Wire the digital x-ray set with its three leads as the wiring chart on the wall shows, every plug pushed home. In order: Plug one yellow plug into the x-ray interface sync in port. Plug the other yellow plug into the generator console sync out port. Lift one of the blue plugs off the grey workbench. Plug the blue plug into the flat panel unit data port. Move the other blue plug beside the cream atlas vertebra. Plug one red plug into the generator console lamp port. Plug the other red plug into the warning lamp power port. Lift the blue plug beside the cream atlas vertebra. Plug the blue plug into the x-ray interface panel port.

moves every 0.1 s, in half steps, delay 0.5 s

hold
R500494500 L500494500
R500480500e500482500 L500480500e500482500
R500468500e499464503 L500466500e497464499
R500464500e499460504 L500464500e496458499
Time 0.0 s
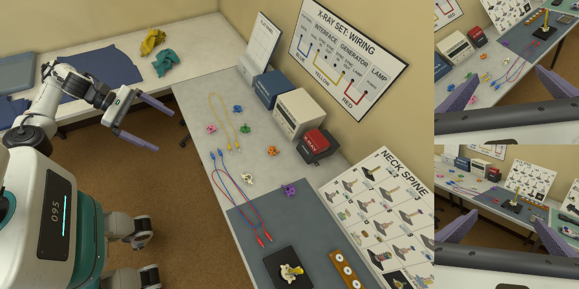C557 R461657194571530564569491428128e367684186 L451633351578561485475509404128e346620407

R500472500e499470503 L500474500e498468501
R500486500e500484500 L500486500e500484500
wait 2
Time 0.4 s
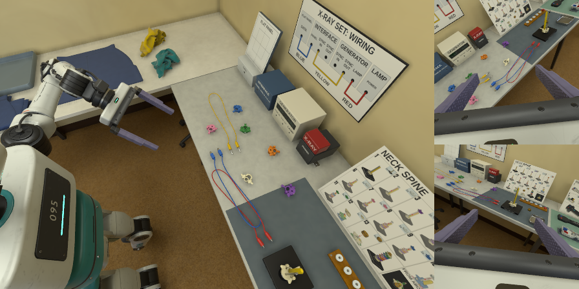C557 R461654194571530564569491428128e367683186 L451630351578561485475509404128e346618407

hold
hold
B500500502
B500500511
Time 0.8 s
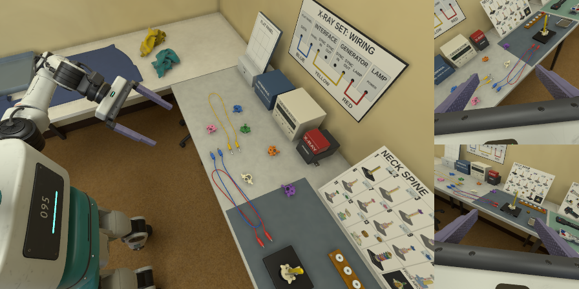C557 R461649194571530564569491428128e367676186 L451625351578561486475509404128e346611407

B500500523
R501500502 L499500503 B500500536
B500500547
B500500557
B500500565
R501500502 L498500501 B500500570
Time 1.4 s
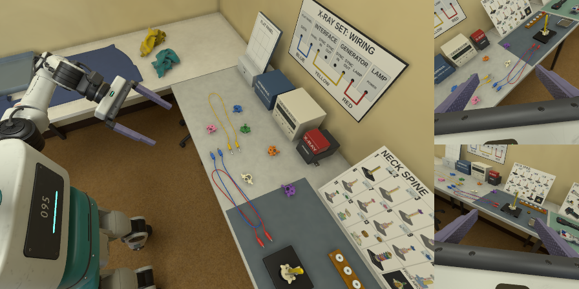C557 R462649195570530565570491429128e368676186 L450625352578561487476509403128e344611407

B500500573
B500500574
B500500573
B500500569
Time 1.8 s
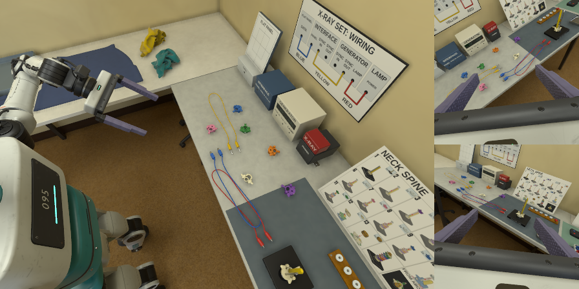C557 R471649209560530574579491439128e380676188 L437625363579561498490509401128e325611402

B500500563
B500500555
B500500545
R499500498 L502500499 B500500534
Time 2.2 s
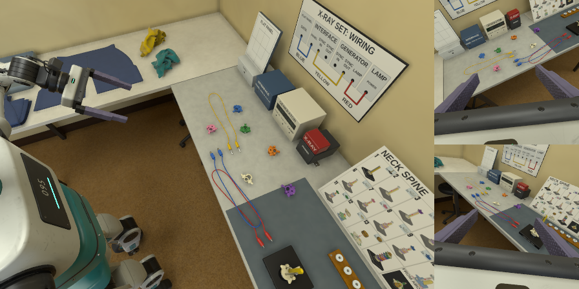C557 R482649235542530585590491458128e397676193 L414625376578561515512509401128e295611389

B500500522
R501500497 B500500509
R501500497 L502500499 B505500501
B513500499
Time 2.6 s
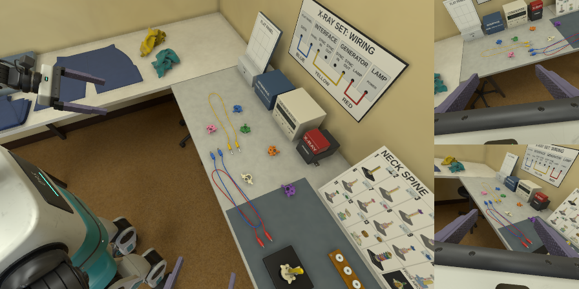C557 R487649258525530592597491477128e412676201 L392625384573561530531509405128e273611373

L503502503 B523500500
B533500500
B543500500
B550500499
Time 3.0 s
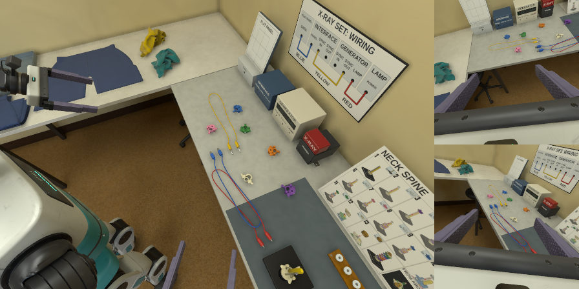C557 R487649267518530594598491484128e417676204 L384625386571561535538509408128e266611366

B556500499
B560500499
B564500500
B566500499
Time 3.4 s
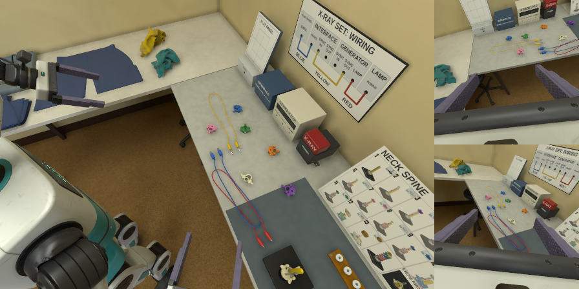C557 R492649274518530594598491484128e422676212 L389625393571561536538510408128e272611375

B566500499
B565500499
B562500499
B557500499
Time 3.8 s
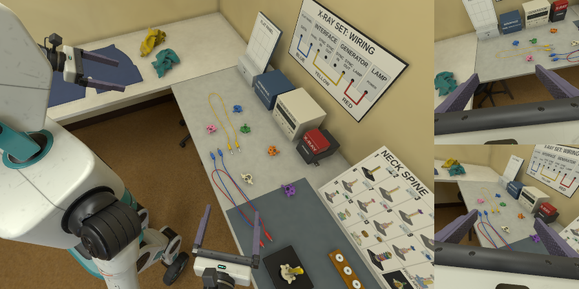C557 R506649294519530594598491484128e435676232 L403625413571561535538509408128e286611395

B552500500
B545500500
B537500499
B527500499
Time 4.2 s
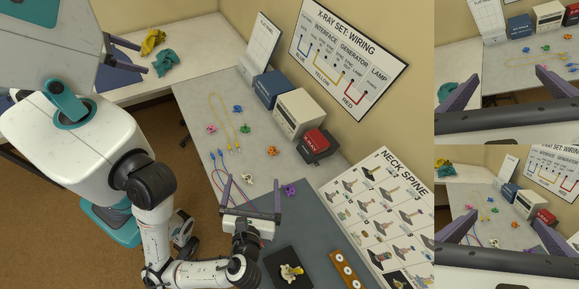C557 R522649318519530594598491483128e451676256 L420625438571561535537509408128e302611420

B517500500
B508500500
B502500496
B499500486
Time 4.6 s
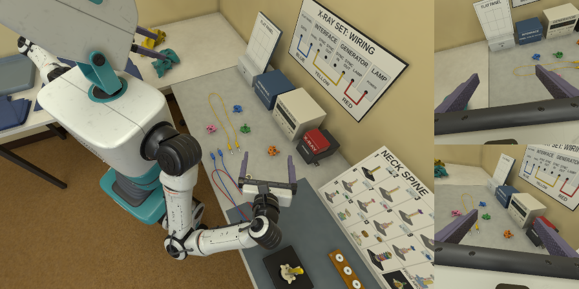C557 R536649338519530593598491483128e465676276 L434625458571561535537509408128e316611440

B499500474
R499500498 L502500499 B500500463
B501500454
B501500445
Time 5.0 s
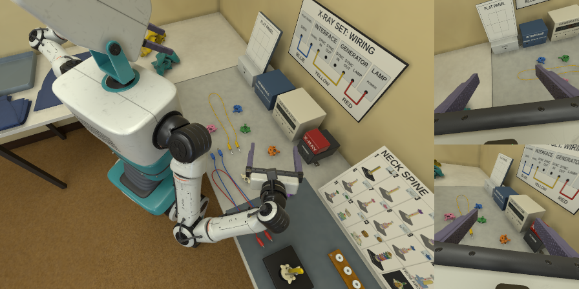C557 R541649345519530593598491483128e469676283 L439625465571561535537509408128e321611447

R501500497 L502500499 B501500437
B500500431
B500500427
B500500424
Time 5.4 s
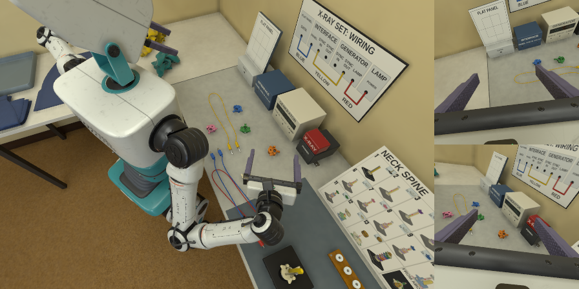C557 R540649335526530592597491476128e464676279 L447625462574561529530509405128e328611454

B500500424
B500500425
B500500428
B500500433
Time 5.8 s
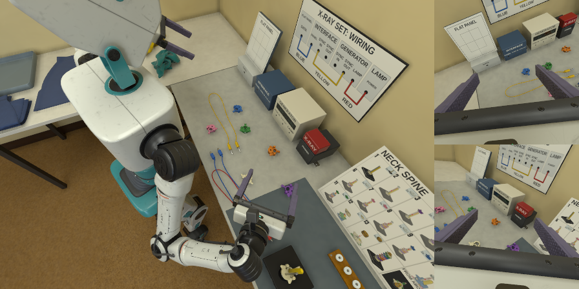C557 R535649312543530585590491458128e450676271 L469625455578561515512509401128e351612469

B500500439
B500500447
R501500502 B500500456
B500500466
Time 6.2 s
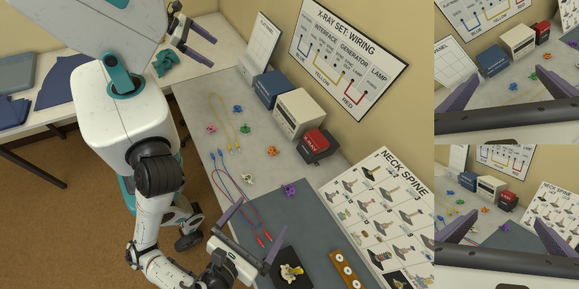C557 R524649286561530573578491438128e432676266 L492625440579561496488509401128e381612482

L499500503 B500500477
B500500488
R501500502 L499500503
hold
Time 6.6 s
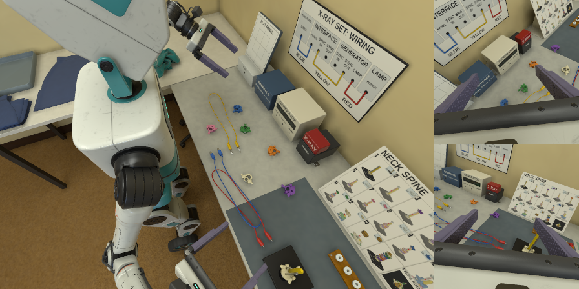C557 R510649267574530560565491424128e416676265 L509625425577561481470509405128e407612487

hold
hold
L517508471497510499460
L533518438497522497460
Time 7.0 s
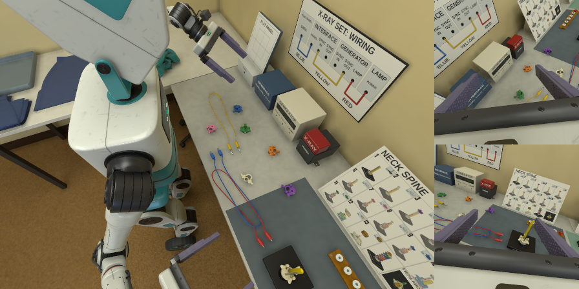C557 R504649260579530554559491420128e410676266 L514625418575561476462509408128e417612487

L542528409494530494460
L542530390491534493500
L534532378488536491460
L524534373486536490460
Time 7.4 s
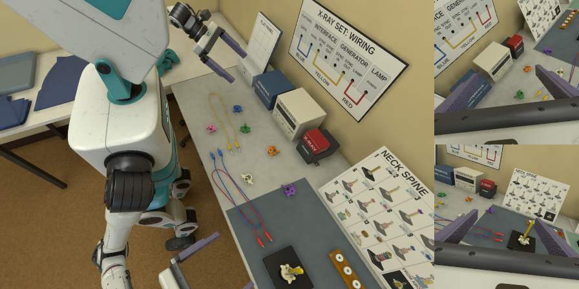C557 R504649261579530554559491420128e410676266 L514625418575561476463509408128e417611487

L508536372486536490460
L494538373487538492474
L476538375485538495500
L463536382483538495500e538544463
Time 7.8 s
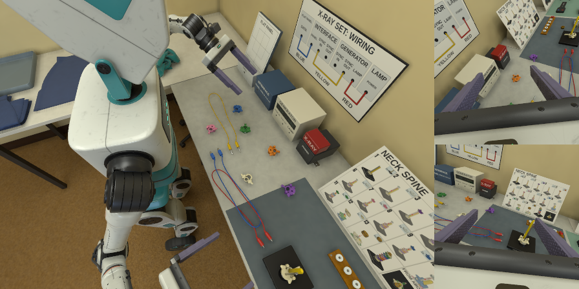C557 R504649261579530554559491420128e410676266 L522631399570557457444507417094e434620485

L464530402486532496500e533504480
L469524422490528497500e540444494
L472522431491526499500e548404498
L476524443492524501500e553382488
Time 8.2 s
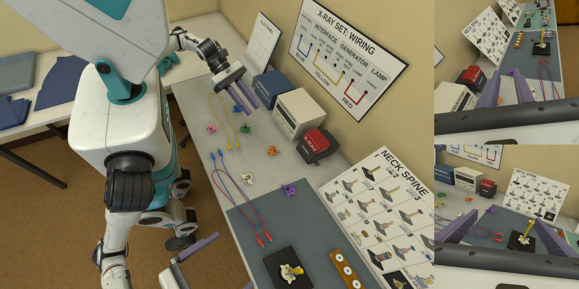C557 R504649261579530554559491420128e410676266 L525639371558548434424504436029e451632477

L479526457494520502500e555368475
L487526469499516503500e552358454
L490526472501516502500e552356431
L493526475501516502500e545390423
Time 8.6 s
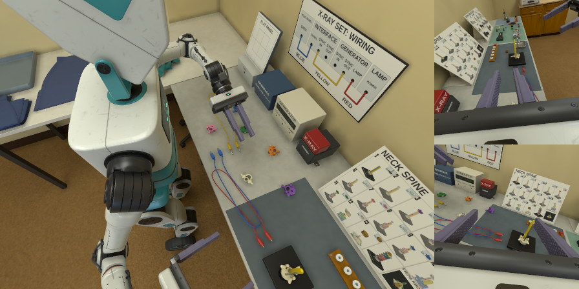C557 R504649261579530554559491420128e410676266 L518646349540539417410501457029e460632472

L491526474501516502500e536440434
L487544481507516502500e533468438
L490582501523520505500e533468431
L495608534536520506500e526464434
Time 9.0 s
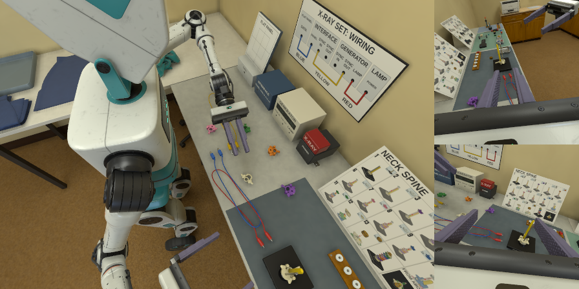C557 R504649261579530554559491420128e410676266 L513651338526535410404499472029e472605466

L505604575547508507500e506454451
L512580595546496505500
L511550585537492502500e487454481
L505532568528492501500e484474503
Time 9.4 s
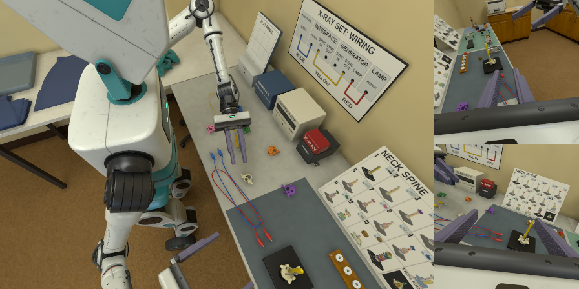C557 R504649261579530554559491420128e410676266 L511659333514537408401498484029e481589451

L505526562524492502500e485488518
L506522559524494502500e486494522
L504518560522494503500e486494520
L502518561522492503500e484494520
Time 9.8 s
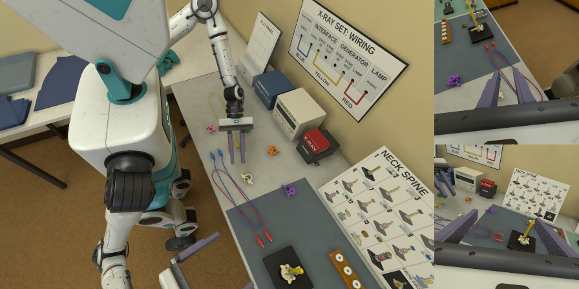C557 R504649261579530554559491420128e410676266 L512680346506564423401497490029e483580440

L501516563522492503500e484496522
L502514565522492503500e484496522
L497518584527488505500e479496526
L495522608534486507500e475498532
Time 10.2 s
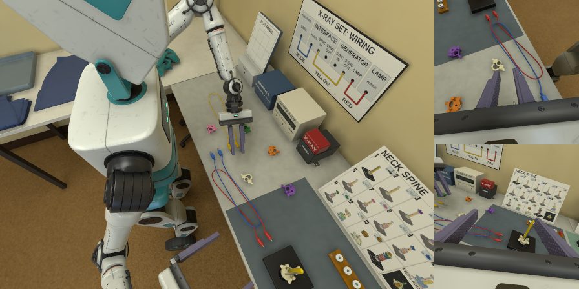C557 R504649261579530554559491420128e410676266 L513686361508577437401498484029e480577443

L498526592530488507500e485506524
L499530553518492504500e503514508
L499524522511496502500e509510497
L500510506e505502496
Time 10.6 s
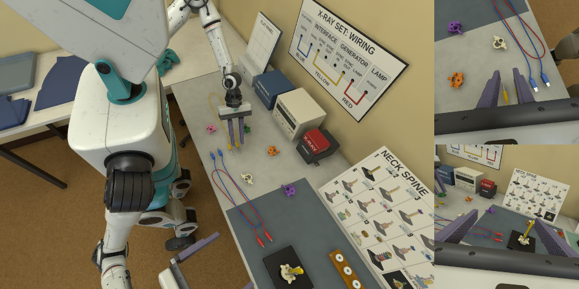C557 R504649261579530554559491420128e410676266 L513690375510587451402499478029e476576449

Le503500497
hold
hold
L502518493e511518496
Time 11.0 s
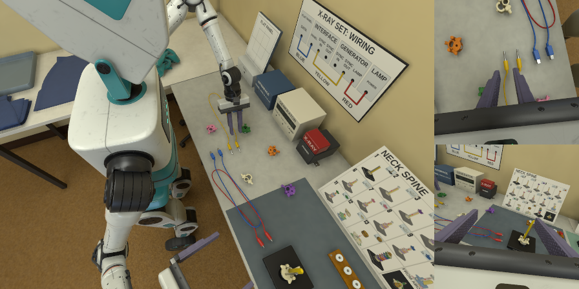C557 R504649261579530554559491420128e410676266 L512695393509595469405500470029e473578454

L504540482e523538494
L509556476500498500500e532554493
L508560474e532562493
L505552479e522556497
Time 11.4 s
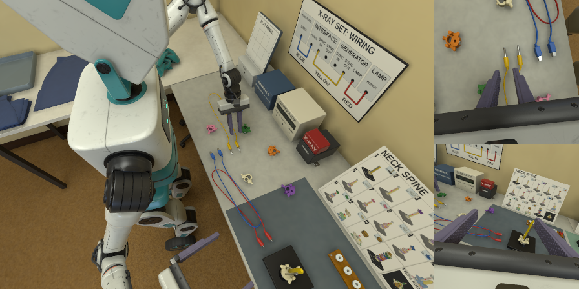C557 R504649261579530554559491420128e410676266 L512696393509595472405500469029e474578454

L504538488e510546505
L504520494e503528508
hold
L500500500
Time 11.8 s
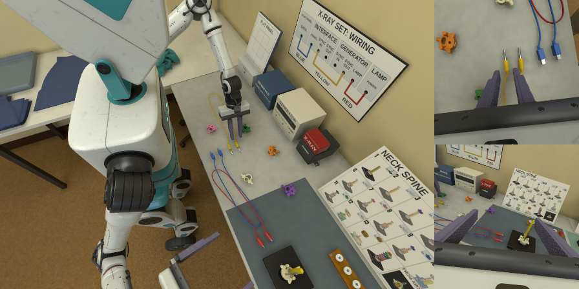C557 R504649261579530554559491420128e410676266 L513704390509596472405500469029e478586453

L497500499500500500471
hold
L500500500
hold
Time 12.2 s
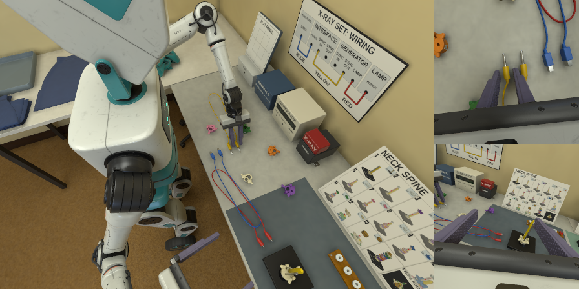C557 R504649261579530554559491420128e410676266 L514713387509596472405500469029e481596453

hold
hold
hold
hold
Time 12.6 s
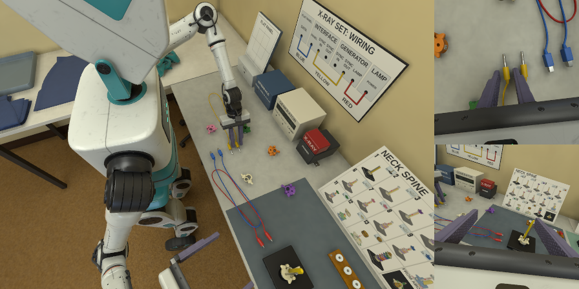C557 R504649261579530554559491420128e410676266 L514713387509596472405500468029e481596453

L504466501500496500500e484494520
L508430499498492501500e468492541
L515402499499476498500e460490548
L528390501499460496500e463472534
L549392502497454492500
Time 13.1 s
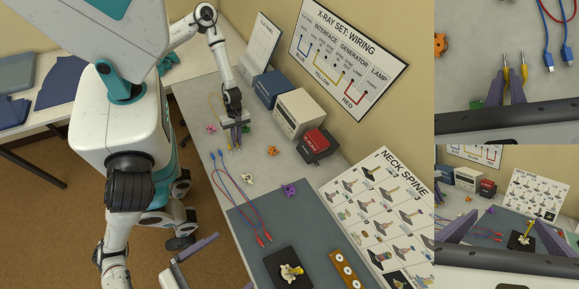C557 R504649261579530554559491420128e410676266 L514713387509596472405500469013e481596453

L568408506497452491500
L575444527495452493500
L564478556495452493500
L516496581496450495500e459508542
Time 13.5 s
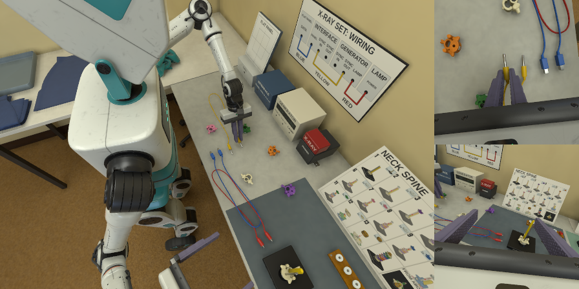C557 R504649261579530554559491420128e410676266 L516699387513595472408501460013e476594460

L463500600499450498500e431516564
L441500610499452498500e411528573
L443498611500452500500e405534569
L460500616499452503500e411544554
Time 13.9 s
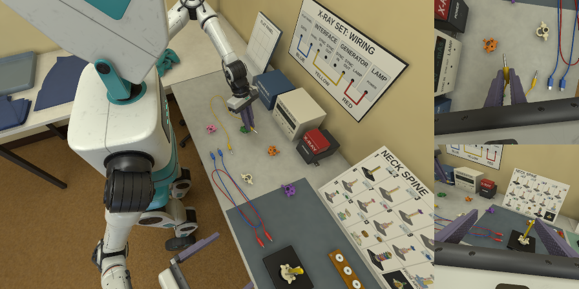C557 R504649261579530554559491420128e410676266 L530680390527594478429504430013e472586461

L479504622499452503500e419542541
L508508620499450504500
L533516613498450507500
L546544594497452510500
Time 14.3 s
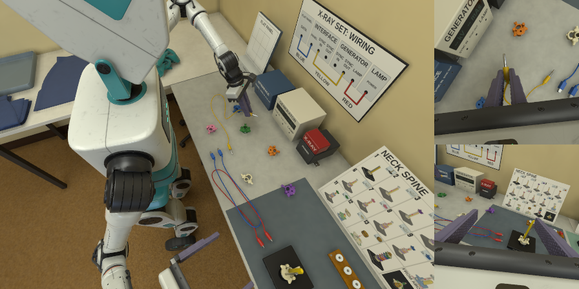C557 R504649261579530554559491420128e410676266 L526679411537592488460504408013e457590474

L548574572498454511500
L546592546498460507500e573518472
L543592525499468503500
L537568515
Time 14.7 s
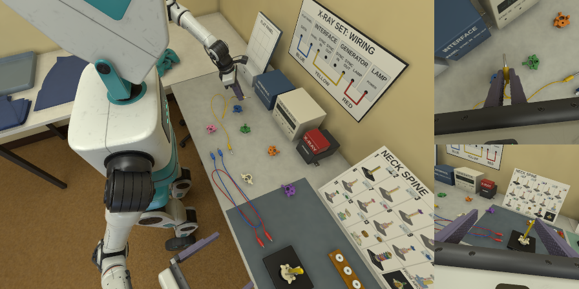C557 R504649261579530554559491420128e410676266 L521680437538593500497501400013e440598483

L529540509501496497500
L516516503
L506504500
hold
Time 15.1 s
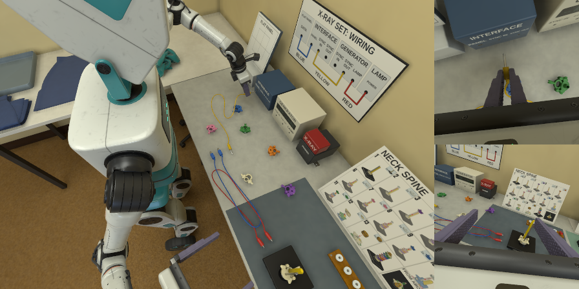C557 R504649261579530554559491420128e410676266 L531694453528596509531500405013e450601480

hold
L516500503
L532500508
L536500511
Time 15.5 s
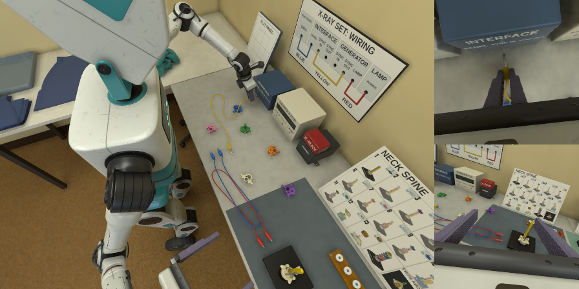C557 R504649261579530554559491420128e410677265 L537705456528595511539500408013e458606476

L532500512500500500500
L529500511
L532500512
L532500512
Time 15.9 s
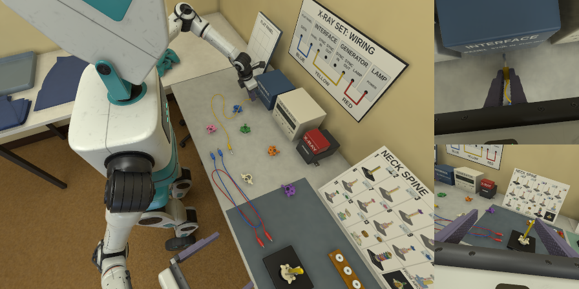C557 R504649261579530554559491420128e410677265 L540705457528595511538500408013e458606476

L537500515
L527500512
L518500509
L508500504
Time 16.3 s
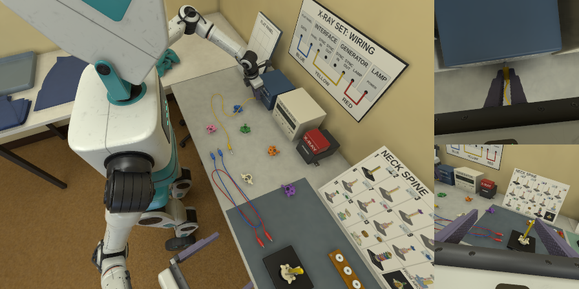C557 R503649261579530554559491420128e410677265 L545705459527596511538500408013e463607473

L497500499
L495500498
hold
hold
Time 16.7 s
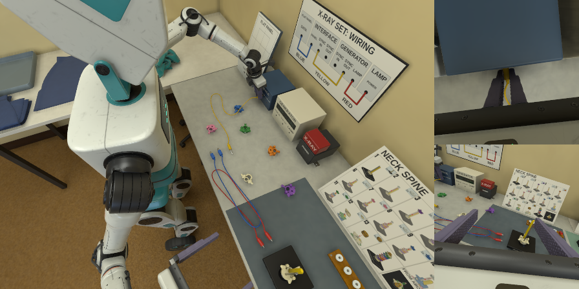C557 R503649261579530554559491420128e410677265 L548705460525596511538500408013e466608471

L497498499500500500516
hold
hold
hold
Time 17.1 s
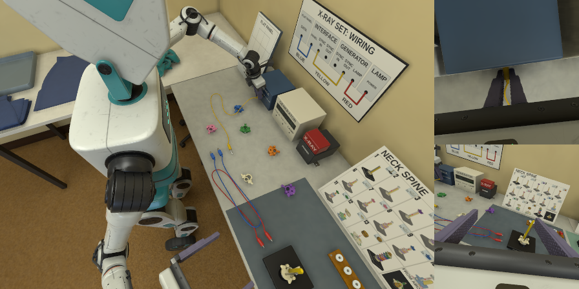C557 R504649261579530554559491420128e410677265 L548705460528595511538500408013e464608472

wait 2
L497496499
L487468492500506500500e486480509
L476438481500514500500e472462516
L465430461500532500500
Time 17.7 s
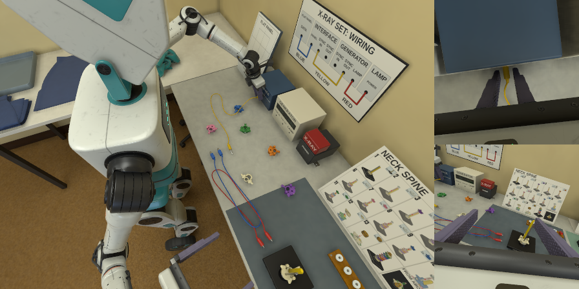C557 R504649261579530554559491420128e410677265 L547705460528595511538500408029e464608472

L456440441500548500500
L453454425500556500500
L450466418500558500500
L448478412500558500500
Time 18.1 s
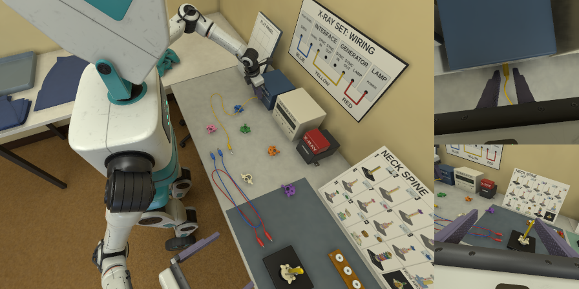C557 R504649261579530554559491420128e410676266 L546700458528595510535500406029e463606473

L446490411498558501500
L445498409498558501500e494496502
L445506409498558501500e502496499
L448514410498558501500e511502496
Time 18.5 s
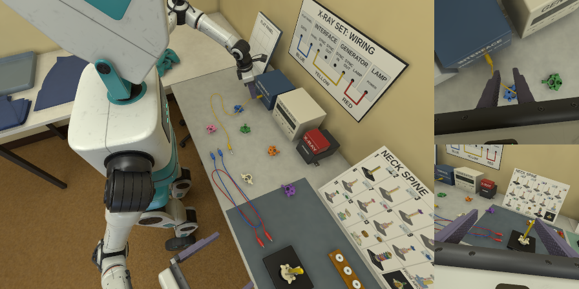C557 R504649261579530554559491420128e410676266 L536687444531595500500500400029e453600478

L446522413498558501500e522508490
L446526413497558499500e526508489
L447530415497556499500
L447532421498554501500
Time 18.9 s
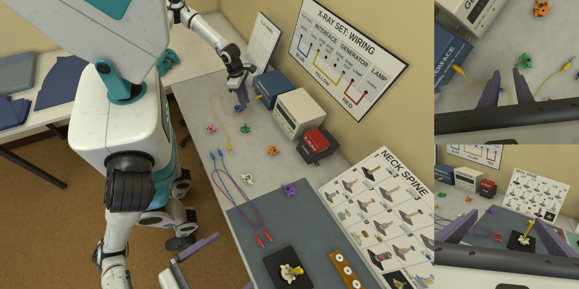C557 R504649261579530554559491420128e410676266 L524685425529595487456500410029e450599480

L452530430498550501500
L465524449498536501500
L480514467498522501500
L490506484500512500500
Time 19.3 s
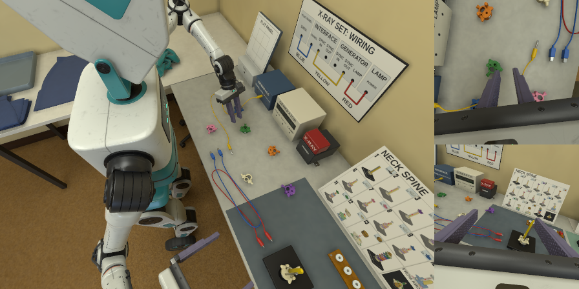C557 R504649261579530554559491420128e410676266 L512690405520595475422500438029e454600478

hold
hold
hold
L500500500
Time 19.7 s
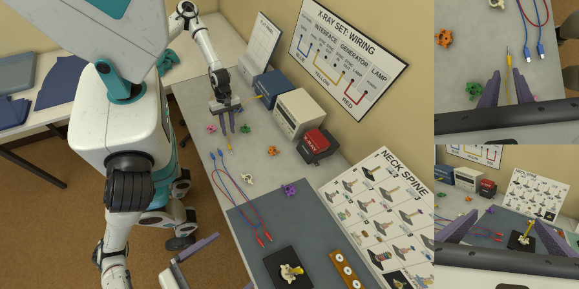C557 R504649261579530554559491420128e410676266 L504696392511594469406500466029e462603473

L501504497
L503524490
L506544481500498500500e529518479
L508556474e534526475
L509560476e533534474
L506548481e525528481
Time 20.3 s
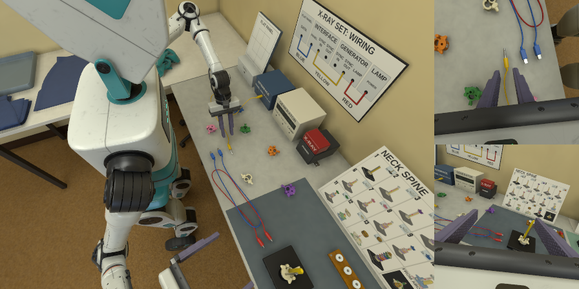C557 R504649261579530554559491420128e410676266 L503697390510594469405500469029e464603472

L504530488e514516487
L501514496
L499504498
hold
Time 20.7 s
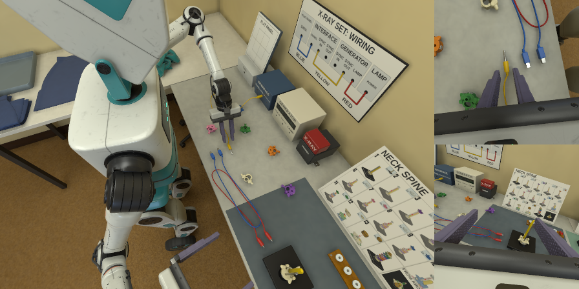C557 R504649261579530554559491420128e410676266 L504705387510595469405500468029e469608468

L500500500500500500471
hold
hold
hold
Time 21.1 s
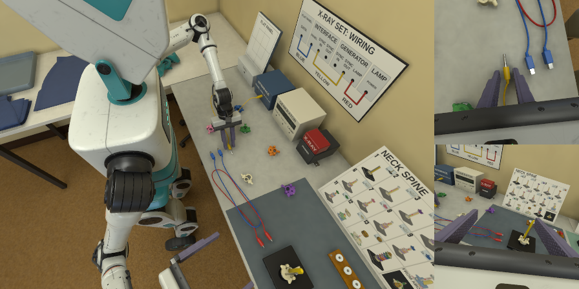C557 R504649261579530554559491420128e410676266 L505713384510595469405500469029e473612465

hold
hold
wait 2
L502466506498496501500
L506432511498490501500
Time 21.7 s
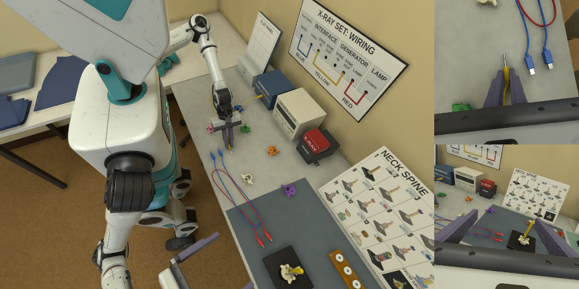C557 R504649261579530554559491420128e410676266 L505713384510595469405500469013e473612465

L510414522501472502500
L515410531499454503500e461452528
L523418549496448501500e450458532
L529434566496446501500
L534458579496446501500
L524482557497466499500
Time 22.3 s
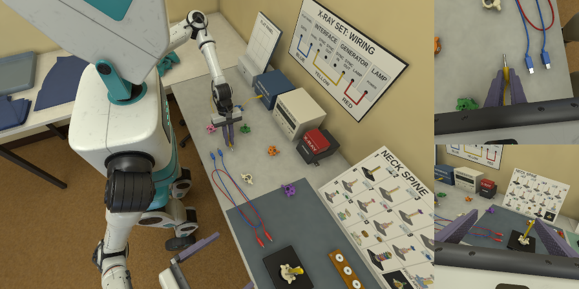C557 R504649261579530554559491420128e410676266 L506705385511594468406500465013e470608468

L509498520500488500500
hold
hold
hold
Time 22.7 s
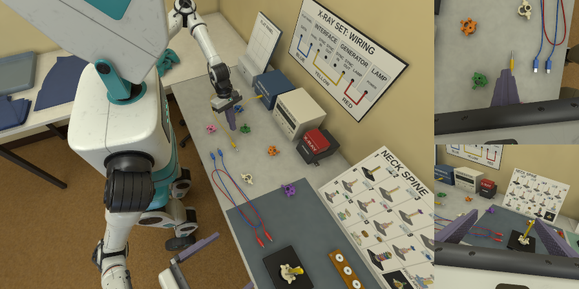C557 R504649261579530554559491420128e410676266 L510687396522594473426497432000e459600475

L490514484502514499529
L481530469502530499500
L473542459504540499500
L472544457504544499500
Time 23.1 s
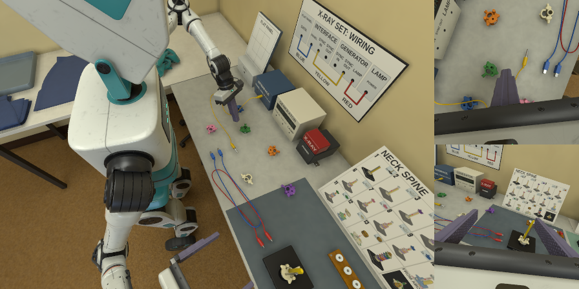C557 R504649261579530554559491420128e410676266 L513685403526594476438497422000e454600478

L477534464504536499500
L485522476502524499500
L492512488500512500500
hold
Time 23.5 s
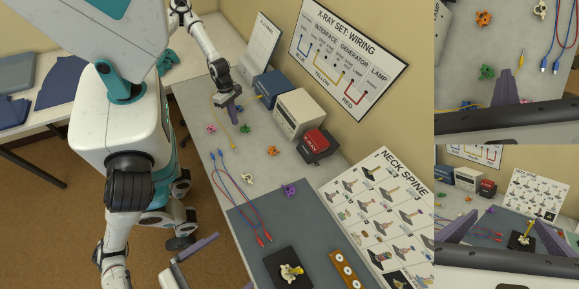C557 R504649261579530554559491420128e410676266 L511688399523594474429498429000e457601476

hold
hold
L505522490
L510546480e531518479
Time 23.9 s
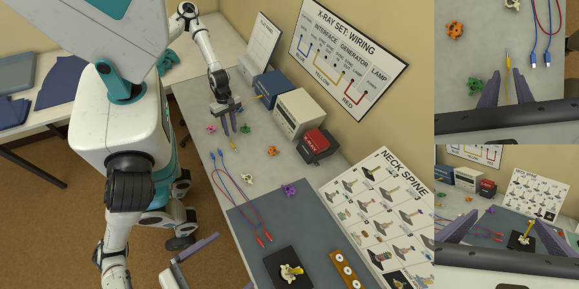C557 R504649261579530554559491420128e410676266 L506696392517594471413500450029e463604473

L513560476e537528472
L513558476e535534473
L509546482e522530479
L505532490e514518487
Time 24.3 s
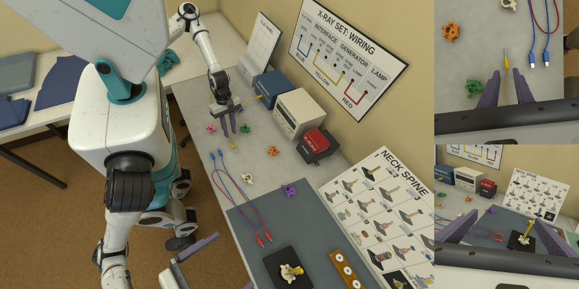C557 R504649261579530554559491420128e410676266 L506697391516594471413500451029e463604473

L503514497e506506494
L502502499e500502500
hold
L500500500500498500471
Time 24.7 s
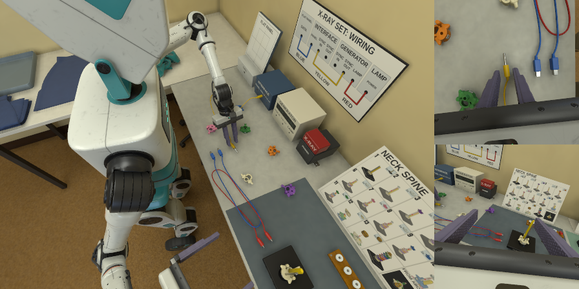C557 R504649261579530554559491420128e410676266 L509710386516594471413500452029e471610467

hold
L500500500500500500500
hold
hold
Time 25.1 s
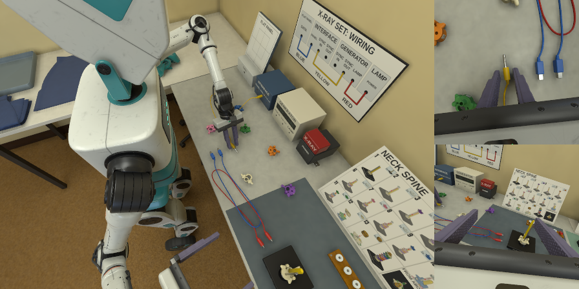C557 R504649261579530554559491420128e410676265 L509712385516594471413500451029e473613465

hold
hold
hold
L501466504500496500500
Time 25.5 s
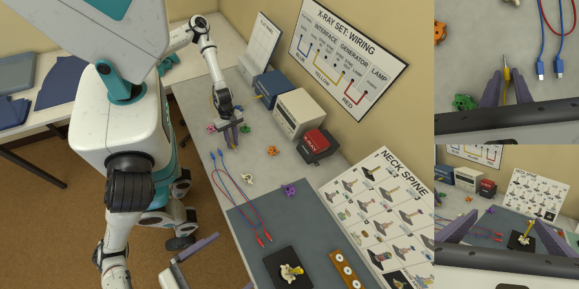C557 R504649261579530554559491420128e410676266 L509713385516594471413500451015e473613465

L504430511500490500500
L510408524499474503500
L515404537497456503500e458448532
L522416558496446501500e449456535
L530434579496444499500e439474538
L537462595494444500500e437490537
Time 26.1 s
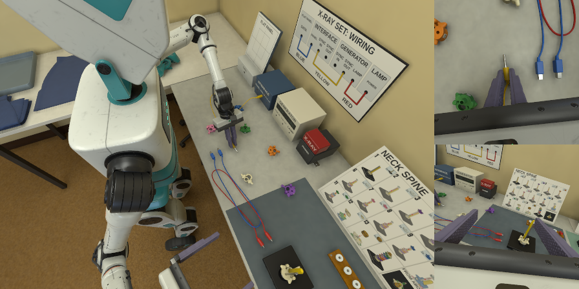C557 R504649261579530554559491420128e410676266 L510710385517594471414500450013e472612466

L549484597494446500500
L569496571496446499500
L589500537496444501500
L593504487494444502500
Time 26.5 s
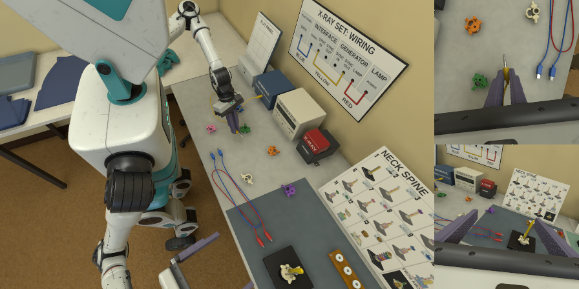C557 R504649261579530554559491420128e410676266 L513690394524594475432498426012e462601473

L588508450494446502500
L583524441494446502500e599506419
L580546449494446502500e587518417
L566572477496454501500
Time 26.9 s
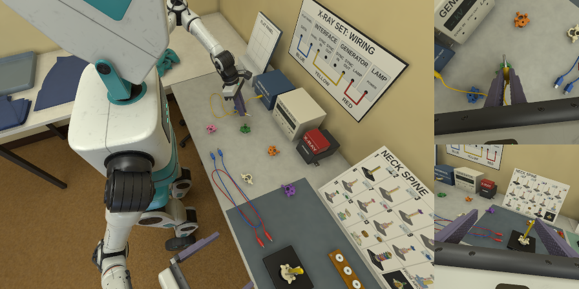C557 R504649261579530554559491420128e410676266 L524684413533593483469493405012e453601478

L551584501497464499500
L540566511497480497500
L529540511
L517518505
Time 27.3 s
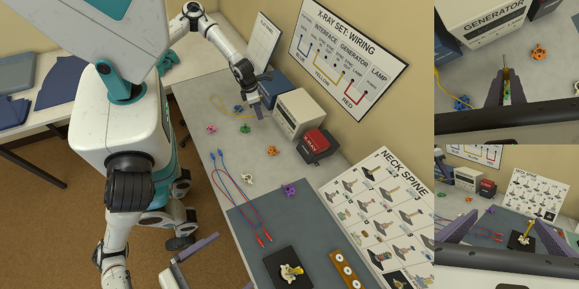C557 R504649261579530554559491420128e410676266 L544687407535593493511489401013e472601465

L504506501
L499502498502500499500
hold
hold
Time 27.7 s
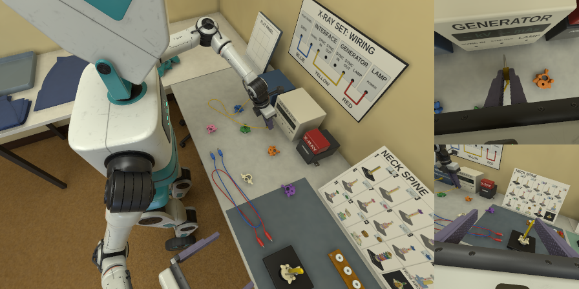C557 R504649261579530554559491420128e410676266 L556702406535594501538486409013e482611454

L517500507
L532500512
L534500513
L532498512
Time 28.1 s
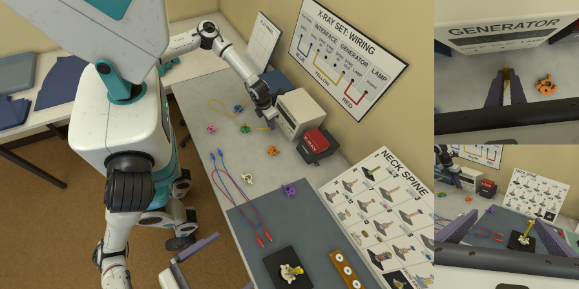C557 R504649261579530554559491420128e410676266 L558704406536593501538486408013e483612453

L537498515
L534500513
L532500512
L539498516
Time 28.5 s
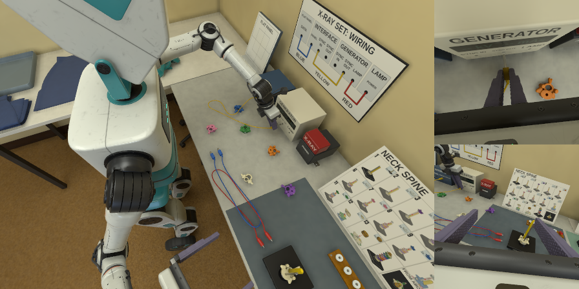C557 R504649261579530554559491420128e410676266 L561705408535593501538487408013e484613452

L537498515
L525498510
L508498504
L497498499
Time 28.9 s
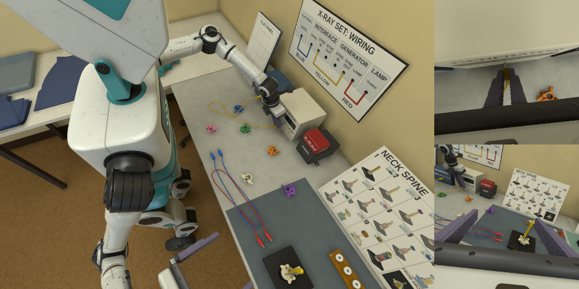C557 R503649261579530554559491420128e410676266 L566705410534594501538487408013e486615449

L495498498
hold
hold
L495498498500500500516
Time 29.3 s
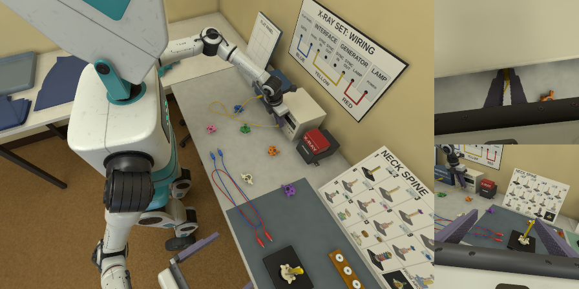C557 R503649261579530554559491420128e410676266 L569705411533594500538487408013e486616447

hold
hold
hold
hold
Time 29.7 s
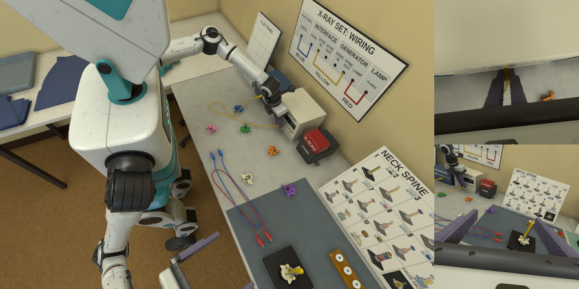C557 R504649261579530554559491420128e410676266 L569705411536593501538487408013e486615449

hold
R499506504499498503460 L498494501
R498530520494490508460 L486470503
R501560538489478517460 L472442512e480456533
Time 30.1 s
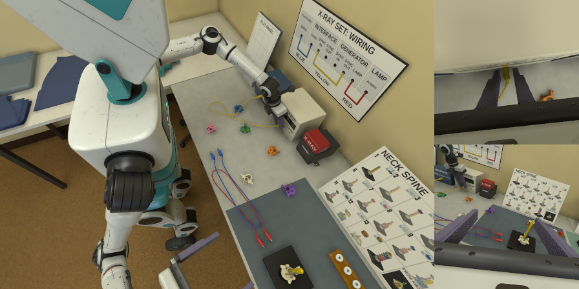C557 R504649261579530554559491420128e410676266 L568704410535594501538486408029e486615449

R508584554483470523500 L456430537504500499500
R516598564477466525460 L440430563507500502500
R529594572476468523460 L433440583507498502500
R541584575478472521460 L432452591507498502500
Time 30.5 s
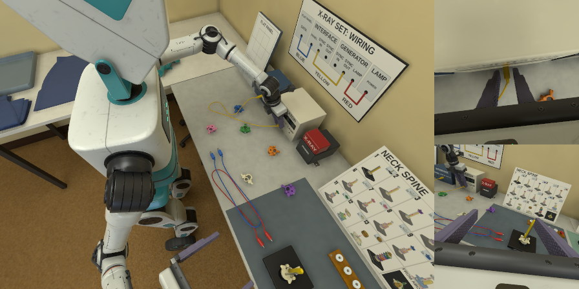C557 R504651262577532555560491421128e410676266 L568703411535593501538487408029e485615449

R545572582480476515460 L432460596508500504500
R548560589481480513460e566510477 L433464600508500504500e417480559
R547548598482482510479e575512484 L434466601505500502500e410484552
R543536604486484507500e579512489 L435466599505500502500
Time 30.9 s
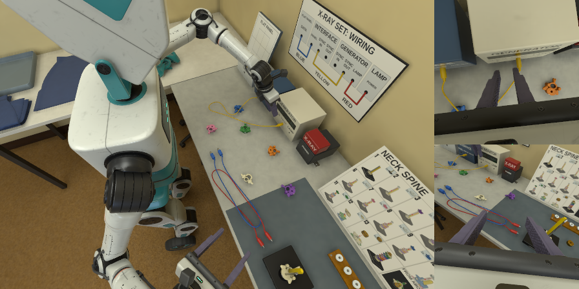C557 R506670274556551565578492438088e411675261 L557688420536593504538489408029e477604460

R532528610487486506500e583514501 L436468596507498502500
R522520613487486505500e587514512 L440472589508498504500
R511510617487486505500e590514526 L456478568505500502500
R497506620487486505500e590514540 L473486543504500501500
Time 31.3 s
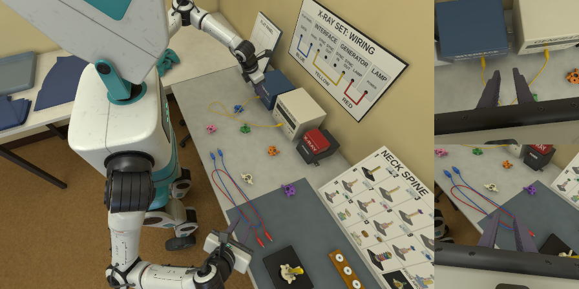C557 R516685294537566565589494455029e423676254 L542679442536593509538494408029e460599474

R484500618487484505500e586514553 L486494522
R470494614487482505500e589502549
R453488609485482505500e601482528
R438486602482480504500e613466520
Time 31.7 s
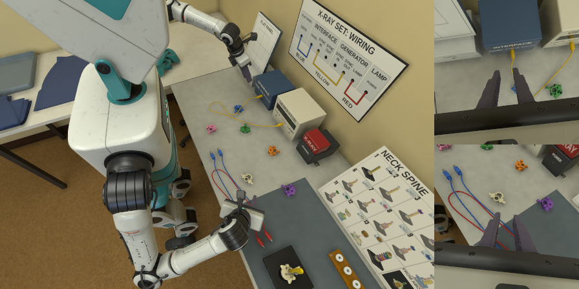C557 R522691318526575561594495467029e442679254 L528672461535593513539498408029e439599483

R420486585479474505500e619454531 L500500500
R405486567474470505500e618446548
R399486539470464504500e608440560
R407490518465460504500e598434568
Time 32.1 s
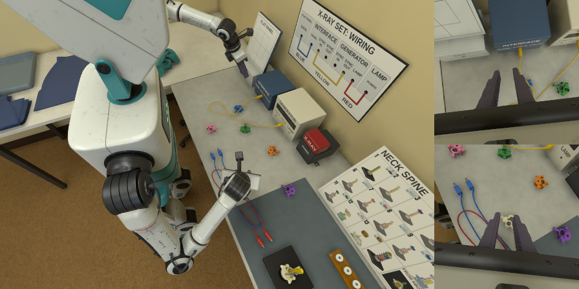C557 R517691344515582555598495480029e461681264 L526671465535593515539500408029e433600485

R445498519464460500500e591422578
R488506534463460498500e583410587
R521516548467460497500e570402592
R537522553470464493500e551406586
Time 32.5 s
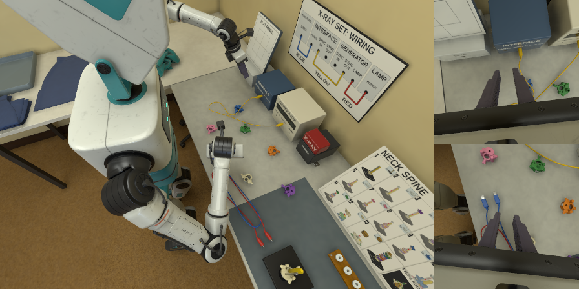C557 R498689361504592539600496501029e487672272 L526671465535593515539500408029e434600485

R530528538482478496500e530432555
R514530521495492498500e513464519
R503520508e504488501
R501506502
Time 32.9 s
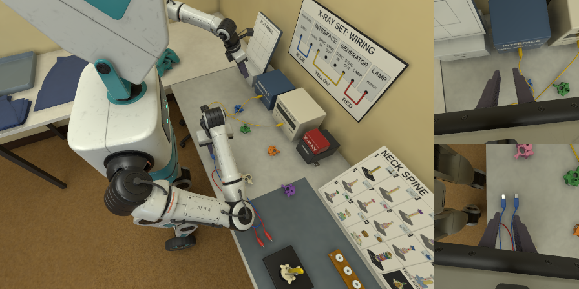C557 R490689366498599512595498532029e507655289 L526671465535593515539500408029e434600485

hold
hold
R490524518
R483548536500498500500
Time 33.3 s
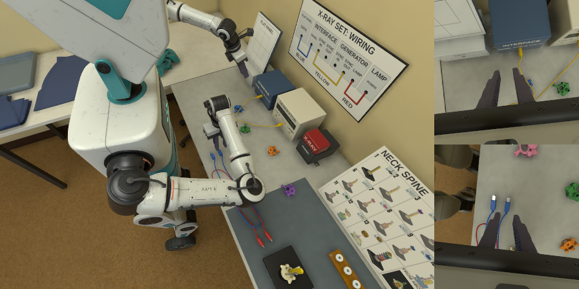C557 R495696373500600499589500545029e514640302 L526671465535593515539500408029e434600485

R480562539
R482564534
R490554520
R496536508
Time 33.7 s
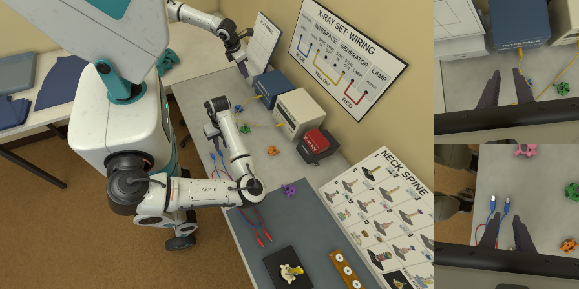C557 R495697374500600500589500545029e514640301 L526671465535593515539500408029e434600485

R500518500
hold
R500500500
R500500500500500500471
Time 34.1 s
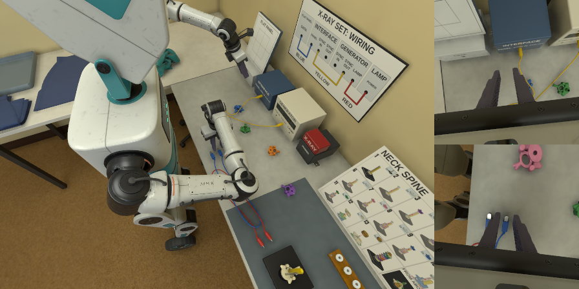C557 R491710381500600499589500546029e511645309 L526671465535593515539500408029e434600485

hold
hold
hold
hold
hold
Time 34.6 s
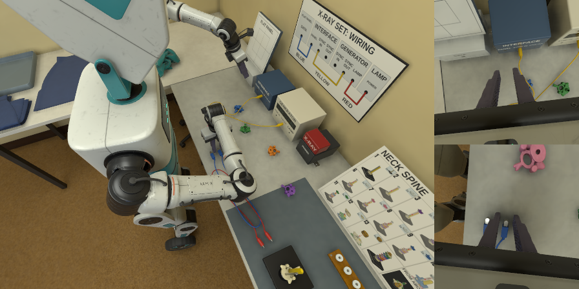C557 R491714382500600500589500546029e509647309 L526671465535593515539500408029e434600485

hold
hold
Le502508499
Le501520502
Le499534504
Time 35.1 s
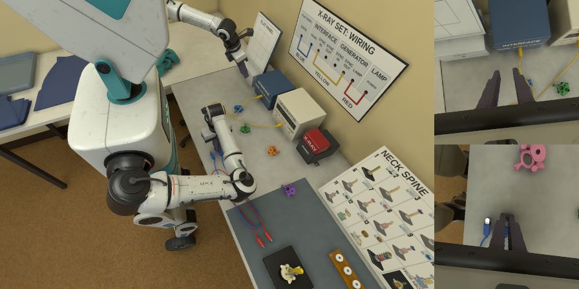C557 R491714382500600500589500546007e509647309 L526671465535593515539500408029e434600485

Le501530502
Le503528501
R500498500 Le503530501
Re498500501 Le503530501
Le504530501
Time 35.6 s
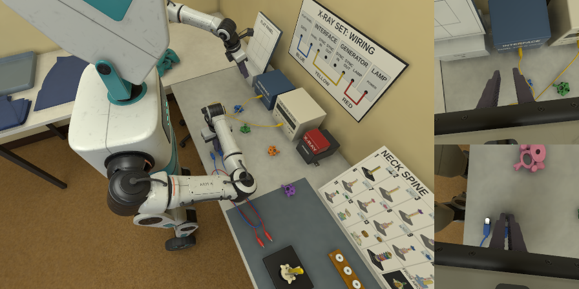C557 R491713382500600500589500546007e510647309 L526670465535593515539500408029e434602485

Re498500501 Le504530499
L502500499500500500500e503542497
Le505538496
Le503532497
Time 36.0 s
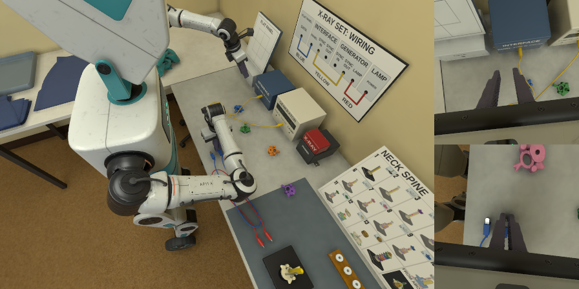C557 R491714382500600500589500546007e510647309 L526671465535593515539500408029e434609486

L500498500e505530496
Le504532494
R500500500 Le506538492
Le507542489
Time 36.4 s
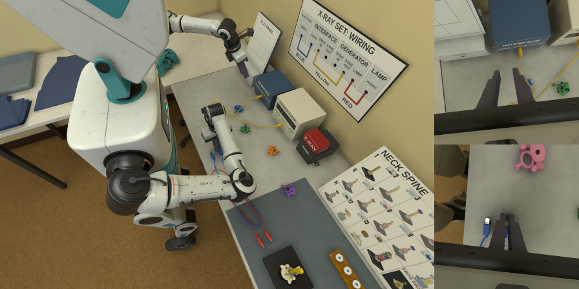C557 R491713382500600500589500546007e509647309 L526671465534593514539500408029e434616485

Le509544488
Le510544486
Le511546483
Le516550478
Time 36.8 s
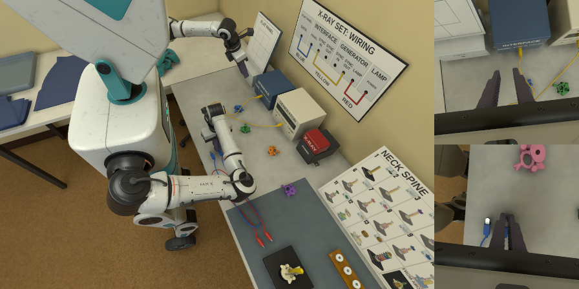C557 R491713382500600500589500546007e509648309 L526670465535593514539500408029e435623484

Le518554473
R500498500 L502500499500500500504e517552471
R496474501501502502500 L506500494495500491500
R493442505501506502500 L513500483489500481500
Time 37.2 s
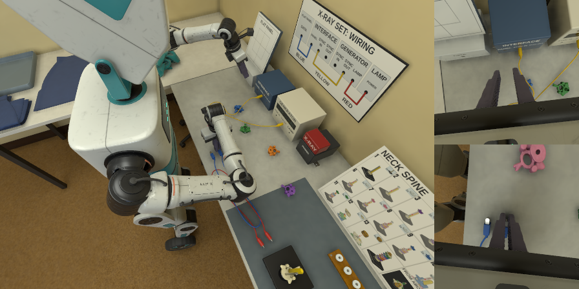C557 R491714382500600500589500546007e509648309 L526670465535593514539500408029e437633482

R490422508498522505500 L524498472485500469500
R487414506495540510500e515456520 L534496463480498460500
R486412509498550513500e525434512 L539494461476496455500
R483412512505552513500e522442501 L540492463473494454500
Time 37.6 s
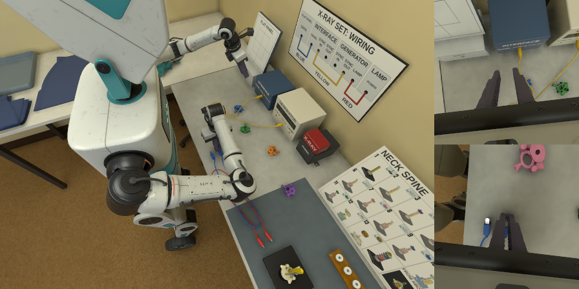C557 R490713382500600500589500545007e509647309 L526670465536592513539498408029e440644476

R481416517511550513500 L537492462473492454500
R476420521515550512500 L536490462473488454500
R464430531515548514500 L531490462470486457500
R455440541517548517500 L525488462467486461500
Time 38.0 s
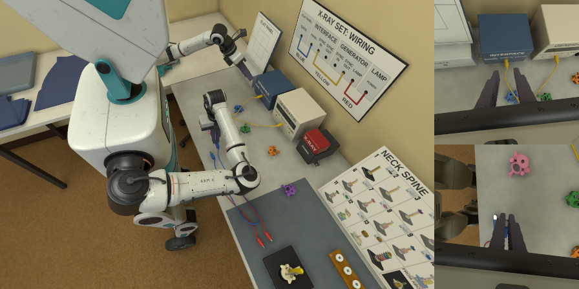C557 R488695383495600499597505525007e512641312 L532670458558582502537477410033e431649476

R448458552514548521500 L511484458465488466500
R451478560510548522500 L492480454460492471500
R486486564505548521500 L454478454459508485500
R534484562503550520500 L418474454461524499500
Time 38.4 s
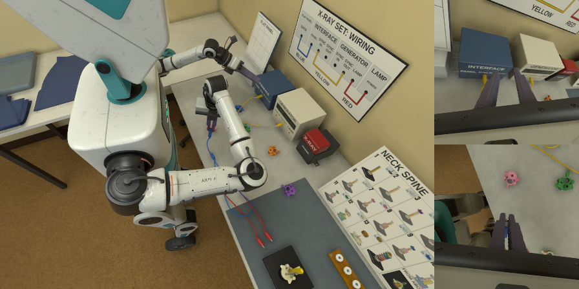C557 R483677387487598512598514487007e515632311 L540668450582556493530447420033e419661469

R563484554504550518500 L399474459474536511500
R574486542503548516500 L395476465483544519500
R580486534503550514500 L394476469490548520500
R585486532505550513500e502502495 L393478474493550523500
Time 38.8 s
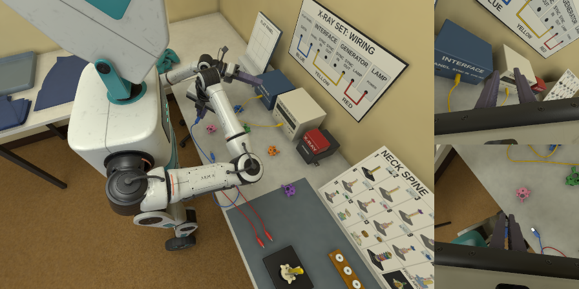C557 R473669399479594527584531455007e513634316 L540664440594533486519421442033e411674454

R583486530506548511500e501504496 L393480474495550523500
R578486528506546506500 L395480473497548522500
R558488522505536502500 L419490473500540517500
R538494512504524501500 L454500472500526513500
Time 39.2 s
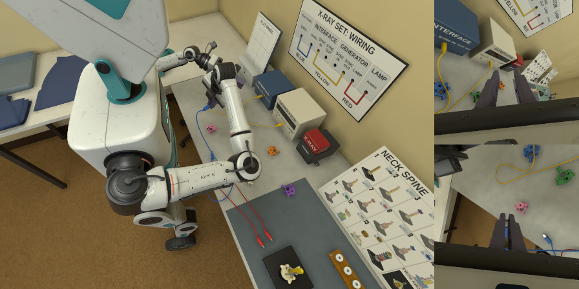C557 R487665410478591536556542429007e512634318 L518659432583536456513413453033e393662462

R522498507504512501500 L479504478500514506500
hold
hold
L500500500501502502500
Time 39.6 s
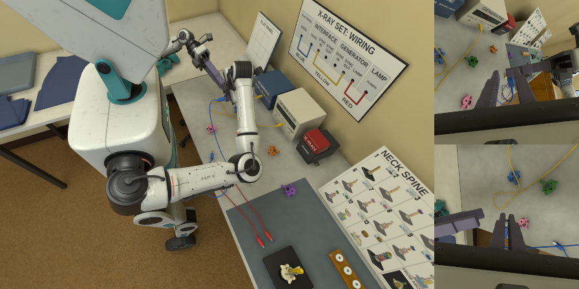C557 R504662417486588546524548416007e513634317 L496655427557545431511413452033e388653467

hold
hold
hold
hold
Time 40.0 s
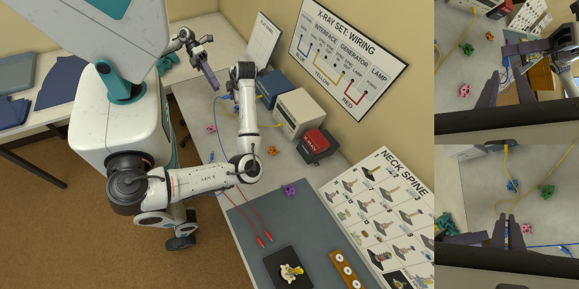C557 R508662418489587549518550415007e513634316 L492655423549547427510413451033e389651469

hold
L525514481
L548526462
L545526459498498501500
L531522466498498501467
R498498501 L514512480
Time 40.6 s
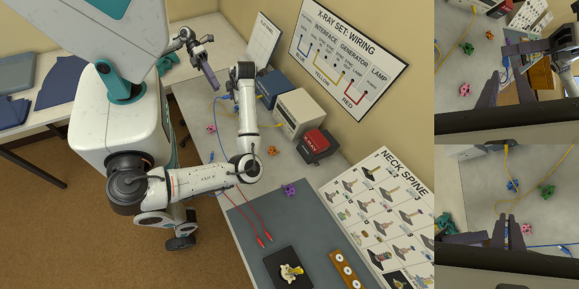C557 R508662418489587549518550415007e513634316 L492655423548548426510414451033e390651469

L504504494
hold
hold
hold
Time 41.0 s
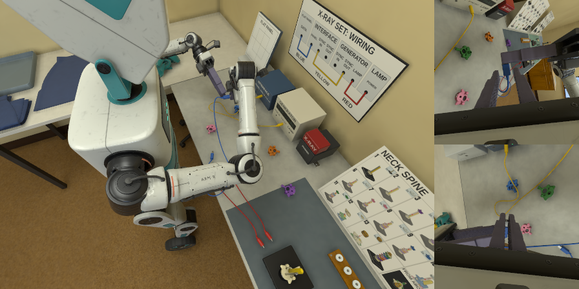C557 R508662418489587549518550415007e513634316 L500659417548547426511413451033e395649473

hold
hold
hold
L500500500
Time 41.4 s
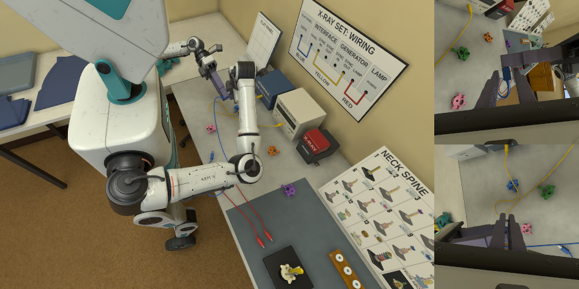C557 R508662418489587549518550415007e513634317 L502661414549547426511413452033e397648474

R500500500500500500522
hold
hold
hold
hold
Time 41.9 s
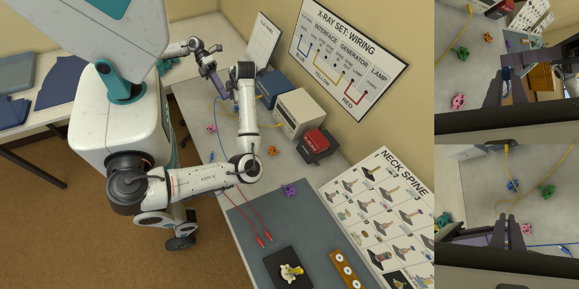C557 R508662418489587549518550415007e513634317 L502661414549547426511413452016e397648474

hold
R501494496
R506466475
R510444450497494499500
R491468431490476497500
R469512422483458495500 L500502506502500499500
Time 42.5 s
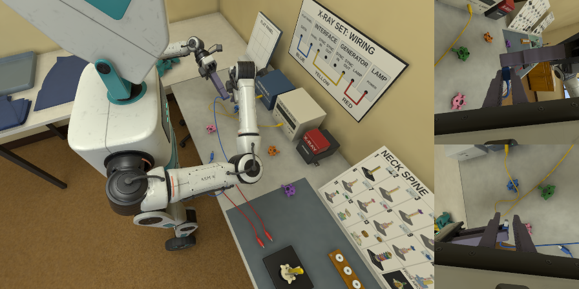C557 R508662418489587549518550415029e513634317 L502661414549547426511413452016e397648474

R459544425478448493500 L502504537511498500500
R455560431480446490500 L505508575522496503500
R454564435481446488500 L508512607532494501500
R457562437480446486500e504496486 L508514626539492497500
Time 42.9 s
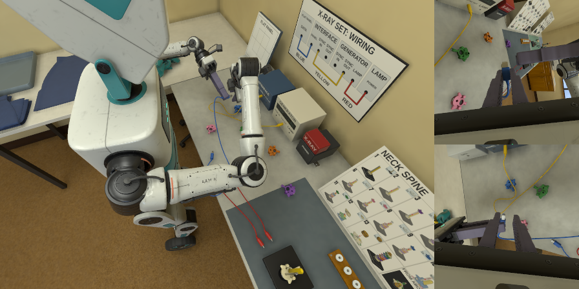C557 R509654411488587547522549415029e515631313 L502661414549547426511413452016e397648474

R459562438482448485500e506492481 L509516635542492498500
R461562437486448484500e503500484 L510516638544490499500
R462562439488448483500e507488483 L510514638547488501500
R463560441489448481500e505488485 L508514639546488503500
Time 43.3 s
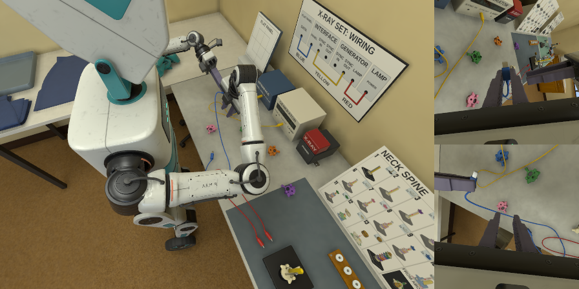C557 R500664395480594528556534425029e516631308 L502662426550556433512419442016e396646475

R469562447492450482500e500504489 L508518639544488506500
R474564456494454483500 L509526636541488509500
R484556472495468487500 L514546626536488517500
R492542488497482492500 L520564612529488522500
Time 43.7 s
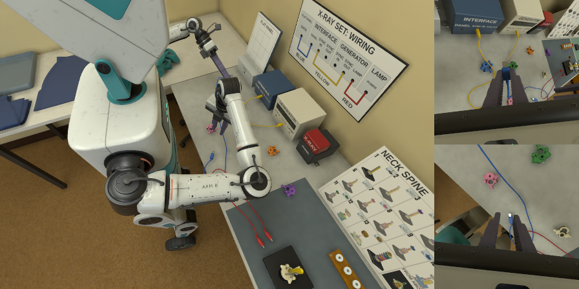C557 R491678381485598509585517451029e517631304 L504665456554572457516441421016e396640478

R497524497 L522578581522490522500
L518586553518492521500e582354516
L522592539517492519500e613376501
L531604527518494515500
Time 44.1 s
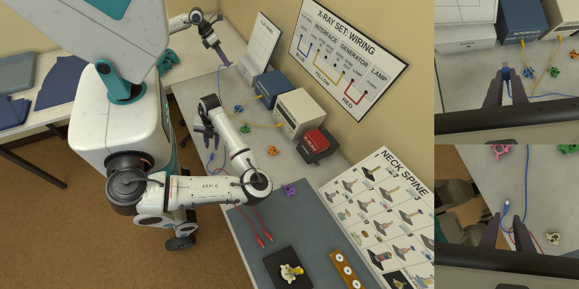C557 R485692370498600501599502484029e517631301 L506671485552584486526469408016e398632481

R500500500 L534596520516496509500
L532566512510498503500
L523534507
L510514503
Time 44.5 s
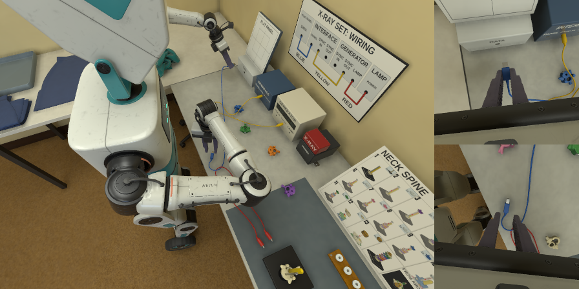C557 R484696369500600500599500489029e517633302 L510688502536593503536489407016e412606487

L503504501
hold
hold
hold
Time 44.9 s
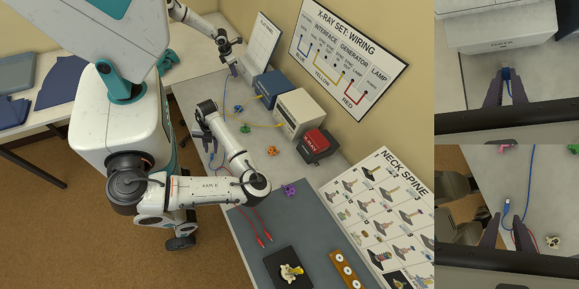C557 R484696369500600500599500489029e517633302 L517705506530595512538500408016e436597484

R500498500e502504499 L500498500e499500498
Re503508501 Le496506499
Re503512503 Le489514500
Re503516503 Le485520501
Re504518505 Le484524501
Re504518505 Le484524501
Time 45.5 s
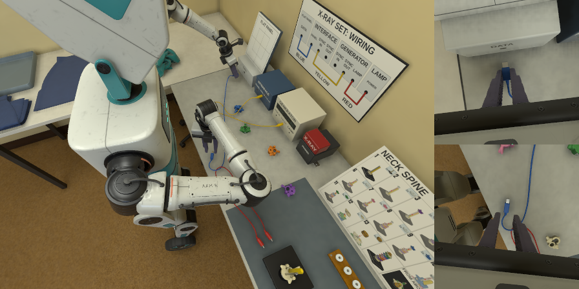C557 R484696369500600500599500489029e517633301 L518706506530594513538500408016e438598483

R500500500e504518505 Le485524501
Re503514503 L500500500e487522500
Re503512503 L500502500e492518501
R500502500 Le496512499
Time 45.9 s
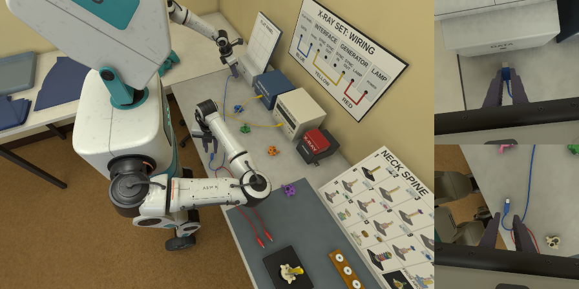C557 R484696369500600500599500489029e518636302 L518706506530594513538500408016e436600483

hold
hold
R500500500
hold
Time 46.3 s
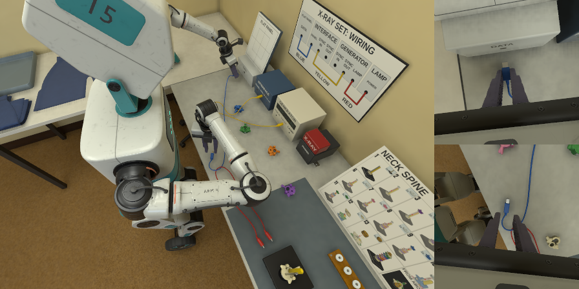C557 R484696369500600500599500489029e518640303 L518706506530594513538500408016e433606484

hold
L520500508
L539500514
L539500514
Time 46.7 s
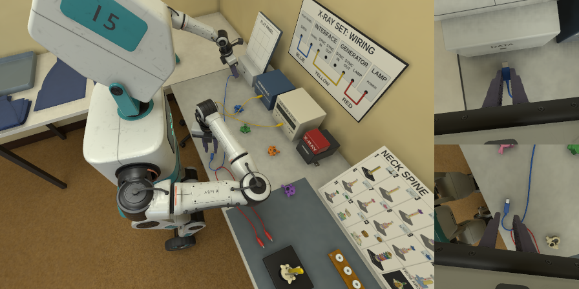C557 R484696369500600500599500489029e518641303 L518706506530594513538500408016e432607484

L530500513
L525500510
L524502509
L525502510
L527502512
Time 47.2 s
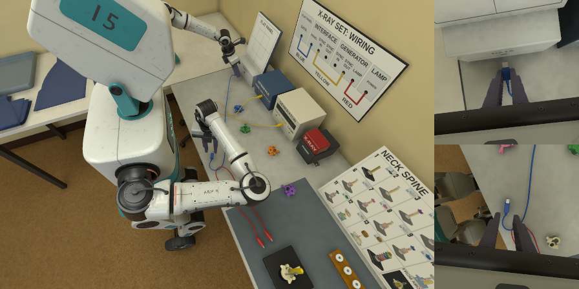C557 R484696369500600500599500489029e518641303 L522706508530595512538500408016e437607483

L522502509
L520502508
L510502503e501488497
L500502500e491484499
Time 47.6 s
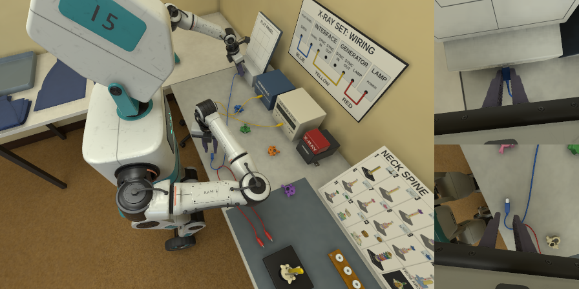C557 R484696369500600500599500489029e518641303 L526706509529595512538500408016e443608481

L497502499
hold
hold
hold
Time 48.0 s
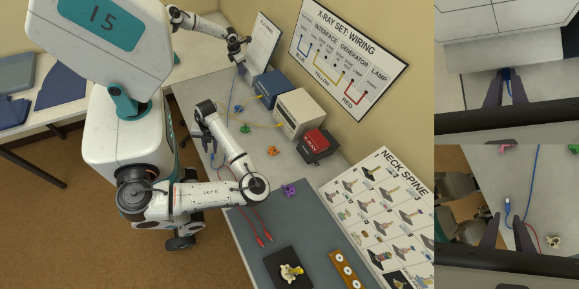C557 R484696369500600500599500489029e518641303 L527706510528595512539500408016e445609480

R501526504500490500500
R501552508500480500500
R501564508500476500500
R501564508500478500500
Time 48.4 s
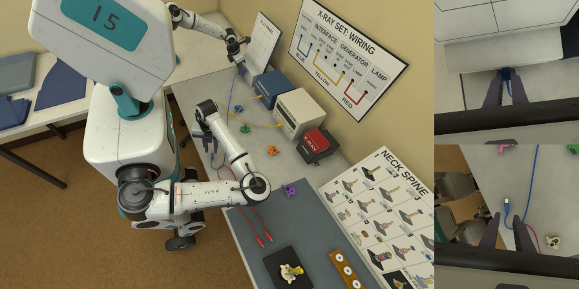C557 R484696369500600500599500489029e518641303 L527706510530594513538500408016e444607480

R499552504
R501534502502496499500
R500516500
hold
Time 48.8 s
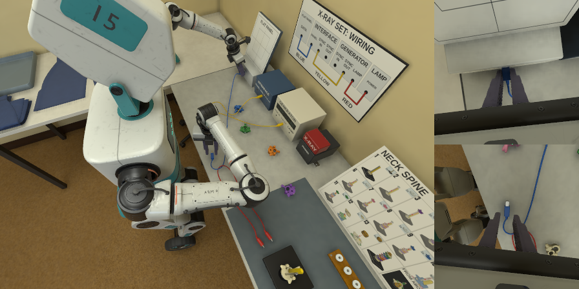C557 R484704370500600500600500499029e518643303 L527706510530594513539500408016e444607480

hold
R500500500500500500471 L497500499500502500513
hold
hold
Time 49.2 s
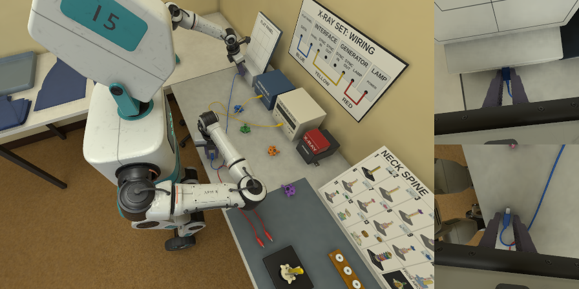C557 R484714371500600500600500507029e517648303 L527706510531594513538500408016e444607480

hold
L502500499
hold
hold
hold
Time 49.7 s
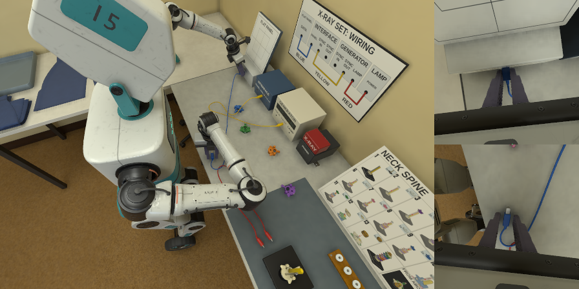C557 R484714371500600500600500507021e517649303 L527706510531594513538500407024e443607481

R507478489500486500500 L488472496
R514458478500468500500 L478444491
R515460471500450500500 L466432480497502499500
R515472471498436501500 L459438472496502499500
R517480471498430501500 L455444467495504498500
R519484470500430500500 L450448465495504498500
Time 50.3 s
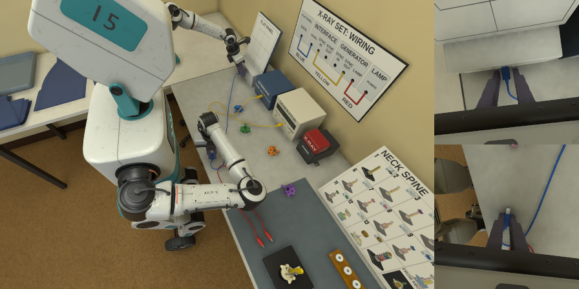C557 R484713371500600500600500509013e517649303 L527706509530594513538500407029e444607481

R519490468500432500500 L448452461496504499500
R517494469498434501500 L450456460496504499500
R517496471498436501500 L453460461496504499500e436510499
R517498471500438500500 L453464461496504499500e445480487
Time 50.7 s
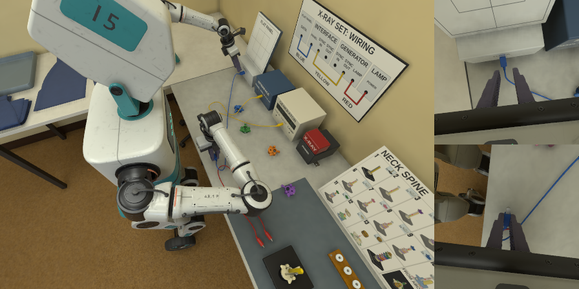C557 R488705365500600500588500548013e519642297 L519691505532594511537498407029e431601482

R519502468500436500500 L448462461496504499500e445470481
R518502466499432498500 L443458458496504499500e441468476
R519500468499430498500 L442458457494504500500
R520498467498430501500 L442460457494504500500
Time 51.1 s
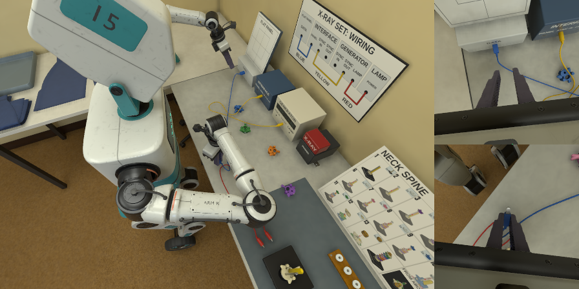C557 R492703358500600500552500585013e520638289 L509680496535593507533494406029e413604484

R520500466498430501500 L442458457494504500500
R520502466500430500500 L442458457496504499500
R520502466500430500500 L448462461496504499500
R520504466500428500500 L460470470496502499500
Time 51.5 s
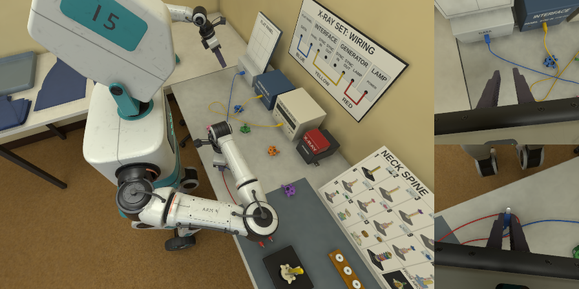C557 R496703351500600500504500600013e519636280 L497671487537593503530491405029e400599480

R520508467499428498500 L475482483
R519512468499430498500 L489494493
R517518471500432500500
R515528476498434501500
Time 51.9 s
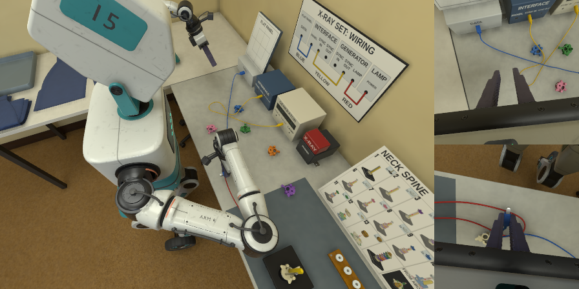C557 R501703343500600500452500588013e518634271 L485662477539592499527487405029e386591471

R512534481499450498500
R507534489499472498500
R502526495500486500510
R500512500500494500508
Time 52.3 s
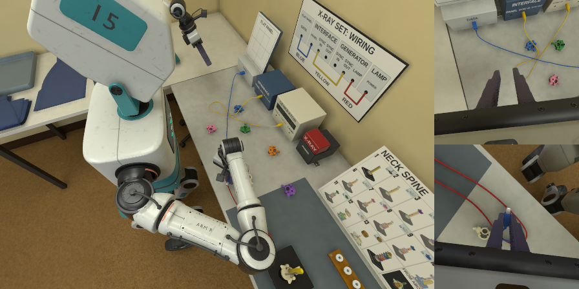C557 R505705336500600500414500551013e515633262 L481659474539592497527486405029e380589466

R500504500500500500500
hold
hold
hold
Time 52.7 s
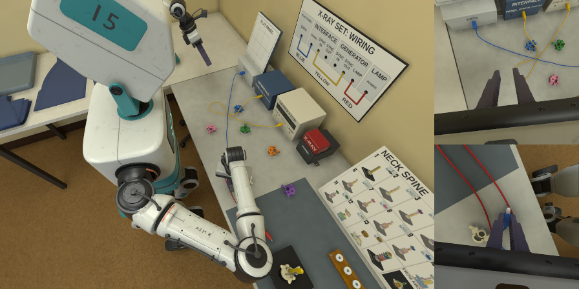C557 R507713333500600500402500521013e513635258 L481659474539592497527486405029e380589466

hold
hold
R500498500
R502494499
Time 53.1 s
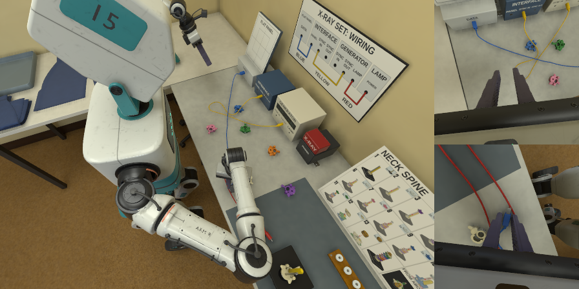C557 R507713333500600500402500520021e513635258 L481659474539592497527486405029e380589466

R509492497
R513490495
R511480496
R506468498500504500508
R503460497500526500500
R506458492500550500500
R507462489500572500500e495480485
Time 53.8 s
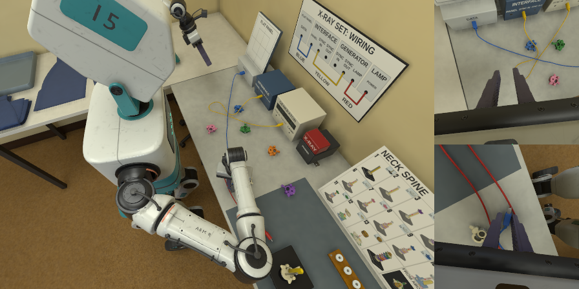C557 R508712332500600500402500520021e513635258 L481659474539592497527486405029e380589466

R506468487500588500500e494482489
R507470489500594500500e494488489
R507474485501596502500e492486484
R510476482501596502500
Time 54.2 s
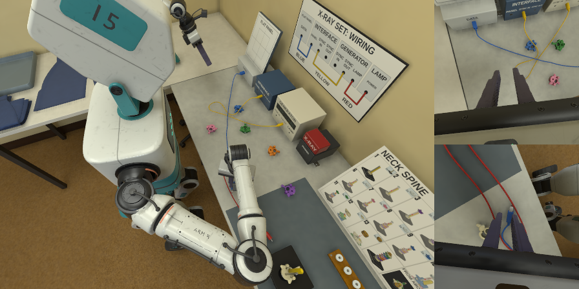C557 R510706331500600500404500528021e512632257 L481659474539592497527486405029e380589466

R512476481499594503500
R514478478499594503500
R513484476501594502500
R515488476501596502500
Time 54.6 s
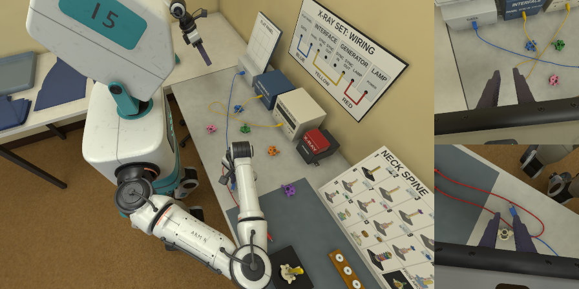C557 R511698329501600500439500579029e511628254 L481659474539592497527486405029e380589466

R515490476501596502500
R517494475501594502500e483494474
R516496473503594501500e477492472
R516498473503594503500e476496473
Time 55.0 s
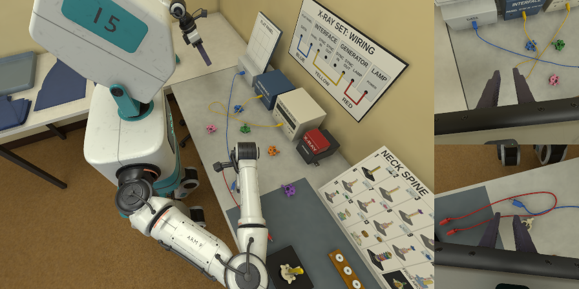C557 R514693325499600500508500600029e509626249 L481659474539592497527486405029e380590466

R516498473505594502500e473502471
R519496474504596501500e472500469
R519498474506596500500e470500470 L500498500
R519498474506594498500
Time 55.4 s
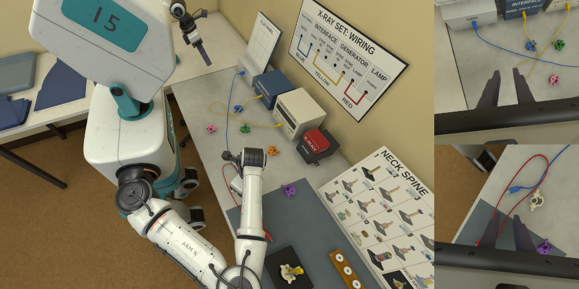C557 R517690319498600502572500569029e505625244 L481659474539592497527486405029e380590466

R518500473506594498500
R521504474507594495500
R522504471506594494500
R520506472506594492500
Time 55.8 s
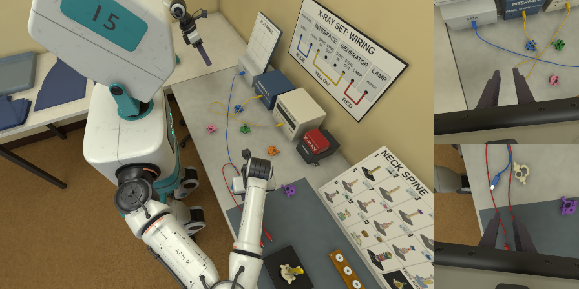C557 R521690313500600506600500503029e499625237 L481659474539592497527486405029e380590466

R520508472505594490500
R521510469504594488500e494498496
R521510469502594487500e506496504
R519512470497594486500
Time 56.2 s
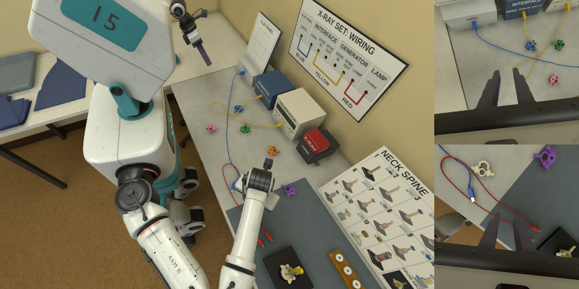C557 R525690307508599509576500435029e493626231 L481659474539592497527486405029e380590466

R515516469495594485500
R512516468493592486500
R511514471491584486500
R507510478492564490500
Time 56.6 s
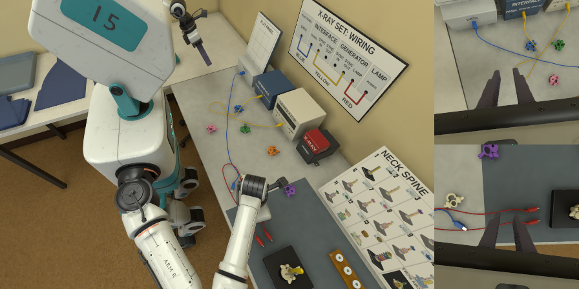C557 R530692301520598503515500401029e489626229 L481659474539592497527486405029e380590466

R504508486494542494500
R503506490494526496500
R502504495497518497500
Re506492506
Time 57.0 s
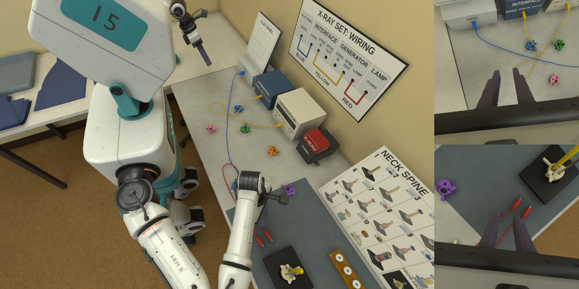C557 R534695294526595483446500416029e495628233 L481659474539592497527486405029e380590466

R499500498500502500500 Le500500500
Re501500502
R500500500500500500500
hold
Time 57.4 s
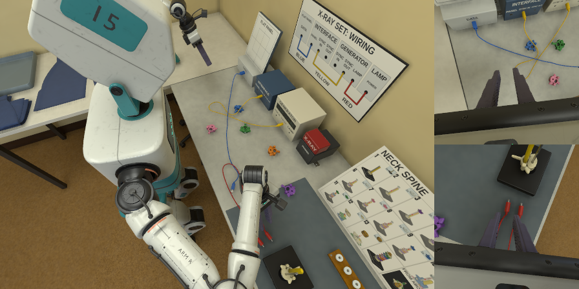C557 R535697290523592469419500441029e500630239 L481659474539592497527486405029e380590466

R502502499
R507522491
R512544481
R515556476500498500500
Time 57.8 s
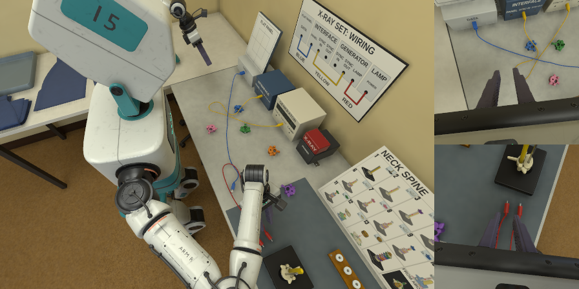C557 R535697290522592468417500444029e501628239 L481659474539592497527486405029e380590466

R517558477
R513546483
R507530489
R502514495
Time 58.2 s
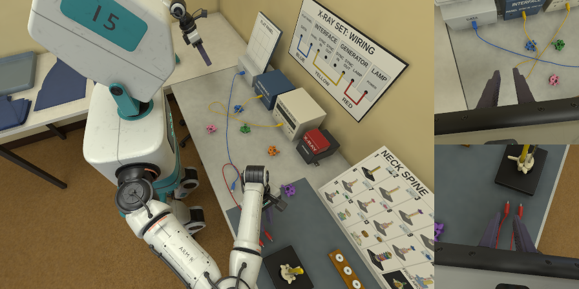C557 R536699289522592468417500444029e500629239 L481659474539592497527486405029e380590466

R501504497
hold
R500500500500500500471
hold
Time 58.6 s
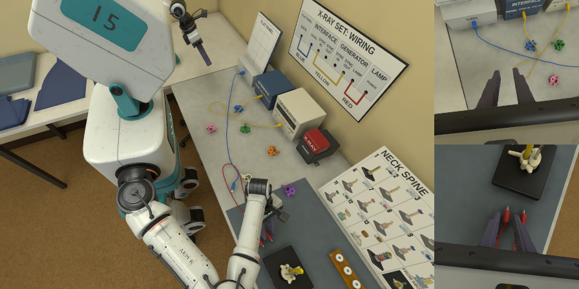C557 R539711284522592468417500444029e498633237 L481659474539592497527486405029e380590466

hold
hold
hold
hold
hold
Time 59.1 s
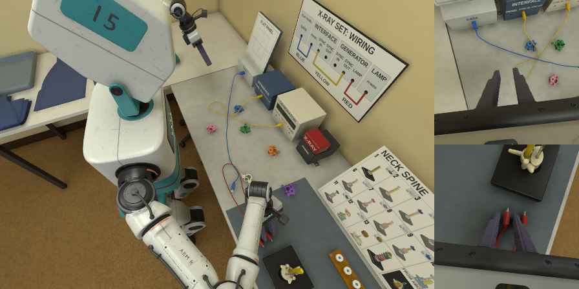C557 R540712284522592468417500444029e498634237 L481659474539592497527486405029e380590466

hold
R496468514500498500500
R491434529500494500500
R487408541499486498500
R487394547501478496500
R486390556500474489500
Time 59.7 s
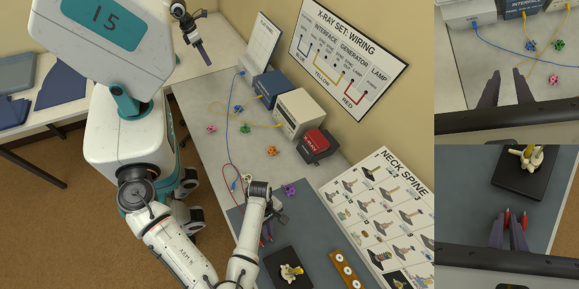C557 R540712284522592468417500444013e498634237 L481659474539592497527486405029e380590466

R485396567501472485500e523458524
R489408584504474482500e532438542
R491422601505474483500e537420559
R484440612506474487500e538432573
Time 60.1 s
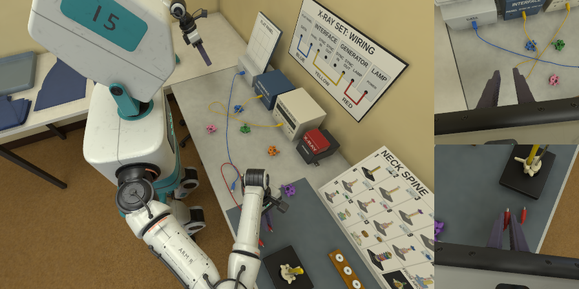C557 R537697291526592470422502437013e499630238 L481659474539592497527486405029e380590466

R476456619507474489500e537440580
R466476620508472493500e531448589
R454492618507472495500e528464594
R443502617506470498500e527482596
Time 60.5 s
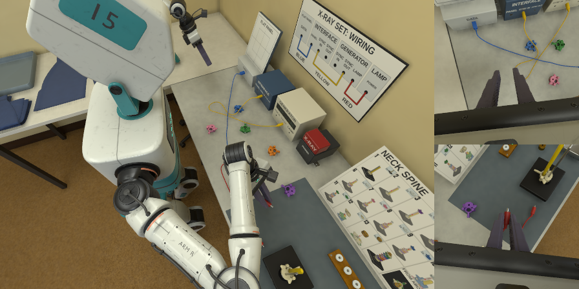C557 R535675307543588480438512423013e504620244 L481659474539592497527486405029e380589466

R441506616506470500500e522492598
R449504620506470500500
R461502624504470501500
R486502624503470501500
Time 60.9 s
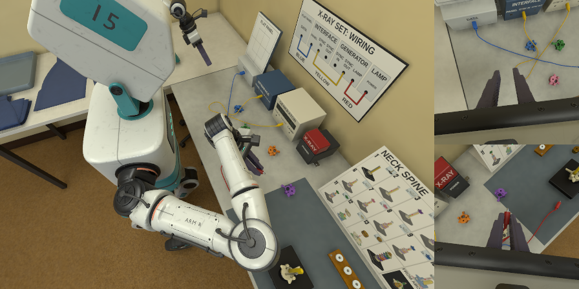C557 R528666333552585493456520412013e512605263 L481659474539592497527486405029e380589466

R518500619502472499500
R564498592501472497500
R600500563499470496500
R620506534497472497500
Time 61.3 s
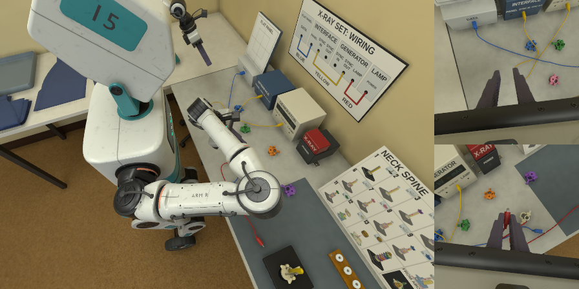C557 R516667359553584508477523405013e517602286 L481659474539592497527486405029e380589466

R625516518494472500500
R617540512489472506500
R605566510486472509500
R582592512489472510500
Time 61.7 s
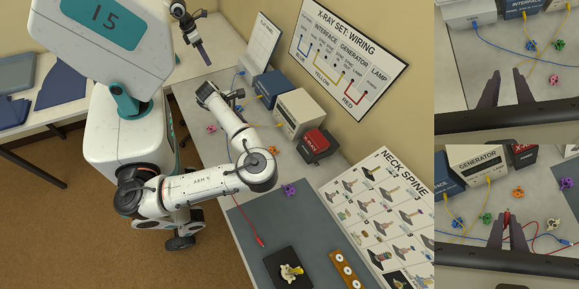C557 R523667382550585518498522402013e517605301 L481659474539592497527486405029e380589466

R561608511491472510500
R548610511496476506500
R543600513499484503500
R535572509500492500500
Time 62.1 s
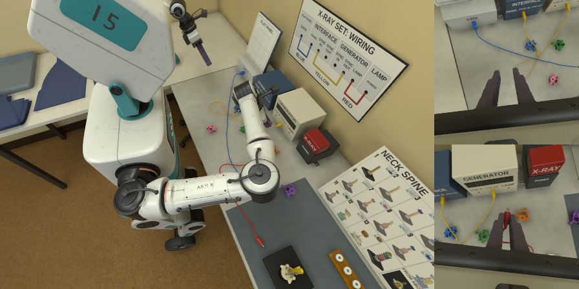C557 R548674388543588522518515403013e519611297 L481659474539592497527486405029e380589466

R529542505
R517518500
R508506497
hold
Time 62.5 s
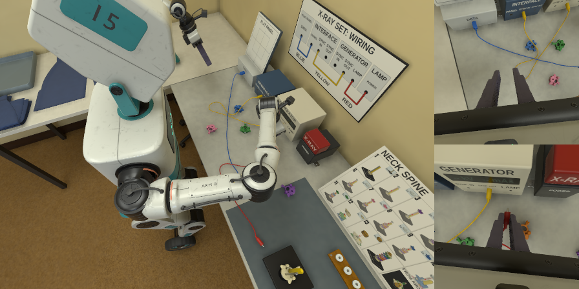C557 R560696392532592524535512407013e520625302 L481659474539592497527486405029e380589466

hold
hold
hold
R523500511
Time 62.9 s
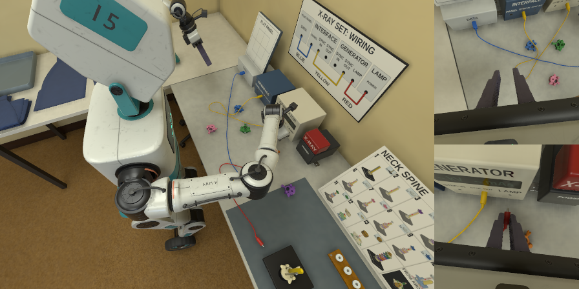C557 R565704393532592525538512408013e519631306 L481659474539592497527486405029e380589466

R545500520
R543502519
R532500514
R527498512
R532500512
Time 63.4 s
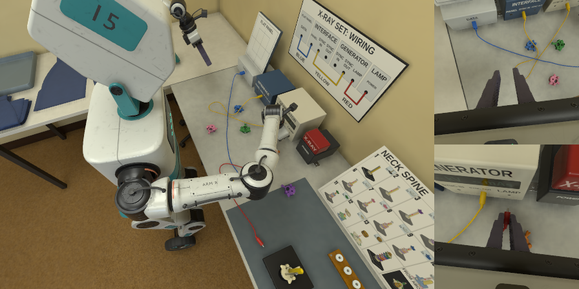C557 R566704393532592525538512408013e519631306 L481659474539592497527486405029e380589466

hold
hold
R509500501504500492500
R497500499
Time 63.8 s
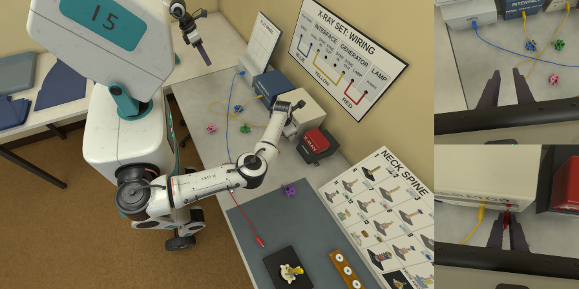C557 R573704397530592524537512408013e517633314 L480659474539592497527486405029e380589466

R495498498
hold
hold
R497498499500500500516
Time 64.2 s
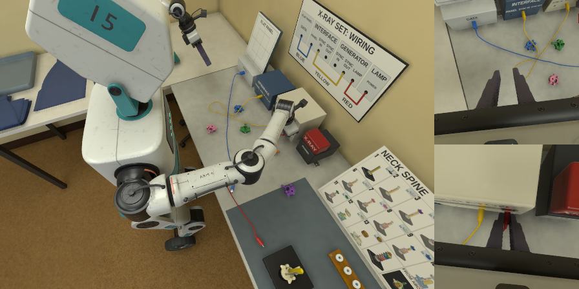C557 R574704397530593523538511408013e516633318 L480659474539592497527486405029e380589466

hold
hold
hold
hold
hold
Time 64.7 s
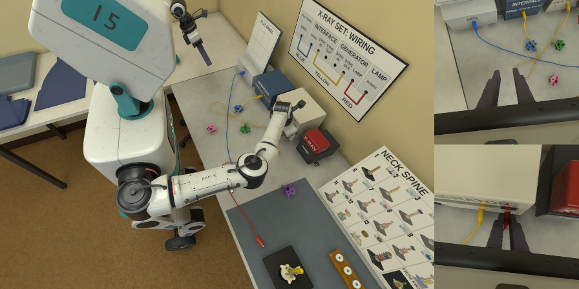C557 R574704397532591525538512408013e517633314 L481659474539592497527486405029e380590466

R497496499
R487470488498502501500
R474442469498508501500
R463434437499522503500
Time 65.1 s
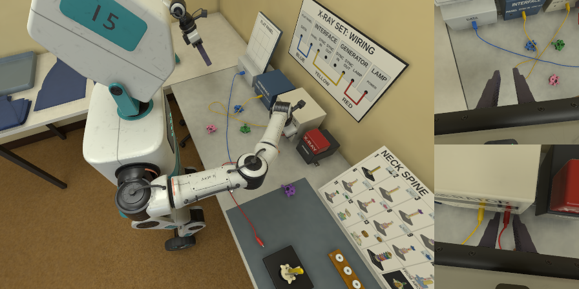C557 R574704397532591525538512408029e517633314 L481659474539592497527486405029e380589466

R454442406497534503500
R452454387495538504500
R454468380495540504500
R453478379496542506500e494468415
R452484375494542506500
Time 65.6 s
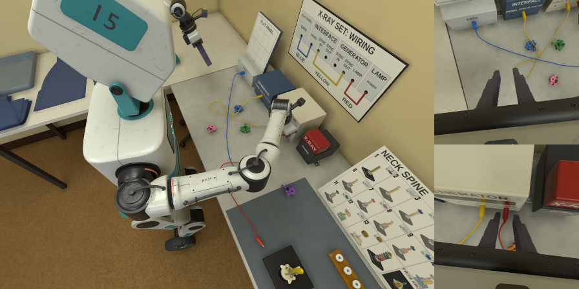C557 R571698394533591523535511407029e519628309 L481659474539592497527486405029e380589466

R452490375494542506500
R452498375496542506500
R451504373496542508500
R450510374496540508500
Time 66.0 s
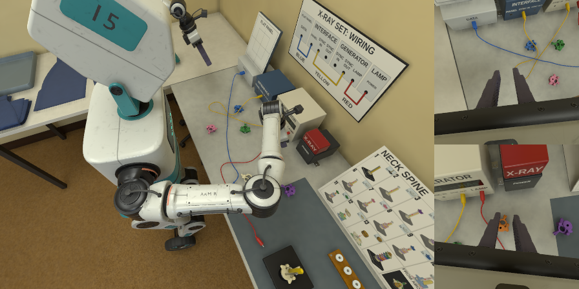C557 R561687371537592512509510401029e521620289 L481659474539592497527485405029e380590466

R450518375496540508500e462500420
R451524377496542508500e457508420
R450528380496542508500e451516422
R450532380496542506500e445520422
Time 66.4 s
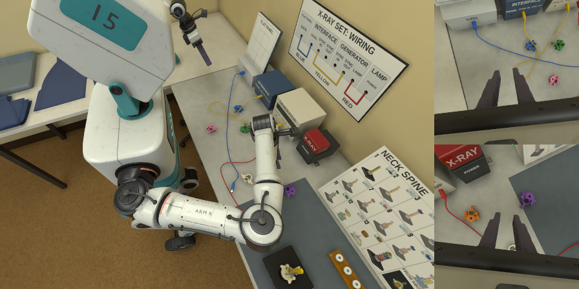C557 R551684343536593499477507403029e517616270 L481659474539592497527485405029e380589466

R451532384498540505500e435518423
R456528392498538507500
R465522419500528506500
R478514448499518503500
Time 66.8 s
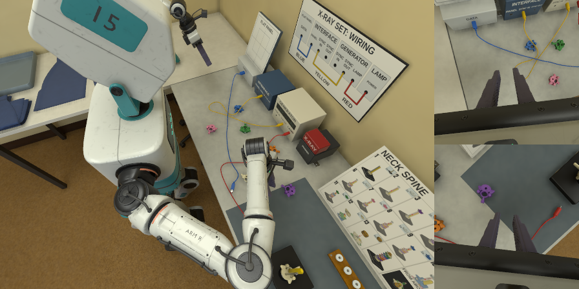C557 R540688316530595488449505414029e509617250 L481659474539592497527485405029e380590466

R490508476
R497502492498504501500
hold
R500500500
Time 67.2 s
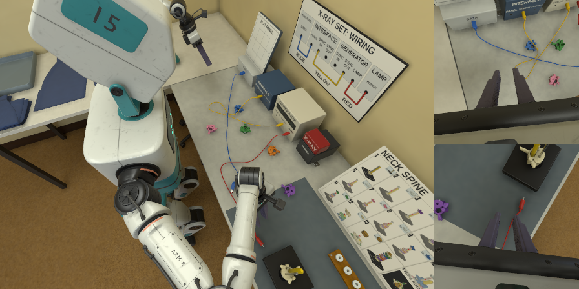C557 R530694291521596479426502433029e495621233 L481659474539592497527486405029e380590466

R502504499
R506524492
R511546483
R514558480
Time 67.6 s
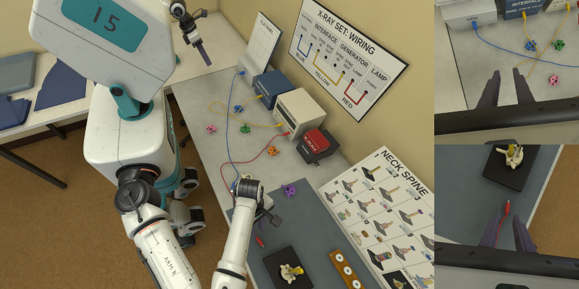C557 R527696284518596477420501440029e489623229 L481659474539592497527486405029e380590466

R515560482
R510548486
R506532492
R502516495
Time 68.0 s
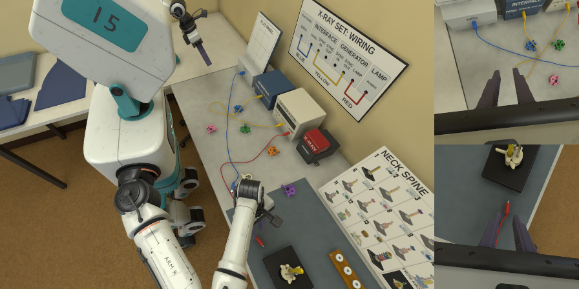C557 R528698283518596477420500440029e489623229 L481659474539592497527486405029e380590466

R502504499
hold
R498500501500500500471
hold
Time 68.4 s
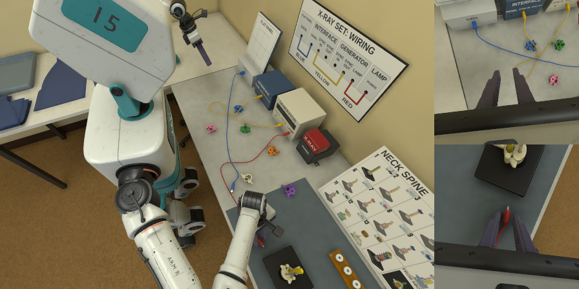C557 R531711279517596477420500440029e489627228 L481659474539592497527486405029e380590466

hold
hold
hold
hold
hold
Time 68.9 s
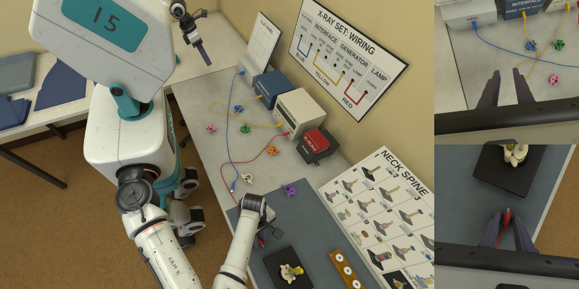C557 R531713279518596477420500440029e489628228 L481659474539592497527486405029e380590466

hold
hold
hold
R502468512500498500500e508484506
R504434528500494500500
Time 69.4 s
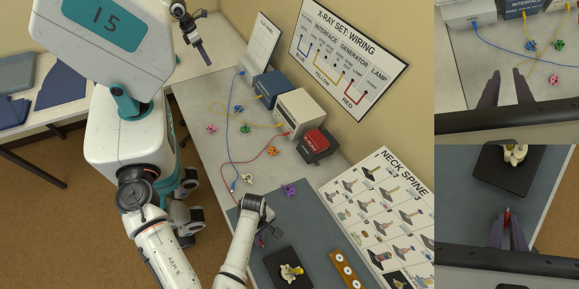C557 R531713279518596477420500440013e489628228 L481659474539592497527486405029e380590466

R506410540499486498500
R508396548501476496500
R510388554500472489500
R512390557499472484500e520456521
R514398569500472481500
R516408583502470480500
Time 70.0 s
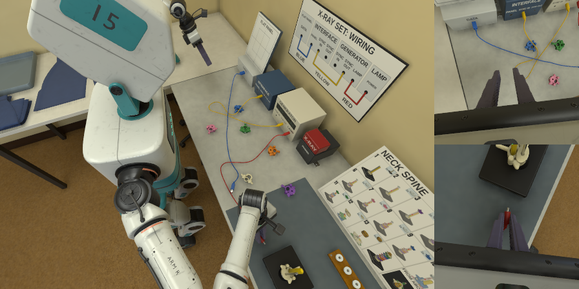C557 R531706282518596477421501439012e490625229 L481659474539592497527486405029e380589466

R518426600504470480500
R515442611505470483500
R514462620506470487500e547466573
R514478624506470492500e544470578
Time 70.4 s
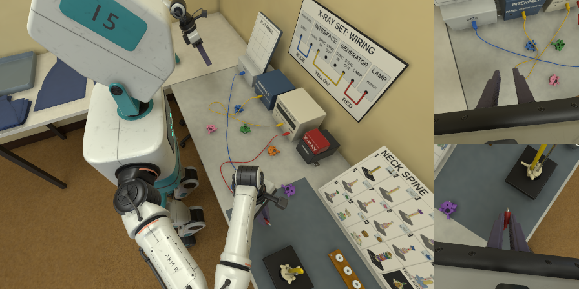C557 R533682293530594482435506424012e493617233 L481659474539592497527486405029e380589466

R514490626504470494500
R513496627505470496500
R514500626504470499500
R522500624502470499500
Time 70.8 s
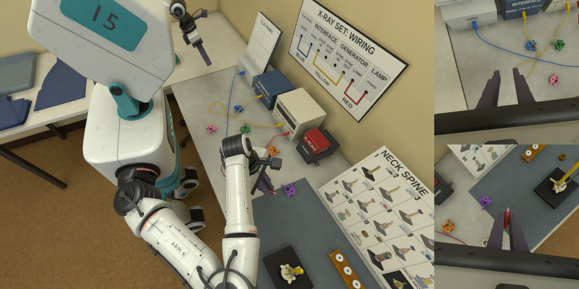C557 R536665314546588492456516412012e503609245 L481659474539592497527486405029e380590466

R539502611499470498500
R560504587497470499500e513506557
R580516523492470501500
R588534467489472504500
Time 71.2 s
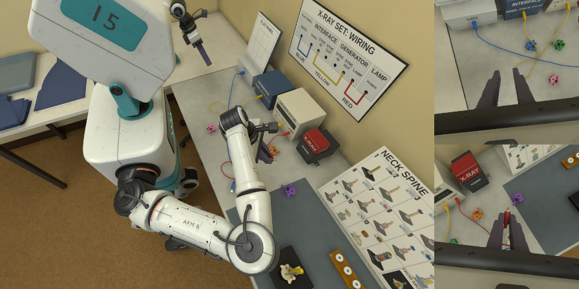C557 R539661342550586506477519405012e512604264 L481659474539592497527486405029e380590466

R580568455485472512500
R562598472483470519500
R547612494485470518500
R536616506488472515500
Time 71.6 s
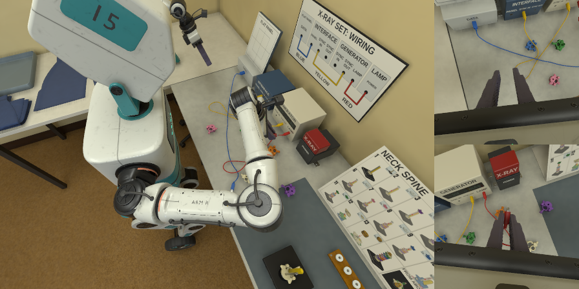C557 R547662366548587515499517402012e517605281 L481659474539592497527486405029e380589466

R536612511493478509500
R536600513498484505500
R532570512500490500500
R524540509
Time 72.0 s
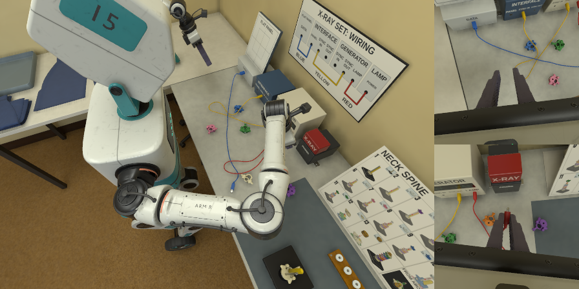C557 R563675361536592515521507402012e519613279 L481659474539592497527486405029e380589466

R514518504
hold
hold
hold
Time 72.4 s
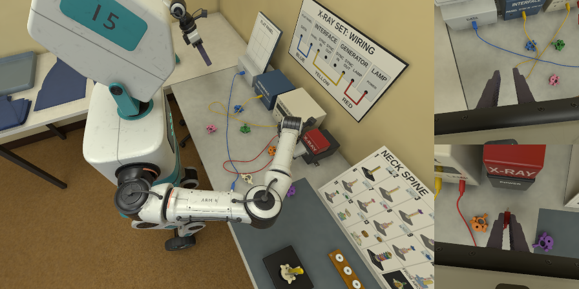C557 R571699363525596514537504407012e521626287 L481659474539592497527486405029e380589466

R520498510
R540498518
R541500520
R535500515
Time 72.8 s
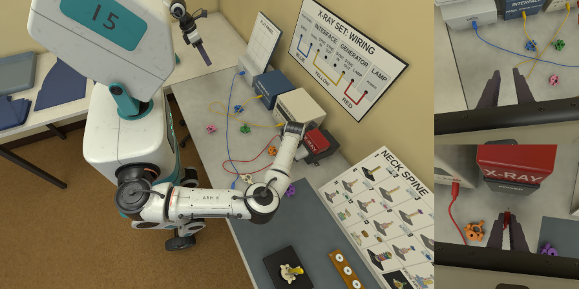C557 R575705365526596515539504408012e521629290 L481659474539592497527486405029e380589466

R529500511
R524500509
R525500510
R529500511
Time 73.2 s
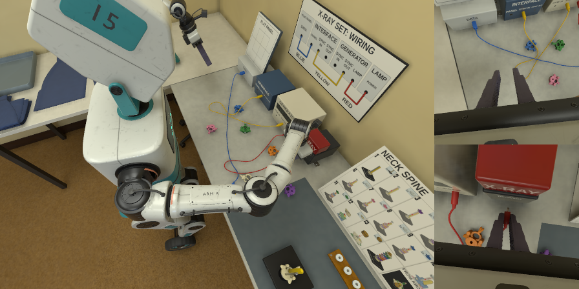C557 R580704367525596515538504408012e521630295 L481659474539592497527486405029e380589466

R525500510
R520498508
R510498503
R497498499
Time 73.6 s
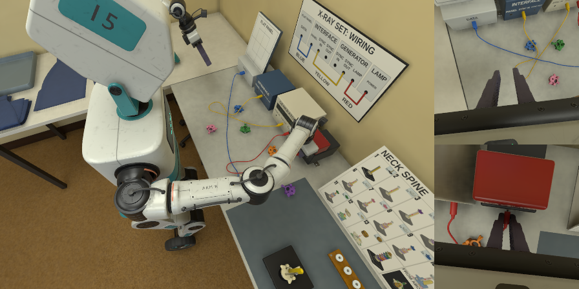C557 R584704369524596514538504408012e520631303 L480659474539592497527486405029e380589466

R496498499
R496498499502500499500
hold
hold
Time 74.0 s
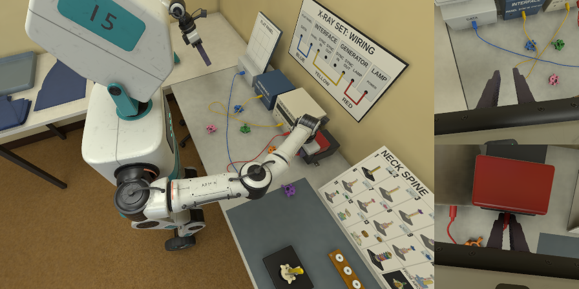C557 R585705369523596513538503408012e519632307 L480659474539592497527486405029e380589466

R496498499500500500517
hold
hold
hold
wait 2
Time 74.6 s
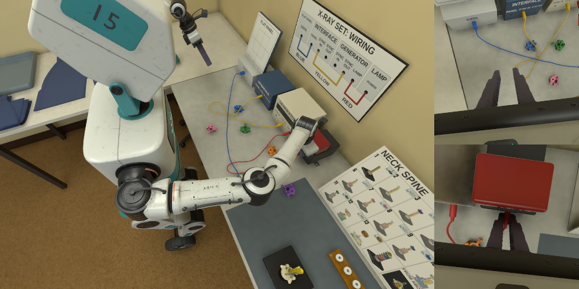C557 R585705369526595515538504408012e520631302 L481659474539592497527486405029e380589466

R494482496501498502500
R482452490501496502500
R458432477497488503500
R427430462494474506500
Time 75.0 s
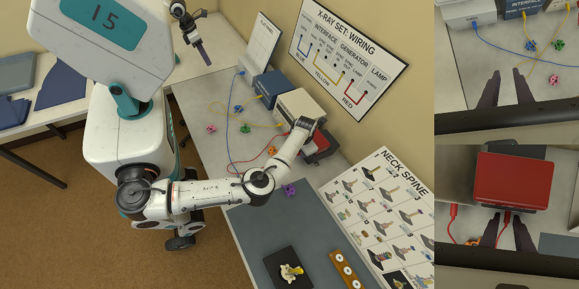C557 R585704369526595515538504408029e520631301 L481659474539592497527486405029e380589466

R404442451493464511500e494456411
R392460445491462512500e488466411
R386476440491462512500
R383488439491460510500
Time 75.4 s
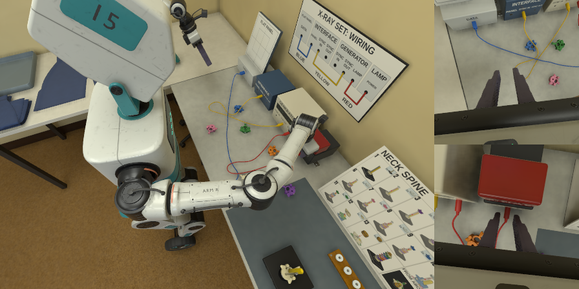C557 R582697367525596516541504409029e520629298 L481659474539592497527486405029e380589466

R383500437489460510500
R383510437487462511500
R385520438488462508500
R388528440488462508500
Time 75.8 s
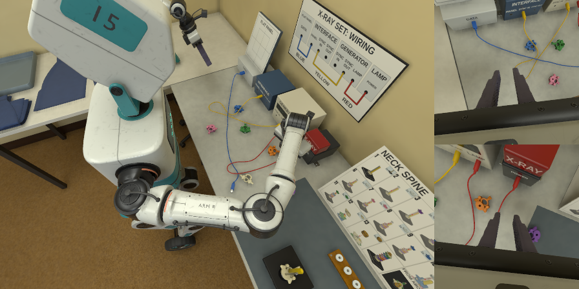C557 R561686356515598515563502422029e520620280 L481659474539592497527486405029e380590466

R390534439486462507500e480504456
R395536441487462506500
R413532452489470506500
R439526464491478503500
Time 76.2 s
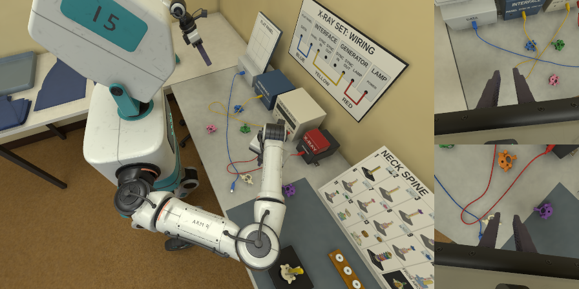C557 R536687342506599511582501443029e515619263 L481659474539592497527486405029e380590466

R464514481494488502500
R485506493
hold
hold
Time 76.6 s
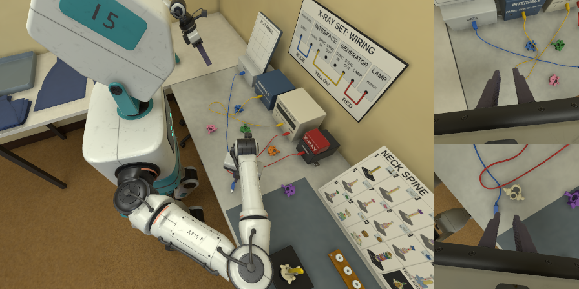C557 R513693329501600503595500469029e510620253 L481659474539592497527486405029e380589466

hold
R498526501
R498552501
R498564501
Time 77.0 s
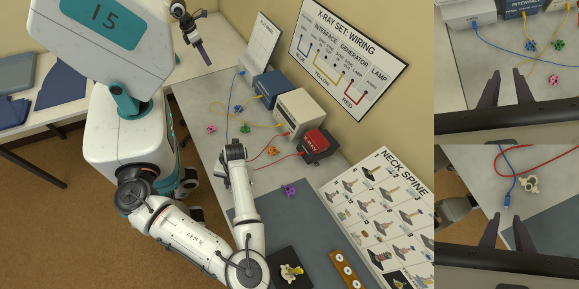C557 R506696326501600500597499476029e509622251 L481659474539592497527486405029e380589466

R498564501
R498550501e503520508
R500534500
R500516500
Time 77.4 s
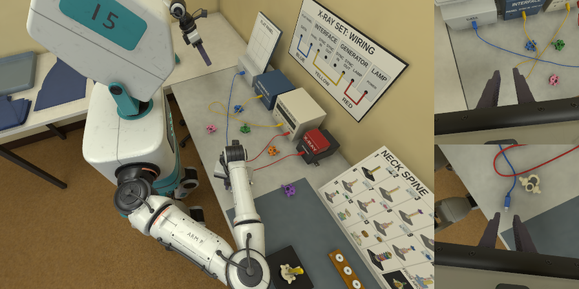C557 R506700326500600500597500476029e509623251 L481659474539592497527486405029e380589466

hold
hold
R500500500500500500471
hold
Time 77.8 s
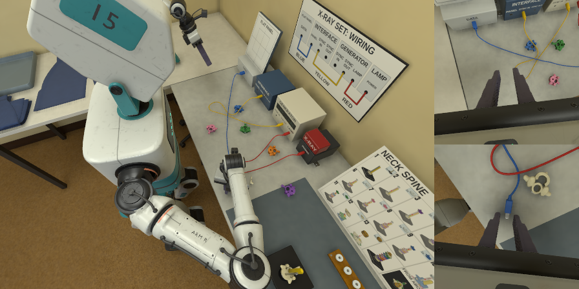C557 R506712326500600500597500476029e510629252 L481659474539592497527486405029e380589466

hold
hold
hold
hold
hold
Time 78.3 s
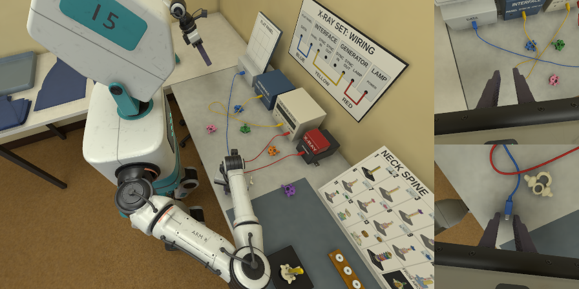C557 R506714326500600500597500476029e510630252 L481659474539592497527486405029e380589466

hold
R496466506499496498500
R491434518499492496500
R483434555498478488500
R474452590497464480500e549466616 L501500497497502499504
R461474607498458475500e548474644 L513494483494510494500
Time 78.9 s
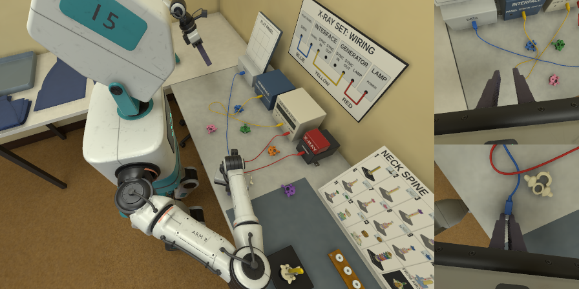C557 R506714326500600500597500476007e510630252 L481659474539592497527486405029e380589466

R451488608500458475500e532484654 L530486464491520486500
R451482604503456473500 L545478435483528483500
R465466599508452474500 L557474414474536481500
R501448589510452473500 L563474402468540488500
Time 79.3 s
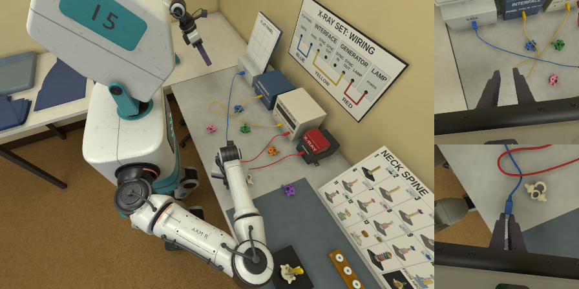C557 R503703331505600500599495484007e514625258 L481659474539592497527486405029e380589466

R535440575510454475500 L563476400468540494500
R546446558510462482500 L549484417475532500500
R545460544508472487500 L533490438480522505500
R539464539509478488500 L528492448483518506500e605632529
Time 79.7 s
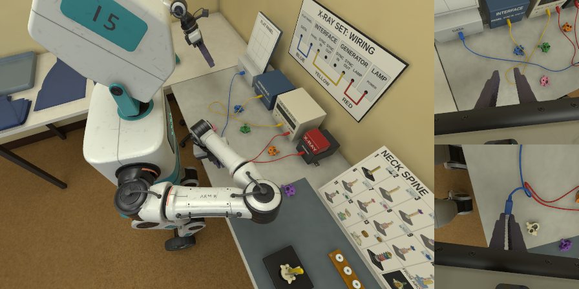C557 R494698355525597503595475516007e521620292 L487656466545588484512477404033e381595470

R539464539509478488500 L530494452486518507500e612626512
R551456550512470485500 L537496436483526512500e639594492
R565440566517460481500 L544496413480534522500e666570472
R570434573519456483500 L545500404481538526500
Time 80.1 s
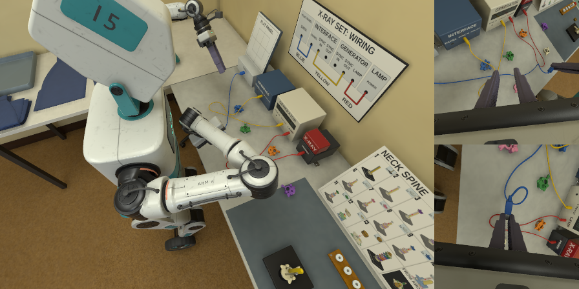C557 R498686371538590521579457544007e519612300 L500651445541579454484456412033e399612483

R570434573520456485500 L537508407485536524500
R555444559519464487500 L523514426491526516500
R537460540516476490500 L511518452496512508500
R518480521509488495500 L502514476
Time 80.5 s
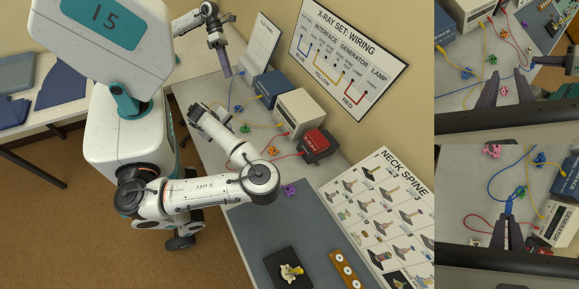C557 R508678381541584535564446555007e519609294 L506650433527574438474444422033e424637486

R505494507 L499506492498500501500
hold
hold
hold
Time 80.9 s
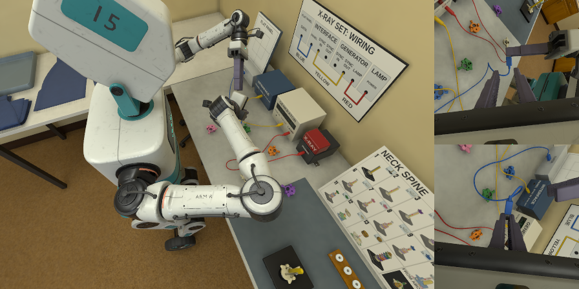C557 R522664396535574557539432563007e519609286 L515651414496568427467430437033e454645476

hold
hold
L508518474499500498500
L514536449
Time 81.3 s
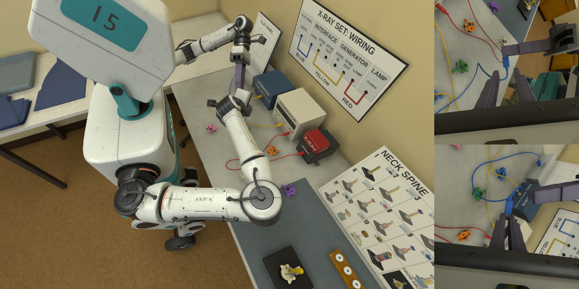C557 R524661399534571562533429562007e519610284 L515653411494567426467429438033e456646475

L511540447
L503532461500500500467
L499518479
hold
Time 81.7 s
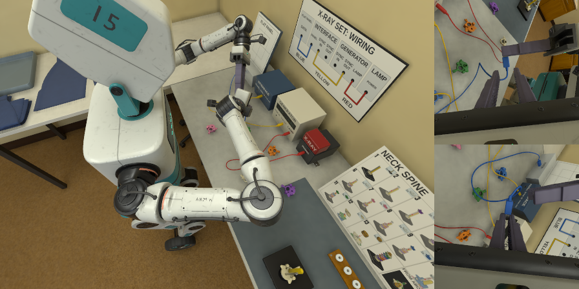C557 R524661399534571562534429562007e519611284 L515653411495567426467429438033e456646475

hold
hold
hold
R500500500500500500522
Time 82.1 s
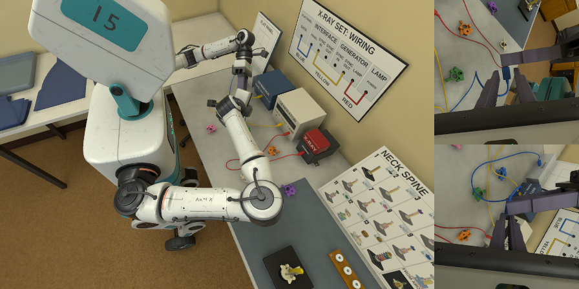C557 R524661399534571562534429562007e519610284 L517661400494567426466429438033e458651472

hold
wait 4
R499496496
R493474468e491478469
R488450436499504503500
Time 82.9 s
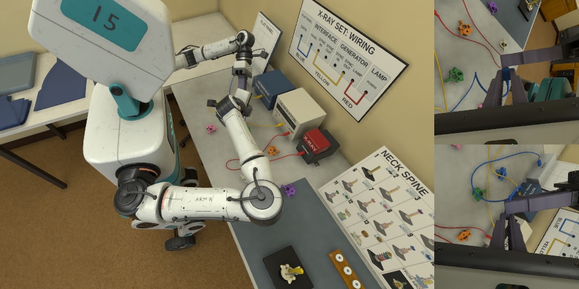C557 R524661399534571562534429562008e519610284 L517661400494567426466429438016e458651472

R501458404491520512500
R521482383484536522500 L499498504502500499500
R536506379485544529500 L495482527506492494500
R544524379488546532500e475502435 L487464553512484487500
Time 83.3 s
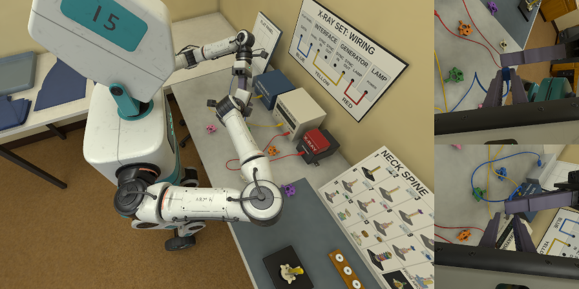C557 R524661399534571562534429562029e519610284 L517661400495567426466429438016e458651472

R546528382490546531500e474506437 L484450575517478475500
R546528384492548532500 L489444589522476465500
R545528387497548533500 L490446599525472464500
R544528389500548532500 L493452608529470467500
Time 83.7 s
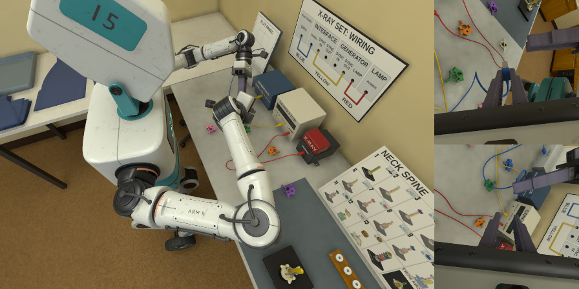C557 R525653379536577553548436560029e514604270 L517661401495567426466429438016e458651472

R543528394504548530500 L499464619531468472500
R544526396508548529500 L506482627529466479500
R543524398510548528500e461518450 L517522617526466489500
R542524401514548527500 L528562598523466498500
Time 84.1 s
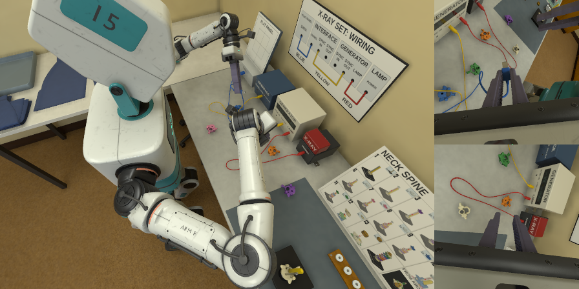C557 R535658353532588535580455541029e509606255 L514651416519575437465445424016e443643481

R544522406515546524500 L532594574518466509500
R540520414515542520500 L530610551512466515500
R530514434511530513500 L531620534508466523500
R520510455505516507500 L528624524507466527500
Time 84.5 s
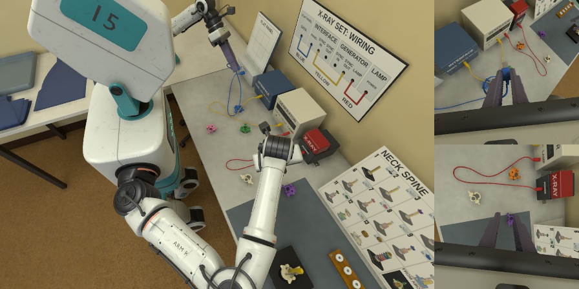C557 R545664330521593529597476507029e502613242 L514643442549579463477470407016e422633487

R511506477501506502500 L528624520510468528500
L527622518512470528500
L529616517513474519500
L531604517514480510500
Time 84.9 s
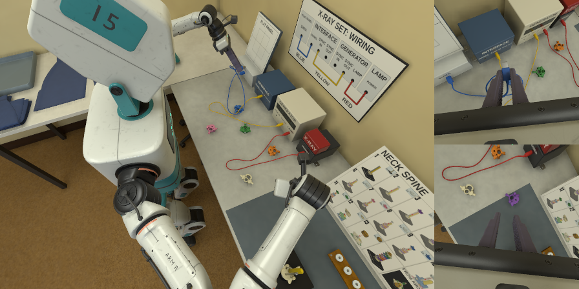C557 R555669309514593534596497471029e493617233 L520661460551585486503483402016e418633487

L529576511
L525546506503496501500
L516522503
R502500499
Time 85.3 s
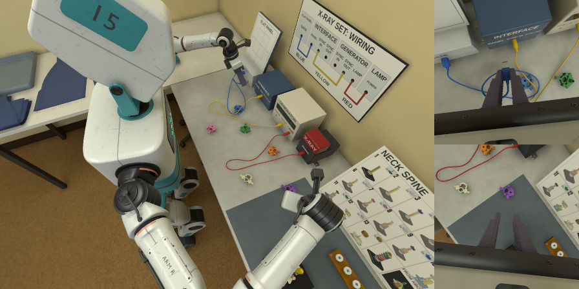C557 R557671303513593535593500464029e491619231 L526688465533594503529492405016e434645483

hold
R500500500
L503500501
L522500507
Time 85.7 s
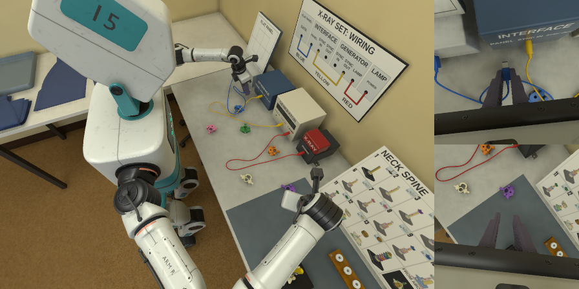C557 R557671303513593535593500464029e491619231 L532705468528595511538500408016e441652479

L539498514
L541498513
L532500512
L525500510
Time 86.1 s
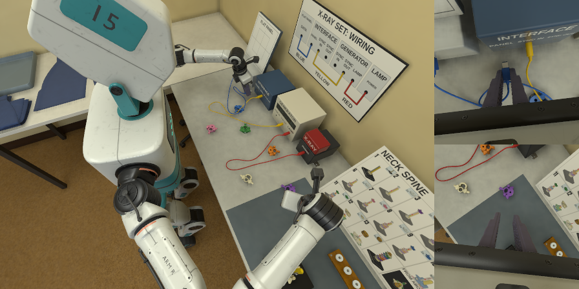C557 R558671303513593535593500464029e492619231 L533706468528595511538500408016e442653479

L524500509
L527500510
L529500511
L522500509
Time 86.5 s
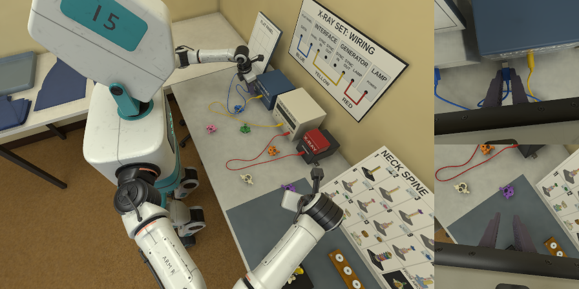C557 R558671303513593535593500464029e492619231 L539706471527596511538500408016e448653476

L520500508
L510500503
L500500500
L497500499
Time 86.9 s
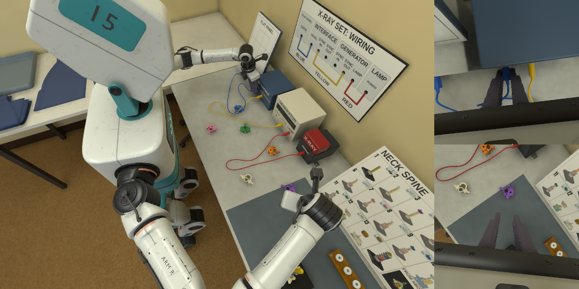C557 R557670303514593535593500464029e492619231 L543706473526596511538500408016e452653474

hold
hold
L499500498500500500513
hold
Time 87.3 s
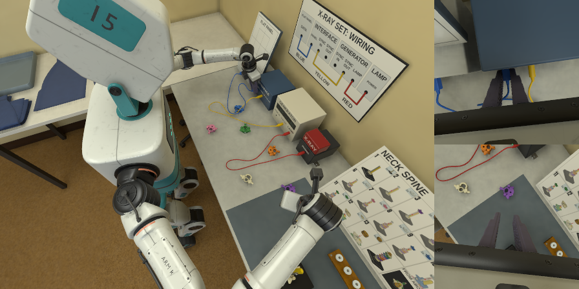C557 R557670303514593535593500464029e492619231 L543706473526596511538500408016e452653474

hold
hold
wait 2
L498496501
L490472497
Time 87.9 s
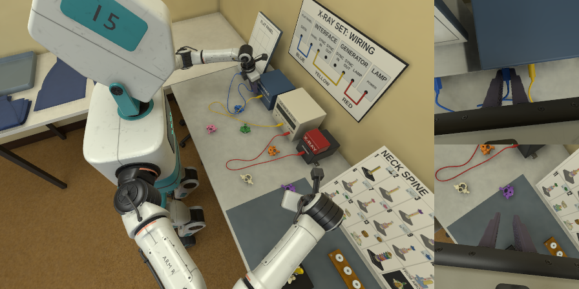C557 R558671303513593535593500464029e492619231 L543706473528595512538500408016e451653475

L478444491501500497500
L461424484502500493500
L443416477505500490540
L431418473504500488540
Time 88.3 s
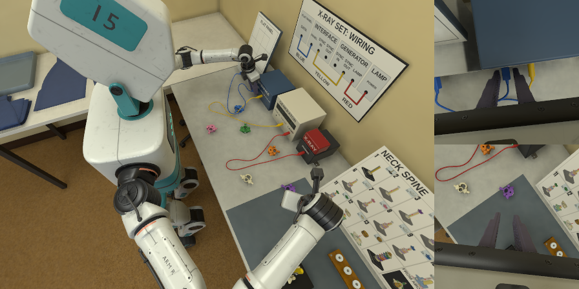C557 R558671303513593535593500464029e492619231 L543706472528595512538500408029e450653475

L426424471504500488540
L426432471504500488540
L431442471503500490540
L446460479502500495540
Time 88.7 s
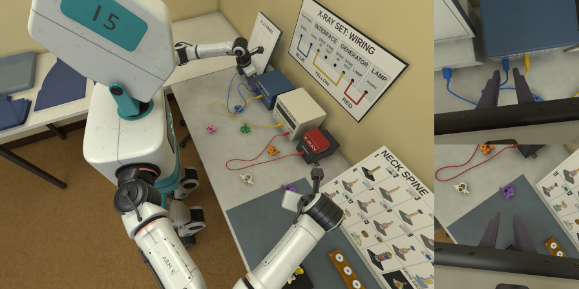C557 R558671303513593535593500464029e492619231 L536693470532594513538500408029e446650478

L466476487501500497540
L485488493499500498540
L497496499500500500538
L500500500
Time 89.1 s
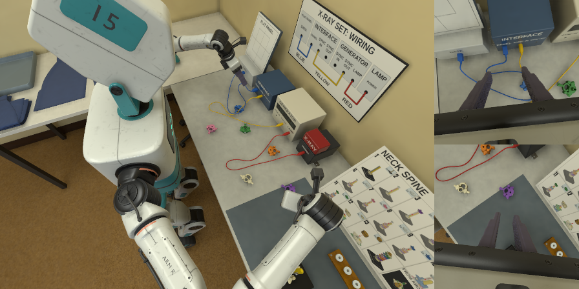C557 R558671303513593535593500464029e492619231 L520676463541589517538500408069e432642484

hold
hold
hold
hold
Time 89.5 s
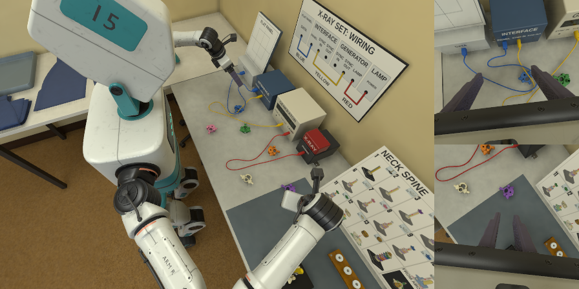C557 R558671303513593535593500464029e492619231 L514671461544588518539500408109e425638486

hold
hold
hold
hold
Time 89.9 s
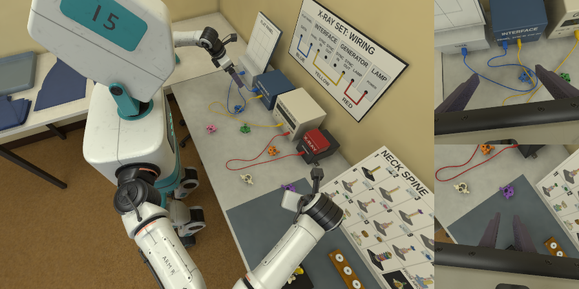C557 R558671303513593535593500464029e492619231 L514671461543588518538500408128e425638486

hold
hold
hold
hold
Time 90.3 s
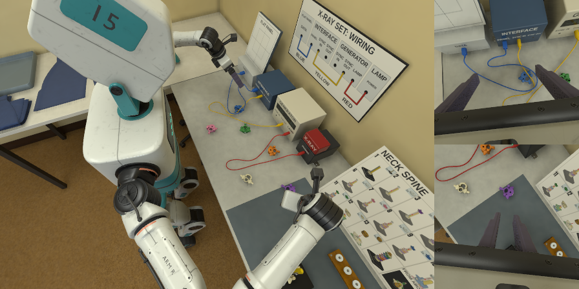C557 R558671303513593535593500464029e492619231 L514671461543588518538500408128e425638486

hold
hold
hold
hold
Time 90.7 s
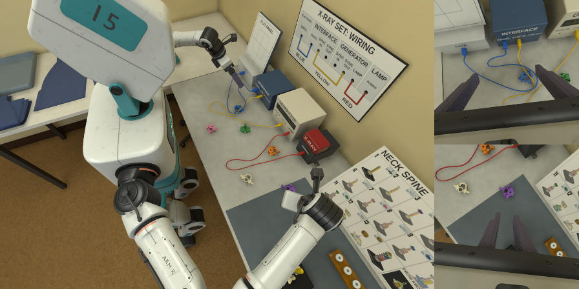C557 R558671303513593535593500464029e492619231 L514671461543588518538500408128e425638486

done
